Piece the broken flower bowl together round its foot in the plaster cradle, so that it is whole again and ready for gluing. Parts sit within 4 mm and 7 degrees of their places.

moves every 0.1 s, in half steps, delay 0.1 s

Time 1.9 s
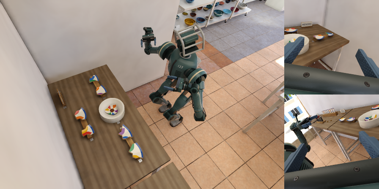C552 R531746576498507400403525504110e539814649 L563747471406506532533503595110e643811435

hold
R500496500 L500498500
R500490500e500490500 L500490500e500490500
R500480500e501480499 L500478500e500478500
R500470500e501470499 L500468500e501468501
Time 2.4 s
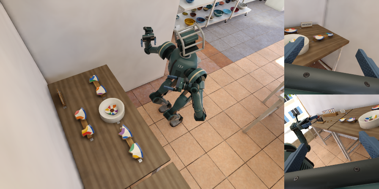C552 R531744576498507400403525504110e539813649 L563746471406506532533503595110e642811435

R500460500e500460500 L500460500e500460500
R500452500e497450503 L500452500e498452496
R500446500e495446506 L500446500e497446492
R500452500e497452503 L500452500e498452496
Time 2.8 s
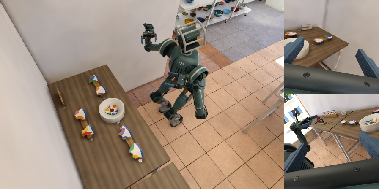C552 R531735576498507400403525504110e539804649 L563736471406506532533503595110e642802434

R500458500e500458500 L500458500e500458500
R500460500e501460499 L500460500e501460501
R500458500e500458500 L500458500e500458500
R500460500e501460499 L500460500e500460500
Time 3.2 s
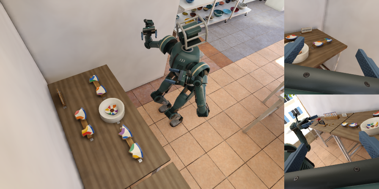C552 R531725576498507400403525504110e539794650 L563727471406506532533503595110e642792434

R500458500e500460500 L500460500e500460500
R500460500e500460500 L500460500e500460500
R500462500e501462499 L500462500e500462500
R500460500e500460500 L500460500e500460500
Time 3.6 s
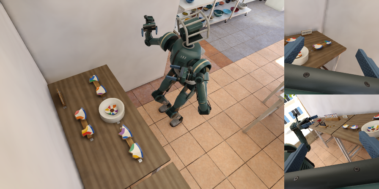C552 R531715576498507400403525504110e539784650 L563717471406506532533503595110e642781434

R500460500e500460500 L500460500e500460500
R500462500e501462499 L500462500e500462503
R500460500e501460499 L500458500e500458500
R500458500e500458500 L500458500e500458500
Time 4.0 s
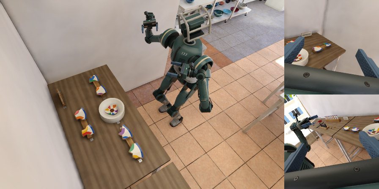C552 R531708576498507400403525504110e539777650 L563710471406506532533503595110e642775434

R500458500e500460500 L500460500e500460500
R500460500e500460500 L500460500e499462501
R500458500e500460500 L500458500e500458500
R500458500e500458500 L500458500e500458500
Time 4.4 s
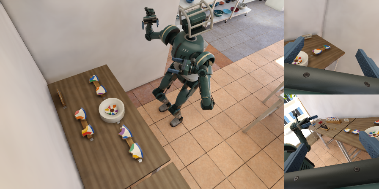C552 R531699576498507400403525504110e539768650 L563701471406506532533503595110e642766434

R500460500e501460499 L500460500e501460501
R500466500e504468496 L500466500e502468507
R500476500e507478493 L500476500e503478508
R500486500e504488496 L500486500e503488505
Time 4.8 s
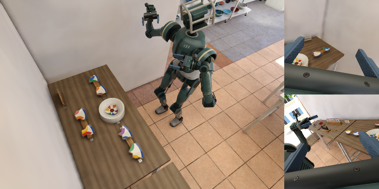C552 R531691576498507400403525504110e539760649 L563693471406506532533503595110e642757434

hold
hold
L500500500
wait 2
R489504509503502497460 L490496491503496497460
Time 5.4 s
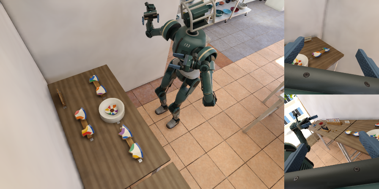C552 R531690576498507400403525504110e539758649 L563692471406506532533503595110e643756435

R476512521505506494460 L480492480507490493460
R456528525508510488460 L468492464512482487460
R442544523512512484460 L460498449517474483460
R436558518514514481460 L458508439519472482460
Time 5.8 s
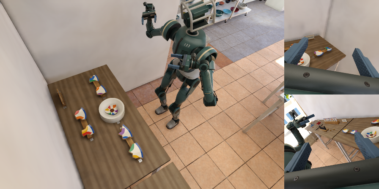C552 R525694580494512401405531510083e542760649 L558691465404511524523495597086e642749431

R436562512514514481461 L462518437520472483460
R437564505513516482500 L468528437522472482463
R438564504513516482500 L474536439522472482500
R438566501513516482500 L481544440520472483500
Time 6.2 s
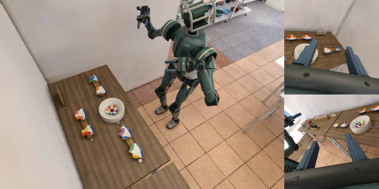C552 R513706583487522403411541521052e546763649 L551694454403521508504480598054e642745429

R439566499514514481500 L487550443522472485500
R442566496514514481500 L491556447522472485500
R442566496513516482500 L496558451522472485500
R443568495513516482500 L499560453523472486500
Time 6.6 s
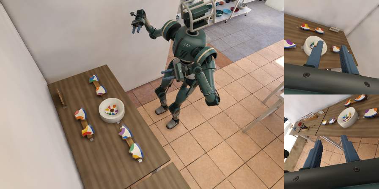C552 R500721582481534408421550535040e549763651 L548705441406532493481465592035e644746430

R443568495512516481500 L503560454523470486500
R444568493512514481500 L506562457523472486500
R443568492512514481500 L509564460525472487500e508520509
R444570491514516481500 L510566461525472487500
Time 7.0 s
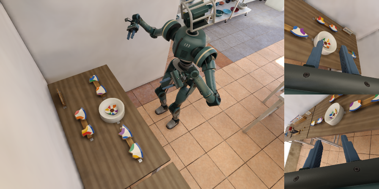C552 R488735581477545414433557547040e550762652 L548718432412544481459453578035e647748431

R447568490513516482500 L512566465523472489500
R447568490512516481500 L515566468525472490500
R446568489512516481500 L521566470525472490500
R447568488512516481500 L522566472525472490500
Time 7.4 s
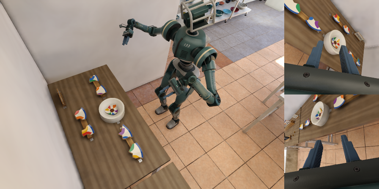C552 R476750579475556421447561560040e546757654 L551732424421556473441445558035e649753433

R448570486512516481500 L524568476525472490500
R451568486512514481500 L526568480526472491500
R451568486512514481500 L529566483525472493500
R451568483510516480500 L533566487527472494500
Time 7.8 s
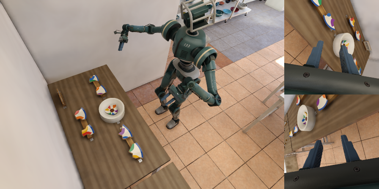C552 R465765576476566429463561570040e539752653 L556747419432566469427440533035e653757436

R453568480510516480500 L535564491527472494500
R455570479510516480500 L540562498527472494500
R455570476512514481500 L543560503527472494500
R457570473512514481500 L547554510528474495500
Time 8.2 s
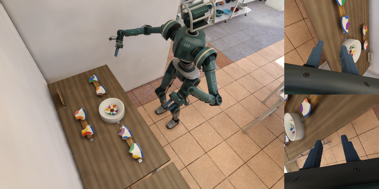C552 R454782571480576438483559579040e527753642 L564762417442576470420440502035e659763443

R461568468509516481500 L551548518527474497500
R472562462509514481500 L553540525525474498500
R483554459509512484500 L550530531524476497500e523526537
R495534463508510488500 L537516525518482497500
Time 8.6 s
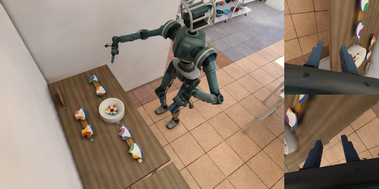C552 R447795565485582445497555583040e521756631 L574771420448582475421443478035e664766448

R504518474505508491500 L522508517511488499500
R503504487 L510502509
L503502505501498499500
L500500500
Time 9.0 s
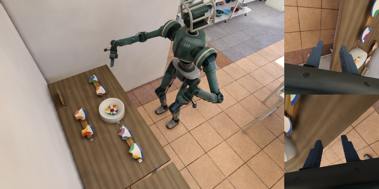C552 R447800559488585449505552585040e519757625 L580773424451584478423446465035e667769453

hold
hold
hold
B501501500
B502503498
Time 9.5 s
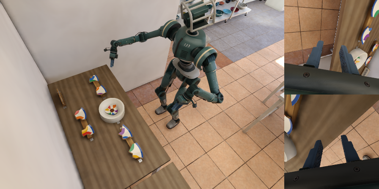C552 R447800559488585449505552585040e519757625 L579773424451584478423446465035e667769452

B505507496
R501500499 B507511495
B510515493
B513518491
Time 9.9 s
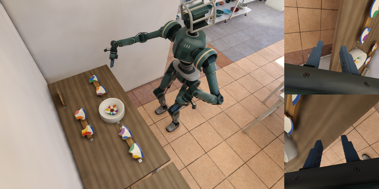C552 R447800557487585449506552585040e519757623 L578773420451584478423446466035e666769449

B515522490
B517525489
B519527487
R500500500 B521529485
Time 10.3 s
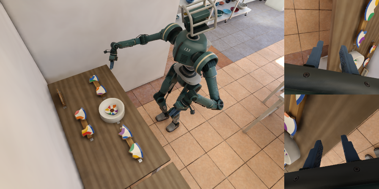C552 R447800551486585449509552585040e521757615 L573773410450584480422446468035e662769436

B522532484
B524535483
B525536483
B526537482
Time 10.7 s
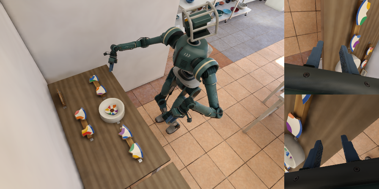C552 R446800542483585450513552584040e523757603 L565773395449584482420446472035e656769418

B527538481
B527539481
B527539481
B527539481
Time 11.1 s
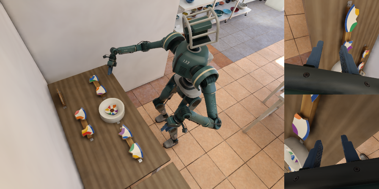C552 R444800532480585451518552584040e525757588 L555773379449584485419446477035e647769396

B527538481
B527538482
B526536483
B524535483
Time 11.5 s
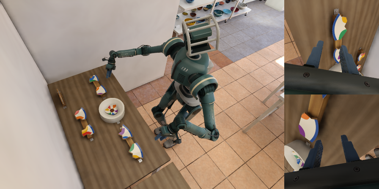C552 R442800521478585452522552582040e526757573 L545773362448584488418446481035e637769375

B523533484
B521531485
B520528486
B518525488
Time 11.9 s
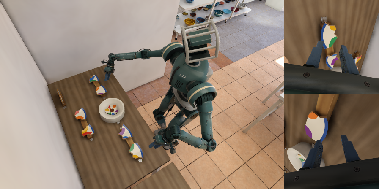C552 R440800513476585454526552581040e526757560 L535774349447584490417447485035e627769357

B516522489
B513519491
B510516492
B508512494
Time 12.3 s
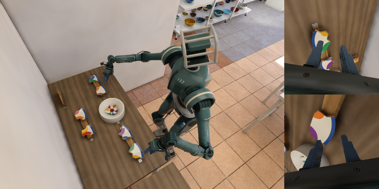C552 R438800507474585454529552581040e525757551 L528774341447584492416446487035e620769345

B506508496
B503505498
hold
hold
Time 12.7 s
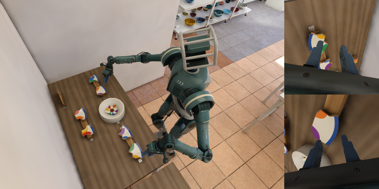C552 R438800505474585455530552580040e525757548 L526774338447584493416446488035e617769340

hold
hold
hold
hold
R494522492
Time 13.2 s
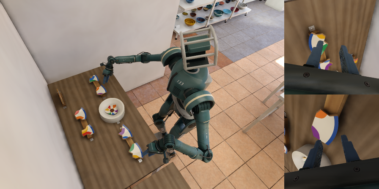C552 R438800505474585455530552580040e525757548 L526773338447584492416446488035e617769340

R485544484500498500500
R483554480
R483550480501498501500
R486542482
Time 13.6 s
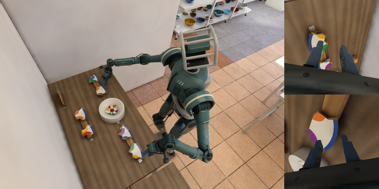C552 R435807503474585454529552580040e523759543 L526773338447584492416446488035e617769340

R489534485
R494524489
R495512493
R497504497
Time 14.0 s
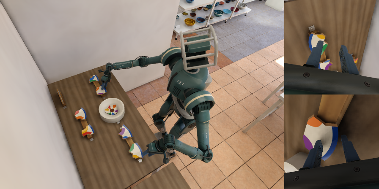C552 R433815499474585454528552581040e521761538 L526773338447584492416446488035e617769340

R499502499
hold
R500500500500500500460
hold
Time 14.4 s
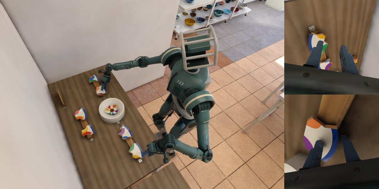C552 R433815499474585454528552581040e521761538 L526773338447584492416446488035e617769340

hold
hold
hold
hold
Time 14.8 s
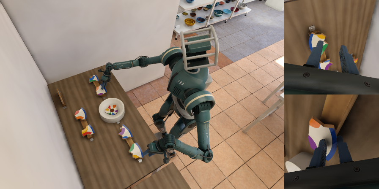C552 R432813499472584453527554580022e521761538 L526773338447584492416446488035e617769340

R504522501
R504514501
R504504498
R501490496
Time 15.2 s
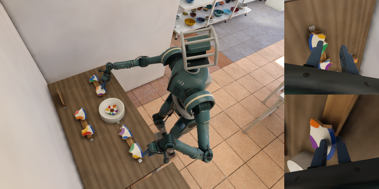C552 R432812499472583452527555579019e521761539 L526773338447584492416446488035e617769340

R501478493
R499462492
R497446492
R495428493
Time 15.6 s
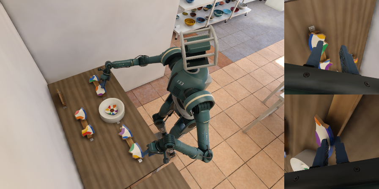C552 R432807497474585454528553580015e520759540 L526774338447584492416446488035e617769340

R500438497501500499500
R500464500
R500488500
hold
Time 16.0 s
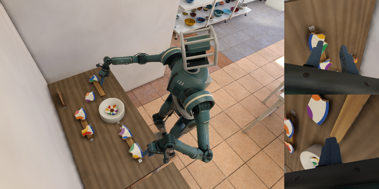C552 R431794497474585455528552581000e518755541 L526773338447584492416446488035e617769340

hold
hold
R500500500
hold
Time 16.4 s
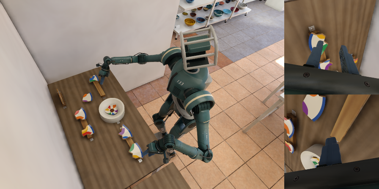C552 R431794497474585455528552581000e518755541 L526773338447584492416446488035e617769340

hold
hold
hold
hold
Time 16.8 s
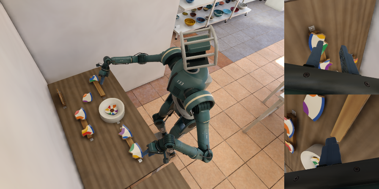C552 R431794497474585455528552581000e518755541 L526773338447584492416446488035e617769340

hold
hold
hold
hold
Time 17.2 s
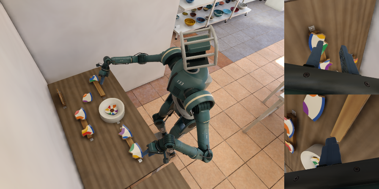C552 R431794497474585455528552581000e518755541 L526773338447584492416446488035e617769340

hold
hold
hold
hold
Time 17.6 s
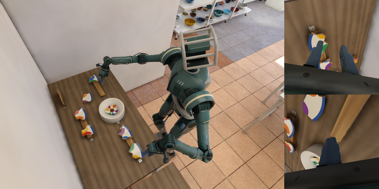C552 R431794497474585455528552581000e518755541 L526773338447584492416446488035e617769340

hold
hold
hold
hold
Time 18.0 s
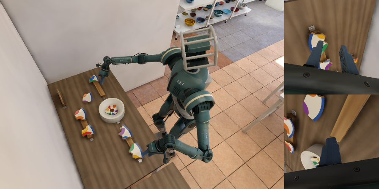C552 R431794497474585455528552581000e518755541 L526773338447584492416446488035e617769340

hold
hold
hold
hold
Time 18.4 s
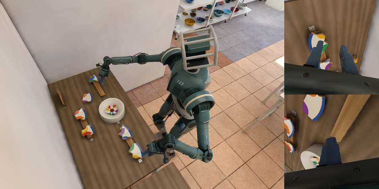C552 R431794497474585455528552581000e518755541 L526773338447584492416446488035e617769340

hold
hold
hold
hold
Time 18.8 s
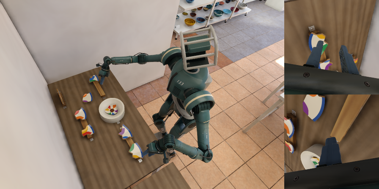C552 R431794497474585455528552581000e518755541 L526773338447584492416446488035e617769340

R502500504501494499540
R505502507504486498540
R506504511507478498540
R508506512510470495540
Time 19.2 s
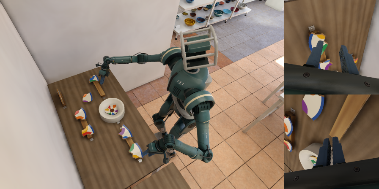C552 R432794497477586454525550583011e517754541 L526773338447584492416446488035e617769340

R509506516510466495540
R509506516511466496540
R508506518513466498540
R508506518513466498540
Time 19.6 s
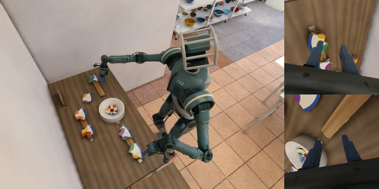C552 R434795501491590458503543590052e512749537 L526773338447584492416446488035e617769340

R510506519513466498540
R508506521513466501540
R507506519513466501533
R508506518513466501500
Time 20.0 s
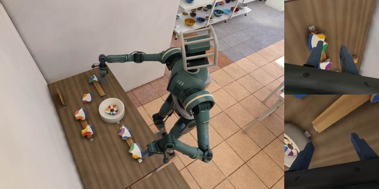C552 R436796505501593464483535592083e510746535 L526773338447584492416446488035e617769340

R508506518511466502500
R507504519511466502500
R504504520511466502500
R504506520512466505500
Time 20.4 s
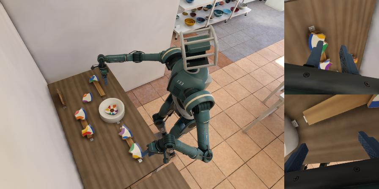C552 R437798509508596473459527587107e507744534 L526773338447584492416446488035e617769340

R507506519512466505500
R506506521512466505500
R504504520510466506500
R504504520509466508500
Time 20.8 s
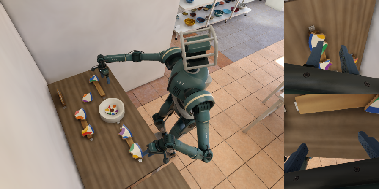C552 R438799514510598485435518574107e507742534 L526773338447584492416446488035e617769340

R504504520509466508500
R504506520509466508500
R503506518509466508500
R503504518508466509500
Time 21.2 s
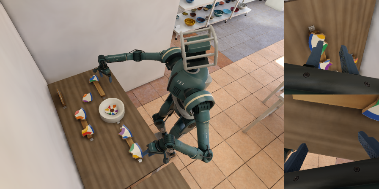C552 R439800517507599493419510558107e509742537 L526773338447584492416446488035e617769340

R503504518506466508500
R502504515506470508500
R501502511505478507500
R500502506502486504500
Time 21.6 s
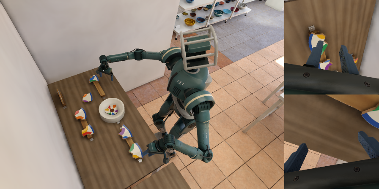C552 R439801521501600500406501535107e511743542 L526773338447584492416446488035e617769340

R500500503500494503500
hold
R500500500
hold
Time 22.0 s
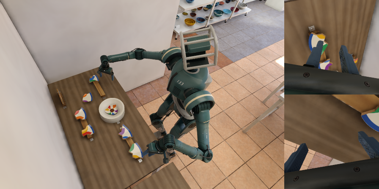C552 R440801522500600500405500531107e512743543 L526773338447584492416446488035e617769340

R500500500 B501500501
B506497510
B515492527
B525487545
B532484557
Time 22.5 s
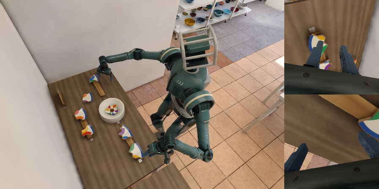C552 R435800517499600500404499528107e506743540 L527773336447584491417446486035e618769341

B536482562
B535483560
B530485553
B521490538
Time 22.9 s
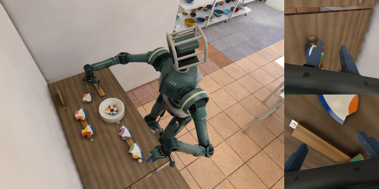C552 R407801485500600500400500508107e470743520 L533773326450584481421446470035e622769350

B510495519
hold
hold
hold
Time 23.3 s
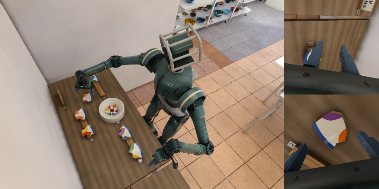C552 R401801476500600500400500503107e465743517 L535773324451584478423446466035e623769351

hold
hold
hold
R499528504
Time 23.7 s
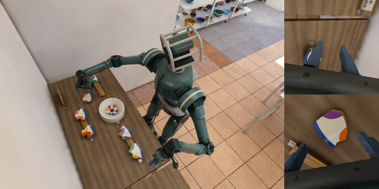C552 R401801477500600500400500503107e465743517 L535773324451584478423446466035e623769351

R496556507
R496572510501500499500
R496568510
R499556504
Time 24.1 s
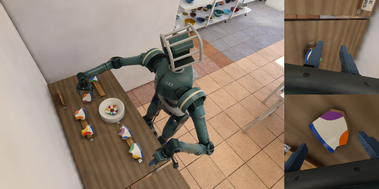C552 R401810478500600500400500503107e466746515 L535773324451584478423446466035e623769351

R499540501500502500500
R500522500
hold
hold
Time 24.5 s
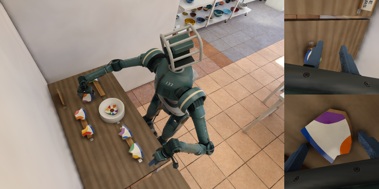C552 R401819479501600500400501504107e466748511 L535773324451584478423446466035e623769351

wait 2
R500500500
R500504500
R500510500
R500512500
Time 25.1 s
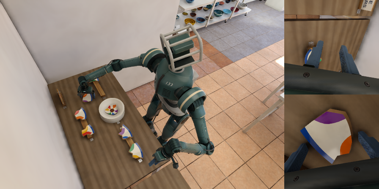C552 R401820479501600500400501504107e466748511 L535773324451584478423446466035e623769351

R500510500
R500500500
hold
hold
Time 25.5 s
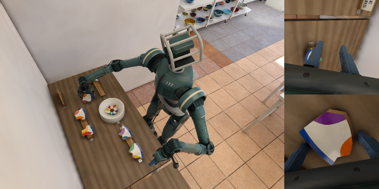C552 R401821478501600500400501504107e466749510 L535773324451584478423446466035e623769351

hold
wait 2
R500500500500500500460
R500500500500500500460
R500500500500500500460
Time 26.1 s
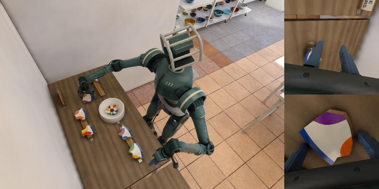C552 R401821478500600500400500504103e466749511 L535773324451584478423446466035e623769351

R500500500500500500460
R500500500500500500460
R500500500500500500490
R500500500500500500490
R500494500500500500490
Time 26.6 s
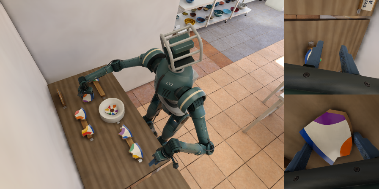C552 R401821478500600500400500504089e466749511 L535773324451584478423446466035e623769351

R500486500
R500472500
R500458500
R500438500
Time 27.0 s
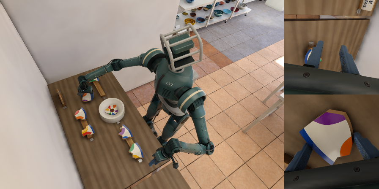C552 R401815479500600500400500504089e466747513 L535773324451584478423446466035e623769351

R501430499
R500452500
R500482500
hold
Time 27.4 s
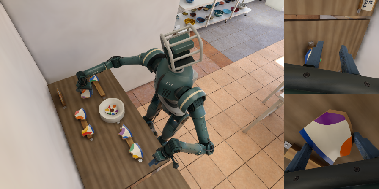C552 R401806478500600500400500504089e466744516 L535773324451584478423446466035e623769351

hold
R512496508500496500500
R529492518500494500500
R550488534500490500500
R565488544499486499500
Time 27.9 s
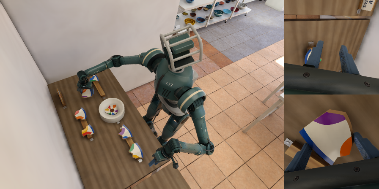C552 R405805481500600500400500501089e468743525 L535773324451584478423446466035e623769351

R574490549499484499500
R575496548499486499500
R572508545499486499500
R562518542499486499500
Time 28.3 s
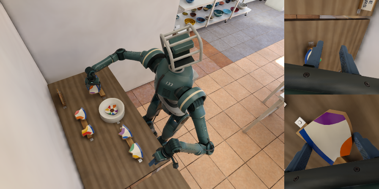C552 R418803490500600500400500491089e475740539 L535773324451584478423446466035e623769351

R540524527499490499500
R519524512499494499500
R506516502500496500500
R500506503
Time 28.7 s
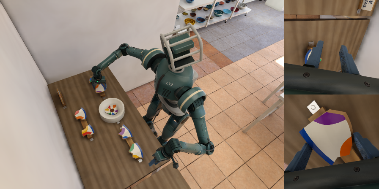C552 R428808496501600499401501484089e480736548 L535773324451584478423446466035e623769351

hold
hold
R500500500
R500504500
R500508500
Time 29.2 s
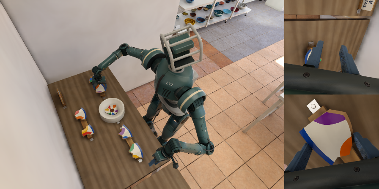C552 R428809496501600499401500483089e480736548 L535773324451584478423446466035e623769351

R501512499
R501512499500502500500
R500512500
R500510500
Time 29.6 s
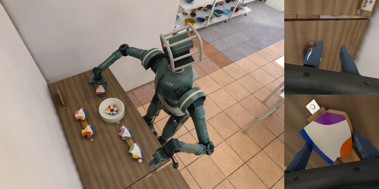C552 R428811496501600499401500484089e480737547 L535773324451584478423446466035e623769351

R500510500499500501500
R500510500
R500510500
R501512499
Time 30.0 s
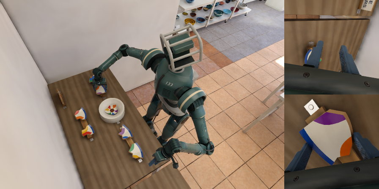C552 R428813496500600499401500484089e481738547 L535773324451584478423446466035e623769351

R500512500
R500500500
hold
hold
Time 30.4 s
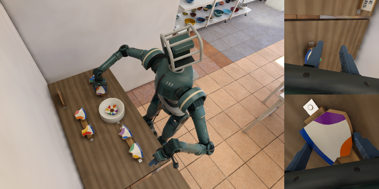C552 R428815496500600499401500484089e481739547 L535773324451584478423446466035e623769351

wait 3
R500498500500500500516
R500500500
hold
hold
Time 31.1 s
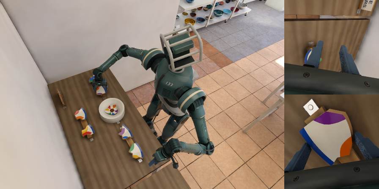C552 R428815496500600499401500484097e481739547 L535773324451584478423446466035e623769351

hold
R500492500
R500482500
R500460500
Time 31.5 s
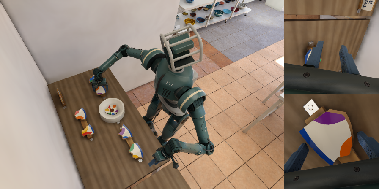C552 R428814496500600499401500484105e481738547 L535773324451584478423446466035e623769351

R500440500
R500446500
R500474500
R500494500
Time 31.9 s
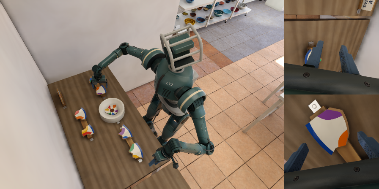C552 R428804496500600498401499484105e481734549 L535773324451584478423446466035e623769351

hold
hold
R501500490500506497460
R502498480500514494460
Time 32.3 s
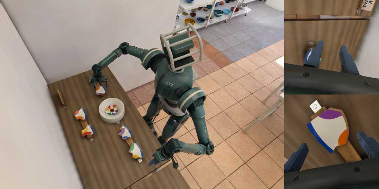C552 R428803496500600499401500484105e481734549 L535773324451584478423446466035e623769351

R504494466499524492460
R504492453501532490460
R505490446499536489460
R505492446498536487466
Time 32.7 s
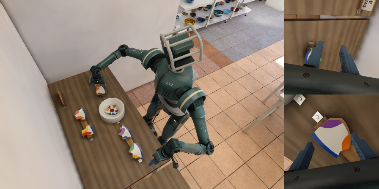C552 R429802488506600498400506504070e477739542 L535773324451584478423446466035e623769351

R507492444496536489500
R507490444496536489500
R505490446495536490500
R504490445495538490500
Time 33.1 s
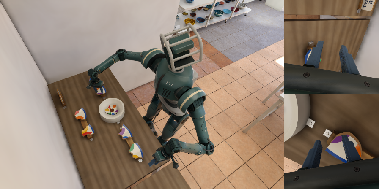C552 R430800476513599493406515530040e473743535 L535773324451584478423446466035e623769351

R505490443494538489500
R504490445492536491500
R504490445492536491500
R504490445492536491500
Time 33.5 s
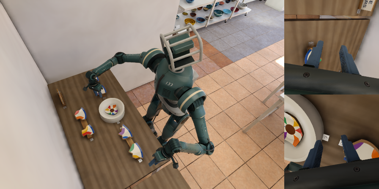C552 R431798466517598486417522551040e472746530 L535773324451584478423446466035e623769351

R502490443491536492500
R502490443491536492500
R502488443490536494500
R502488443490538494500
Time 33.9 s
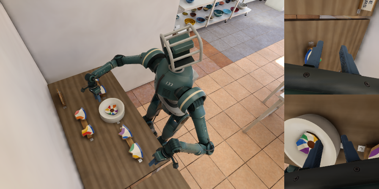C552 R431796454518595475435530570040e471748525 L535773324451584478423446466035e623769351

R502490443491538495500
R499490443490536496500
R499490443487536497500
R501490445489536498500
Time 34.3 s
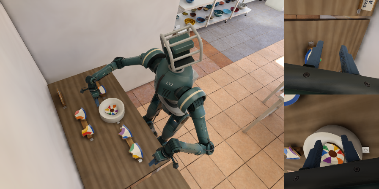C552 R432793441513592464457538582040e470751521 L535773324451584478423446466035e623769351

R499490443489536498500
R498490445489536498500
R498490448489536498500
R498490451490532499500
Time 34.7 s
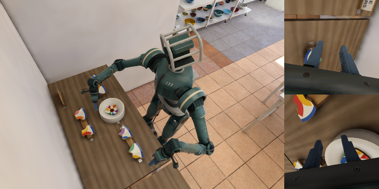C552 R431791429503589454481546587040e471754517 L535773324451584478423446466035e623769351

R501492463492524501500
R499496477494516500500
R498498490
hold
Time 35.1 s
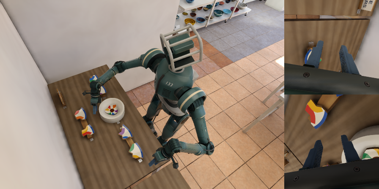C552 R431790421494586449498551586040e471756514 L535773324451584478423446466035e623769351

hold
hold
B499499499
B496495495
B492488489
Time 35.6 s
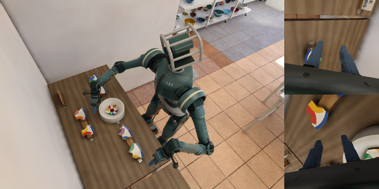C552 R431790422494586449498551586040e472756515 L535774325451584478423446466035e622769352

B487482484
B482477479
B479473475
B476469471
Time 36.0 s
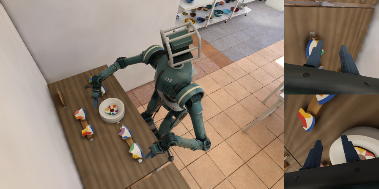C552 R430790439491586449503551586040e475756527 L529774337450584481421447470035e619769358

B474466469
B473465467
B473465467
B474466468
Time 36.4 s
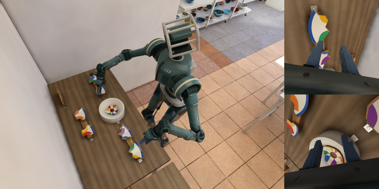C552 R432790472487586450511551585040e484756553 L520773360448584485419446477035e612769372

B475467469
B477470471
B480474475
B483478480
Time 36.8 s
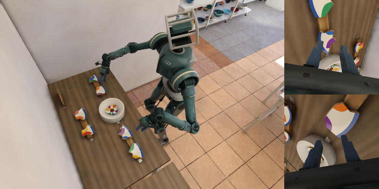C552 R436790502482586452518551584040e495756579 L514773383447584490417446485035e606769387

B487483485
B492489490
hold
R500500497
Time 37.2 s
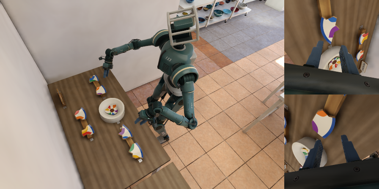C552 R439789515480586452522551583040e502756592 L512773393447584492416446488035e603769395

hold
hold
hold
hold
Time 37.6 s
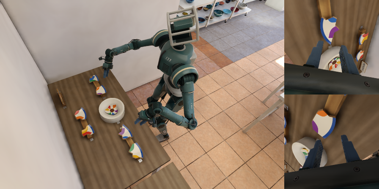C552 R439789515480586452522551583040e502756592 L512773392447584492416446488035e603769395

hold
R496534478
R490568454
R488580447503500500500
R489566458
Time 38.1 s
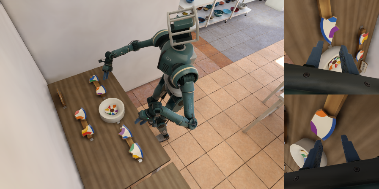C552 R437799508481586453522551583040e502760585 L512773393447584492416446488035e603769395

R493538478
R498514493
hold
hold
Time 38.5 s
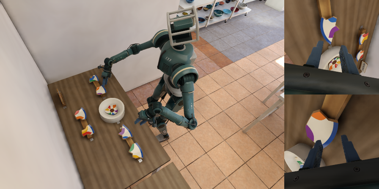C552 R436805504480586453521550584040e501762582 L512773393447584492416446488035e603769395

R495518490500498500500
R492538479
R490542475499498501500
R490534481
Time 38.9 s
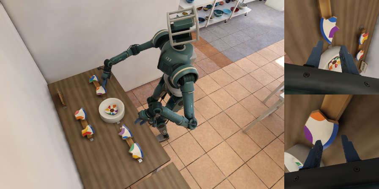C552 R435809502481586453521550584040e501762579 L512773393447584492416446488035e603769395

R495522488
R498514493
hold
hold
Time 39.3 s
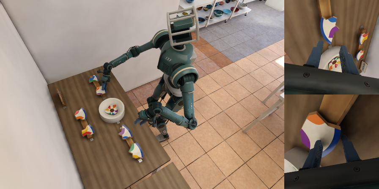C552 R434815499480586453520551584040e501764575 L512773393447584492416446488035e603769395

R500500500500500500460
hold
hold
hold
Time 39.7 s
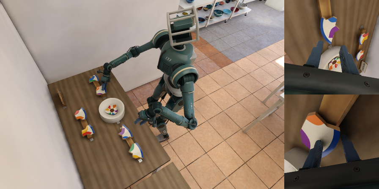C552 R434815499480586453520551584040e501764575 L512773393447584492416446488035e603769395

hold
hold
hold
hold
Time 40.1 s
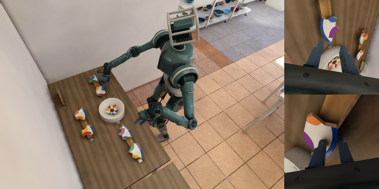C552 R434814498480585452519552583024e501764575 L512773393447584492416446488035e603769395

hold
R500506503
R500494500
R500482497
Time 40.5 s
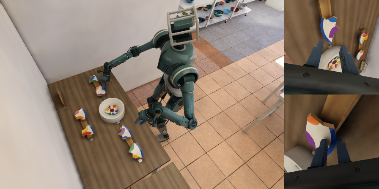C552 R434813498479584451519553583019e501764576 L512773393447584492416446488035e603769395

R498474493
R497458492
R497444492
R499440499
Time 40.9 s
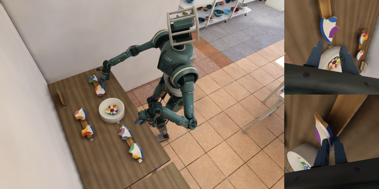C552 R433805497480585451519553583011e499761576 L512773392447584492416446488035e603769395

R500442503
R500460500
hold
hold
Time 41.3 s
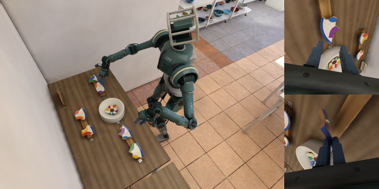C552 R433794497480586453520551584007e496757576 L512773393447584492416446488035e603769395

R500498500
R500494500
R505482497497502497500
R514466491493504496500
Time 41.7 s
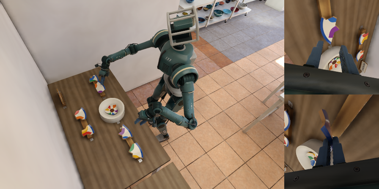C552 R433793496480586453520551584007e496757576 L512773393447584492416446488035e603769395

R535454475487508494500
R558450458483510493500
R575460449481510491500
R580474446480510490500
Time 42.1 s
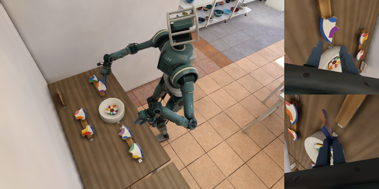C552 R440785491481582447527557578007e497758577 L512773393447584492416446488035e603769395

R584486441480510490500
R583494440480510490500
R584502438480510490500
R583508440480512490500
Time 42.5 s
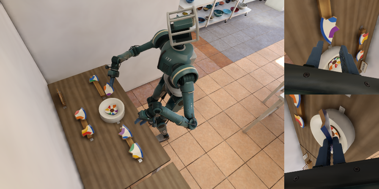C552 R458781479482575437537565567007e502764576 L512773393447584492416446488035e603769395

R580516440480510490500
R576526439478510491500
R565538442480510493500
R551546449483510493500
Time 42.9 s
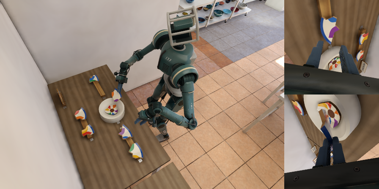C552 R475784466481566427547571553007e511774572 L512773393447584492416446488035e603769395

R528542466487508494500
R512530481493504496500
R504516493496502499500
R501506499
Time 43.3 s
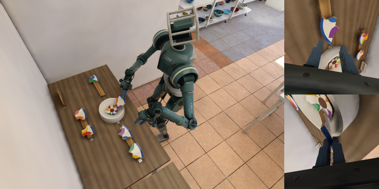C552 R482792458480559422552574543007e520781568 L512773393447584492416446488035e603769395

hold
hold
hold
R497510500
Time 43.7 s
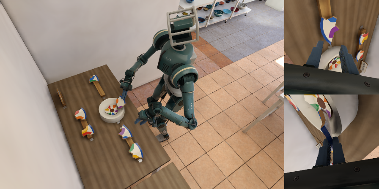C552 R482793458479559422553574542007e520782568 L512773393447584492416446488035e603769395

R496522499499502501500
R496526499
R497522500
R499516499
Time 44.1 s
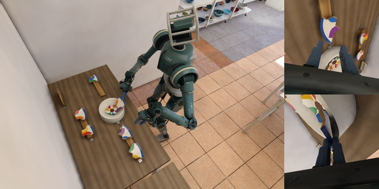C552 R481797458478558422553575541007e522782568 L512773393447584492416446488035e603769395

R499510499
R497506500
hold
hold
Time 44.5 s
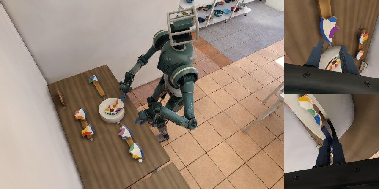C552 R481799458479558422553574541007e522783568 L512773393447584492416446488035e603769395

hold
R500500500501500501510
R500500500501500501508
R500500500
hold
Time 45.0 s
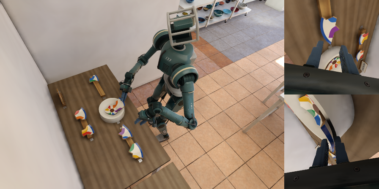C552 R481799458478559422552575542015e522783568 L512773393447584492416446488035e603769395

R502496507 L500504500500500500504
R504488517 L499510501
R508478531500500500505 L496520502499502499500
R514466544 L492530503
R509460559501504501518 L493536505497502500500
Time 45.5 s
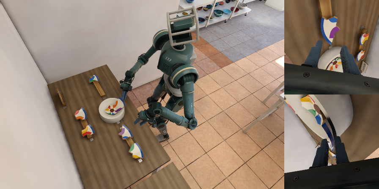C552 R482796462478559422552575541020e523782574 L511777393447585492416447489039e604770396

R500458572509510502500 L493538505497504500500
R487460584516514503500 L490540505
R472462592520516504500e485472553 L489538504499502499500
R458466596520518504500e479464554 L489538504496502499500
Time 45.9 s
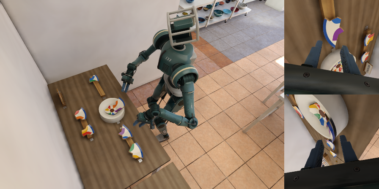C552 R482788476472562427553573542035e523780582 L509784394447585492416447491039e605772398

R451468598520518504500e479462554 L490538502496504499500
R448470598520518502500 L490538502
R445472598520518502500 L489538501499502499500
R442472596520518502500 L486536501497504500500
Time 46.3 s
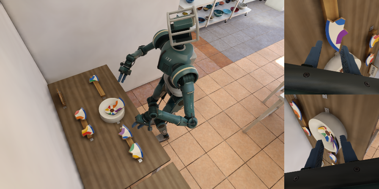C552 R472781497462571441557568545035e519772593 L507792394448585491415447494039e606773400

R441476594520518499500 L486536501497504500500
R440478591520518499500 L486536501499502499500
R443480588520518499500 L484534500499502499500
R452482575515516498500 L487528499497502500500
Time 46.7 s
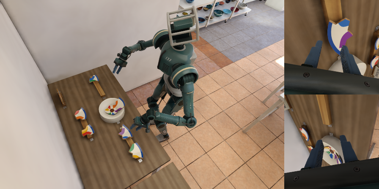C552 R459776517455579458564561547035e516764601 L504800394448585491415448497039e605775402

R468488552510510498500 L491518498497502500500
R482494527506506500500 L496510499
hold
R499500501
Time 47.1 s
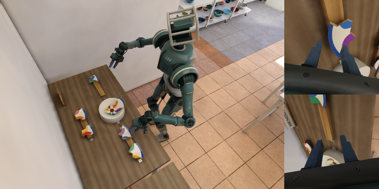C552 R452773529453582468568557546035e514759605 L502804394448585490415448499039e603776403

hold
hold
L483520501
L466540502499502501500
L466542499
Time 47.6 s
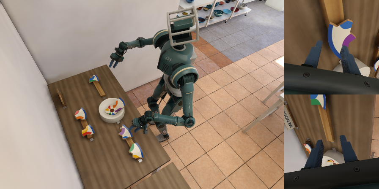C552 R452773530453582469568557546035e514759605 L501806394448585490415448499039e602777403

L476532497
L486522498
L493514499
hold
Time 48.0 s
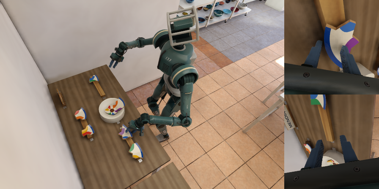C552 R452773530453582469568557546035e514759605 L495813394448585490415448500039e598779405

L500502500
L500500500500500500461
hold
hold
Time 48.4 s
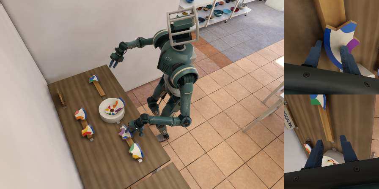C552 R452773529453582469568557546035e514759605 L495814394448585490415447500039e598779406

hold
hold
R497502497501500499500
L503518500
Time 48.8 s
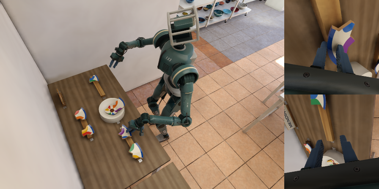C552 R452773530453582468568557546035e514759605 L495812394445583490416445501020e598779405

L503514500
R499500499 L500502500
L497488500
L494476500
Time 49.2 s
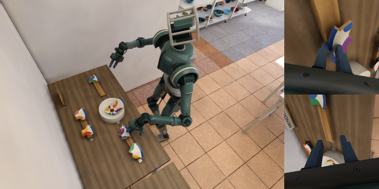C552 R452773529453583469569556546035e514759604 L494810394445583490417444501016e598779405

L493460499
L494446498
L499440499
L500440500
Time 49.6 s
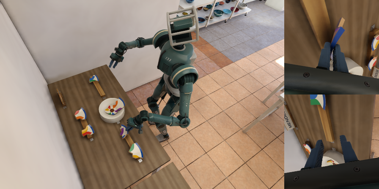C552 R452773529453583469569556546035e514759604 L492801393446584490416446500007e594777402

L500458500
hold
hold
hold
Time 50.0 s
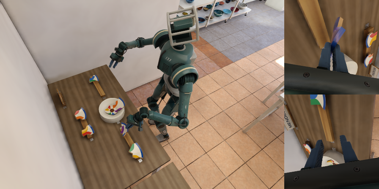C552 R452773529453583469569556546035e514759604 L493793393448585490415448500007e591775400

L499490501503504503500
L496480504503512505500
L494468510506522508500
L490460518509530511500
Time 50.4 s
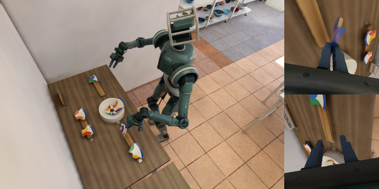C552 R452773529453583469569556546035e514759604 L492791394446584494416446503007e591774399

L486458525512532511500
L484464534513534509500
L480472541513534509500
L477480544515534508500
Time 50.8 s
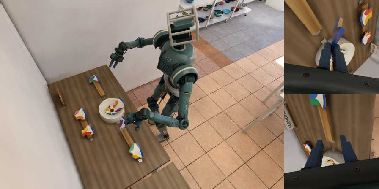C552 R452773529453583469569556546035e514759604 L489783399441580514422440517007e589772396

L476488545515534508500
L477496547516534506500
L479502548517532505500
L480508547517532505500
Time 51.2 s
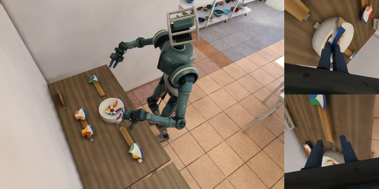C552 R452773529453583469569556546035e514759604 L484780409444574537431433529007e583772396

L481516545516534503500
L483520541516534500500
L487526536516532500500
L491530532516532500500
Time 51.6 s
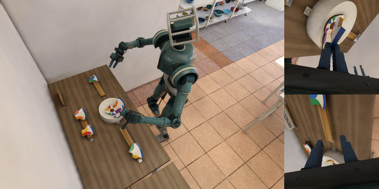C552 R452773529453583469569556546035e514759604 L480783418454567558441428536007e575772399

L495534527515532498500
L497532521514528496500
L501526514510522498500
L502516507506514500500
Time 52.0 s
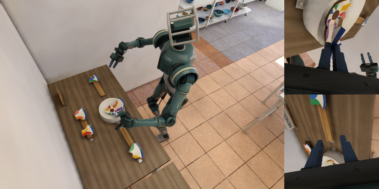C552 R452773529453583469569556546035e514759604 L479790424471560574449424541007e567772402

hold
hold
L500500500501500499500
hold
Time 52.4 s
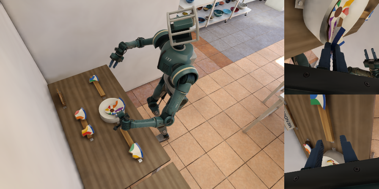C552 R452773529453583469569556546035e514759604 L479792425476558578451423542007e564771402

hold
L500510503497500500500
L499522504
L500528503
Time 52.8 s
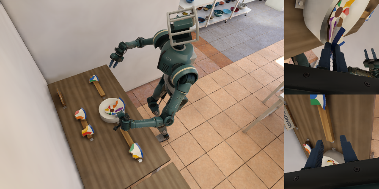C552 R452773529453583469569556546035e514759604 L479793425476559577451424542007e564771402

L500524500
L499518501
L498512506
L498508506
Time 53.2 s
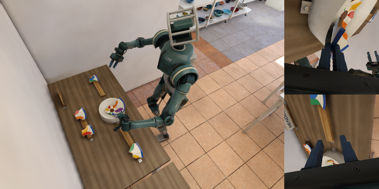C552 R452773529453583469569556546035e514759604 L479798426476559577451424543007e564772404

L499506504
L500502503500502500500e496504507
hold
hold
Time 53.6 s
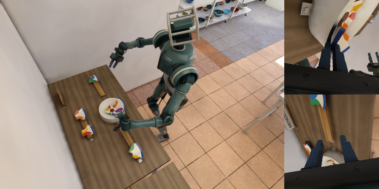C552 R452773529453583469569556546035e514759604 L478799427476559577451424543007e564773405

hold
L500500500500500500510
L499500501500500500508
hold
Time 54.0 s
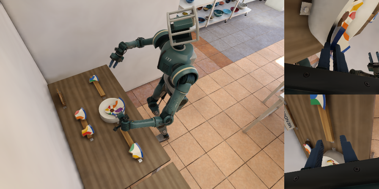C552 R452773529453583469569556546035e514759604 L478799427477559577451424543013e564773405

hold
L502496491
L506488481
L509476468500500500505
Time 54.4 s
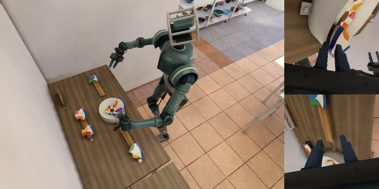C552 R452773529453583469569556546035e514759604 L479799426477559577451424543015e564773405

L513466455
L510460455497492500524
L502462467493480502500
L495462482490472502500
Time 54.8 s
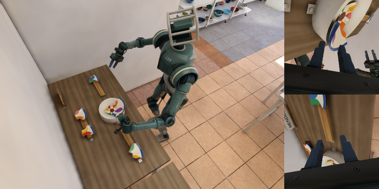C552 R452773529453583469569556546035e514759604 L481791418473560575449425542033e565770400

L485460487490468502500
L476462494489464501500e516506500
L466468502486464501500
L460476512487464499500
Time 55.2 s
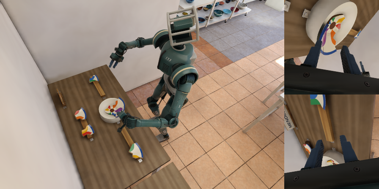C552 R452773529453583469569556546035e514759604 L477783415456566561440428535041e571770398

L457484515487464499500
L457490518489464498500
L456494520489464498500
L457500521487464497500
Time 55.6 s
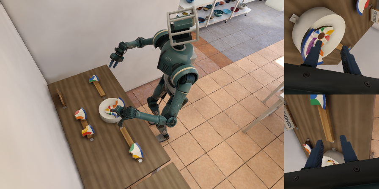C552 R452773529453583469569556546035e514759604 L468780419443571541432431524041e569771400

L460504521488466495500
L460504524490464494500
L462506522490464494500
L463508521490464494500e456506544
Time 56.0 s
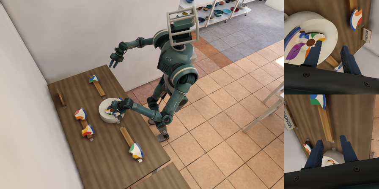C552 R452773529453583469569556546035e514759604 L458781424438577516424436509041e559772407

L464510522491464492500e453500541
L465512525490464491500e451486526
L466512523490464491500e450472512
L469516523492464491500e448464510
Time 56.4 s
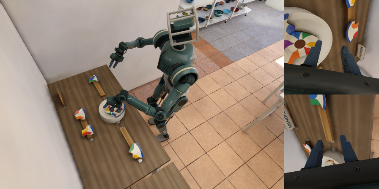C552 R452773529453583469569556546035e514759604 L451783429441580497420441495041e552771413

L469516523494464489500e446460513
L470518522494466489500e443462522
L473520521495466490500e448464529
L480520517497472492500e458470527
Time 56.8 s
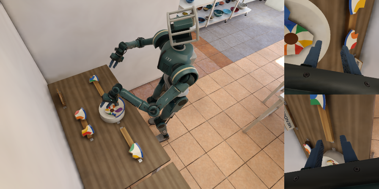C552 R452773529453583469569556546035e514759604 L445787433450584479419446477041e540764416

L488514511498482493500e473478519
L496510504500490497500e486490509
hold
hold
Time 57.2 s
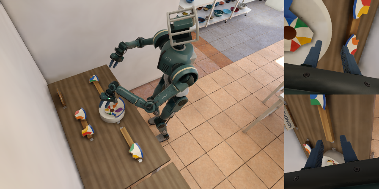C552 R452773529453583469569556546035e514759604 L442790435457586472421449467041e533759421

hold
B500500497
B500498487
B500495472
B499492458
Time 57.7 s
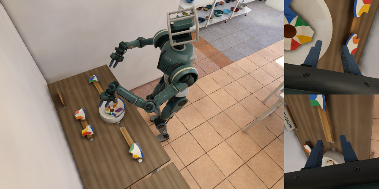C552 R452773531453583470569556546035e515759606 L441790437456586473420449468041e532759421

L500500503499500499500 B499491446
B499489437
B498488430
B498487426
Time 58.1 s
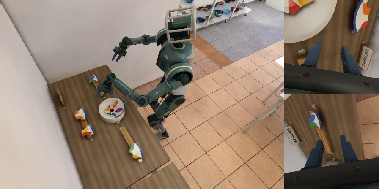C552 R456773555449583477575556535035e530759619 L432790464453586479416449481041e519759435

B498487425
B498488429
B498489434
B499490443
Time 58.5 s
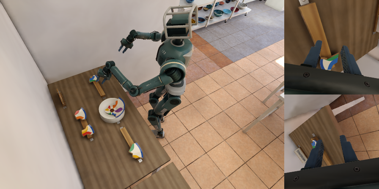C552 R470773588445583489581556517035e556759634 L426790504449586490414449500041e504759457

B500492454
B500494467
B499497482
hold
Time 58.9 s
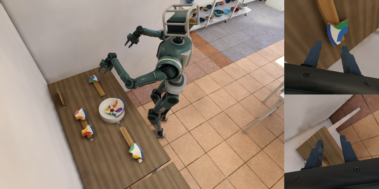C552 R482773608444583497583556506035e573759641 L426790531448586497415449512041e497759473

hold
hold
hold
hold
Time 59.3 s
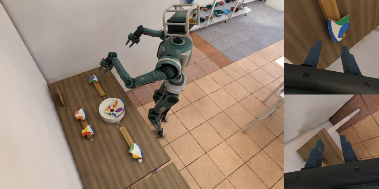C552 R483773609444583497583556505035e575759641 L427790532448586498415449513041e497759473

hold
hold
L480532496e491488495
L460564491500498500500e483474495
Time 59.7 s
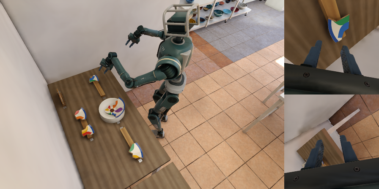C552 R483773609444583497583556505035e575759641 L426790533448586498415449513041e497759473

L452572487500496500500e482470503
L461560490e484474509
L478534494
L491512498500500500500
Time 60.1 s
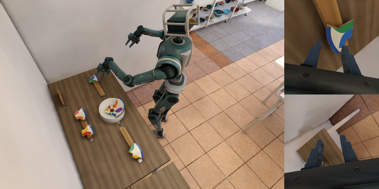C552 R483773609444583497583556505035e575759641 L418804530449586497415449511041e494753474

hold
hold
L489518498e496492507
L477536496e496488520
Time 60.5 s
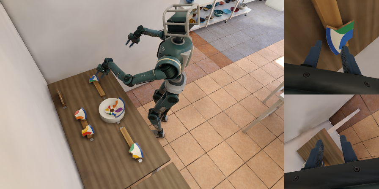C552 R483773609444583497583556505035e575759641 L417805530449586497415449511041e494753475

L473540497e499490528
L480534501e499492528
L487522499e498492520
L493512499e496492510
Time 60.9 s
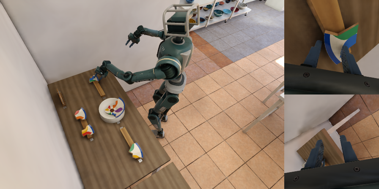C552 R483773609444583497583556505035e575759641 L412813530449586496415449511041e493750481

L497506500
hold
hold
L500500500500500500460
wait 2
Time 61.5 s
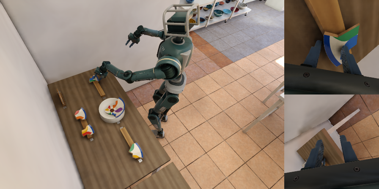C552 R483773609444583497583556505035e575759641 L412814530449586497415449511041e493750481

hold
hold
hold
hold
hold
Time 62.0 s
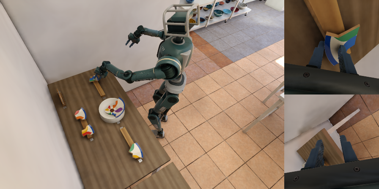C552 R483773609444583497583556505035e575759641 L411813530448585497415449511028e493749481

hold
L500516494
L500514494
L500506494
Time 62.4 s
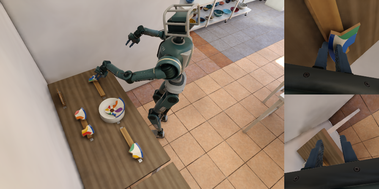C552 R483773609444583497583556505035e575759641 L412812530446584497416447511016e493749480

L497494495
L494480495
L491468495
L489450498
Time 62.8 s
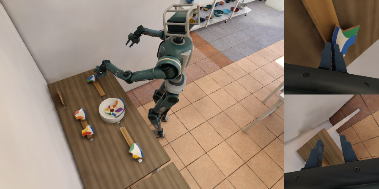C552 R483773609444583497583556505035e575759641 L411810530448585497415449511000e492748480

L492450501
L496472502
L500496500
hold
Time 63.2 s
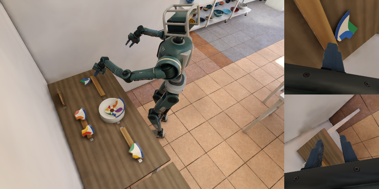C552 R483773609444583497583556505035e575759641 L409801530449586497415449511000e490745479

hold
L500500500
hold
hold
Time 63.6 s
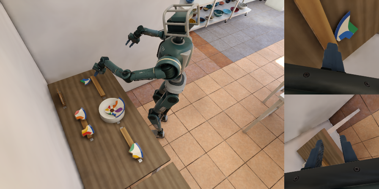C552 R483773609444583497583556505035e575759641 L409801530449586497415449511000e490745479

hold
hold
hold
hold
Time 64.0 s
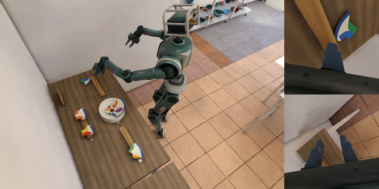C552 R483773609444583497583556505035e575759641 L409801530449586497415449511000e490745479

hold
hold
hold
hold
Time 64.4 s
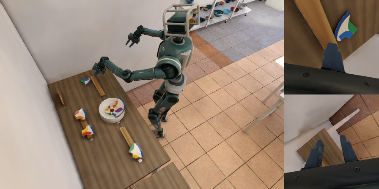C552 R483773609444583497583556505035e575759641 L409801530449586497415449511000e490745479

hold
hold
hold
R499500499 L501500501500506500540
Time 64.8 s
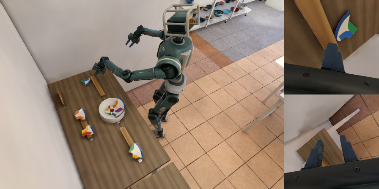C552 R483773609444583497583556505035e575759641 L409801530449586497415449511000e490745479

R497500497 L504500501500514497540
R497500495 L507502504501526496540
R495500493500498500500 L509502505500534494540
R494500492 L512502505500538494540
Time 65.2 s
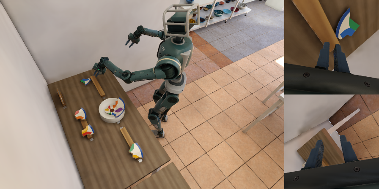C552 R482773608444583497583556505035e574759641 L410801530450586502415451520016e490745476

R494500492 L512500505500538494540
R494500492 L512500505500538494540
R495500493500498500500 L512500505500538494540
R495500493 L513502503498538493540
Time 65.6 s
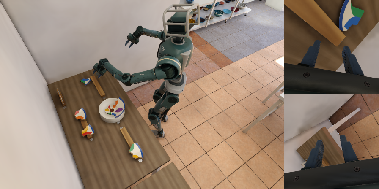C552 R481773606444583497583556506035e572760640 L413801531456588515422454543052e490745470

R494500492 L513502503497540495540
R494500492 L510500504498540496534
R494500492500498500500 L511500502498538496500
R495500493 L513500503497538495500
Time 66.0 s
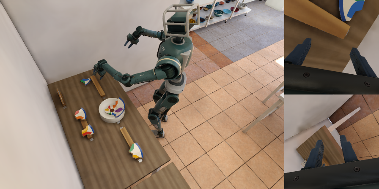C552 R480773605444583496583556506035e571760639 L415802532465590525437458565088e490745468

R495500493 L513502503496538496500
R494500492 L513502503496538496500
R494500492499498501500 L513502501496538496500
R494500492 L513500501496538496500
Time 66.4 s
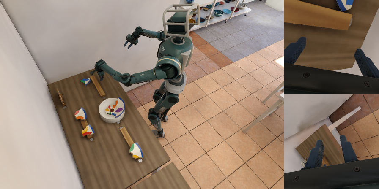C552 R479773603444583496582556507035e569761638 L418802533476592531456461581104e489744469

R495500493 L514500502496540496500
R494500492 L514500502496540499500
R494500492500498500500 L513500501496538499500
R494500492 L511502499494538498500
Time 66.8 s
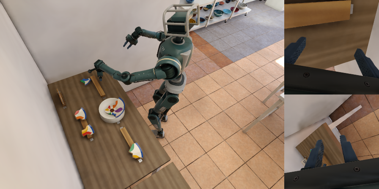C552 R477773602444582495582557508035e568761637 L421802533487594533480465592104e489743471

R495500493 L513500501494538498500
R495502493 L513500501496538499500
R494500492500498500500 L511500499494538500500
R494500492 L513502498494538500500
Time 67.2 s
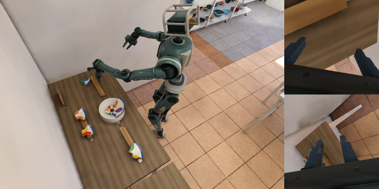C552 R476773600444582494582557508035e566762636 L424802533498595532506468595104e488740476

R494500492 L511500499494538500500
R495500493 L511502496494538500500
R495500493500498500500 L511500499494540500500
R494500492 L511500499494540500500
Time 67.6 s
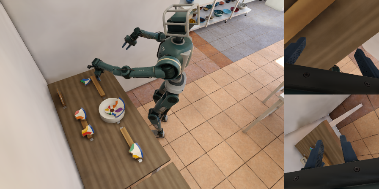C552 R475773598444582494582557509035e564762635 L426802533506596527533472590104e488738483

R494500492 L511500499496538502500
R495500493 L511502496495538503500
R495500493501498501500 L511500496495538503500e508486545
R494500492 L513500498495538503500e513482554
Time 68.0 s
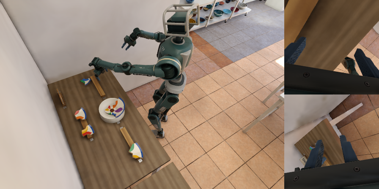C552 R474773597444582493582557510035e563762634 L428803532511597521558476578104e489735490

R494500492 L514502499496538502500e505494518
R494500492 L508498497496538504500e495504493
R494500492500498500500 L510502495496538504500e500502506
R494500492 L508502499496538504500e504498517
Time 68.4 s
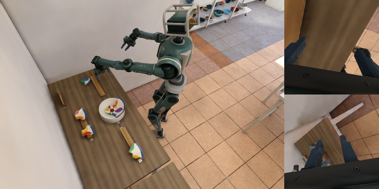C552 R472773595443582493581557511035e561762633 L431803532514598513580481557104e491733496

R495500493499498501500 L510502501497538503500
R495500493 L507500498497538503500
R494500492 L507500495496538504500
R494500492 L510500498498538506500e489512464
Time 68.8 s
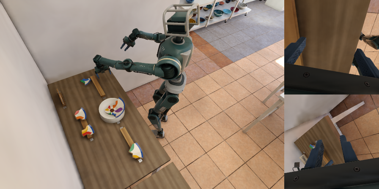C552 R471773593443582492581557512035e560763632 L432803532514599507592484535104e491733496

R494500492500498500500 L510502498499538504500e489506467
R494500492 L508502499499538504500
R495502493 L508500499499538504500
R495498493500498500500 L508498499499538504500
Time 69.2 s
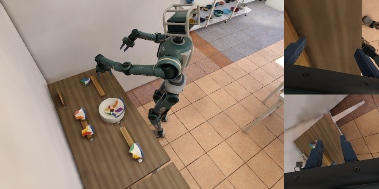C552 R470773592443582492581557513035e559763631 L434803531512599502599488508104e489735489

R495500490 L507500498500538506500
R494500492 L507502501502538504500
R494500492 L508502499502538504500
R494500492 L508500499502538504500
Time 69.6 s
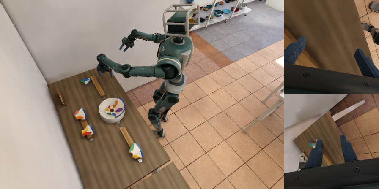C552 R469773590443582491581557513035e557763630 L436803531508600499597492476104e488737483

R495500493500498500500 L507500498500538506500
R495500493 L507500501502538504500
R495500493 L507500501502536504500
R494500492500498500500 L507500501502536504500
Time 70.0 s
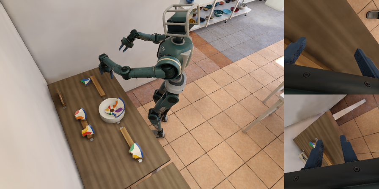C552 R468773588443582491581557514035e556763629 L438803531504600498588496453104e488737479

R495500493 L507500501503534503500
R497500495 L506500502503524503500
R497500497 L504500501501514501500
L503502500501508501500
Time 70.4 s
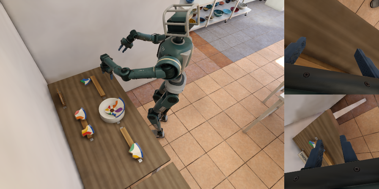C552 R467773587443582490581557515035e554763628 L439803532500600499574499433104e487737475

L500500500
R500500500
hold
hold
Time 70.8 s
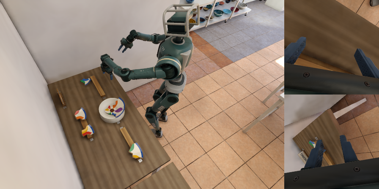C552 R467773587443582490581557515035e554763628 L439803532500600500572500431104e487737475

B507502500
B520505501
L497504500 B534509502
B546512503
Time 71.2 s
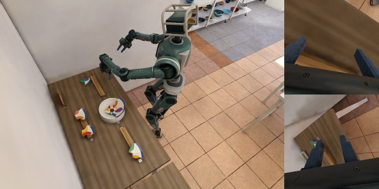C552 R459773586443582490580558515035e546763628 L432803531500600500572500431104e480737475

B554514503
B559515503
B559516503
B556515503
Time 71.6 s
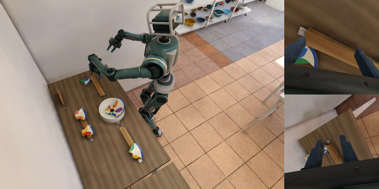C552 R437773586443582489580558516035e527763628 L410803530500600500573500432104e462737474

B549513502
B539510502
B527507501
B514504501
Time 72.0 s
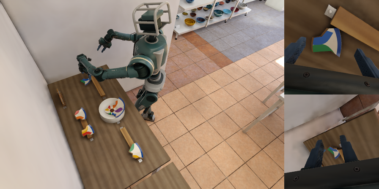C552 R415774584444582489580557516035e504763627 L389803529500600500573500432104e440737473

hold
R503498500499500501500
R503498500
hold
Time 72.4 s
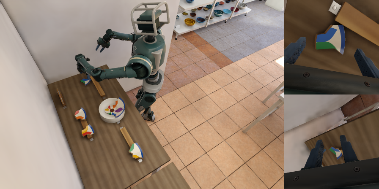C552 R414773584443582489580558516035e500763627 L387803528500600500573500432104e436737473

hold
hold
R500500500
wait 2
L500518500501500499500
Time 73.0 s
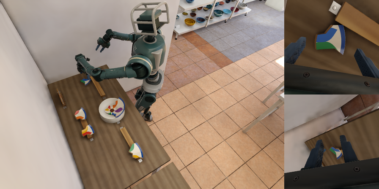C552 R414773584443582489580558516035e501763627 L387803528500600500573500432104e436737473

L499536499503500497500
L499546499503500497500
L497542500504498498500
L500542500
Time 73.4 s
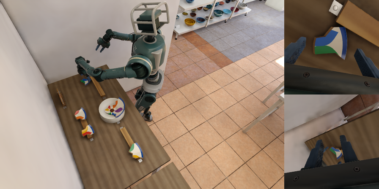C552 R414773584443582489580558516035e501763627 L387811528502600501574500432104e437740475

L499536501
L500522500
L500506500
hold
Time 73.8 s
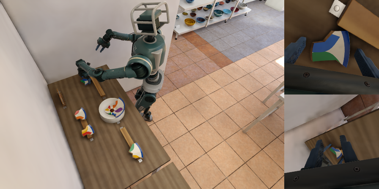C552 R414773584443582489580558516035e501763627 L387817528502600502574500433104e439743477

hold
L500502500
L501508501
L501512501500502500500
L501510501
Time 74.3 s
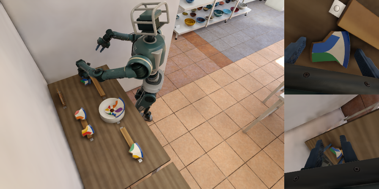C552 R414773584443582489580558516035e501763627 L387818528502600502574500432104e439744478

L500506500
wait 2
L500500500500500500460
L500500500500500500460
L500500500500500500460
hold
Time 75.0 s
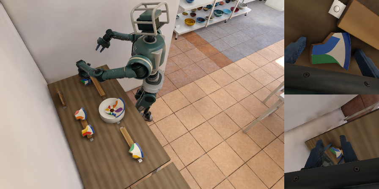C552 R414773584443582489580558516035e501763627 L387819529502600502573500432104e439744478

hold
L500500500500500500460
L500500500500500500460
L500500500500500500460
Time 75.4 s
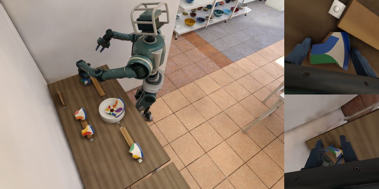C552 R414773584443582489580558516035e501763627 L387818529502600503573500432082e439744478

L500506497499500499490
L499506499499500499460
L499506499499500499460
L499506499500500500460
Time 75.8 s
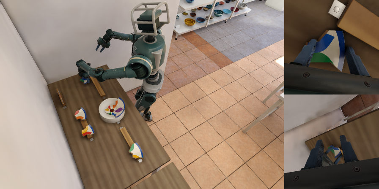C552 R414773584443582489580558516035e501763627 L387818529502600502573500432060e439744478

L500506500500500500460
L500506500499500499460
L503506500499500499464
hold
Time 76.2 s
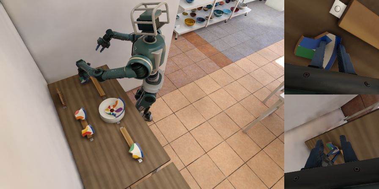C552 R414773584443582489580558516035e501763627 L386818529501600502573500432022e439744478

hold
hold
hold
L500504500
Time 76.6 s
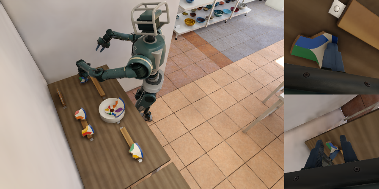C552 R414773584443582489580558516035e501763627 L387818528502600502573500432000e439744478

L500498500
L500484500
L499466499
L497446500
L499430499
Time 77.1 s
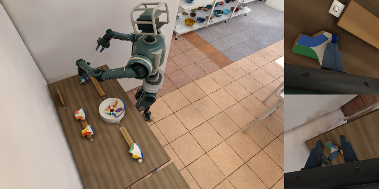C552 R414773584443582489580558516035e501763627 L387813528502600502573500432000e437741475

L499440499
L499472499
hold
hold
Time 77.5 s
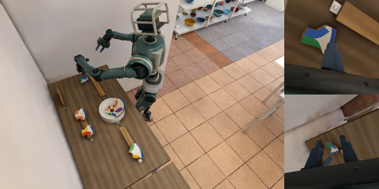C552 R414773584443582489580558516035e501763627 L386804528502600502573500432000e436737472

hold
hold
hold
hold
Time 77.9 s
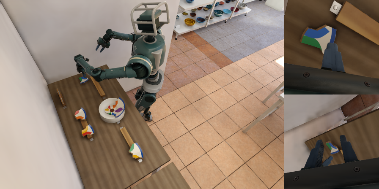C552 R414773584443582489580558516035e501763627 L386804528502600502573500432000e436738473

hold
hold
hold
hold
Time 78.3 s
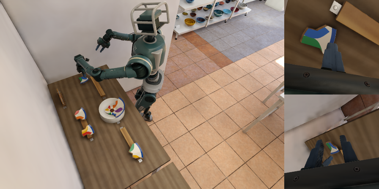C552 R414773584443582489580558516035e501763627 L386804528502600502573500432000e436738473

hold
hold
R525494487 L500502497500512500540
R549490472 L499504492500524500540
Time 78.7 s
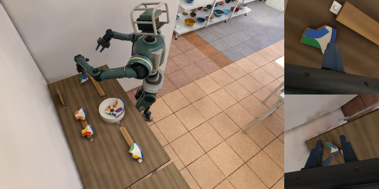C552 R414773584443582489580558516035e501763627 L386804528502600502573500431000e436738473

R570486460 L499506489499528501540
R578484454 L499506489499528501540
R577484456 L499506489499528501540
R567486463e504500504 L498506487499528501540
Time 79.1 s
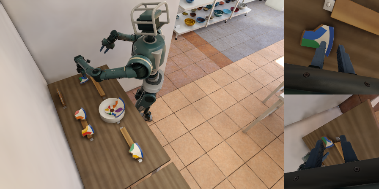C552 R427770576443581489580558516035e504765628 L386805526501600501559500419029e436738472

R541492478e499492507 L496506489499530501540
L498506490499528501540
L500504494500516500540
L500502497500506500539
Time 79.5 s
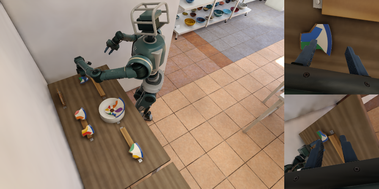C552 R436768571443581489580558516035e505765628 L386806524500600500541500409065e436738470

hold
hold
hold
B503497500
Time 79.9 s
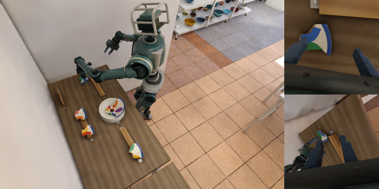C552 R436768572443581489580558516035e505765628 L386806524500600500538500408101e436738469

B510491500
B517484500
B520482500
B515486500
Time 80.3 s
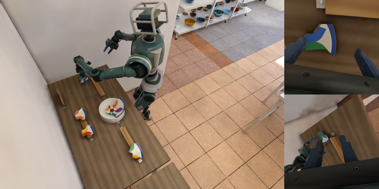C552 R433768575443581489580558516035e502765633 L383806528500600500538500408104e433738474

hold
hold
hold
hold
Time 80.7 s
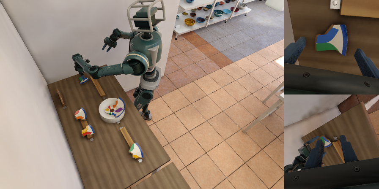C552 R430768580443581488580558516035e499765637 L380806532500600500538500408104e430738478

hold
hold
hold
L501530501501498499500
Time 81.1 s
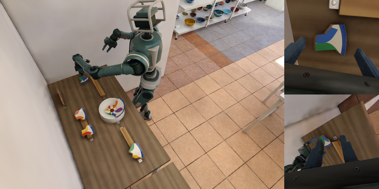C552 R430768580443581488580558516035e499765637 L380806532500600500538500408104e431738478

L504556504503498497500
L504558504
L501542501
L500522500
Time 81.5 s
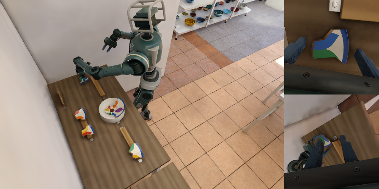C552 R430768580443581489580558516035e499765637 L381816533502600501539500408104e432743482

L500508500
hold
hold
L500502500
L499508499499500499500
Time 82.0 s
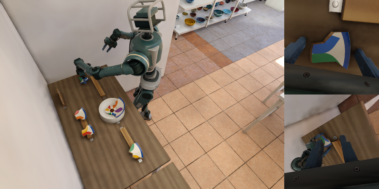C552 R430768580443581488580558516035e499765637 L381818533501600501539501408104e433743482

L500512497
L501510499
L500508500
L500508500
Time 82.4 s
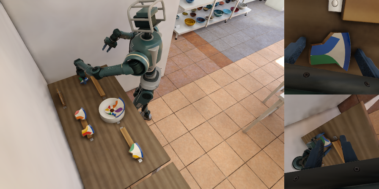C552 R430768580443581488580558516035e499765637 L381820532502600501539500408104e433744483

L500500500
hold
hold
hold
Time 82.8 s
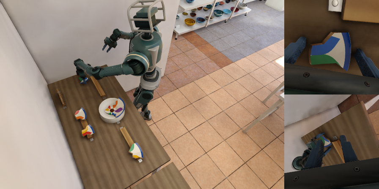C552 R430768580443581488580558516035e499765637 L381820532502600501539500408104e433744483

hold
hold
L500500500500500500460
L500500500500500500460
L500500500500500500460
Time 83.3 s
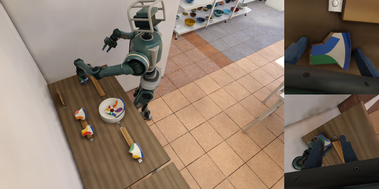C552 R430768580443581489580558516035e499765637 L381820532502600501539500408094e433744483

L500500500500500500460
L500500500500500500490
L500500500500500500490
L500498500500500500490
L500494500
L500486500
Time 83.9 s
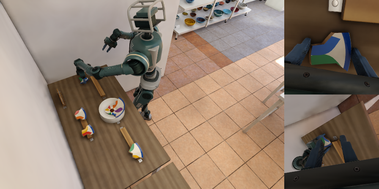C552 R430768580443581488580558516035e499765637 L381820532502600501539500408086e433744483

L500472500
L499456499
L499438499
L500432500
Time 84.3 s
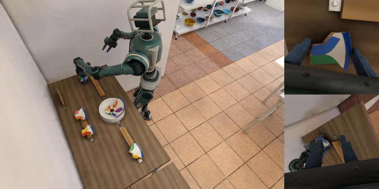C552 R430768580443581488580558516035e499765637 L381814532502600501539500408086e432741481

L500454500
hold
hold
hold
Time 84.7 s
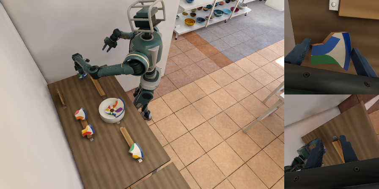C552 R430768580443581488580558516035e499765637 L381805532502600501539500408086e430737478

hold
L503498500500494500500
L507498501500486500500
L514496499499476499500
L520496499499468499500
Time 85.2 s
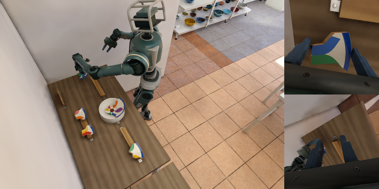C552 R430768580443581488580558516035e499765637 L382804532502600501545500411086e430737477

L523494499500464500500
L523494499500464500500
L523496499499464499500
L524496500499464499500
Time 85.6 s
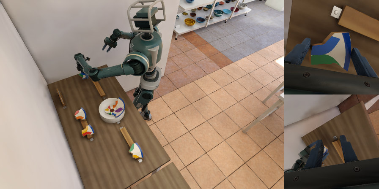C552 R430768580443581488580558516035e499765637 L386803532502600501567499426086e430738473

L523496499500464500500
L523496499501464499500
L523498499501464499500
L524498500499464499500
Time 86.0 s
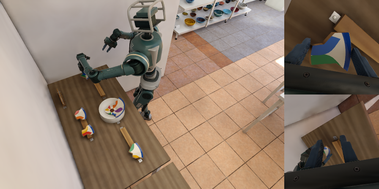C552 R430768580443581488580558516035e499765637 L391803532503600502584499446086e431739469

L524498500499464499500
L523498499500464500500
L523498499500464500500
L523500499500464500500
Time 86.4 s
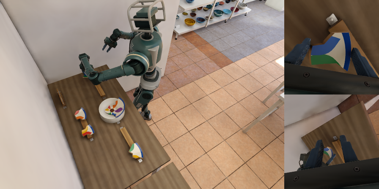C552 R430768580443581488580558516035e499765637 L397802532502600502597498474086e432740465

L523502499500464500500
L523504499500464500500
L521506500500464500500
L520508499500464500500
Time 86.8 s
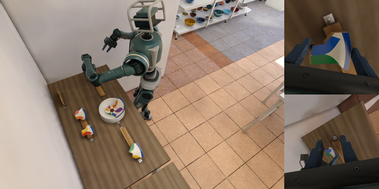C552 R430768580443581488580558516035e499765637 L401803531502600503600498497086e433741463

L517512499500466500500
L513514501500470500500
L507512501500476500500
L503508500500484500500
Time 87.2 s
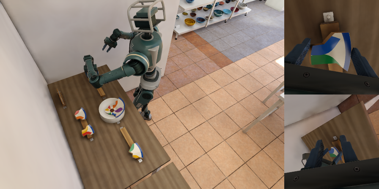C552 R430768580443581488580558516035e499765637 L404806531501600503598498521086e434744461

L500504500
hold
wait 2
L500502500
L500506500
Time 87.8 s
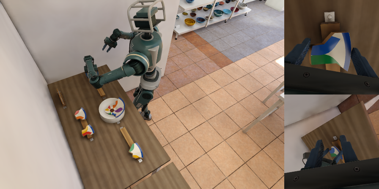C552 R430768580443581488580558516035e499765637 L404806531501600503597498526086e434744461

L503510500
L503512500
L500512500501500499500
L500510500
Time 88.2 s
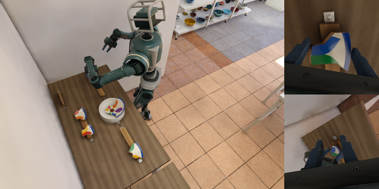C552 R430768580443581488580558516035e499765637 L405809531501600503597498525086e435745461

L500510500
L501512501
L501512499
L501512499
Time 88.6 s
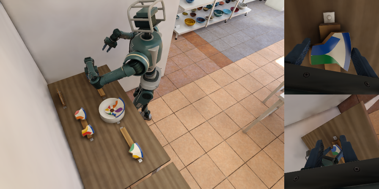C552 R430768580443581488580558516035e499765637 L405811531502600504597497525086e435746462

L500512500
L500510500
L500508500
L500500500
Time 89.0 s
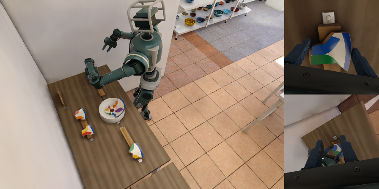C552 R430768580443581488580558516035e499765637 L405813531502600504597497525086e435747462

hold
hold
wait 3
L500500500500500500516
hold
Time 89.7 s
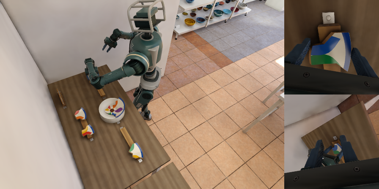C552 R430768580443581489580558516035e499765637 L405813531502600504597497525086e435747462

hold
hold
hold
L500492500
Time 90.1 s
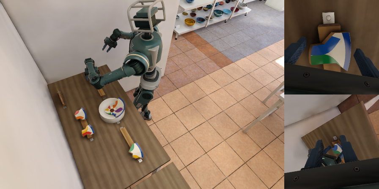C552 R430768580443581489580558516035e499765637 L405813531502600504597497525102e435747462

L499482499
L499460499
L499440499
L499446501
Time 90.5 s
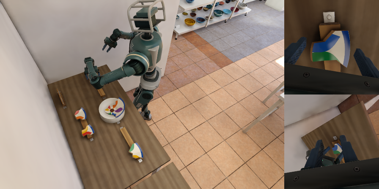C552 R430768580443581488580558516035e499765637 L405809531502600504597497525102e435746461

L499474501
L500496500499500499500
hold
R500500500500500500494 L500500500500500500460
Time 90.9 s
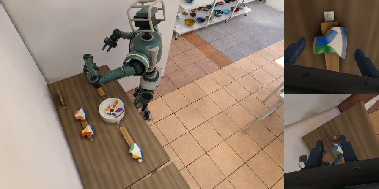C552 R430768580443581488580558516035e499765637 L405802531502600504597497526102e434743461

R497502500 L501498496500496500460
R494504498 L501496490501490499460
R487508494500498503500 L499494480501480496460
R480512493 L498490469501470493460
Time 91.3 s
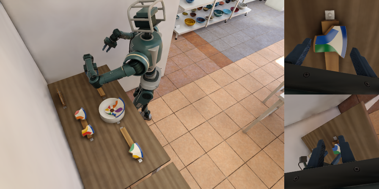C552 R430769580443582488580558516029e499765637 L405802530502600504596497529079e434743460

R476514494500498503500 L499488465502466494465
R474514493500498503500 L498488463504464493500
R475514492500498503500 L498488463504462493500
R475514492500496503500 L498486463504464493500
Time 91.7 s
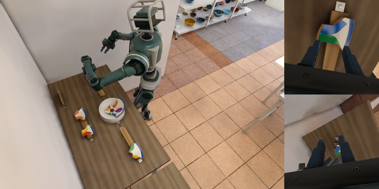C552 R425772578442580488578560517029e498766635 L404799523506600507586492551043e436742453

R474514493 L498488463505464494500
R474516493500498503500 L498486463505462494500
R475516492500498506500 L498486463505464494500
R477516493 L496488465505464494500
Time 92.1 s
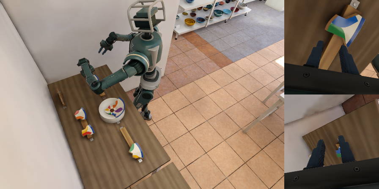C552 R419775577440579487577561519029e497767633 L404796515508599512568486572035e439742445

R475514492500498503500 L496488465504464496500
R475514492500496503500 L495488463505464497500
R475514492500496503500 L496486465507464495500
R475514492500498503500 L498486463507462495500
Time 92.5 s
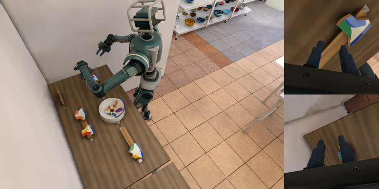C552 R414778575439578486575563520029e496768631 L403794508507598518546480586035e443740436

R474516493500498503500 L495486463507462498500
R476516494499498504500 L495488463507464498500
R477514493499498504500 L495488463507464498500
R475514492500498503500 L495486463507464498500
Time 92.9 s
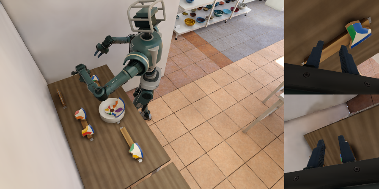C552 R408782573437576484573565522029e494769629 L402790499503597526517474595035e450738426

R475514492500498503500 L495486463507464498500
R475514492500498503500 L495488463508464499500
R475516492500496503500 L494488465507464501500
R475514492500496503500 L493486462507464501500
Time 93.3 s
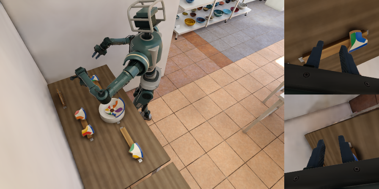C552 R404785571436575483572566523029e493769627 L401788492496595531494469595035e455736420

R476514494500498503500 L493486462507464501500
R474514493499498504500 L493486462507464501500
R475514492499498504500 L493488462509464502500
R475514492502498504500 L493486462507462504500
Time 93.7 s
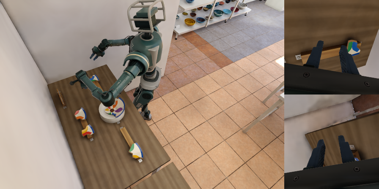C552 R398788570435574482569568524029e491770624 L400785484487593534470464588035e461732414

R475514492502498504500 L493486462507462504500
R475516492500498503500 L492486461507464504500
R476516494500498503500 L492488461506464502500
R476514494500498503500 L492486461504464504500
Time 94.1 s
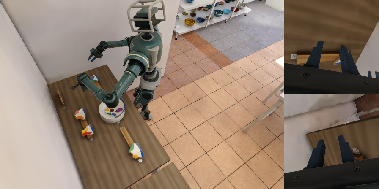C552 R393791568433572481567569526029e489770621 L398782476475591534448458574035e469727408

R475514492499498504500 L492486461506464505500
R475514492499498504500 L493486459505464507500
R475514492500496503500 L493486459505462507500
R475514492500496503500 L493486459505462507500
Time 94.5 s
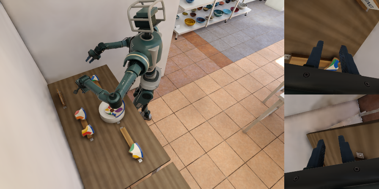C552 R387794566432570480565571527029e487770618 L396779467463588529432453556035e475722404

R476516494 L493488459505464507500
R477516493500498503500 L493488456503464505500
R475514492499498504500e487494491 L493486459503464505500
R477514493 L495486461502466507500
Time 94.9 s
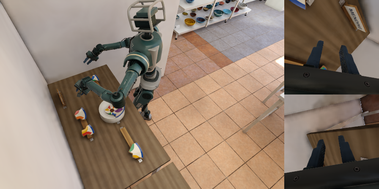C552 R382797564431569478563572528029e484770615 L395776458452585520422448534035e480717402

R481510494500498503500 L495490466502472507500
R488506495 L497494479502482504500
R493504499 L499496489501490501500
L498498496
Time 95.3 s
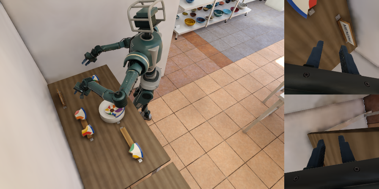C552 R378800563430568477561573529029e482768613 L394774451445583511419444516035e484714401

R500500500
hold
hold
B499502503
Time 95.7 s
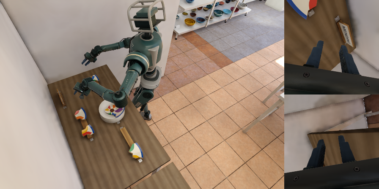C552 R378800563430568477561573529029e482768613 L394773451445583511419444515035e484714401

B495506512
B489513525
B484519537
B480524548
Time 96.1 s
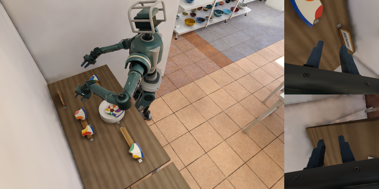C552 R378800552431568473560573532029e480768609 L400773440445583508418444511035e489714397

B476528556
B473532562
B471533566
B471533567
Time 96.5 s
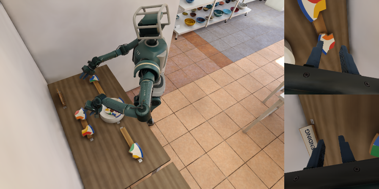C552 R384800511437568462553573542029e475768586 L424773405444583498417444497035e518714378

B471533566
B473531562
B476528556
B480524548
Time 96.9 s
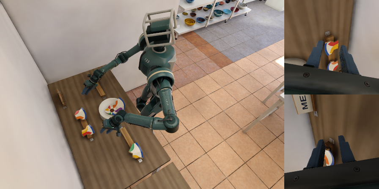C552 R402800463446568450543573552029e475768552 L463774368445583487420444480035e565714360

L497500503499500499500 B484519538
B489513526
B495506513
hold
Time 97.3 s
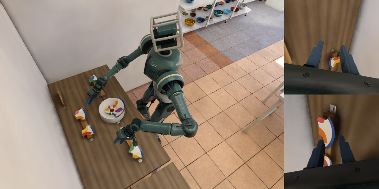C552 R411800445450568446539573556029e477768540 L481774356447583482422444473035e583714357

hold
hold
hold
hold
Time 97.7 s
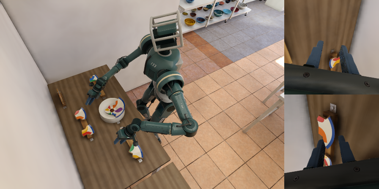C552 R411800446450568446539573556029e476768541 L480774356447583482421444473035e582714357

hold
R497504497
R490522481
R481540461500498500500
R475550453
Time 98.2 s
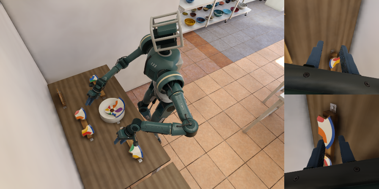C552 R410802444450568446539573556029e476768539 L480773356447583482421444473035e582714357

R473548455499498501500
R478540464
R480528474
R486518485
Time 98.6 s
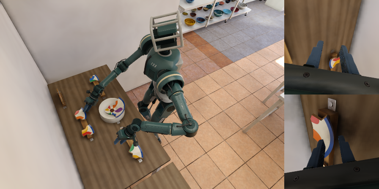C552 R404812434451567444538574556029e476765524 L480774356447583482421444473035e582714357

R491510492
hold
hold
hold
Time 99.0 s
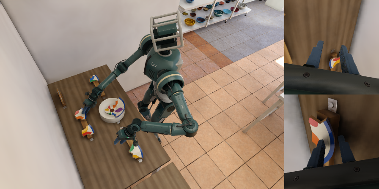C552 R403814433451567444538574556029e476764521 L480774356447583482421444473035e582714357

R500502500500500500471
hold
hold
hold
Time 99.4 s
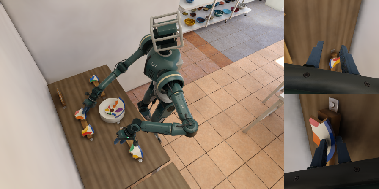C552 R403814432451567444537574556019e476764521 L480774356447583482421444473035e582714357

hold
hold
R500512503
R500502503
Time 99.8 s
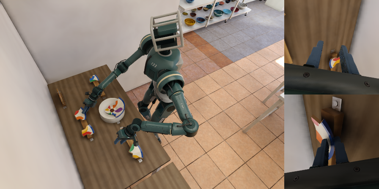C552 R403812432450565443536576554014e476764522 L480773356447583482421444473035e582714357

R499492501
R496482499
R494466498
R494450498
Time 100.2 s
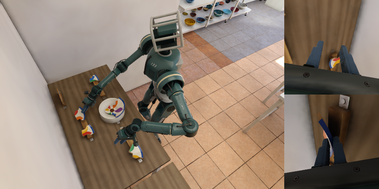C552 R402806431450565443536575555008e475762522 L480774356447583482421444473035e582714357

R497440497
R498430496
R499446499
R500474500
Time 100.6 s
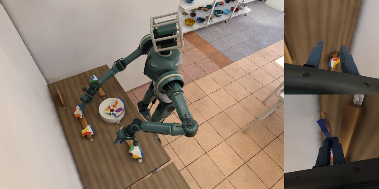C552 R401795431451567444538574556007e472760523 L480774356447583482421444473035e582714357

hold
hold
hold
R503486500499494499500
R507472504497486497500
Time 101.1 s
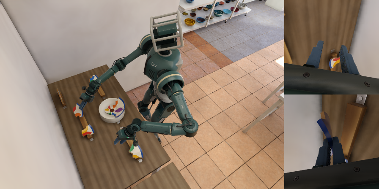C552 R401793431451567444538574556007e471759523 L480774356447583482421444473035e582714357

R521458516496476496500
R539456529494470495500
R552460538494466495500
R559472545495464493500
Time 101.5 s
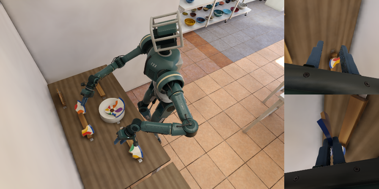C552 R407785435464567434530575560007e469758531 L480774356447583482421444473035e582714357

R561480546495464493500
R562486547494464492500
R565492547495464490500
R565498550497462492500
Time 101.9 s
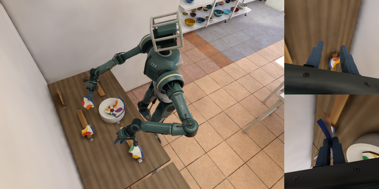C552 R420781445487565426517575563007e470760545 L480774356447583482421444473035e582714357

R565502550498462490500
R567506551498464490500
R565510550499464492500
R568516550499464492500
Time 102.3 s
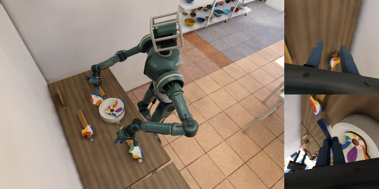C552 R436782457514565425503575566007e473762557 L480774356447583482421444473035e582714357

R567522546501464490500
R564530543501464490500
R556538536501464490500
R548544527502468491500
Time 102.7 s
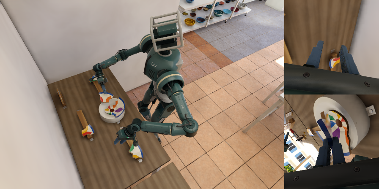C552 R448786465535563431493575565007e475763561 L480774356447583482421444473035e582714357

R532538512502476494500
R516526503501486496500
R506512500
R503504500500498500500
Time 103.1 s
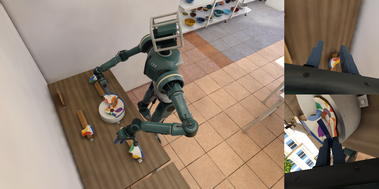C552 R453793468547562438486575564007e476765560 L480774356447583482421444473035e582714357

hold
hold
R501510501
R503522503500498500500
R503528503
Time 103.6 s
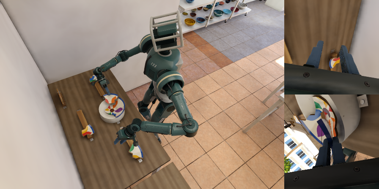C552 R454794468548562438485575564007e476765560 L480774356447583482421444473035e582714357

R503524500
R501516499
R501510499
R503506500
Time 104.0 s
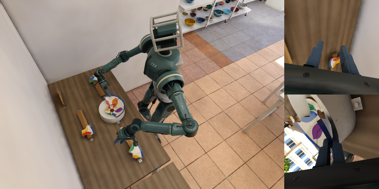C552 R454799468548562439485575564007e477766559 L480774356447583482421444473035e582714357

R503504500
hold
hold
hold
R501500499497500500500
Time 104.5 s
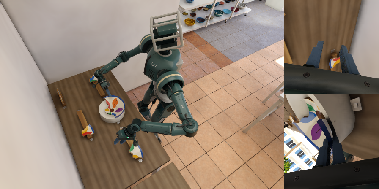C552 R455800468548562439485575564007e477767559 L480774356447583482421444473035e582714357

hold
R501498501499498499500
hold
R500500500
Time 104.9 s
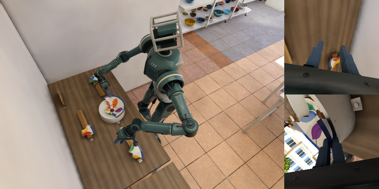C552 R455800468549562438485576563007e477767559 L480774356447583482421444473035e582714357

hold
R500500500500500500510
R500500500500500500508
hold
hold
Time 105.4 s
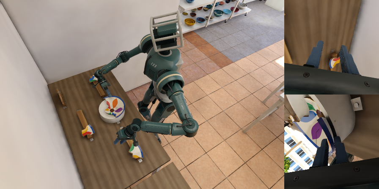C552 R455800468549562438485576563015e477767559 L480774356447583482421444473035e582714357

R499498501
R493490507
R486480519500500500505
R475470531
R470464537500502500516
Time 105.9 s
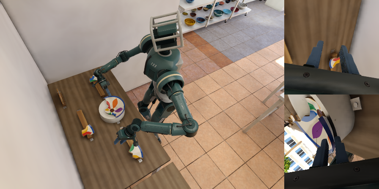C552 R454798470549562438485576563018e477766560 L480774356447583482421444473035e582714357

R469468529500514503500
R468474515500526506500
R465482501500534506500
R460488491502538507500
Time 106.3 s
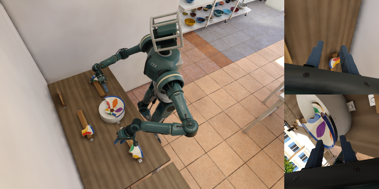C552 R447792475541563434489575565034e476763566 L480774356447583482421444473035e582714357

R456492483503538505500
R456494480503538505500
R457498476503538505500
R460500475503538505500
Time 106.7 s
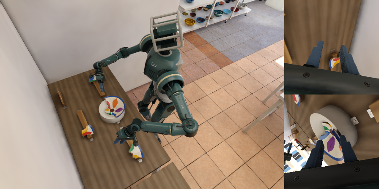C552 R438790472519565427504574567034e477763569 L480774356447583482421444473035e582714357

R462500474503538505500
R462500474505538507500
R463502472506538505500
R464504474506540505500
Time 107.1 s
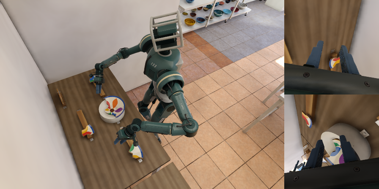C552 R429790467495568427520573566034e477763567 L480774356447583482421444473035e582714357

R464504474504540504500
R466504475506538502500
R466506475506538502500
R466506475507538504500
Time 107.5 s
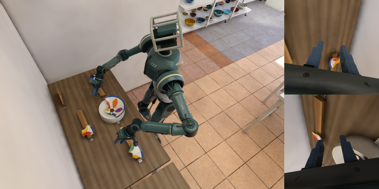C552 R422790461473570434536571561034e476765561 L480774356447583482421444473035e582714357

R469506475509538502500
R469506475507540501500
R470508476507538501500
R473506479507534501500
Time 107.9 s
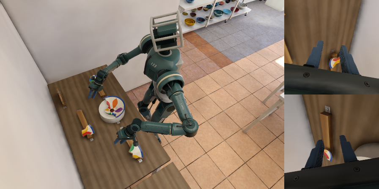C552 R415792456455573448551569552034e475767549 L480774356447583482421444473035e582714357

R481502486504524501500
R490502491501516501500
R496502496e495494490
hold
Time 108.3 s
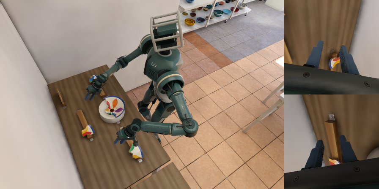C552 R411792452445574460560567543034e475767540 L480774356447583482421444473035e582714357

R499500501500500500500
hold
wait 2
B500501500
B499505500
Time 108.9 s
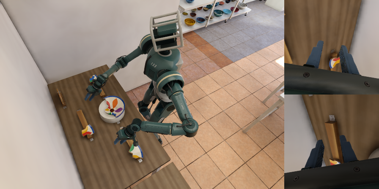C552 R410792452445574461560567543034e474766540 L480774356447583482421444473035e582714357

B497510500
B495516500
B494522501
B493526501
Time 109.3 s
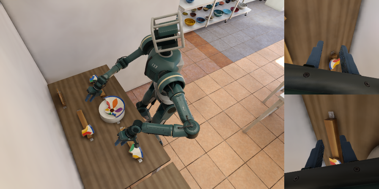C552 R412793449445574461560567543034e476766536 L482774353447583482421444473035e584714354

B491530501
B490533501
B490535501
B490536501
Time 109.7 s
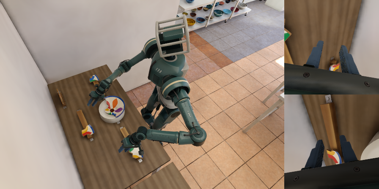C552 R419793437445574461560567543034e483766525 L489774342447583482421444473035e592714343

B490536501
B489536501
B490535501
B491533501
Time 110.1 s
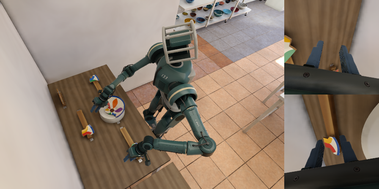C552 R428793423445574461560567543034e492766511 L498774328447583482422444473035e601714329

B492529501
B492525501
B494521501
B495517500
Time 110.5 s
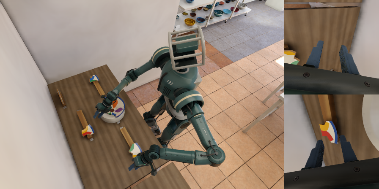C552 R435793411445574461560567543034e499766499 L506774316447583482422444473035e608714318

B497511500
B499505500
hold
hold
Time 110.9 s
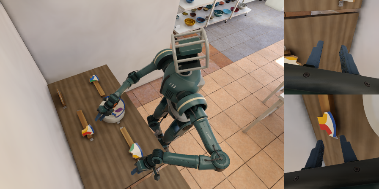C552 R438792406445574461560567543034e501766495 L509774311447583482422444472035e611714313

hold
hold
R479530487e488484489
R457560476501500501500e485480468
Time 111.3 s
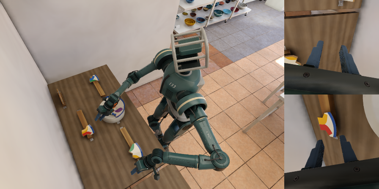C552 R438792407445574460560567543034e501766495 L509774311447583481422444473035e611714313

R451566470e493486454
R460556473e494486455
R476532484e495486472
R490510496e498494490
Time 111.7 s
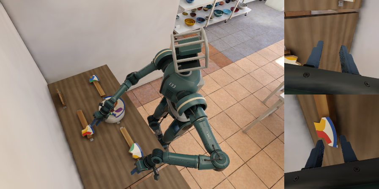C552 R430805401445574461560567544034e499762487 L509774311447583481422444473035e611714313

R500502500e499500499
hold
hold
R487516491e496488480
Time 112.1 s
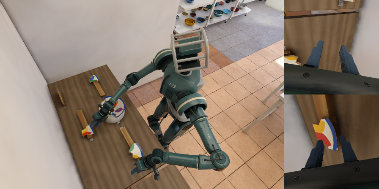C552 R428806401445574461559567544034e499762486 L509774311447583481422444473035e611714313

R473532482501500501500e492476461
R472534480
R478528486
R487520491
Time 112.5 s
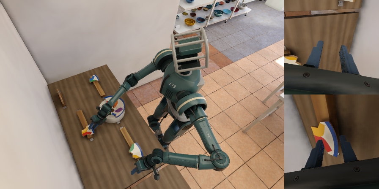C552 R424812397445574461559567545034e498758477 L509774311448583481422444473035e611714313

R491512495
hold
hold
hold
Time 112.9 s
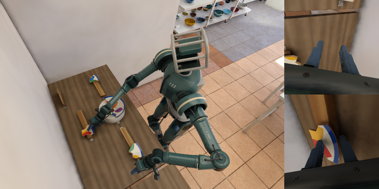C552 R422814396445574461559567545034e499757474 L509774311447583481422444473035e611714313

R500500500500502500466
hold
R500500500
hold
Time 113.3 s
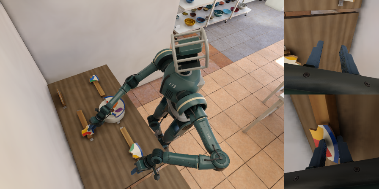C552 R422813396444573461559568544020e499757474 L509773311447583481422444473035e611714313

hold
hold
R502518507505500494500
R502510507
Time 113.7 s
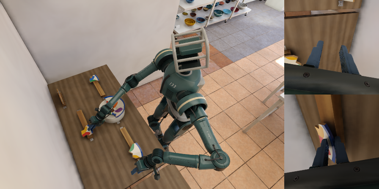C552 R422811395443571460557570543014e498757476 L509773311447583481422444473035e611714313

R500498503
R499486501
R497470500
R497452500
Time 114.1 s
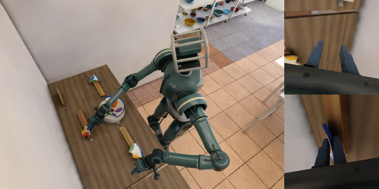C552 R421807395443572460558569543009e497756476 L509774311447583481422444472035e611714313

R500440500
R498428496
R499448499
R500476500
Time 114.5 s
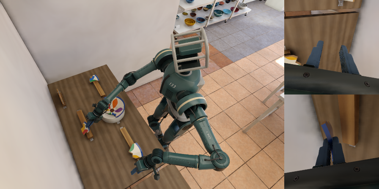C552 R420794395445574462559567545007e494751477 L509774311447583481422444473035e611714313

R500494500
hold
hold
R501492499500492500500
R504484498499486501500
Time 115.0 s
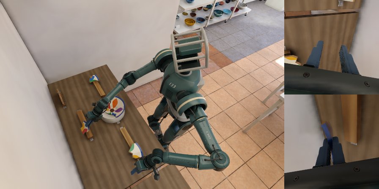C552 R420793394445574462559567545007e494750477 L509774311447583481422444473035e611714313

R508474499497476503500
R514472502497468500500
R520470504497462500500
R524470506499462501500
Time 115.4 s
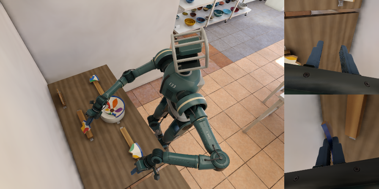C552 R423788395453573450549568555007e492750482 L509774311447583481422444473035e611714313

R529474507497462503500
R530474508496462502500
R533480511497462500500
R535480509499462501500
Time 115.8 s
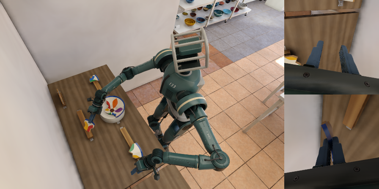C552 R429782396468572438531570565007e491750490 L509774311447583481422444473035e611714313

R536482511499462501500
R536484513497462500500
R538486512497462500500
R536486513497462500500
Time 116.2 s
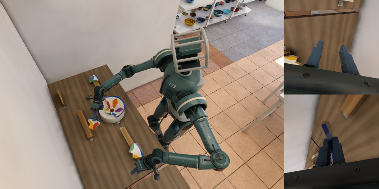C552 R437779399487571430512571570007e490749495 L509774311447583481422444473035e611714313

R538486515497462500500
R539488516497462500500
R539488516497462500500
R538490515497462500500
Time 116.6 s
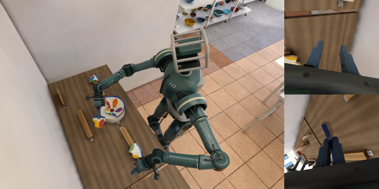C552 R445776402507569428492572569007e490749498 L509774311447583481422444473035e611714313

R539490516499462499500
R539490516499462499500
R538490518499462499500
R539492519499462499500
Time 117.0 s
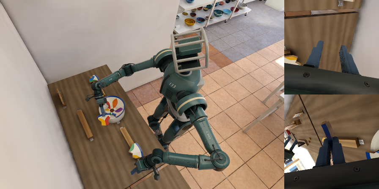C552 R453774406527568432474573563007e489748498 L509774311447583481422444473035e611714313

R539492519499462499500
R539494519499462499500
R539494519499462499500
R539494519497462497500
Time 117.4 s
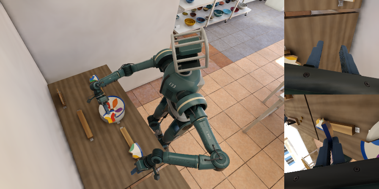C552 R462772410546567442458574552007e489746496 L509774311447583481422444473035e611714313

R540494522497462497500
R538494520499462499500
R538494520499462499500
R534494519500466497500
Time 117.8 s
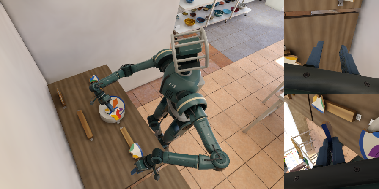C552 R470771414562565456446576537007e488744493 L509774311447583481422444473035e611714313

R524498516501476499500
R515498508500484500500
R507498504
hold
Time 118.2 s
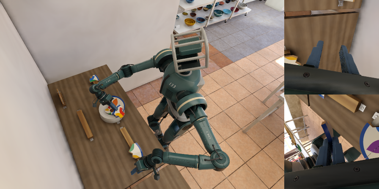C552 R474770417568565467441576528007e488743490 L509774311447583481422444473035e611714313

hold
hold
B501498500
B503494500
B507489500
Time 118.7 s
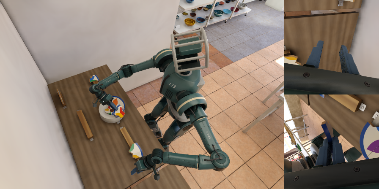C552 R474770417568565467442576528007e488743491 L509774311447583481422444473035e611714313

B510483500
B513478501
B516473501
B519469501
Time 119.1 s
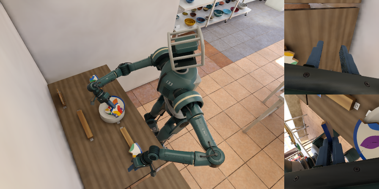C552 R468770423568565467441576528007e479743498 L502774318447583481422444472035e603714321

B520466501
B521464501
B521464501
B522464501
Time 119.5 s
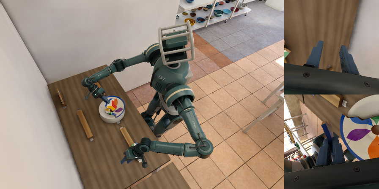C552 R457770433569565467441576528007e470743507 L491774328448583481422444472035e594714330

B521465500
B519467500
B517470501
B515475501
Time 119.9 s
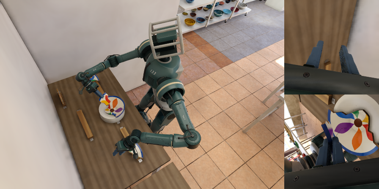C552 R444770445569565467442576528007e457743518 L479774339448583481422444472035e581714342

B513480501
B509485500
R501500499 B506490500
hold
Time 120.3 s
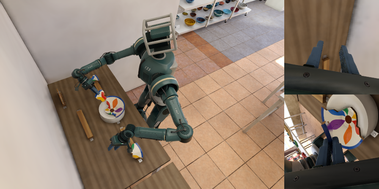C552 R435771452569565467441576528007e448743526 L470774347448583481422444472035e573714350

hold
hold
R500514500 B500499500
R497532503
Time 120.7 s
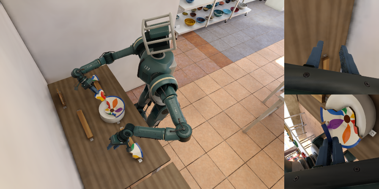C552 R435770452569565467441576528007e448743526 L470774347448583481422444472035e573714350

R499556504
R500572503503500500500
R503580503
R504574501
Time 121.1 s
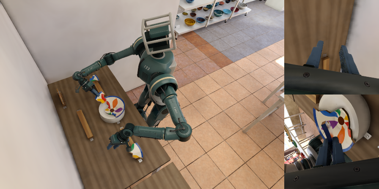C552 R435783453569565468442576528007e450748525 L470774347448583481422444472035e572714350

R506554500
R504534498
R501516499
hold
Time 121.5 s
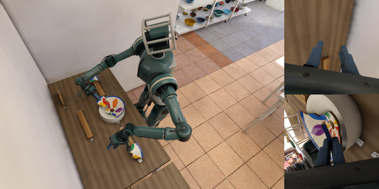C552 R436793453569565468442576528007e451750524 L470774347448583481422444472035e572714350

hold
hold
hold
R500498500
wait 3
R500512500
R500524500500500497500
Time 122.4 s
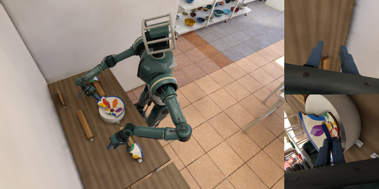C552 R436794453569565468441576528007e452751524 L470774347448583481422444472035e572714350

R501528501
R503524500
R503518500
R504512501
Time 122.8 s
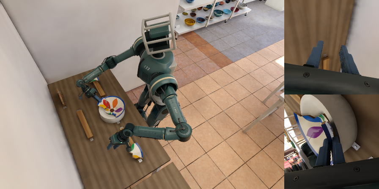C552 R436799453570564468442577528007e452752522 L470774347448583481422444472035e572714350

R503508503
R503506503
hold
hold
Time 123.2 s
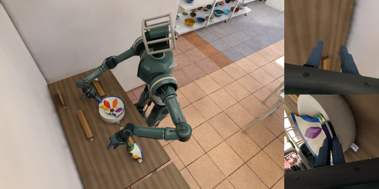C552 R437801454570564468442577528007e453753522 L470774347448583481422444472035e572714350

hold
R500498500500502500510
R500498500500502500508
R500500500500500500500
hold
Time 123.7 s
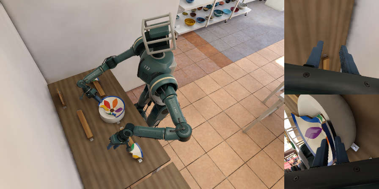C552 R437801454569564467443577529015e453753523 L470774348448583481422444472035e572714350

R496496502
R485486508
R472474513500500500505
R461464519
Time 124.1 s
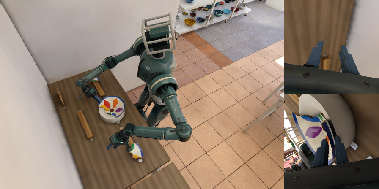C552 R435799455569564468442577529015e452752522 L470774347448583481422444472035e572714350

R460462518500506500514
R464470514500520500500
R468482512501532501500
R470486513501536501500
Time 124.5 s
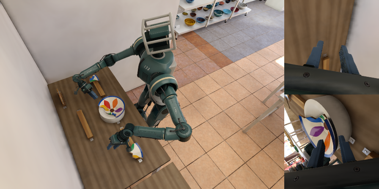C552 R427792458566565461445576534030e450747524 L470774347448583481422444472035e572714350

R468488515500538500500
R465490515500538500500
R464494516501538499500
R464496519501538499500
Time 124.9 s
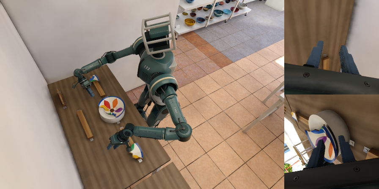C552 R420790461552565445456576549030e450750536 L470774347448583481422444472035e572714350

R466498520500538500500
R466498520500538500500
R466500520500538500500
R464502522500538500500
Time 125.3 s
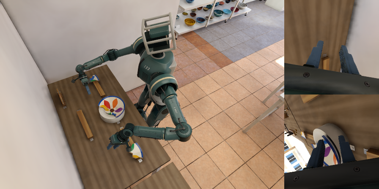C552 R412789465535565433472576559030e453752547 L470774347448583481422444472035e572714350

R464504522500538500500
R466504523501538499500e518514534
R466502523500538500500
R465504525500538500500
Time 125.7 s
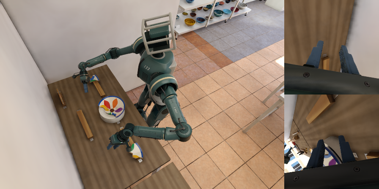C552 R405790470515566426490575565030e456755555 L470774347448583481422444472035e572714350

R465506525500536500500
R465506525501536499500
R466506526501538499500
R468506527500538500500
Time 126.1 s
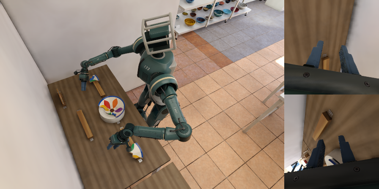C552 R397791475495566425509575566030e459756562 L470774347448583481422444472035e572714350

R468508527500538500500
R466508526500538500500
R468508527500538500500
R469510529500538497500
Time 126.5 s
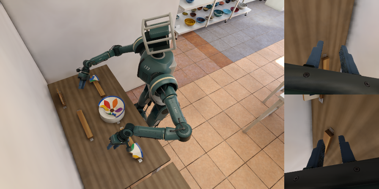C552 R390793481474566430527575561030e462756567 L470774347448583481422444472035e572714350

R469508529500538497500
R468510530500538500500
R468510530500538500500
R468510530500538500500
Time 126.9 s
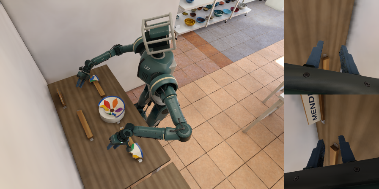C552 R383795487456567440543575551030e464756570 L470774347448583481422444472035e572714350

R469508529499538499500
R473510527500536497500
R479510524501530499500
R484506518500520500500
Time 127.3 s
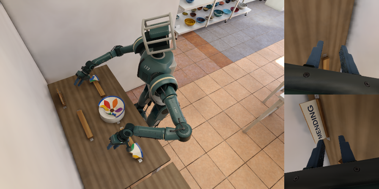C552 R377797494441567455557574536030e466759569 L470774347448583481422444472035e572714350

R492504509500512500500
hold
R500500500
hold
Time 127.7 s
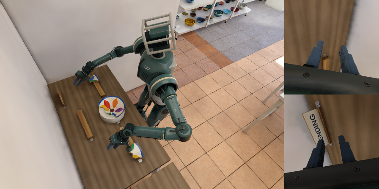C552 R376797495439567458559574533030e466760568 L470774347448583481422444472035e572714350

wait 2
B499501499
B493502493
B480505483
B465509470
B453512460
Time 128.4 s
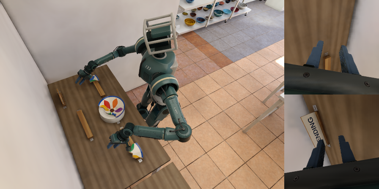C552 R381798501438567460560574531030e471760570 L470774350447583483421445475035e573714350

B445514454
B443515452
B444515452
B451513457
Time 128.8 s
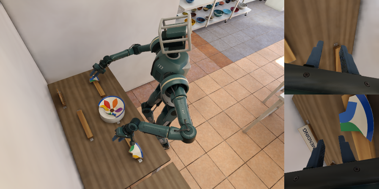C552 R410797524432567469563574523030e506760580 L478773363445583490418444486035e578714348

B461511466
B475507478
B489503490
hold
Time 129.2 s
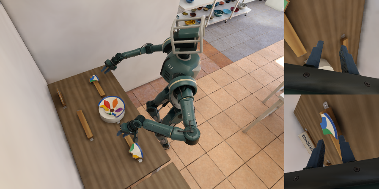C552 R430797537430567475565574517030e534760584 L483773369444583495417444493035e582714346

hold
hold
hold
hold
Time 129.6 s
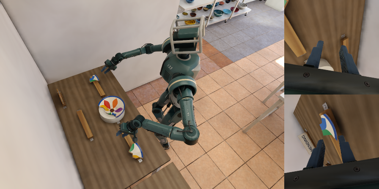C552 R429797537430567475565574517030e535760584 L482774370444583495417444493035e582714346

hold
R478524491
R459546483
R453552480
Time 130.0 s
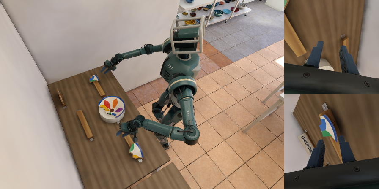C552 R426801535430567475565574517030e534760582 L482773370444583495417444493035e582714346

R459542485
R475524492
hold
hold
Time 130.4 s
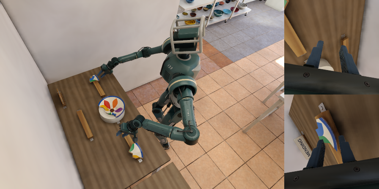C552 R419808533430567475565574517030e528762573 L482774370444583495417444493035e582714346

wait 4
R500502503
hold
R500502500
hold
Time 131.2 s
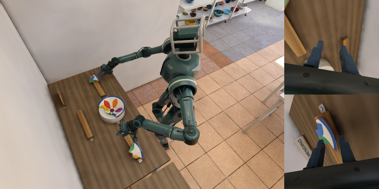C552 R419808533430567475565574517030e528762573 L482774370444583495417444493035e582714346

R497502497
R485512492503500500500
R471524488
R468528488
R474524490
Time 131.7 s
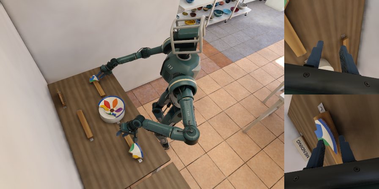C552 R416811531430567476565574518030e525762569 L482774370444583495417444493035e582714346

R481516494
R488510495
hold
R499502499
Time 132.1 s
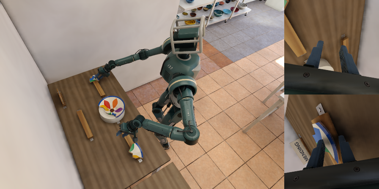C552 R412815530430567476565574518030e521761563 L482774370444583495417444493035e582714346

hold
R499500501500502500470
hold
hold
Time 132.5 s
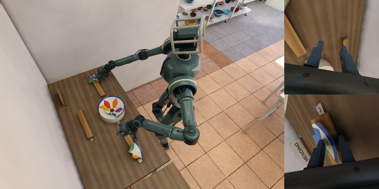C552 R412815530430567476565574518024e521761562 L482774370444583495417444493035e582714346

hold
R504518501
R504512501
R501502501
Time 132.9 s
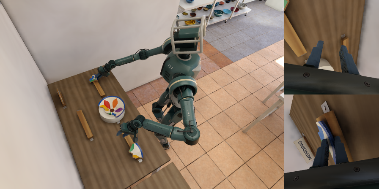C552 R411812530428565476563576517014e521761564 L483774370444583495417444493035e582714346

R500490500
R499478499
R497462497
R497448497
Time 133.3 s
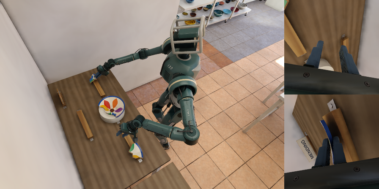C552 R410807529428565476563576517008e521760564 L482774370444583495417444493035e582714346

R494432498
R497436497501498499500
R501462499
R500486500
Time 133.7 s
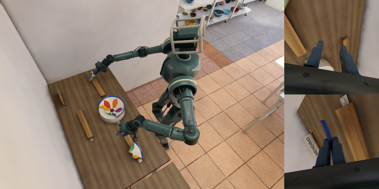C552 R409796529430568477565574518007e519756567 L482774370444583495417444493035e582714346

hold
hold
hold
hold
R501492499500494500500
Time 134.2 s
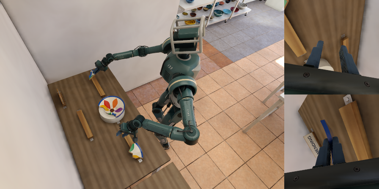C552 R409794529430568477565574518007e519755567 L482774370444583495417444493035e582714346

R504484498500486500500
R513476501501476501500
R520470502501468501500
R529470504500462503500
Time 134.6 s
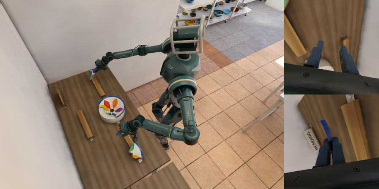C552 R411791528433568470563574525007e519754569 L482774370444583495417444493035e582714346

R533472502500460503500
R536480505501462501500
R537480506501462501500
R539482508500462503500
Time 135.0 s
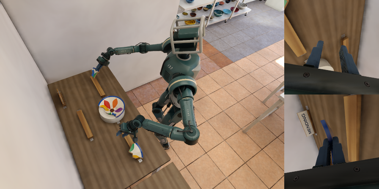C552 R418785529444567451551574544007e522751577 L482774370444583495417444493035e582714346

R540484506502462504500
R542486507502462504500
R542486507501462501500
R540488509501462501500
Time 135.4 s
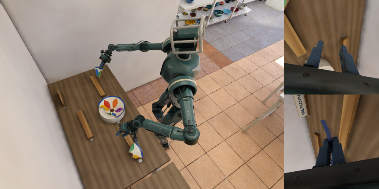C552 R426782531457566439537575555007e523751580 L482774370444583495417444493035e582714346

R540488509500462503500
R543490509500462503500
R545490510500462503500
R545490510500462503500
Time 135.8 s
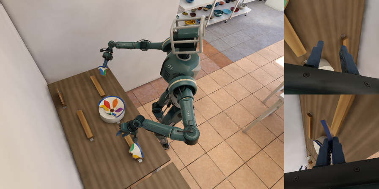C552 R435779533474566430519575563007e524749581 L482774370444583495417444493035e582714346

R543490512499462501500
R543490512500462500500
R543492512501462501500
R546494511500462503500
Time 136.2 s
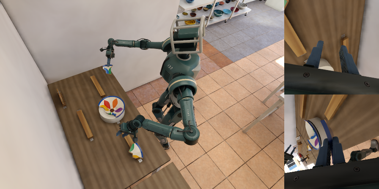C552 R444777535494566425500575566007e523746582 L482774370444583495417444493035e582714346

R545494513500462503500
R545494513499462501500
R545492513499462501500
R543492514499462501500
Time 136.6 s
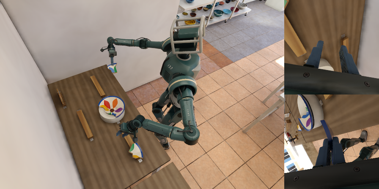C552 R454776538514566426480575563007e521744582 L482774370444583495417444493035e582714346

R545494516499462501500
R545494513499462501500e496484504
R543494514499462501500e496474510
R544494517499462501500e498472511
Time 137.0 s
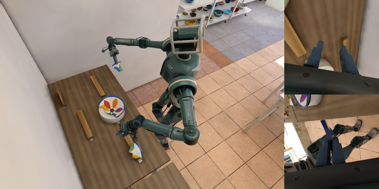C552 R463774541533565432462575554007e520742582 L482774370444583495417444493035e582714346

R544494517499462501500e498474511
R544494517499462501500e501476511
R544494517499462501500e499470513
R544496517499462501500e500458516
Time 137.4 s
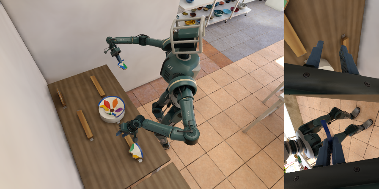C552 R473773545550565443448575540007e520736584 L482774370444583495417444493035e582715346

R544496517497462500500e498452514
R542496519497462500500e498454511
R539496519499464501500e499458510
R542496519500462500500e499460507
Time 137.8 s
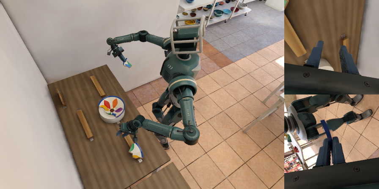C552 R482772549564565459438575523007e520727587 L482774370444583495417444493035e582714346

R542494519499462499500e500460506
R539496519497462500500e500466506
R539496519497462500500e505466507
R538496518499464499500e505472507
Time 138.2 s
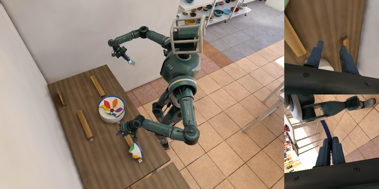C552 R491771553573565477434575504007e520719589 L482774370444583495417444493035e582714346

R534496516500468500500e503478503
R525500514500476500500e504482504
R516498509500484500500e501484501
hold
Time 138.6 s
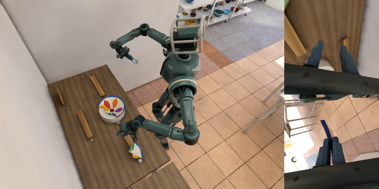C552 R498771557576564494436576488007e521714590 L482774370444583495417444493035e582714346

R500500500500498500500
hold
hold
hold
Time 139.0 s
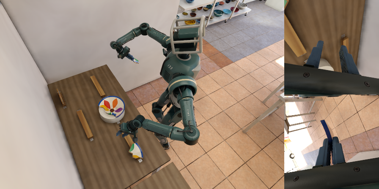C552 R499771557577564497436575485007e521713590 L482774370444583495417444493035e582714346

B501499504
B502498511
B503497520
B504496527
B505495535
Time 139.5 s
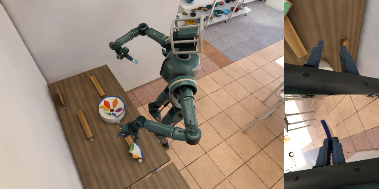C552 R495771555577564499436575484007e517713589 L485774367445583493418444491035e585714346

B506493542
B507492549
B509491556
B510491562
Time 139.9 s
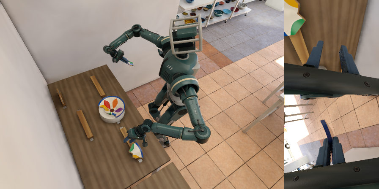C552 R485771545576564508439575476007e502713581 L497774357446583487419444481035e599714349

B510490567
B510489572
B511488575
B512488579
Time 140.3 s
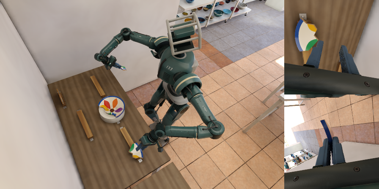C552 R470771527573564523445576465007e480713566 L518774345449583477425444465035e620714356

R500500500 B513488582
B513487583
B513487584
B513487585
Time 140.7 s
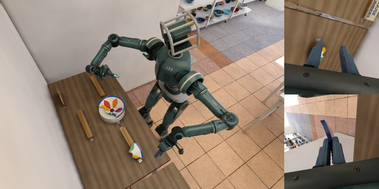C552 R457771501565564540455576452007e457713541 L547774336456583465435444448035e643714372

B513488584
B512488583
B512488581
B512488578
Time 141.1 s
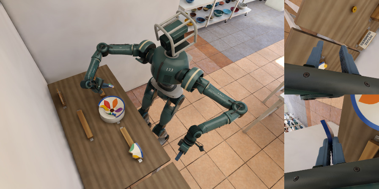C552 R450771471553564555468576443007e440713510 L579774334467583455450444434035e663714393

B511488575
B510489570
B510490565
B509491559
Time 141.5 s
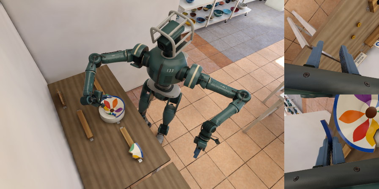C552 R451771441538564567483576437007e432713473 L610774340479583448468444423035e678714420

B508492554
B507493547
B506493541
B505494533
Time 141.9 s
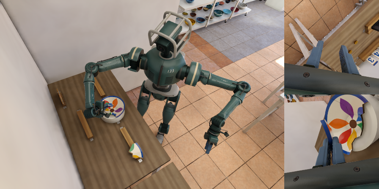C552 R455771425528564571492576435007e431713457 L626774347486583446479444420035e682714433

B504496525
B502498517
B501499509
hold
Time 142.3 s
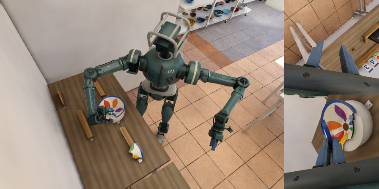C552 R458771415523564573498576435007e432713446 L635774352490583445486444418035e684714442

hold
hold
hold
R499514501e503496497
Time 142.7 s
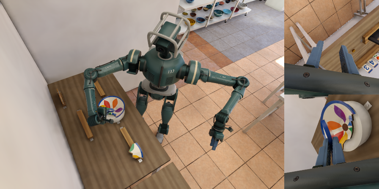C552 R458771415522564573498575434007e432713445 L636774352491583445486444418035e684714443

R496532502e506498490
R492552503e506510490
R492570506
R494576510501502501500
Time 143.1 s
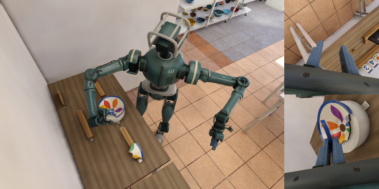C552 R457777415522564573498576435007e433713444 L636774352491583445486444418035e684715443

R495570512
R498552509
R500532506
R500514503
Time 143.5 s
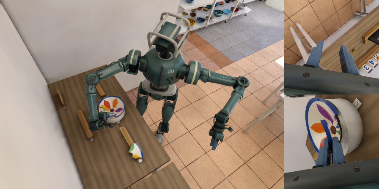C552 R456791418523564574497576435007e434720443 L636774352491583445486444418035e684715443

R500504500
hold
hold
R503514503
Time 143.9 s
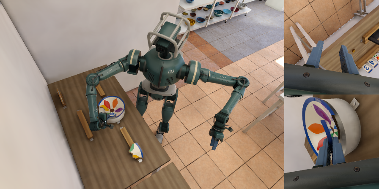C552 R456793418523564574497576435007e434721443 L636774352491583445486444418035e684715443

R506526505503500500500
R504530504
R501524501
R501516501
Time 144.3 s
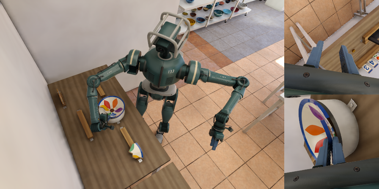C552 R457798419523563574497577436007e435724441 L636774352491583445486444418035e684715443

R503510500
R504506501
R503504503
R501502501
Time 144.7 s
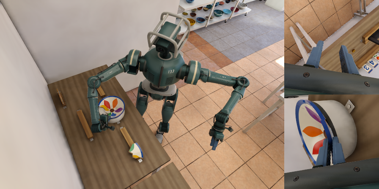C552 R458800419523563574497577436007e436725441 L636774352491583445486444418035e684715443

hold
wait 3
R501498501
hold
hold
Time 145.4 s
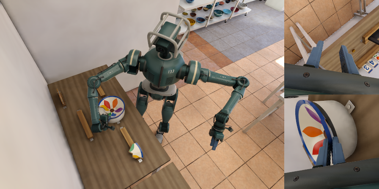C552 R458801419523563574497577436007e436725441 L636774352491583445486444418035e684715443

hold
R500500500500500500510
R500500500500500500508
hold
hold
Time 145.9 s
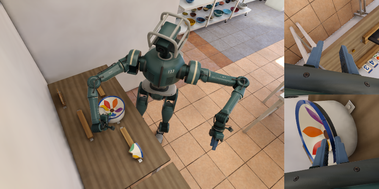C552 R458800419523563574497577436015e436725441 L636774352491583445486444418035e684715443

R500496494 L494500500500502500495
R495486485 L487502502
R491474471500500500505 L476506503499506501500
R487464457 L463510505497508500500
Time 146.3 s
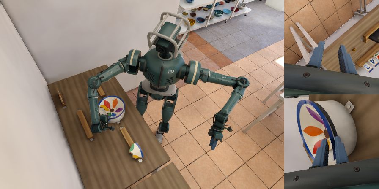C552 R457798417523563574497577436015e436725440 L634774352490583445485444418030e684715442

R490466459499506501520 L455510506497510500500
R496480475499520501500 L451510507497512500500
R501490487499532501500 L454510507496512502500
R502494491497536503500e484492518 L451510507496512502500
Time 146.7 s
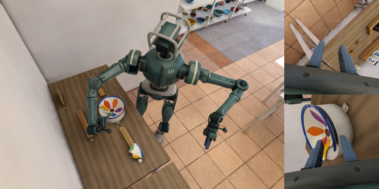C552 R456793410529564571490576436035e438723438 L624776354485582444479442421030e683718439

R502492491497538503500 L452510506497510500500
R502492491497540503500 L452510506497510500500
R501492493497540503500 L454512507497512503500
R501490493497538503500 L452510506497512503500
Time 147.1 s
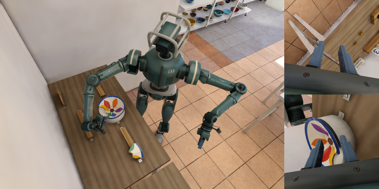C552 R457791408548566557468574441035e433722444 L613779355479580444472440425030e681723435

R501490493497538503500 L451510507497512500500
R499490492497540503500 L452510506497510500500
R498490493499540504500 L452512506496510502500
R500490494499540504500 L452512506497512503500
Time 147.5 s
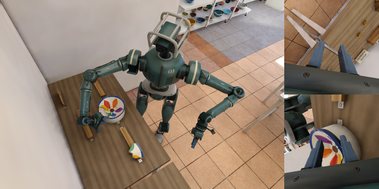C552 R457789407559569542452572450035e429720451 L604781356475579444467438428030e679728431

R500490494499538504500 L452512509499512501500
R498490493500538503500 L454512507497512500500
R497490495500538503500e483486546 L452512506496510502500
R497492495500540503500e484486545 L452512506497510503500
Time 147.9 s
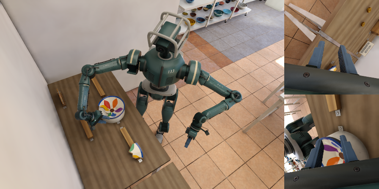C552 R457787405567571524438570465035e424719460 L594783358469577445462437433030e675733427

R497490495500540503500 L452512506499512501500
R496490496502538504500 L452510506499512501500
R496492496502538504500 L452510506496512502500e479520479
R496492496502538504500 L454512507496510502500
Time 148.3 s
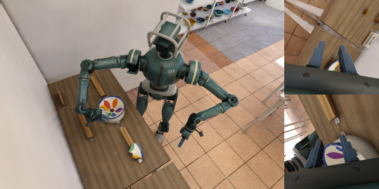C552 R456785404568573502428568488035e421716473 L582786359463576446457435438030e670740422

R494490498502538504500 L452512506497510503500
R494490498502540504500 L452512506497512503500
R494490498500540503500 L452512506497512503500
R494492498500538503500 L452512506499512501500
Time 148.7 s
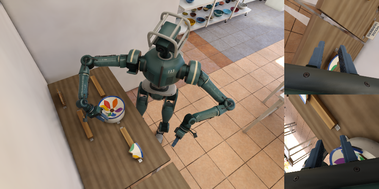C552 R455783404564575486425566508035e420716481 L573788360458574448453433442030e666744419

R494492498503538503500 L452512506499512501500
R493492496503538503500 L452512506497510503500
R493490499503538503500 L454514504497510503500
R493490499504538501500 L455512506497512503500e472516483
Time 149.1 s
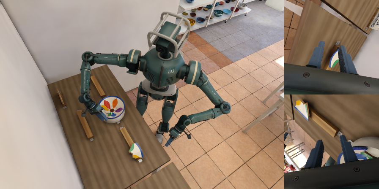C552 R453782403556577469429564529035e419716491 L563791361453573450450431447030e660750416

R493492499504540501500 L454512504497512503500e473512482
R492492501504540501500 L452514506497510503500
R492492501504538501500 L452514506499510501500
R492492501504538501500 L454514507499512501500
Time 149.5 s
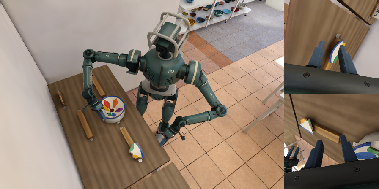C552 R452780403544579457440562550035e420716498 L553794362447571453447429453030e654753412

R492492501504538501500 L454514504497512503500
R492492503504540501500 L454514504497512503500
R492492503506540500500 L455516503499510501500
R492492503506538500500 L455516503499510501500e468508485
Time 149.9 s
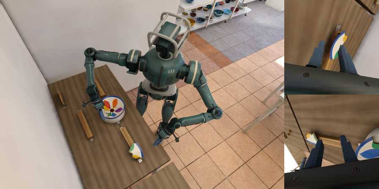C552 R450778403529580448456559567035e421717504 L543797363442569457444428459030e647757410

R492492503506538500500 L454516504497512503500
R492492503504540498500 L453514501497512503500
R490494505504540498500 L455516500499510504500
R490494505504538498500 L455518500499510504500
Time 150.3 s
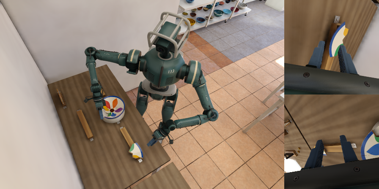C552 R448776404512582445480557580035e422717506 L531801364437567461443426465030e638760407

R492492506504538498500 L457522500499512501500
R493492505504538498500 L462520498499512501500
R495494503504530498500 L469516496499508501500
R495496503504520498500 L480514496499504501500e483498493
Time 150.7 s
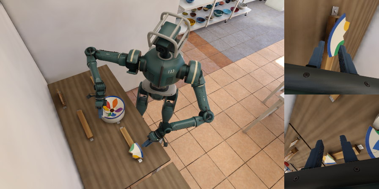C552 R446774405499584445500555584035e422717506 L524805363434566466441425470030e633762405

R497498503501512499500 L489508498499504501500
hold
hold
hold
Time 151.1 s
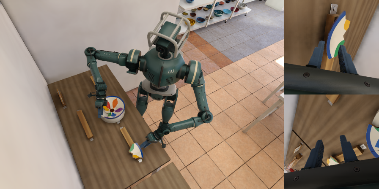C552 R446774405496584446507554584035e421717505 L522806363432565467441424472030e630761404

L490516491501498501500
L478532483
L473534482
L475526486
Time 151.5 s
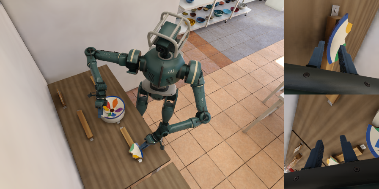C552 R446774405496584446507554584035e421717505 L519811361432565466442424471030e627763404

L482516490
L488510495
hold
hold
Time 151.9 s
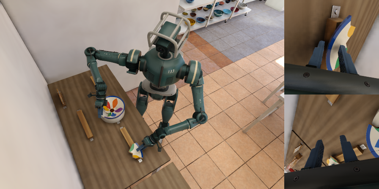C552 R446774405496584446507554584035e421717505 L515814359432565466442424471030e622764404

hold
L501500499500500500470
hold
hold
hold
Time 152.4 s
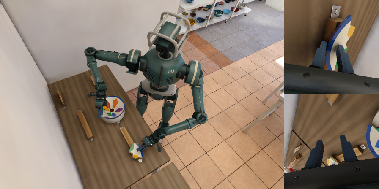C552 R446774405496584446507554584035e421717505 L515813359432565466442424471020e622764404

hold
hold
L503514503
L501504501
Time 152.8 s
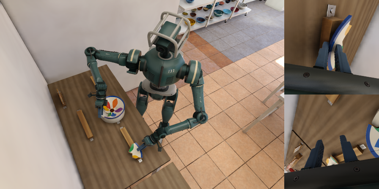C552 R446774405496584446507554584035e421716505 L515812359430563465444422472015e622764404

L499492501
L497480500
L496468499e495478482
L496450499e497470476
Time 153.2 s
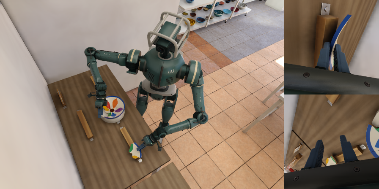C552 R446774405496584446507554584035e421717505 L514808358431563465444422472010e622763403

L497438497
L496430499
L499448499
L500474500
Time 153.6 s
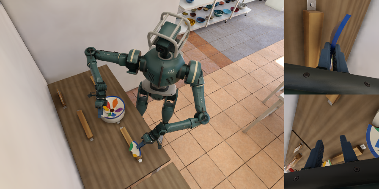C552 R446774405496584446507554584035e421717505 L513796358432565466442424471008e622758399

hold
hold
hold
L507484501500506500500
L519468503500514500500
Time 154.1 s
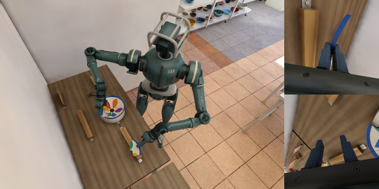C552 R446774405496584446507554584035e421717505 L513793358432565467442424471008e622756398

L547456507500526500500
L573454511500536500500
L591458511500538500500
L599466512500540500500
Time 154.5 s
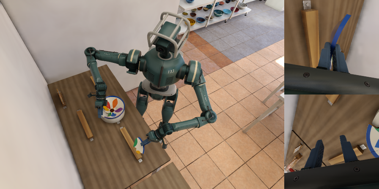C552 R446774405496584446507554584035e421717505 L522785359428566479437425481008e633749397

L601474512501540501500
L601474512500540503500
L603478514499540501500
L604482512500542500500
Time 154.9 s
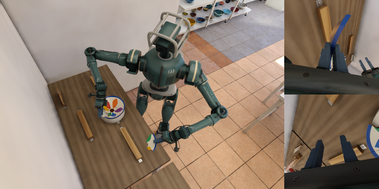C552 R446774405496584446507554584035e421717505 L546777362424565502435424502008e652742404

L604484512501542501500
L607486512501540501500
L608488513500540500500
L608488513500540500500
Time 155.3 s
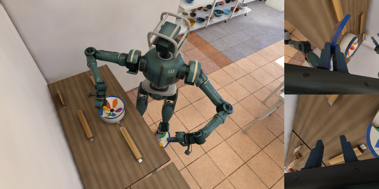C552 R446774405496584446507554584035e421717505 L566774364427565522438424519008e657739407

L610488512500540500500
L611490510501540499500
L611492510501540499500
L611492510500540500500
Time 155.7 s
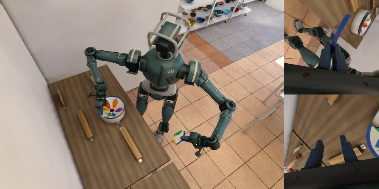C552 R446774405496584446507554584035e421717505 L589772367436565541446424536008e661736409

L605492511500538500500
L598494510501536499500
L576496508503528500500
L547498504501518499500e500484494
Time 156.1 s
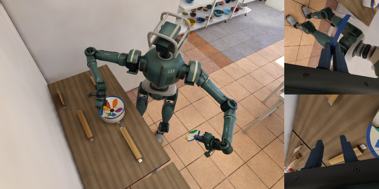C552 R446774405496584446507554584035e421717505 L611770369450565557458424550008e662734409

L523500501e501484496
hold
L501500501
hold
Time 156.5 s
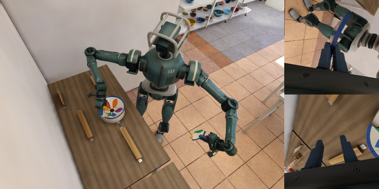C552 R446774405496584446507554584035e421717505 L617770369455565561461424553008e662731408

L500500500501500501500
B500500497
B500500491
B500500483
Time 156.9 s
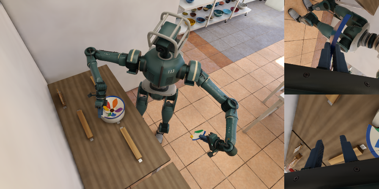C552 R446774406496584446507554584035e421717505 L617770369455565561462424552008e662731408

B500500476
B500500470
B500500465
B500500458
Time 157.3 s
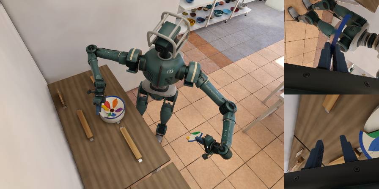C552 R439774415492584446513554583035e424717518 L607770365460565565466424555008e654731399

B500500452
B500500446
B500500441
B500500436
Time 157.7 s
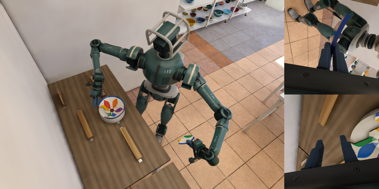C552 R431774430485584448524554581035e428717532 L592770359468565569473424559008e643731388

B500500432
B500500428
B500500424
B500500422
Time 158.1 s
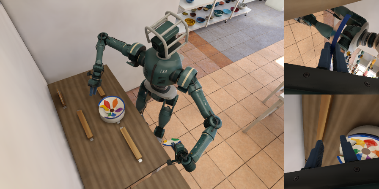C552 R421774460473584453542554573035e444717563 L561770354485565575487424564008e615731369

B501500419
B501500416
B500500415
B500500414
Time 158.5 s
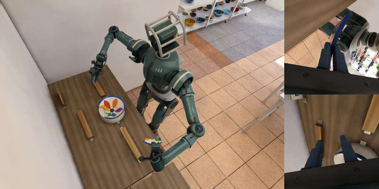C552 R418774493463584461558554561035e466717588 L529770357503565576503424565008e584731358

B500500414
B500500413
B500499414
B500499416
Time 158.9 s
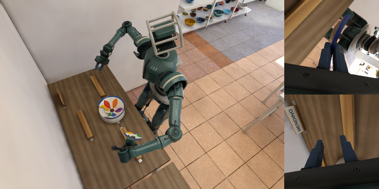C552 R423774523455584470570554546035e487717604 L500770366520565573518424562008e559731355

B500500418
B500500420
B500500422
B500500425
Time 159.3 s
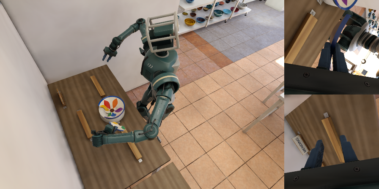C552 R436774555449584482579554528035e517717617 L472770383538565566532424556008e526731358

B500500430
B500500434
B500500439
B500500443
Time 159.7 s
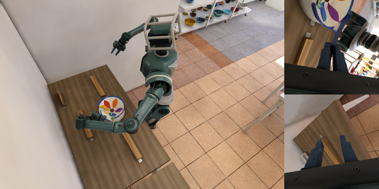C552 R453774579446584493583554510035e546717622 L452770403551565557544424548008e499731367

B500500448
B500500454
B501500460
B501500467
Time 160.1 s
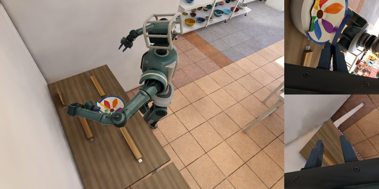C552 R470774595446584502584554496035e571717622 L439770423560565547551424540008e478731380

B500500473
B500500479
B500500486
B500500493
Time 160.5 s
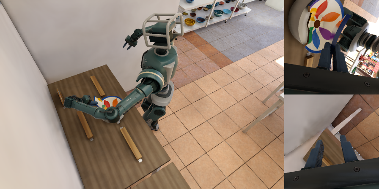C552 R478774601446584506583554490035e579717621 L435770431563565543554424536008e472731384

hold
hold
hold
hold
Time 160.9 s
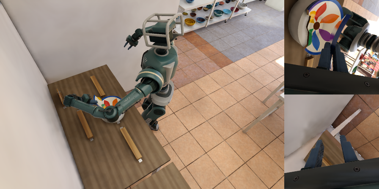C552 R479774601446584507583554489035e580717620 L434770432563565542554424535008e471731385

L501514496
L502532491500498500500
L505556486
L507572483503498500500
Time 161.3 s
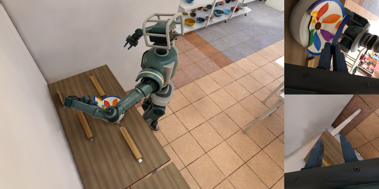C552 R479774601446584507583554489035e580717620 L435775431563565543554424536008e472733385

L510580485503496500500
L511574491
L510554495500498500500
L506534500500498500500
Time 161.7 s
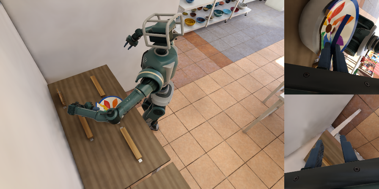C552 R479774601446584507583554489035e580717620 L436789428562564545553423536008e473737385

L501516501
hold
hold
hold
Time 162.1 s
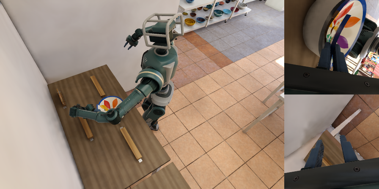C552 R479774601446584507583554489035e580717620 L437794428562564545553424537008e473739386

L500500500
L497504500
L494510500
L494510500
L497510500
L500510500
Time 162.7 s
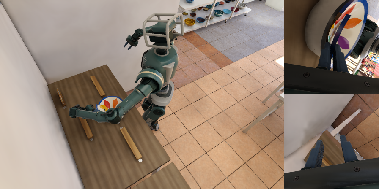C552 R479774601446584507583554489035e580717620 L436796428562564545553423537008e473740387

L501512501
L501512501
L501510501
L504508504
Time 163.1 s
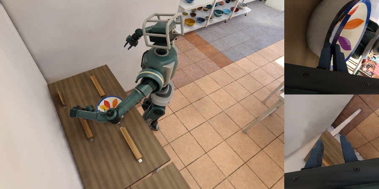C552 R479774601446584507583554489035e580717620 L436798429562564545553423536008e472741388

L507508504
L507508504
L506506502
hold
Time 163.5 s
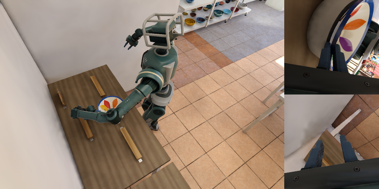C552 R479774601446584507583554489035e580717620 L437800429562564545553424537008e473742387

hold
L499498501500500500510
L499498501500500500507
hold
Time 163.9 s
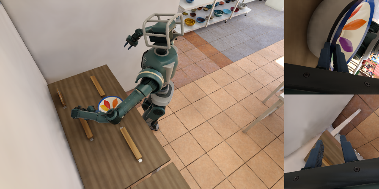C552 R479774601446584507583554489035e580717620 L438800429562564545553424537014e473742387

L496496496
L485486490500500500506
L475472480
L464462474497500500520
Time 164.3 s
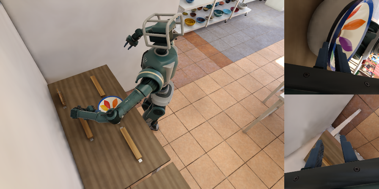C552 R479774601446584507583554489035e580717620 L436798428562564545553423537019e472741388

L463444472
L470422479500500500500
L479408484e487454494
L482402487e487428491
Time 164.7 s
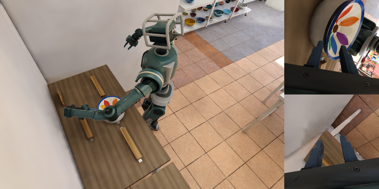C552 R479774601446584507583554489035e580717620 L429787423562565545553424537035e469737390

L487416491e484424494
L493440493e490444496
L497468497e496470499
hold
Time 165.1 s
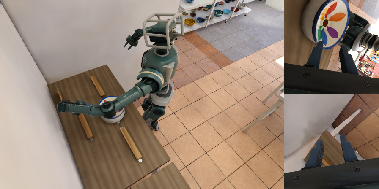C552 R479774602446584507583554489035e580717620 L426770421561565545553424537035e466723388

hold
hold
hold
hold
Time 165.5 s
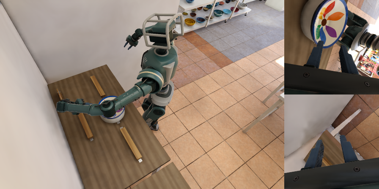C552 R479774601446584507583554489035e580717620 L426768421562565545553424537035e466722388

hold
hold
hold
hold
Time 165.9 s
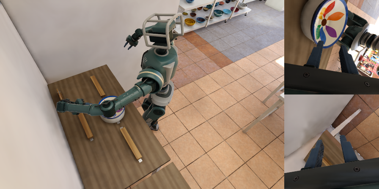C552 R479774601446584507583554489035e580717620 L426768421562565545553424537035e466722388

hold
hold
hold
hold
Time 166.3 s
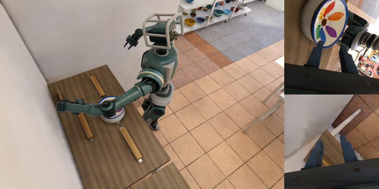C552 R479774601446584507583554489035e580717620 L426768421562565545553424537035e466722388

done
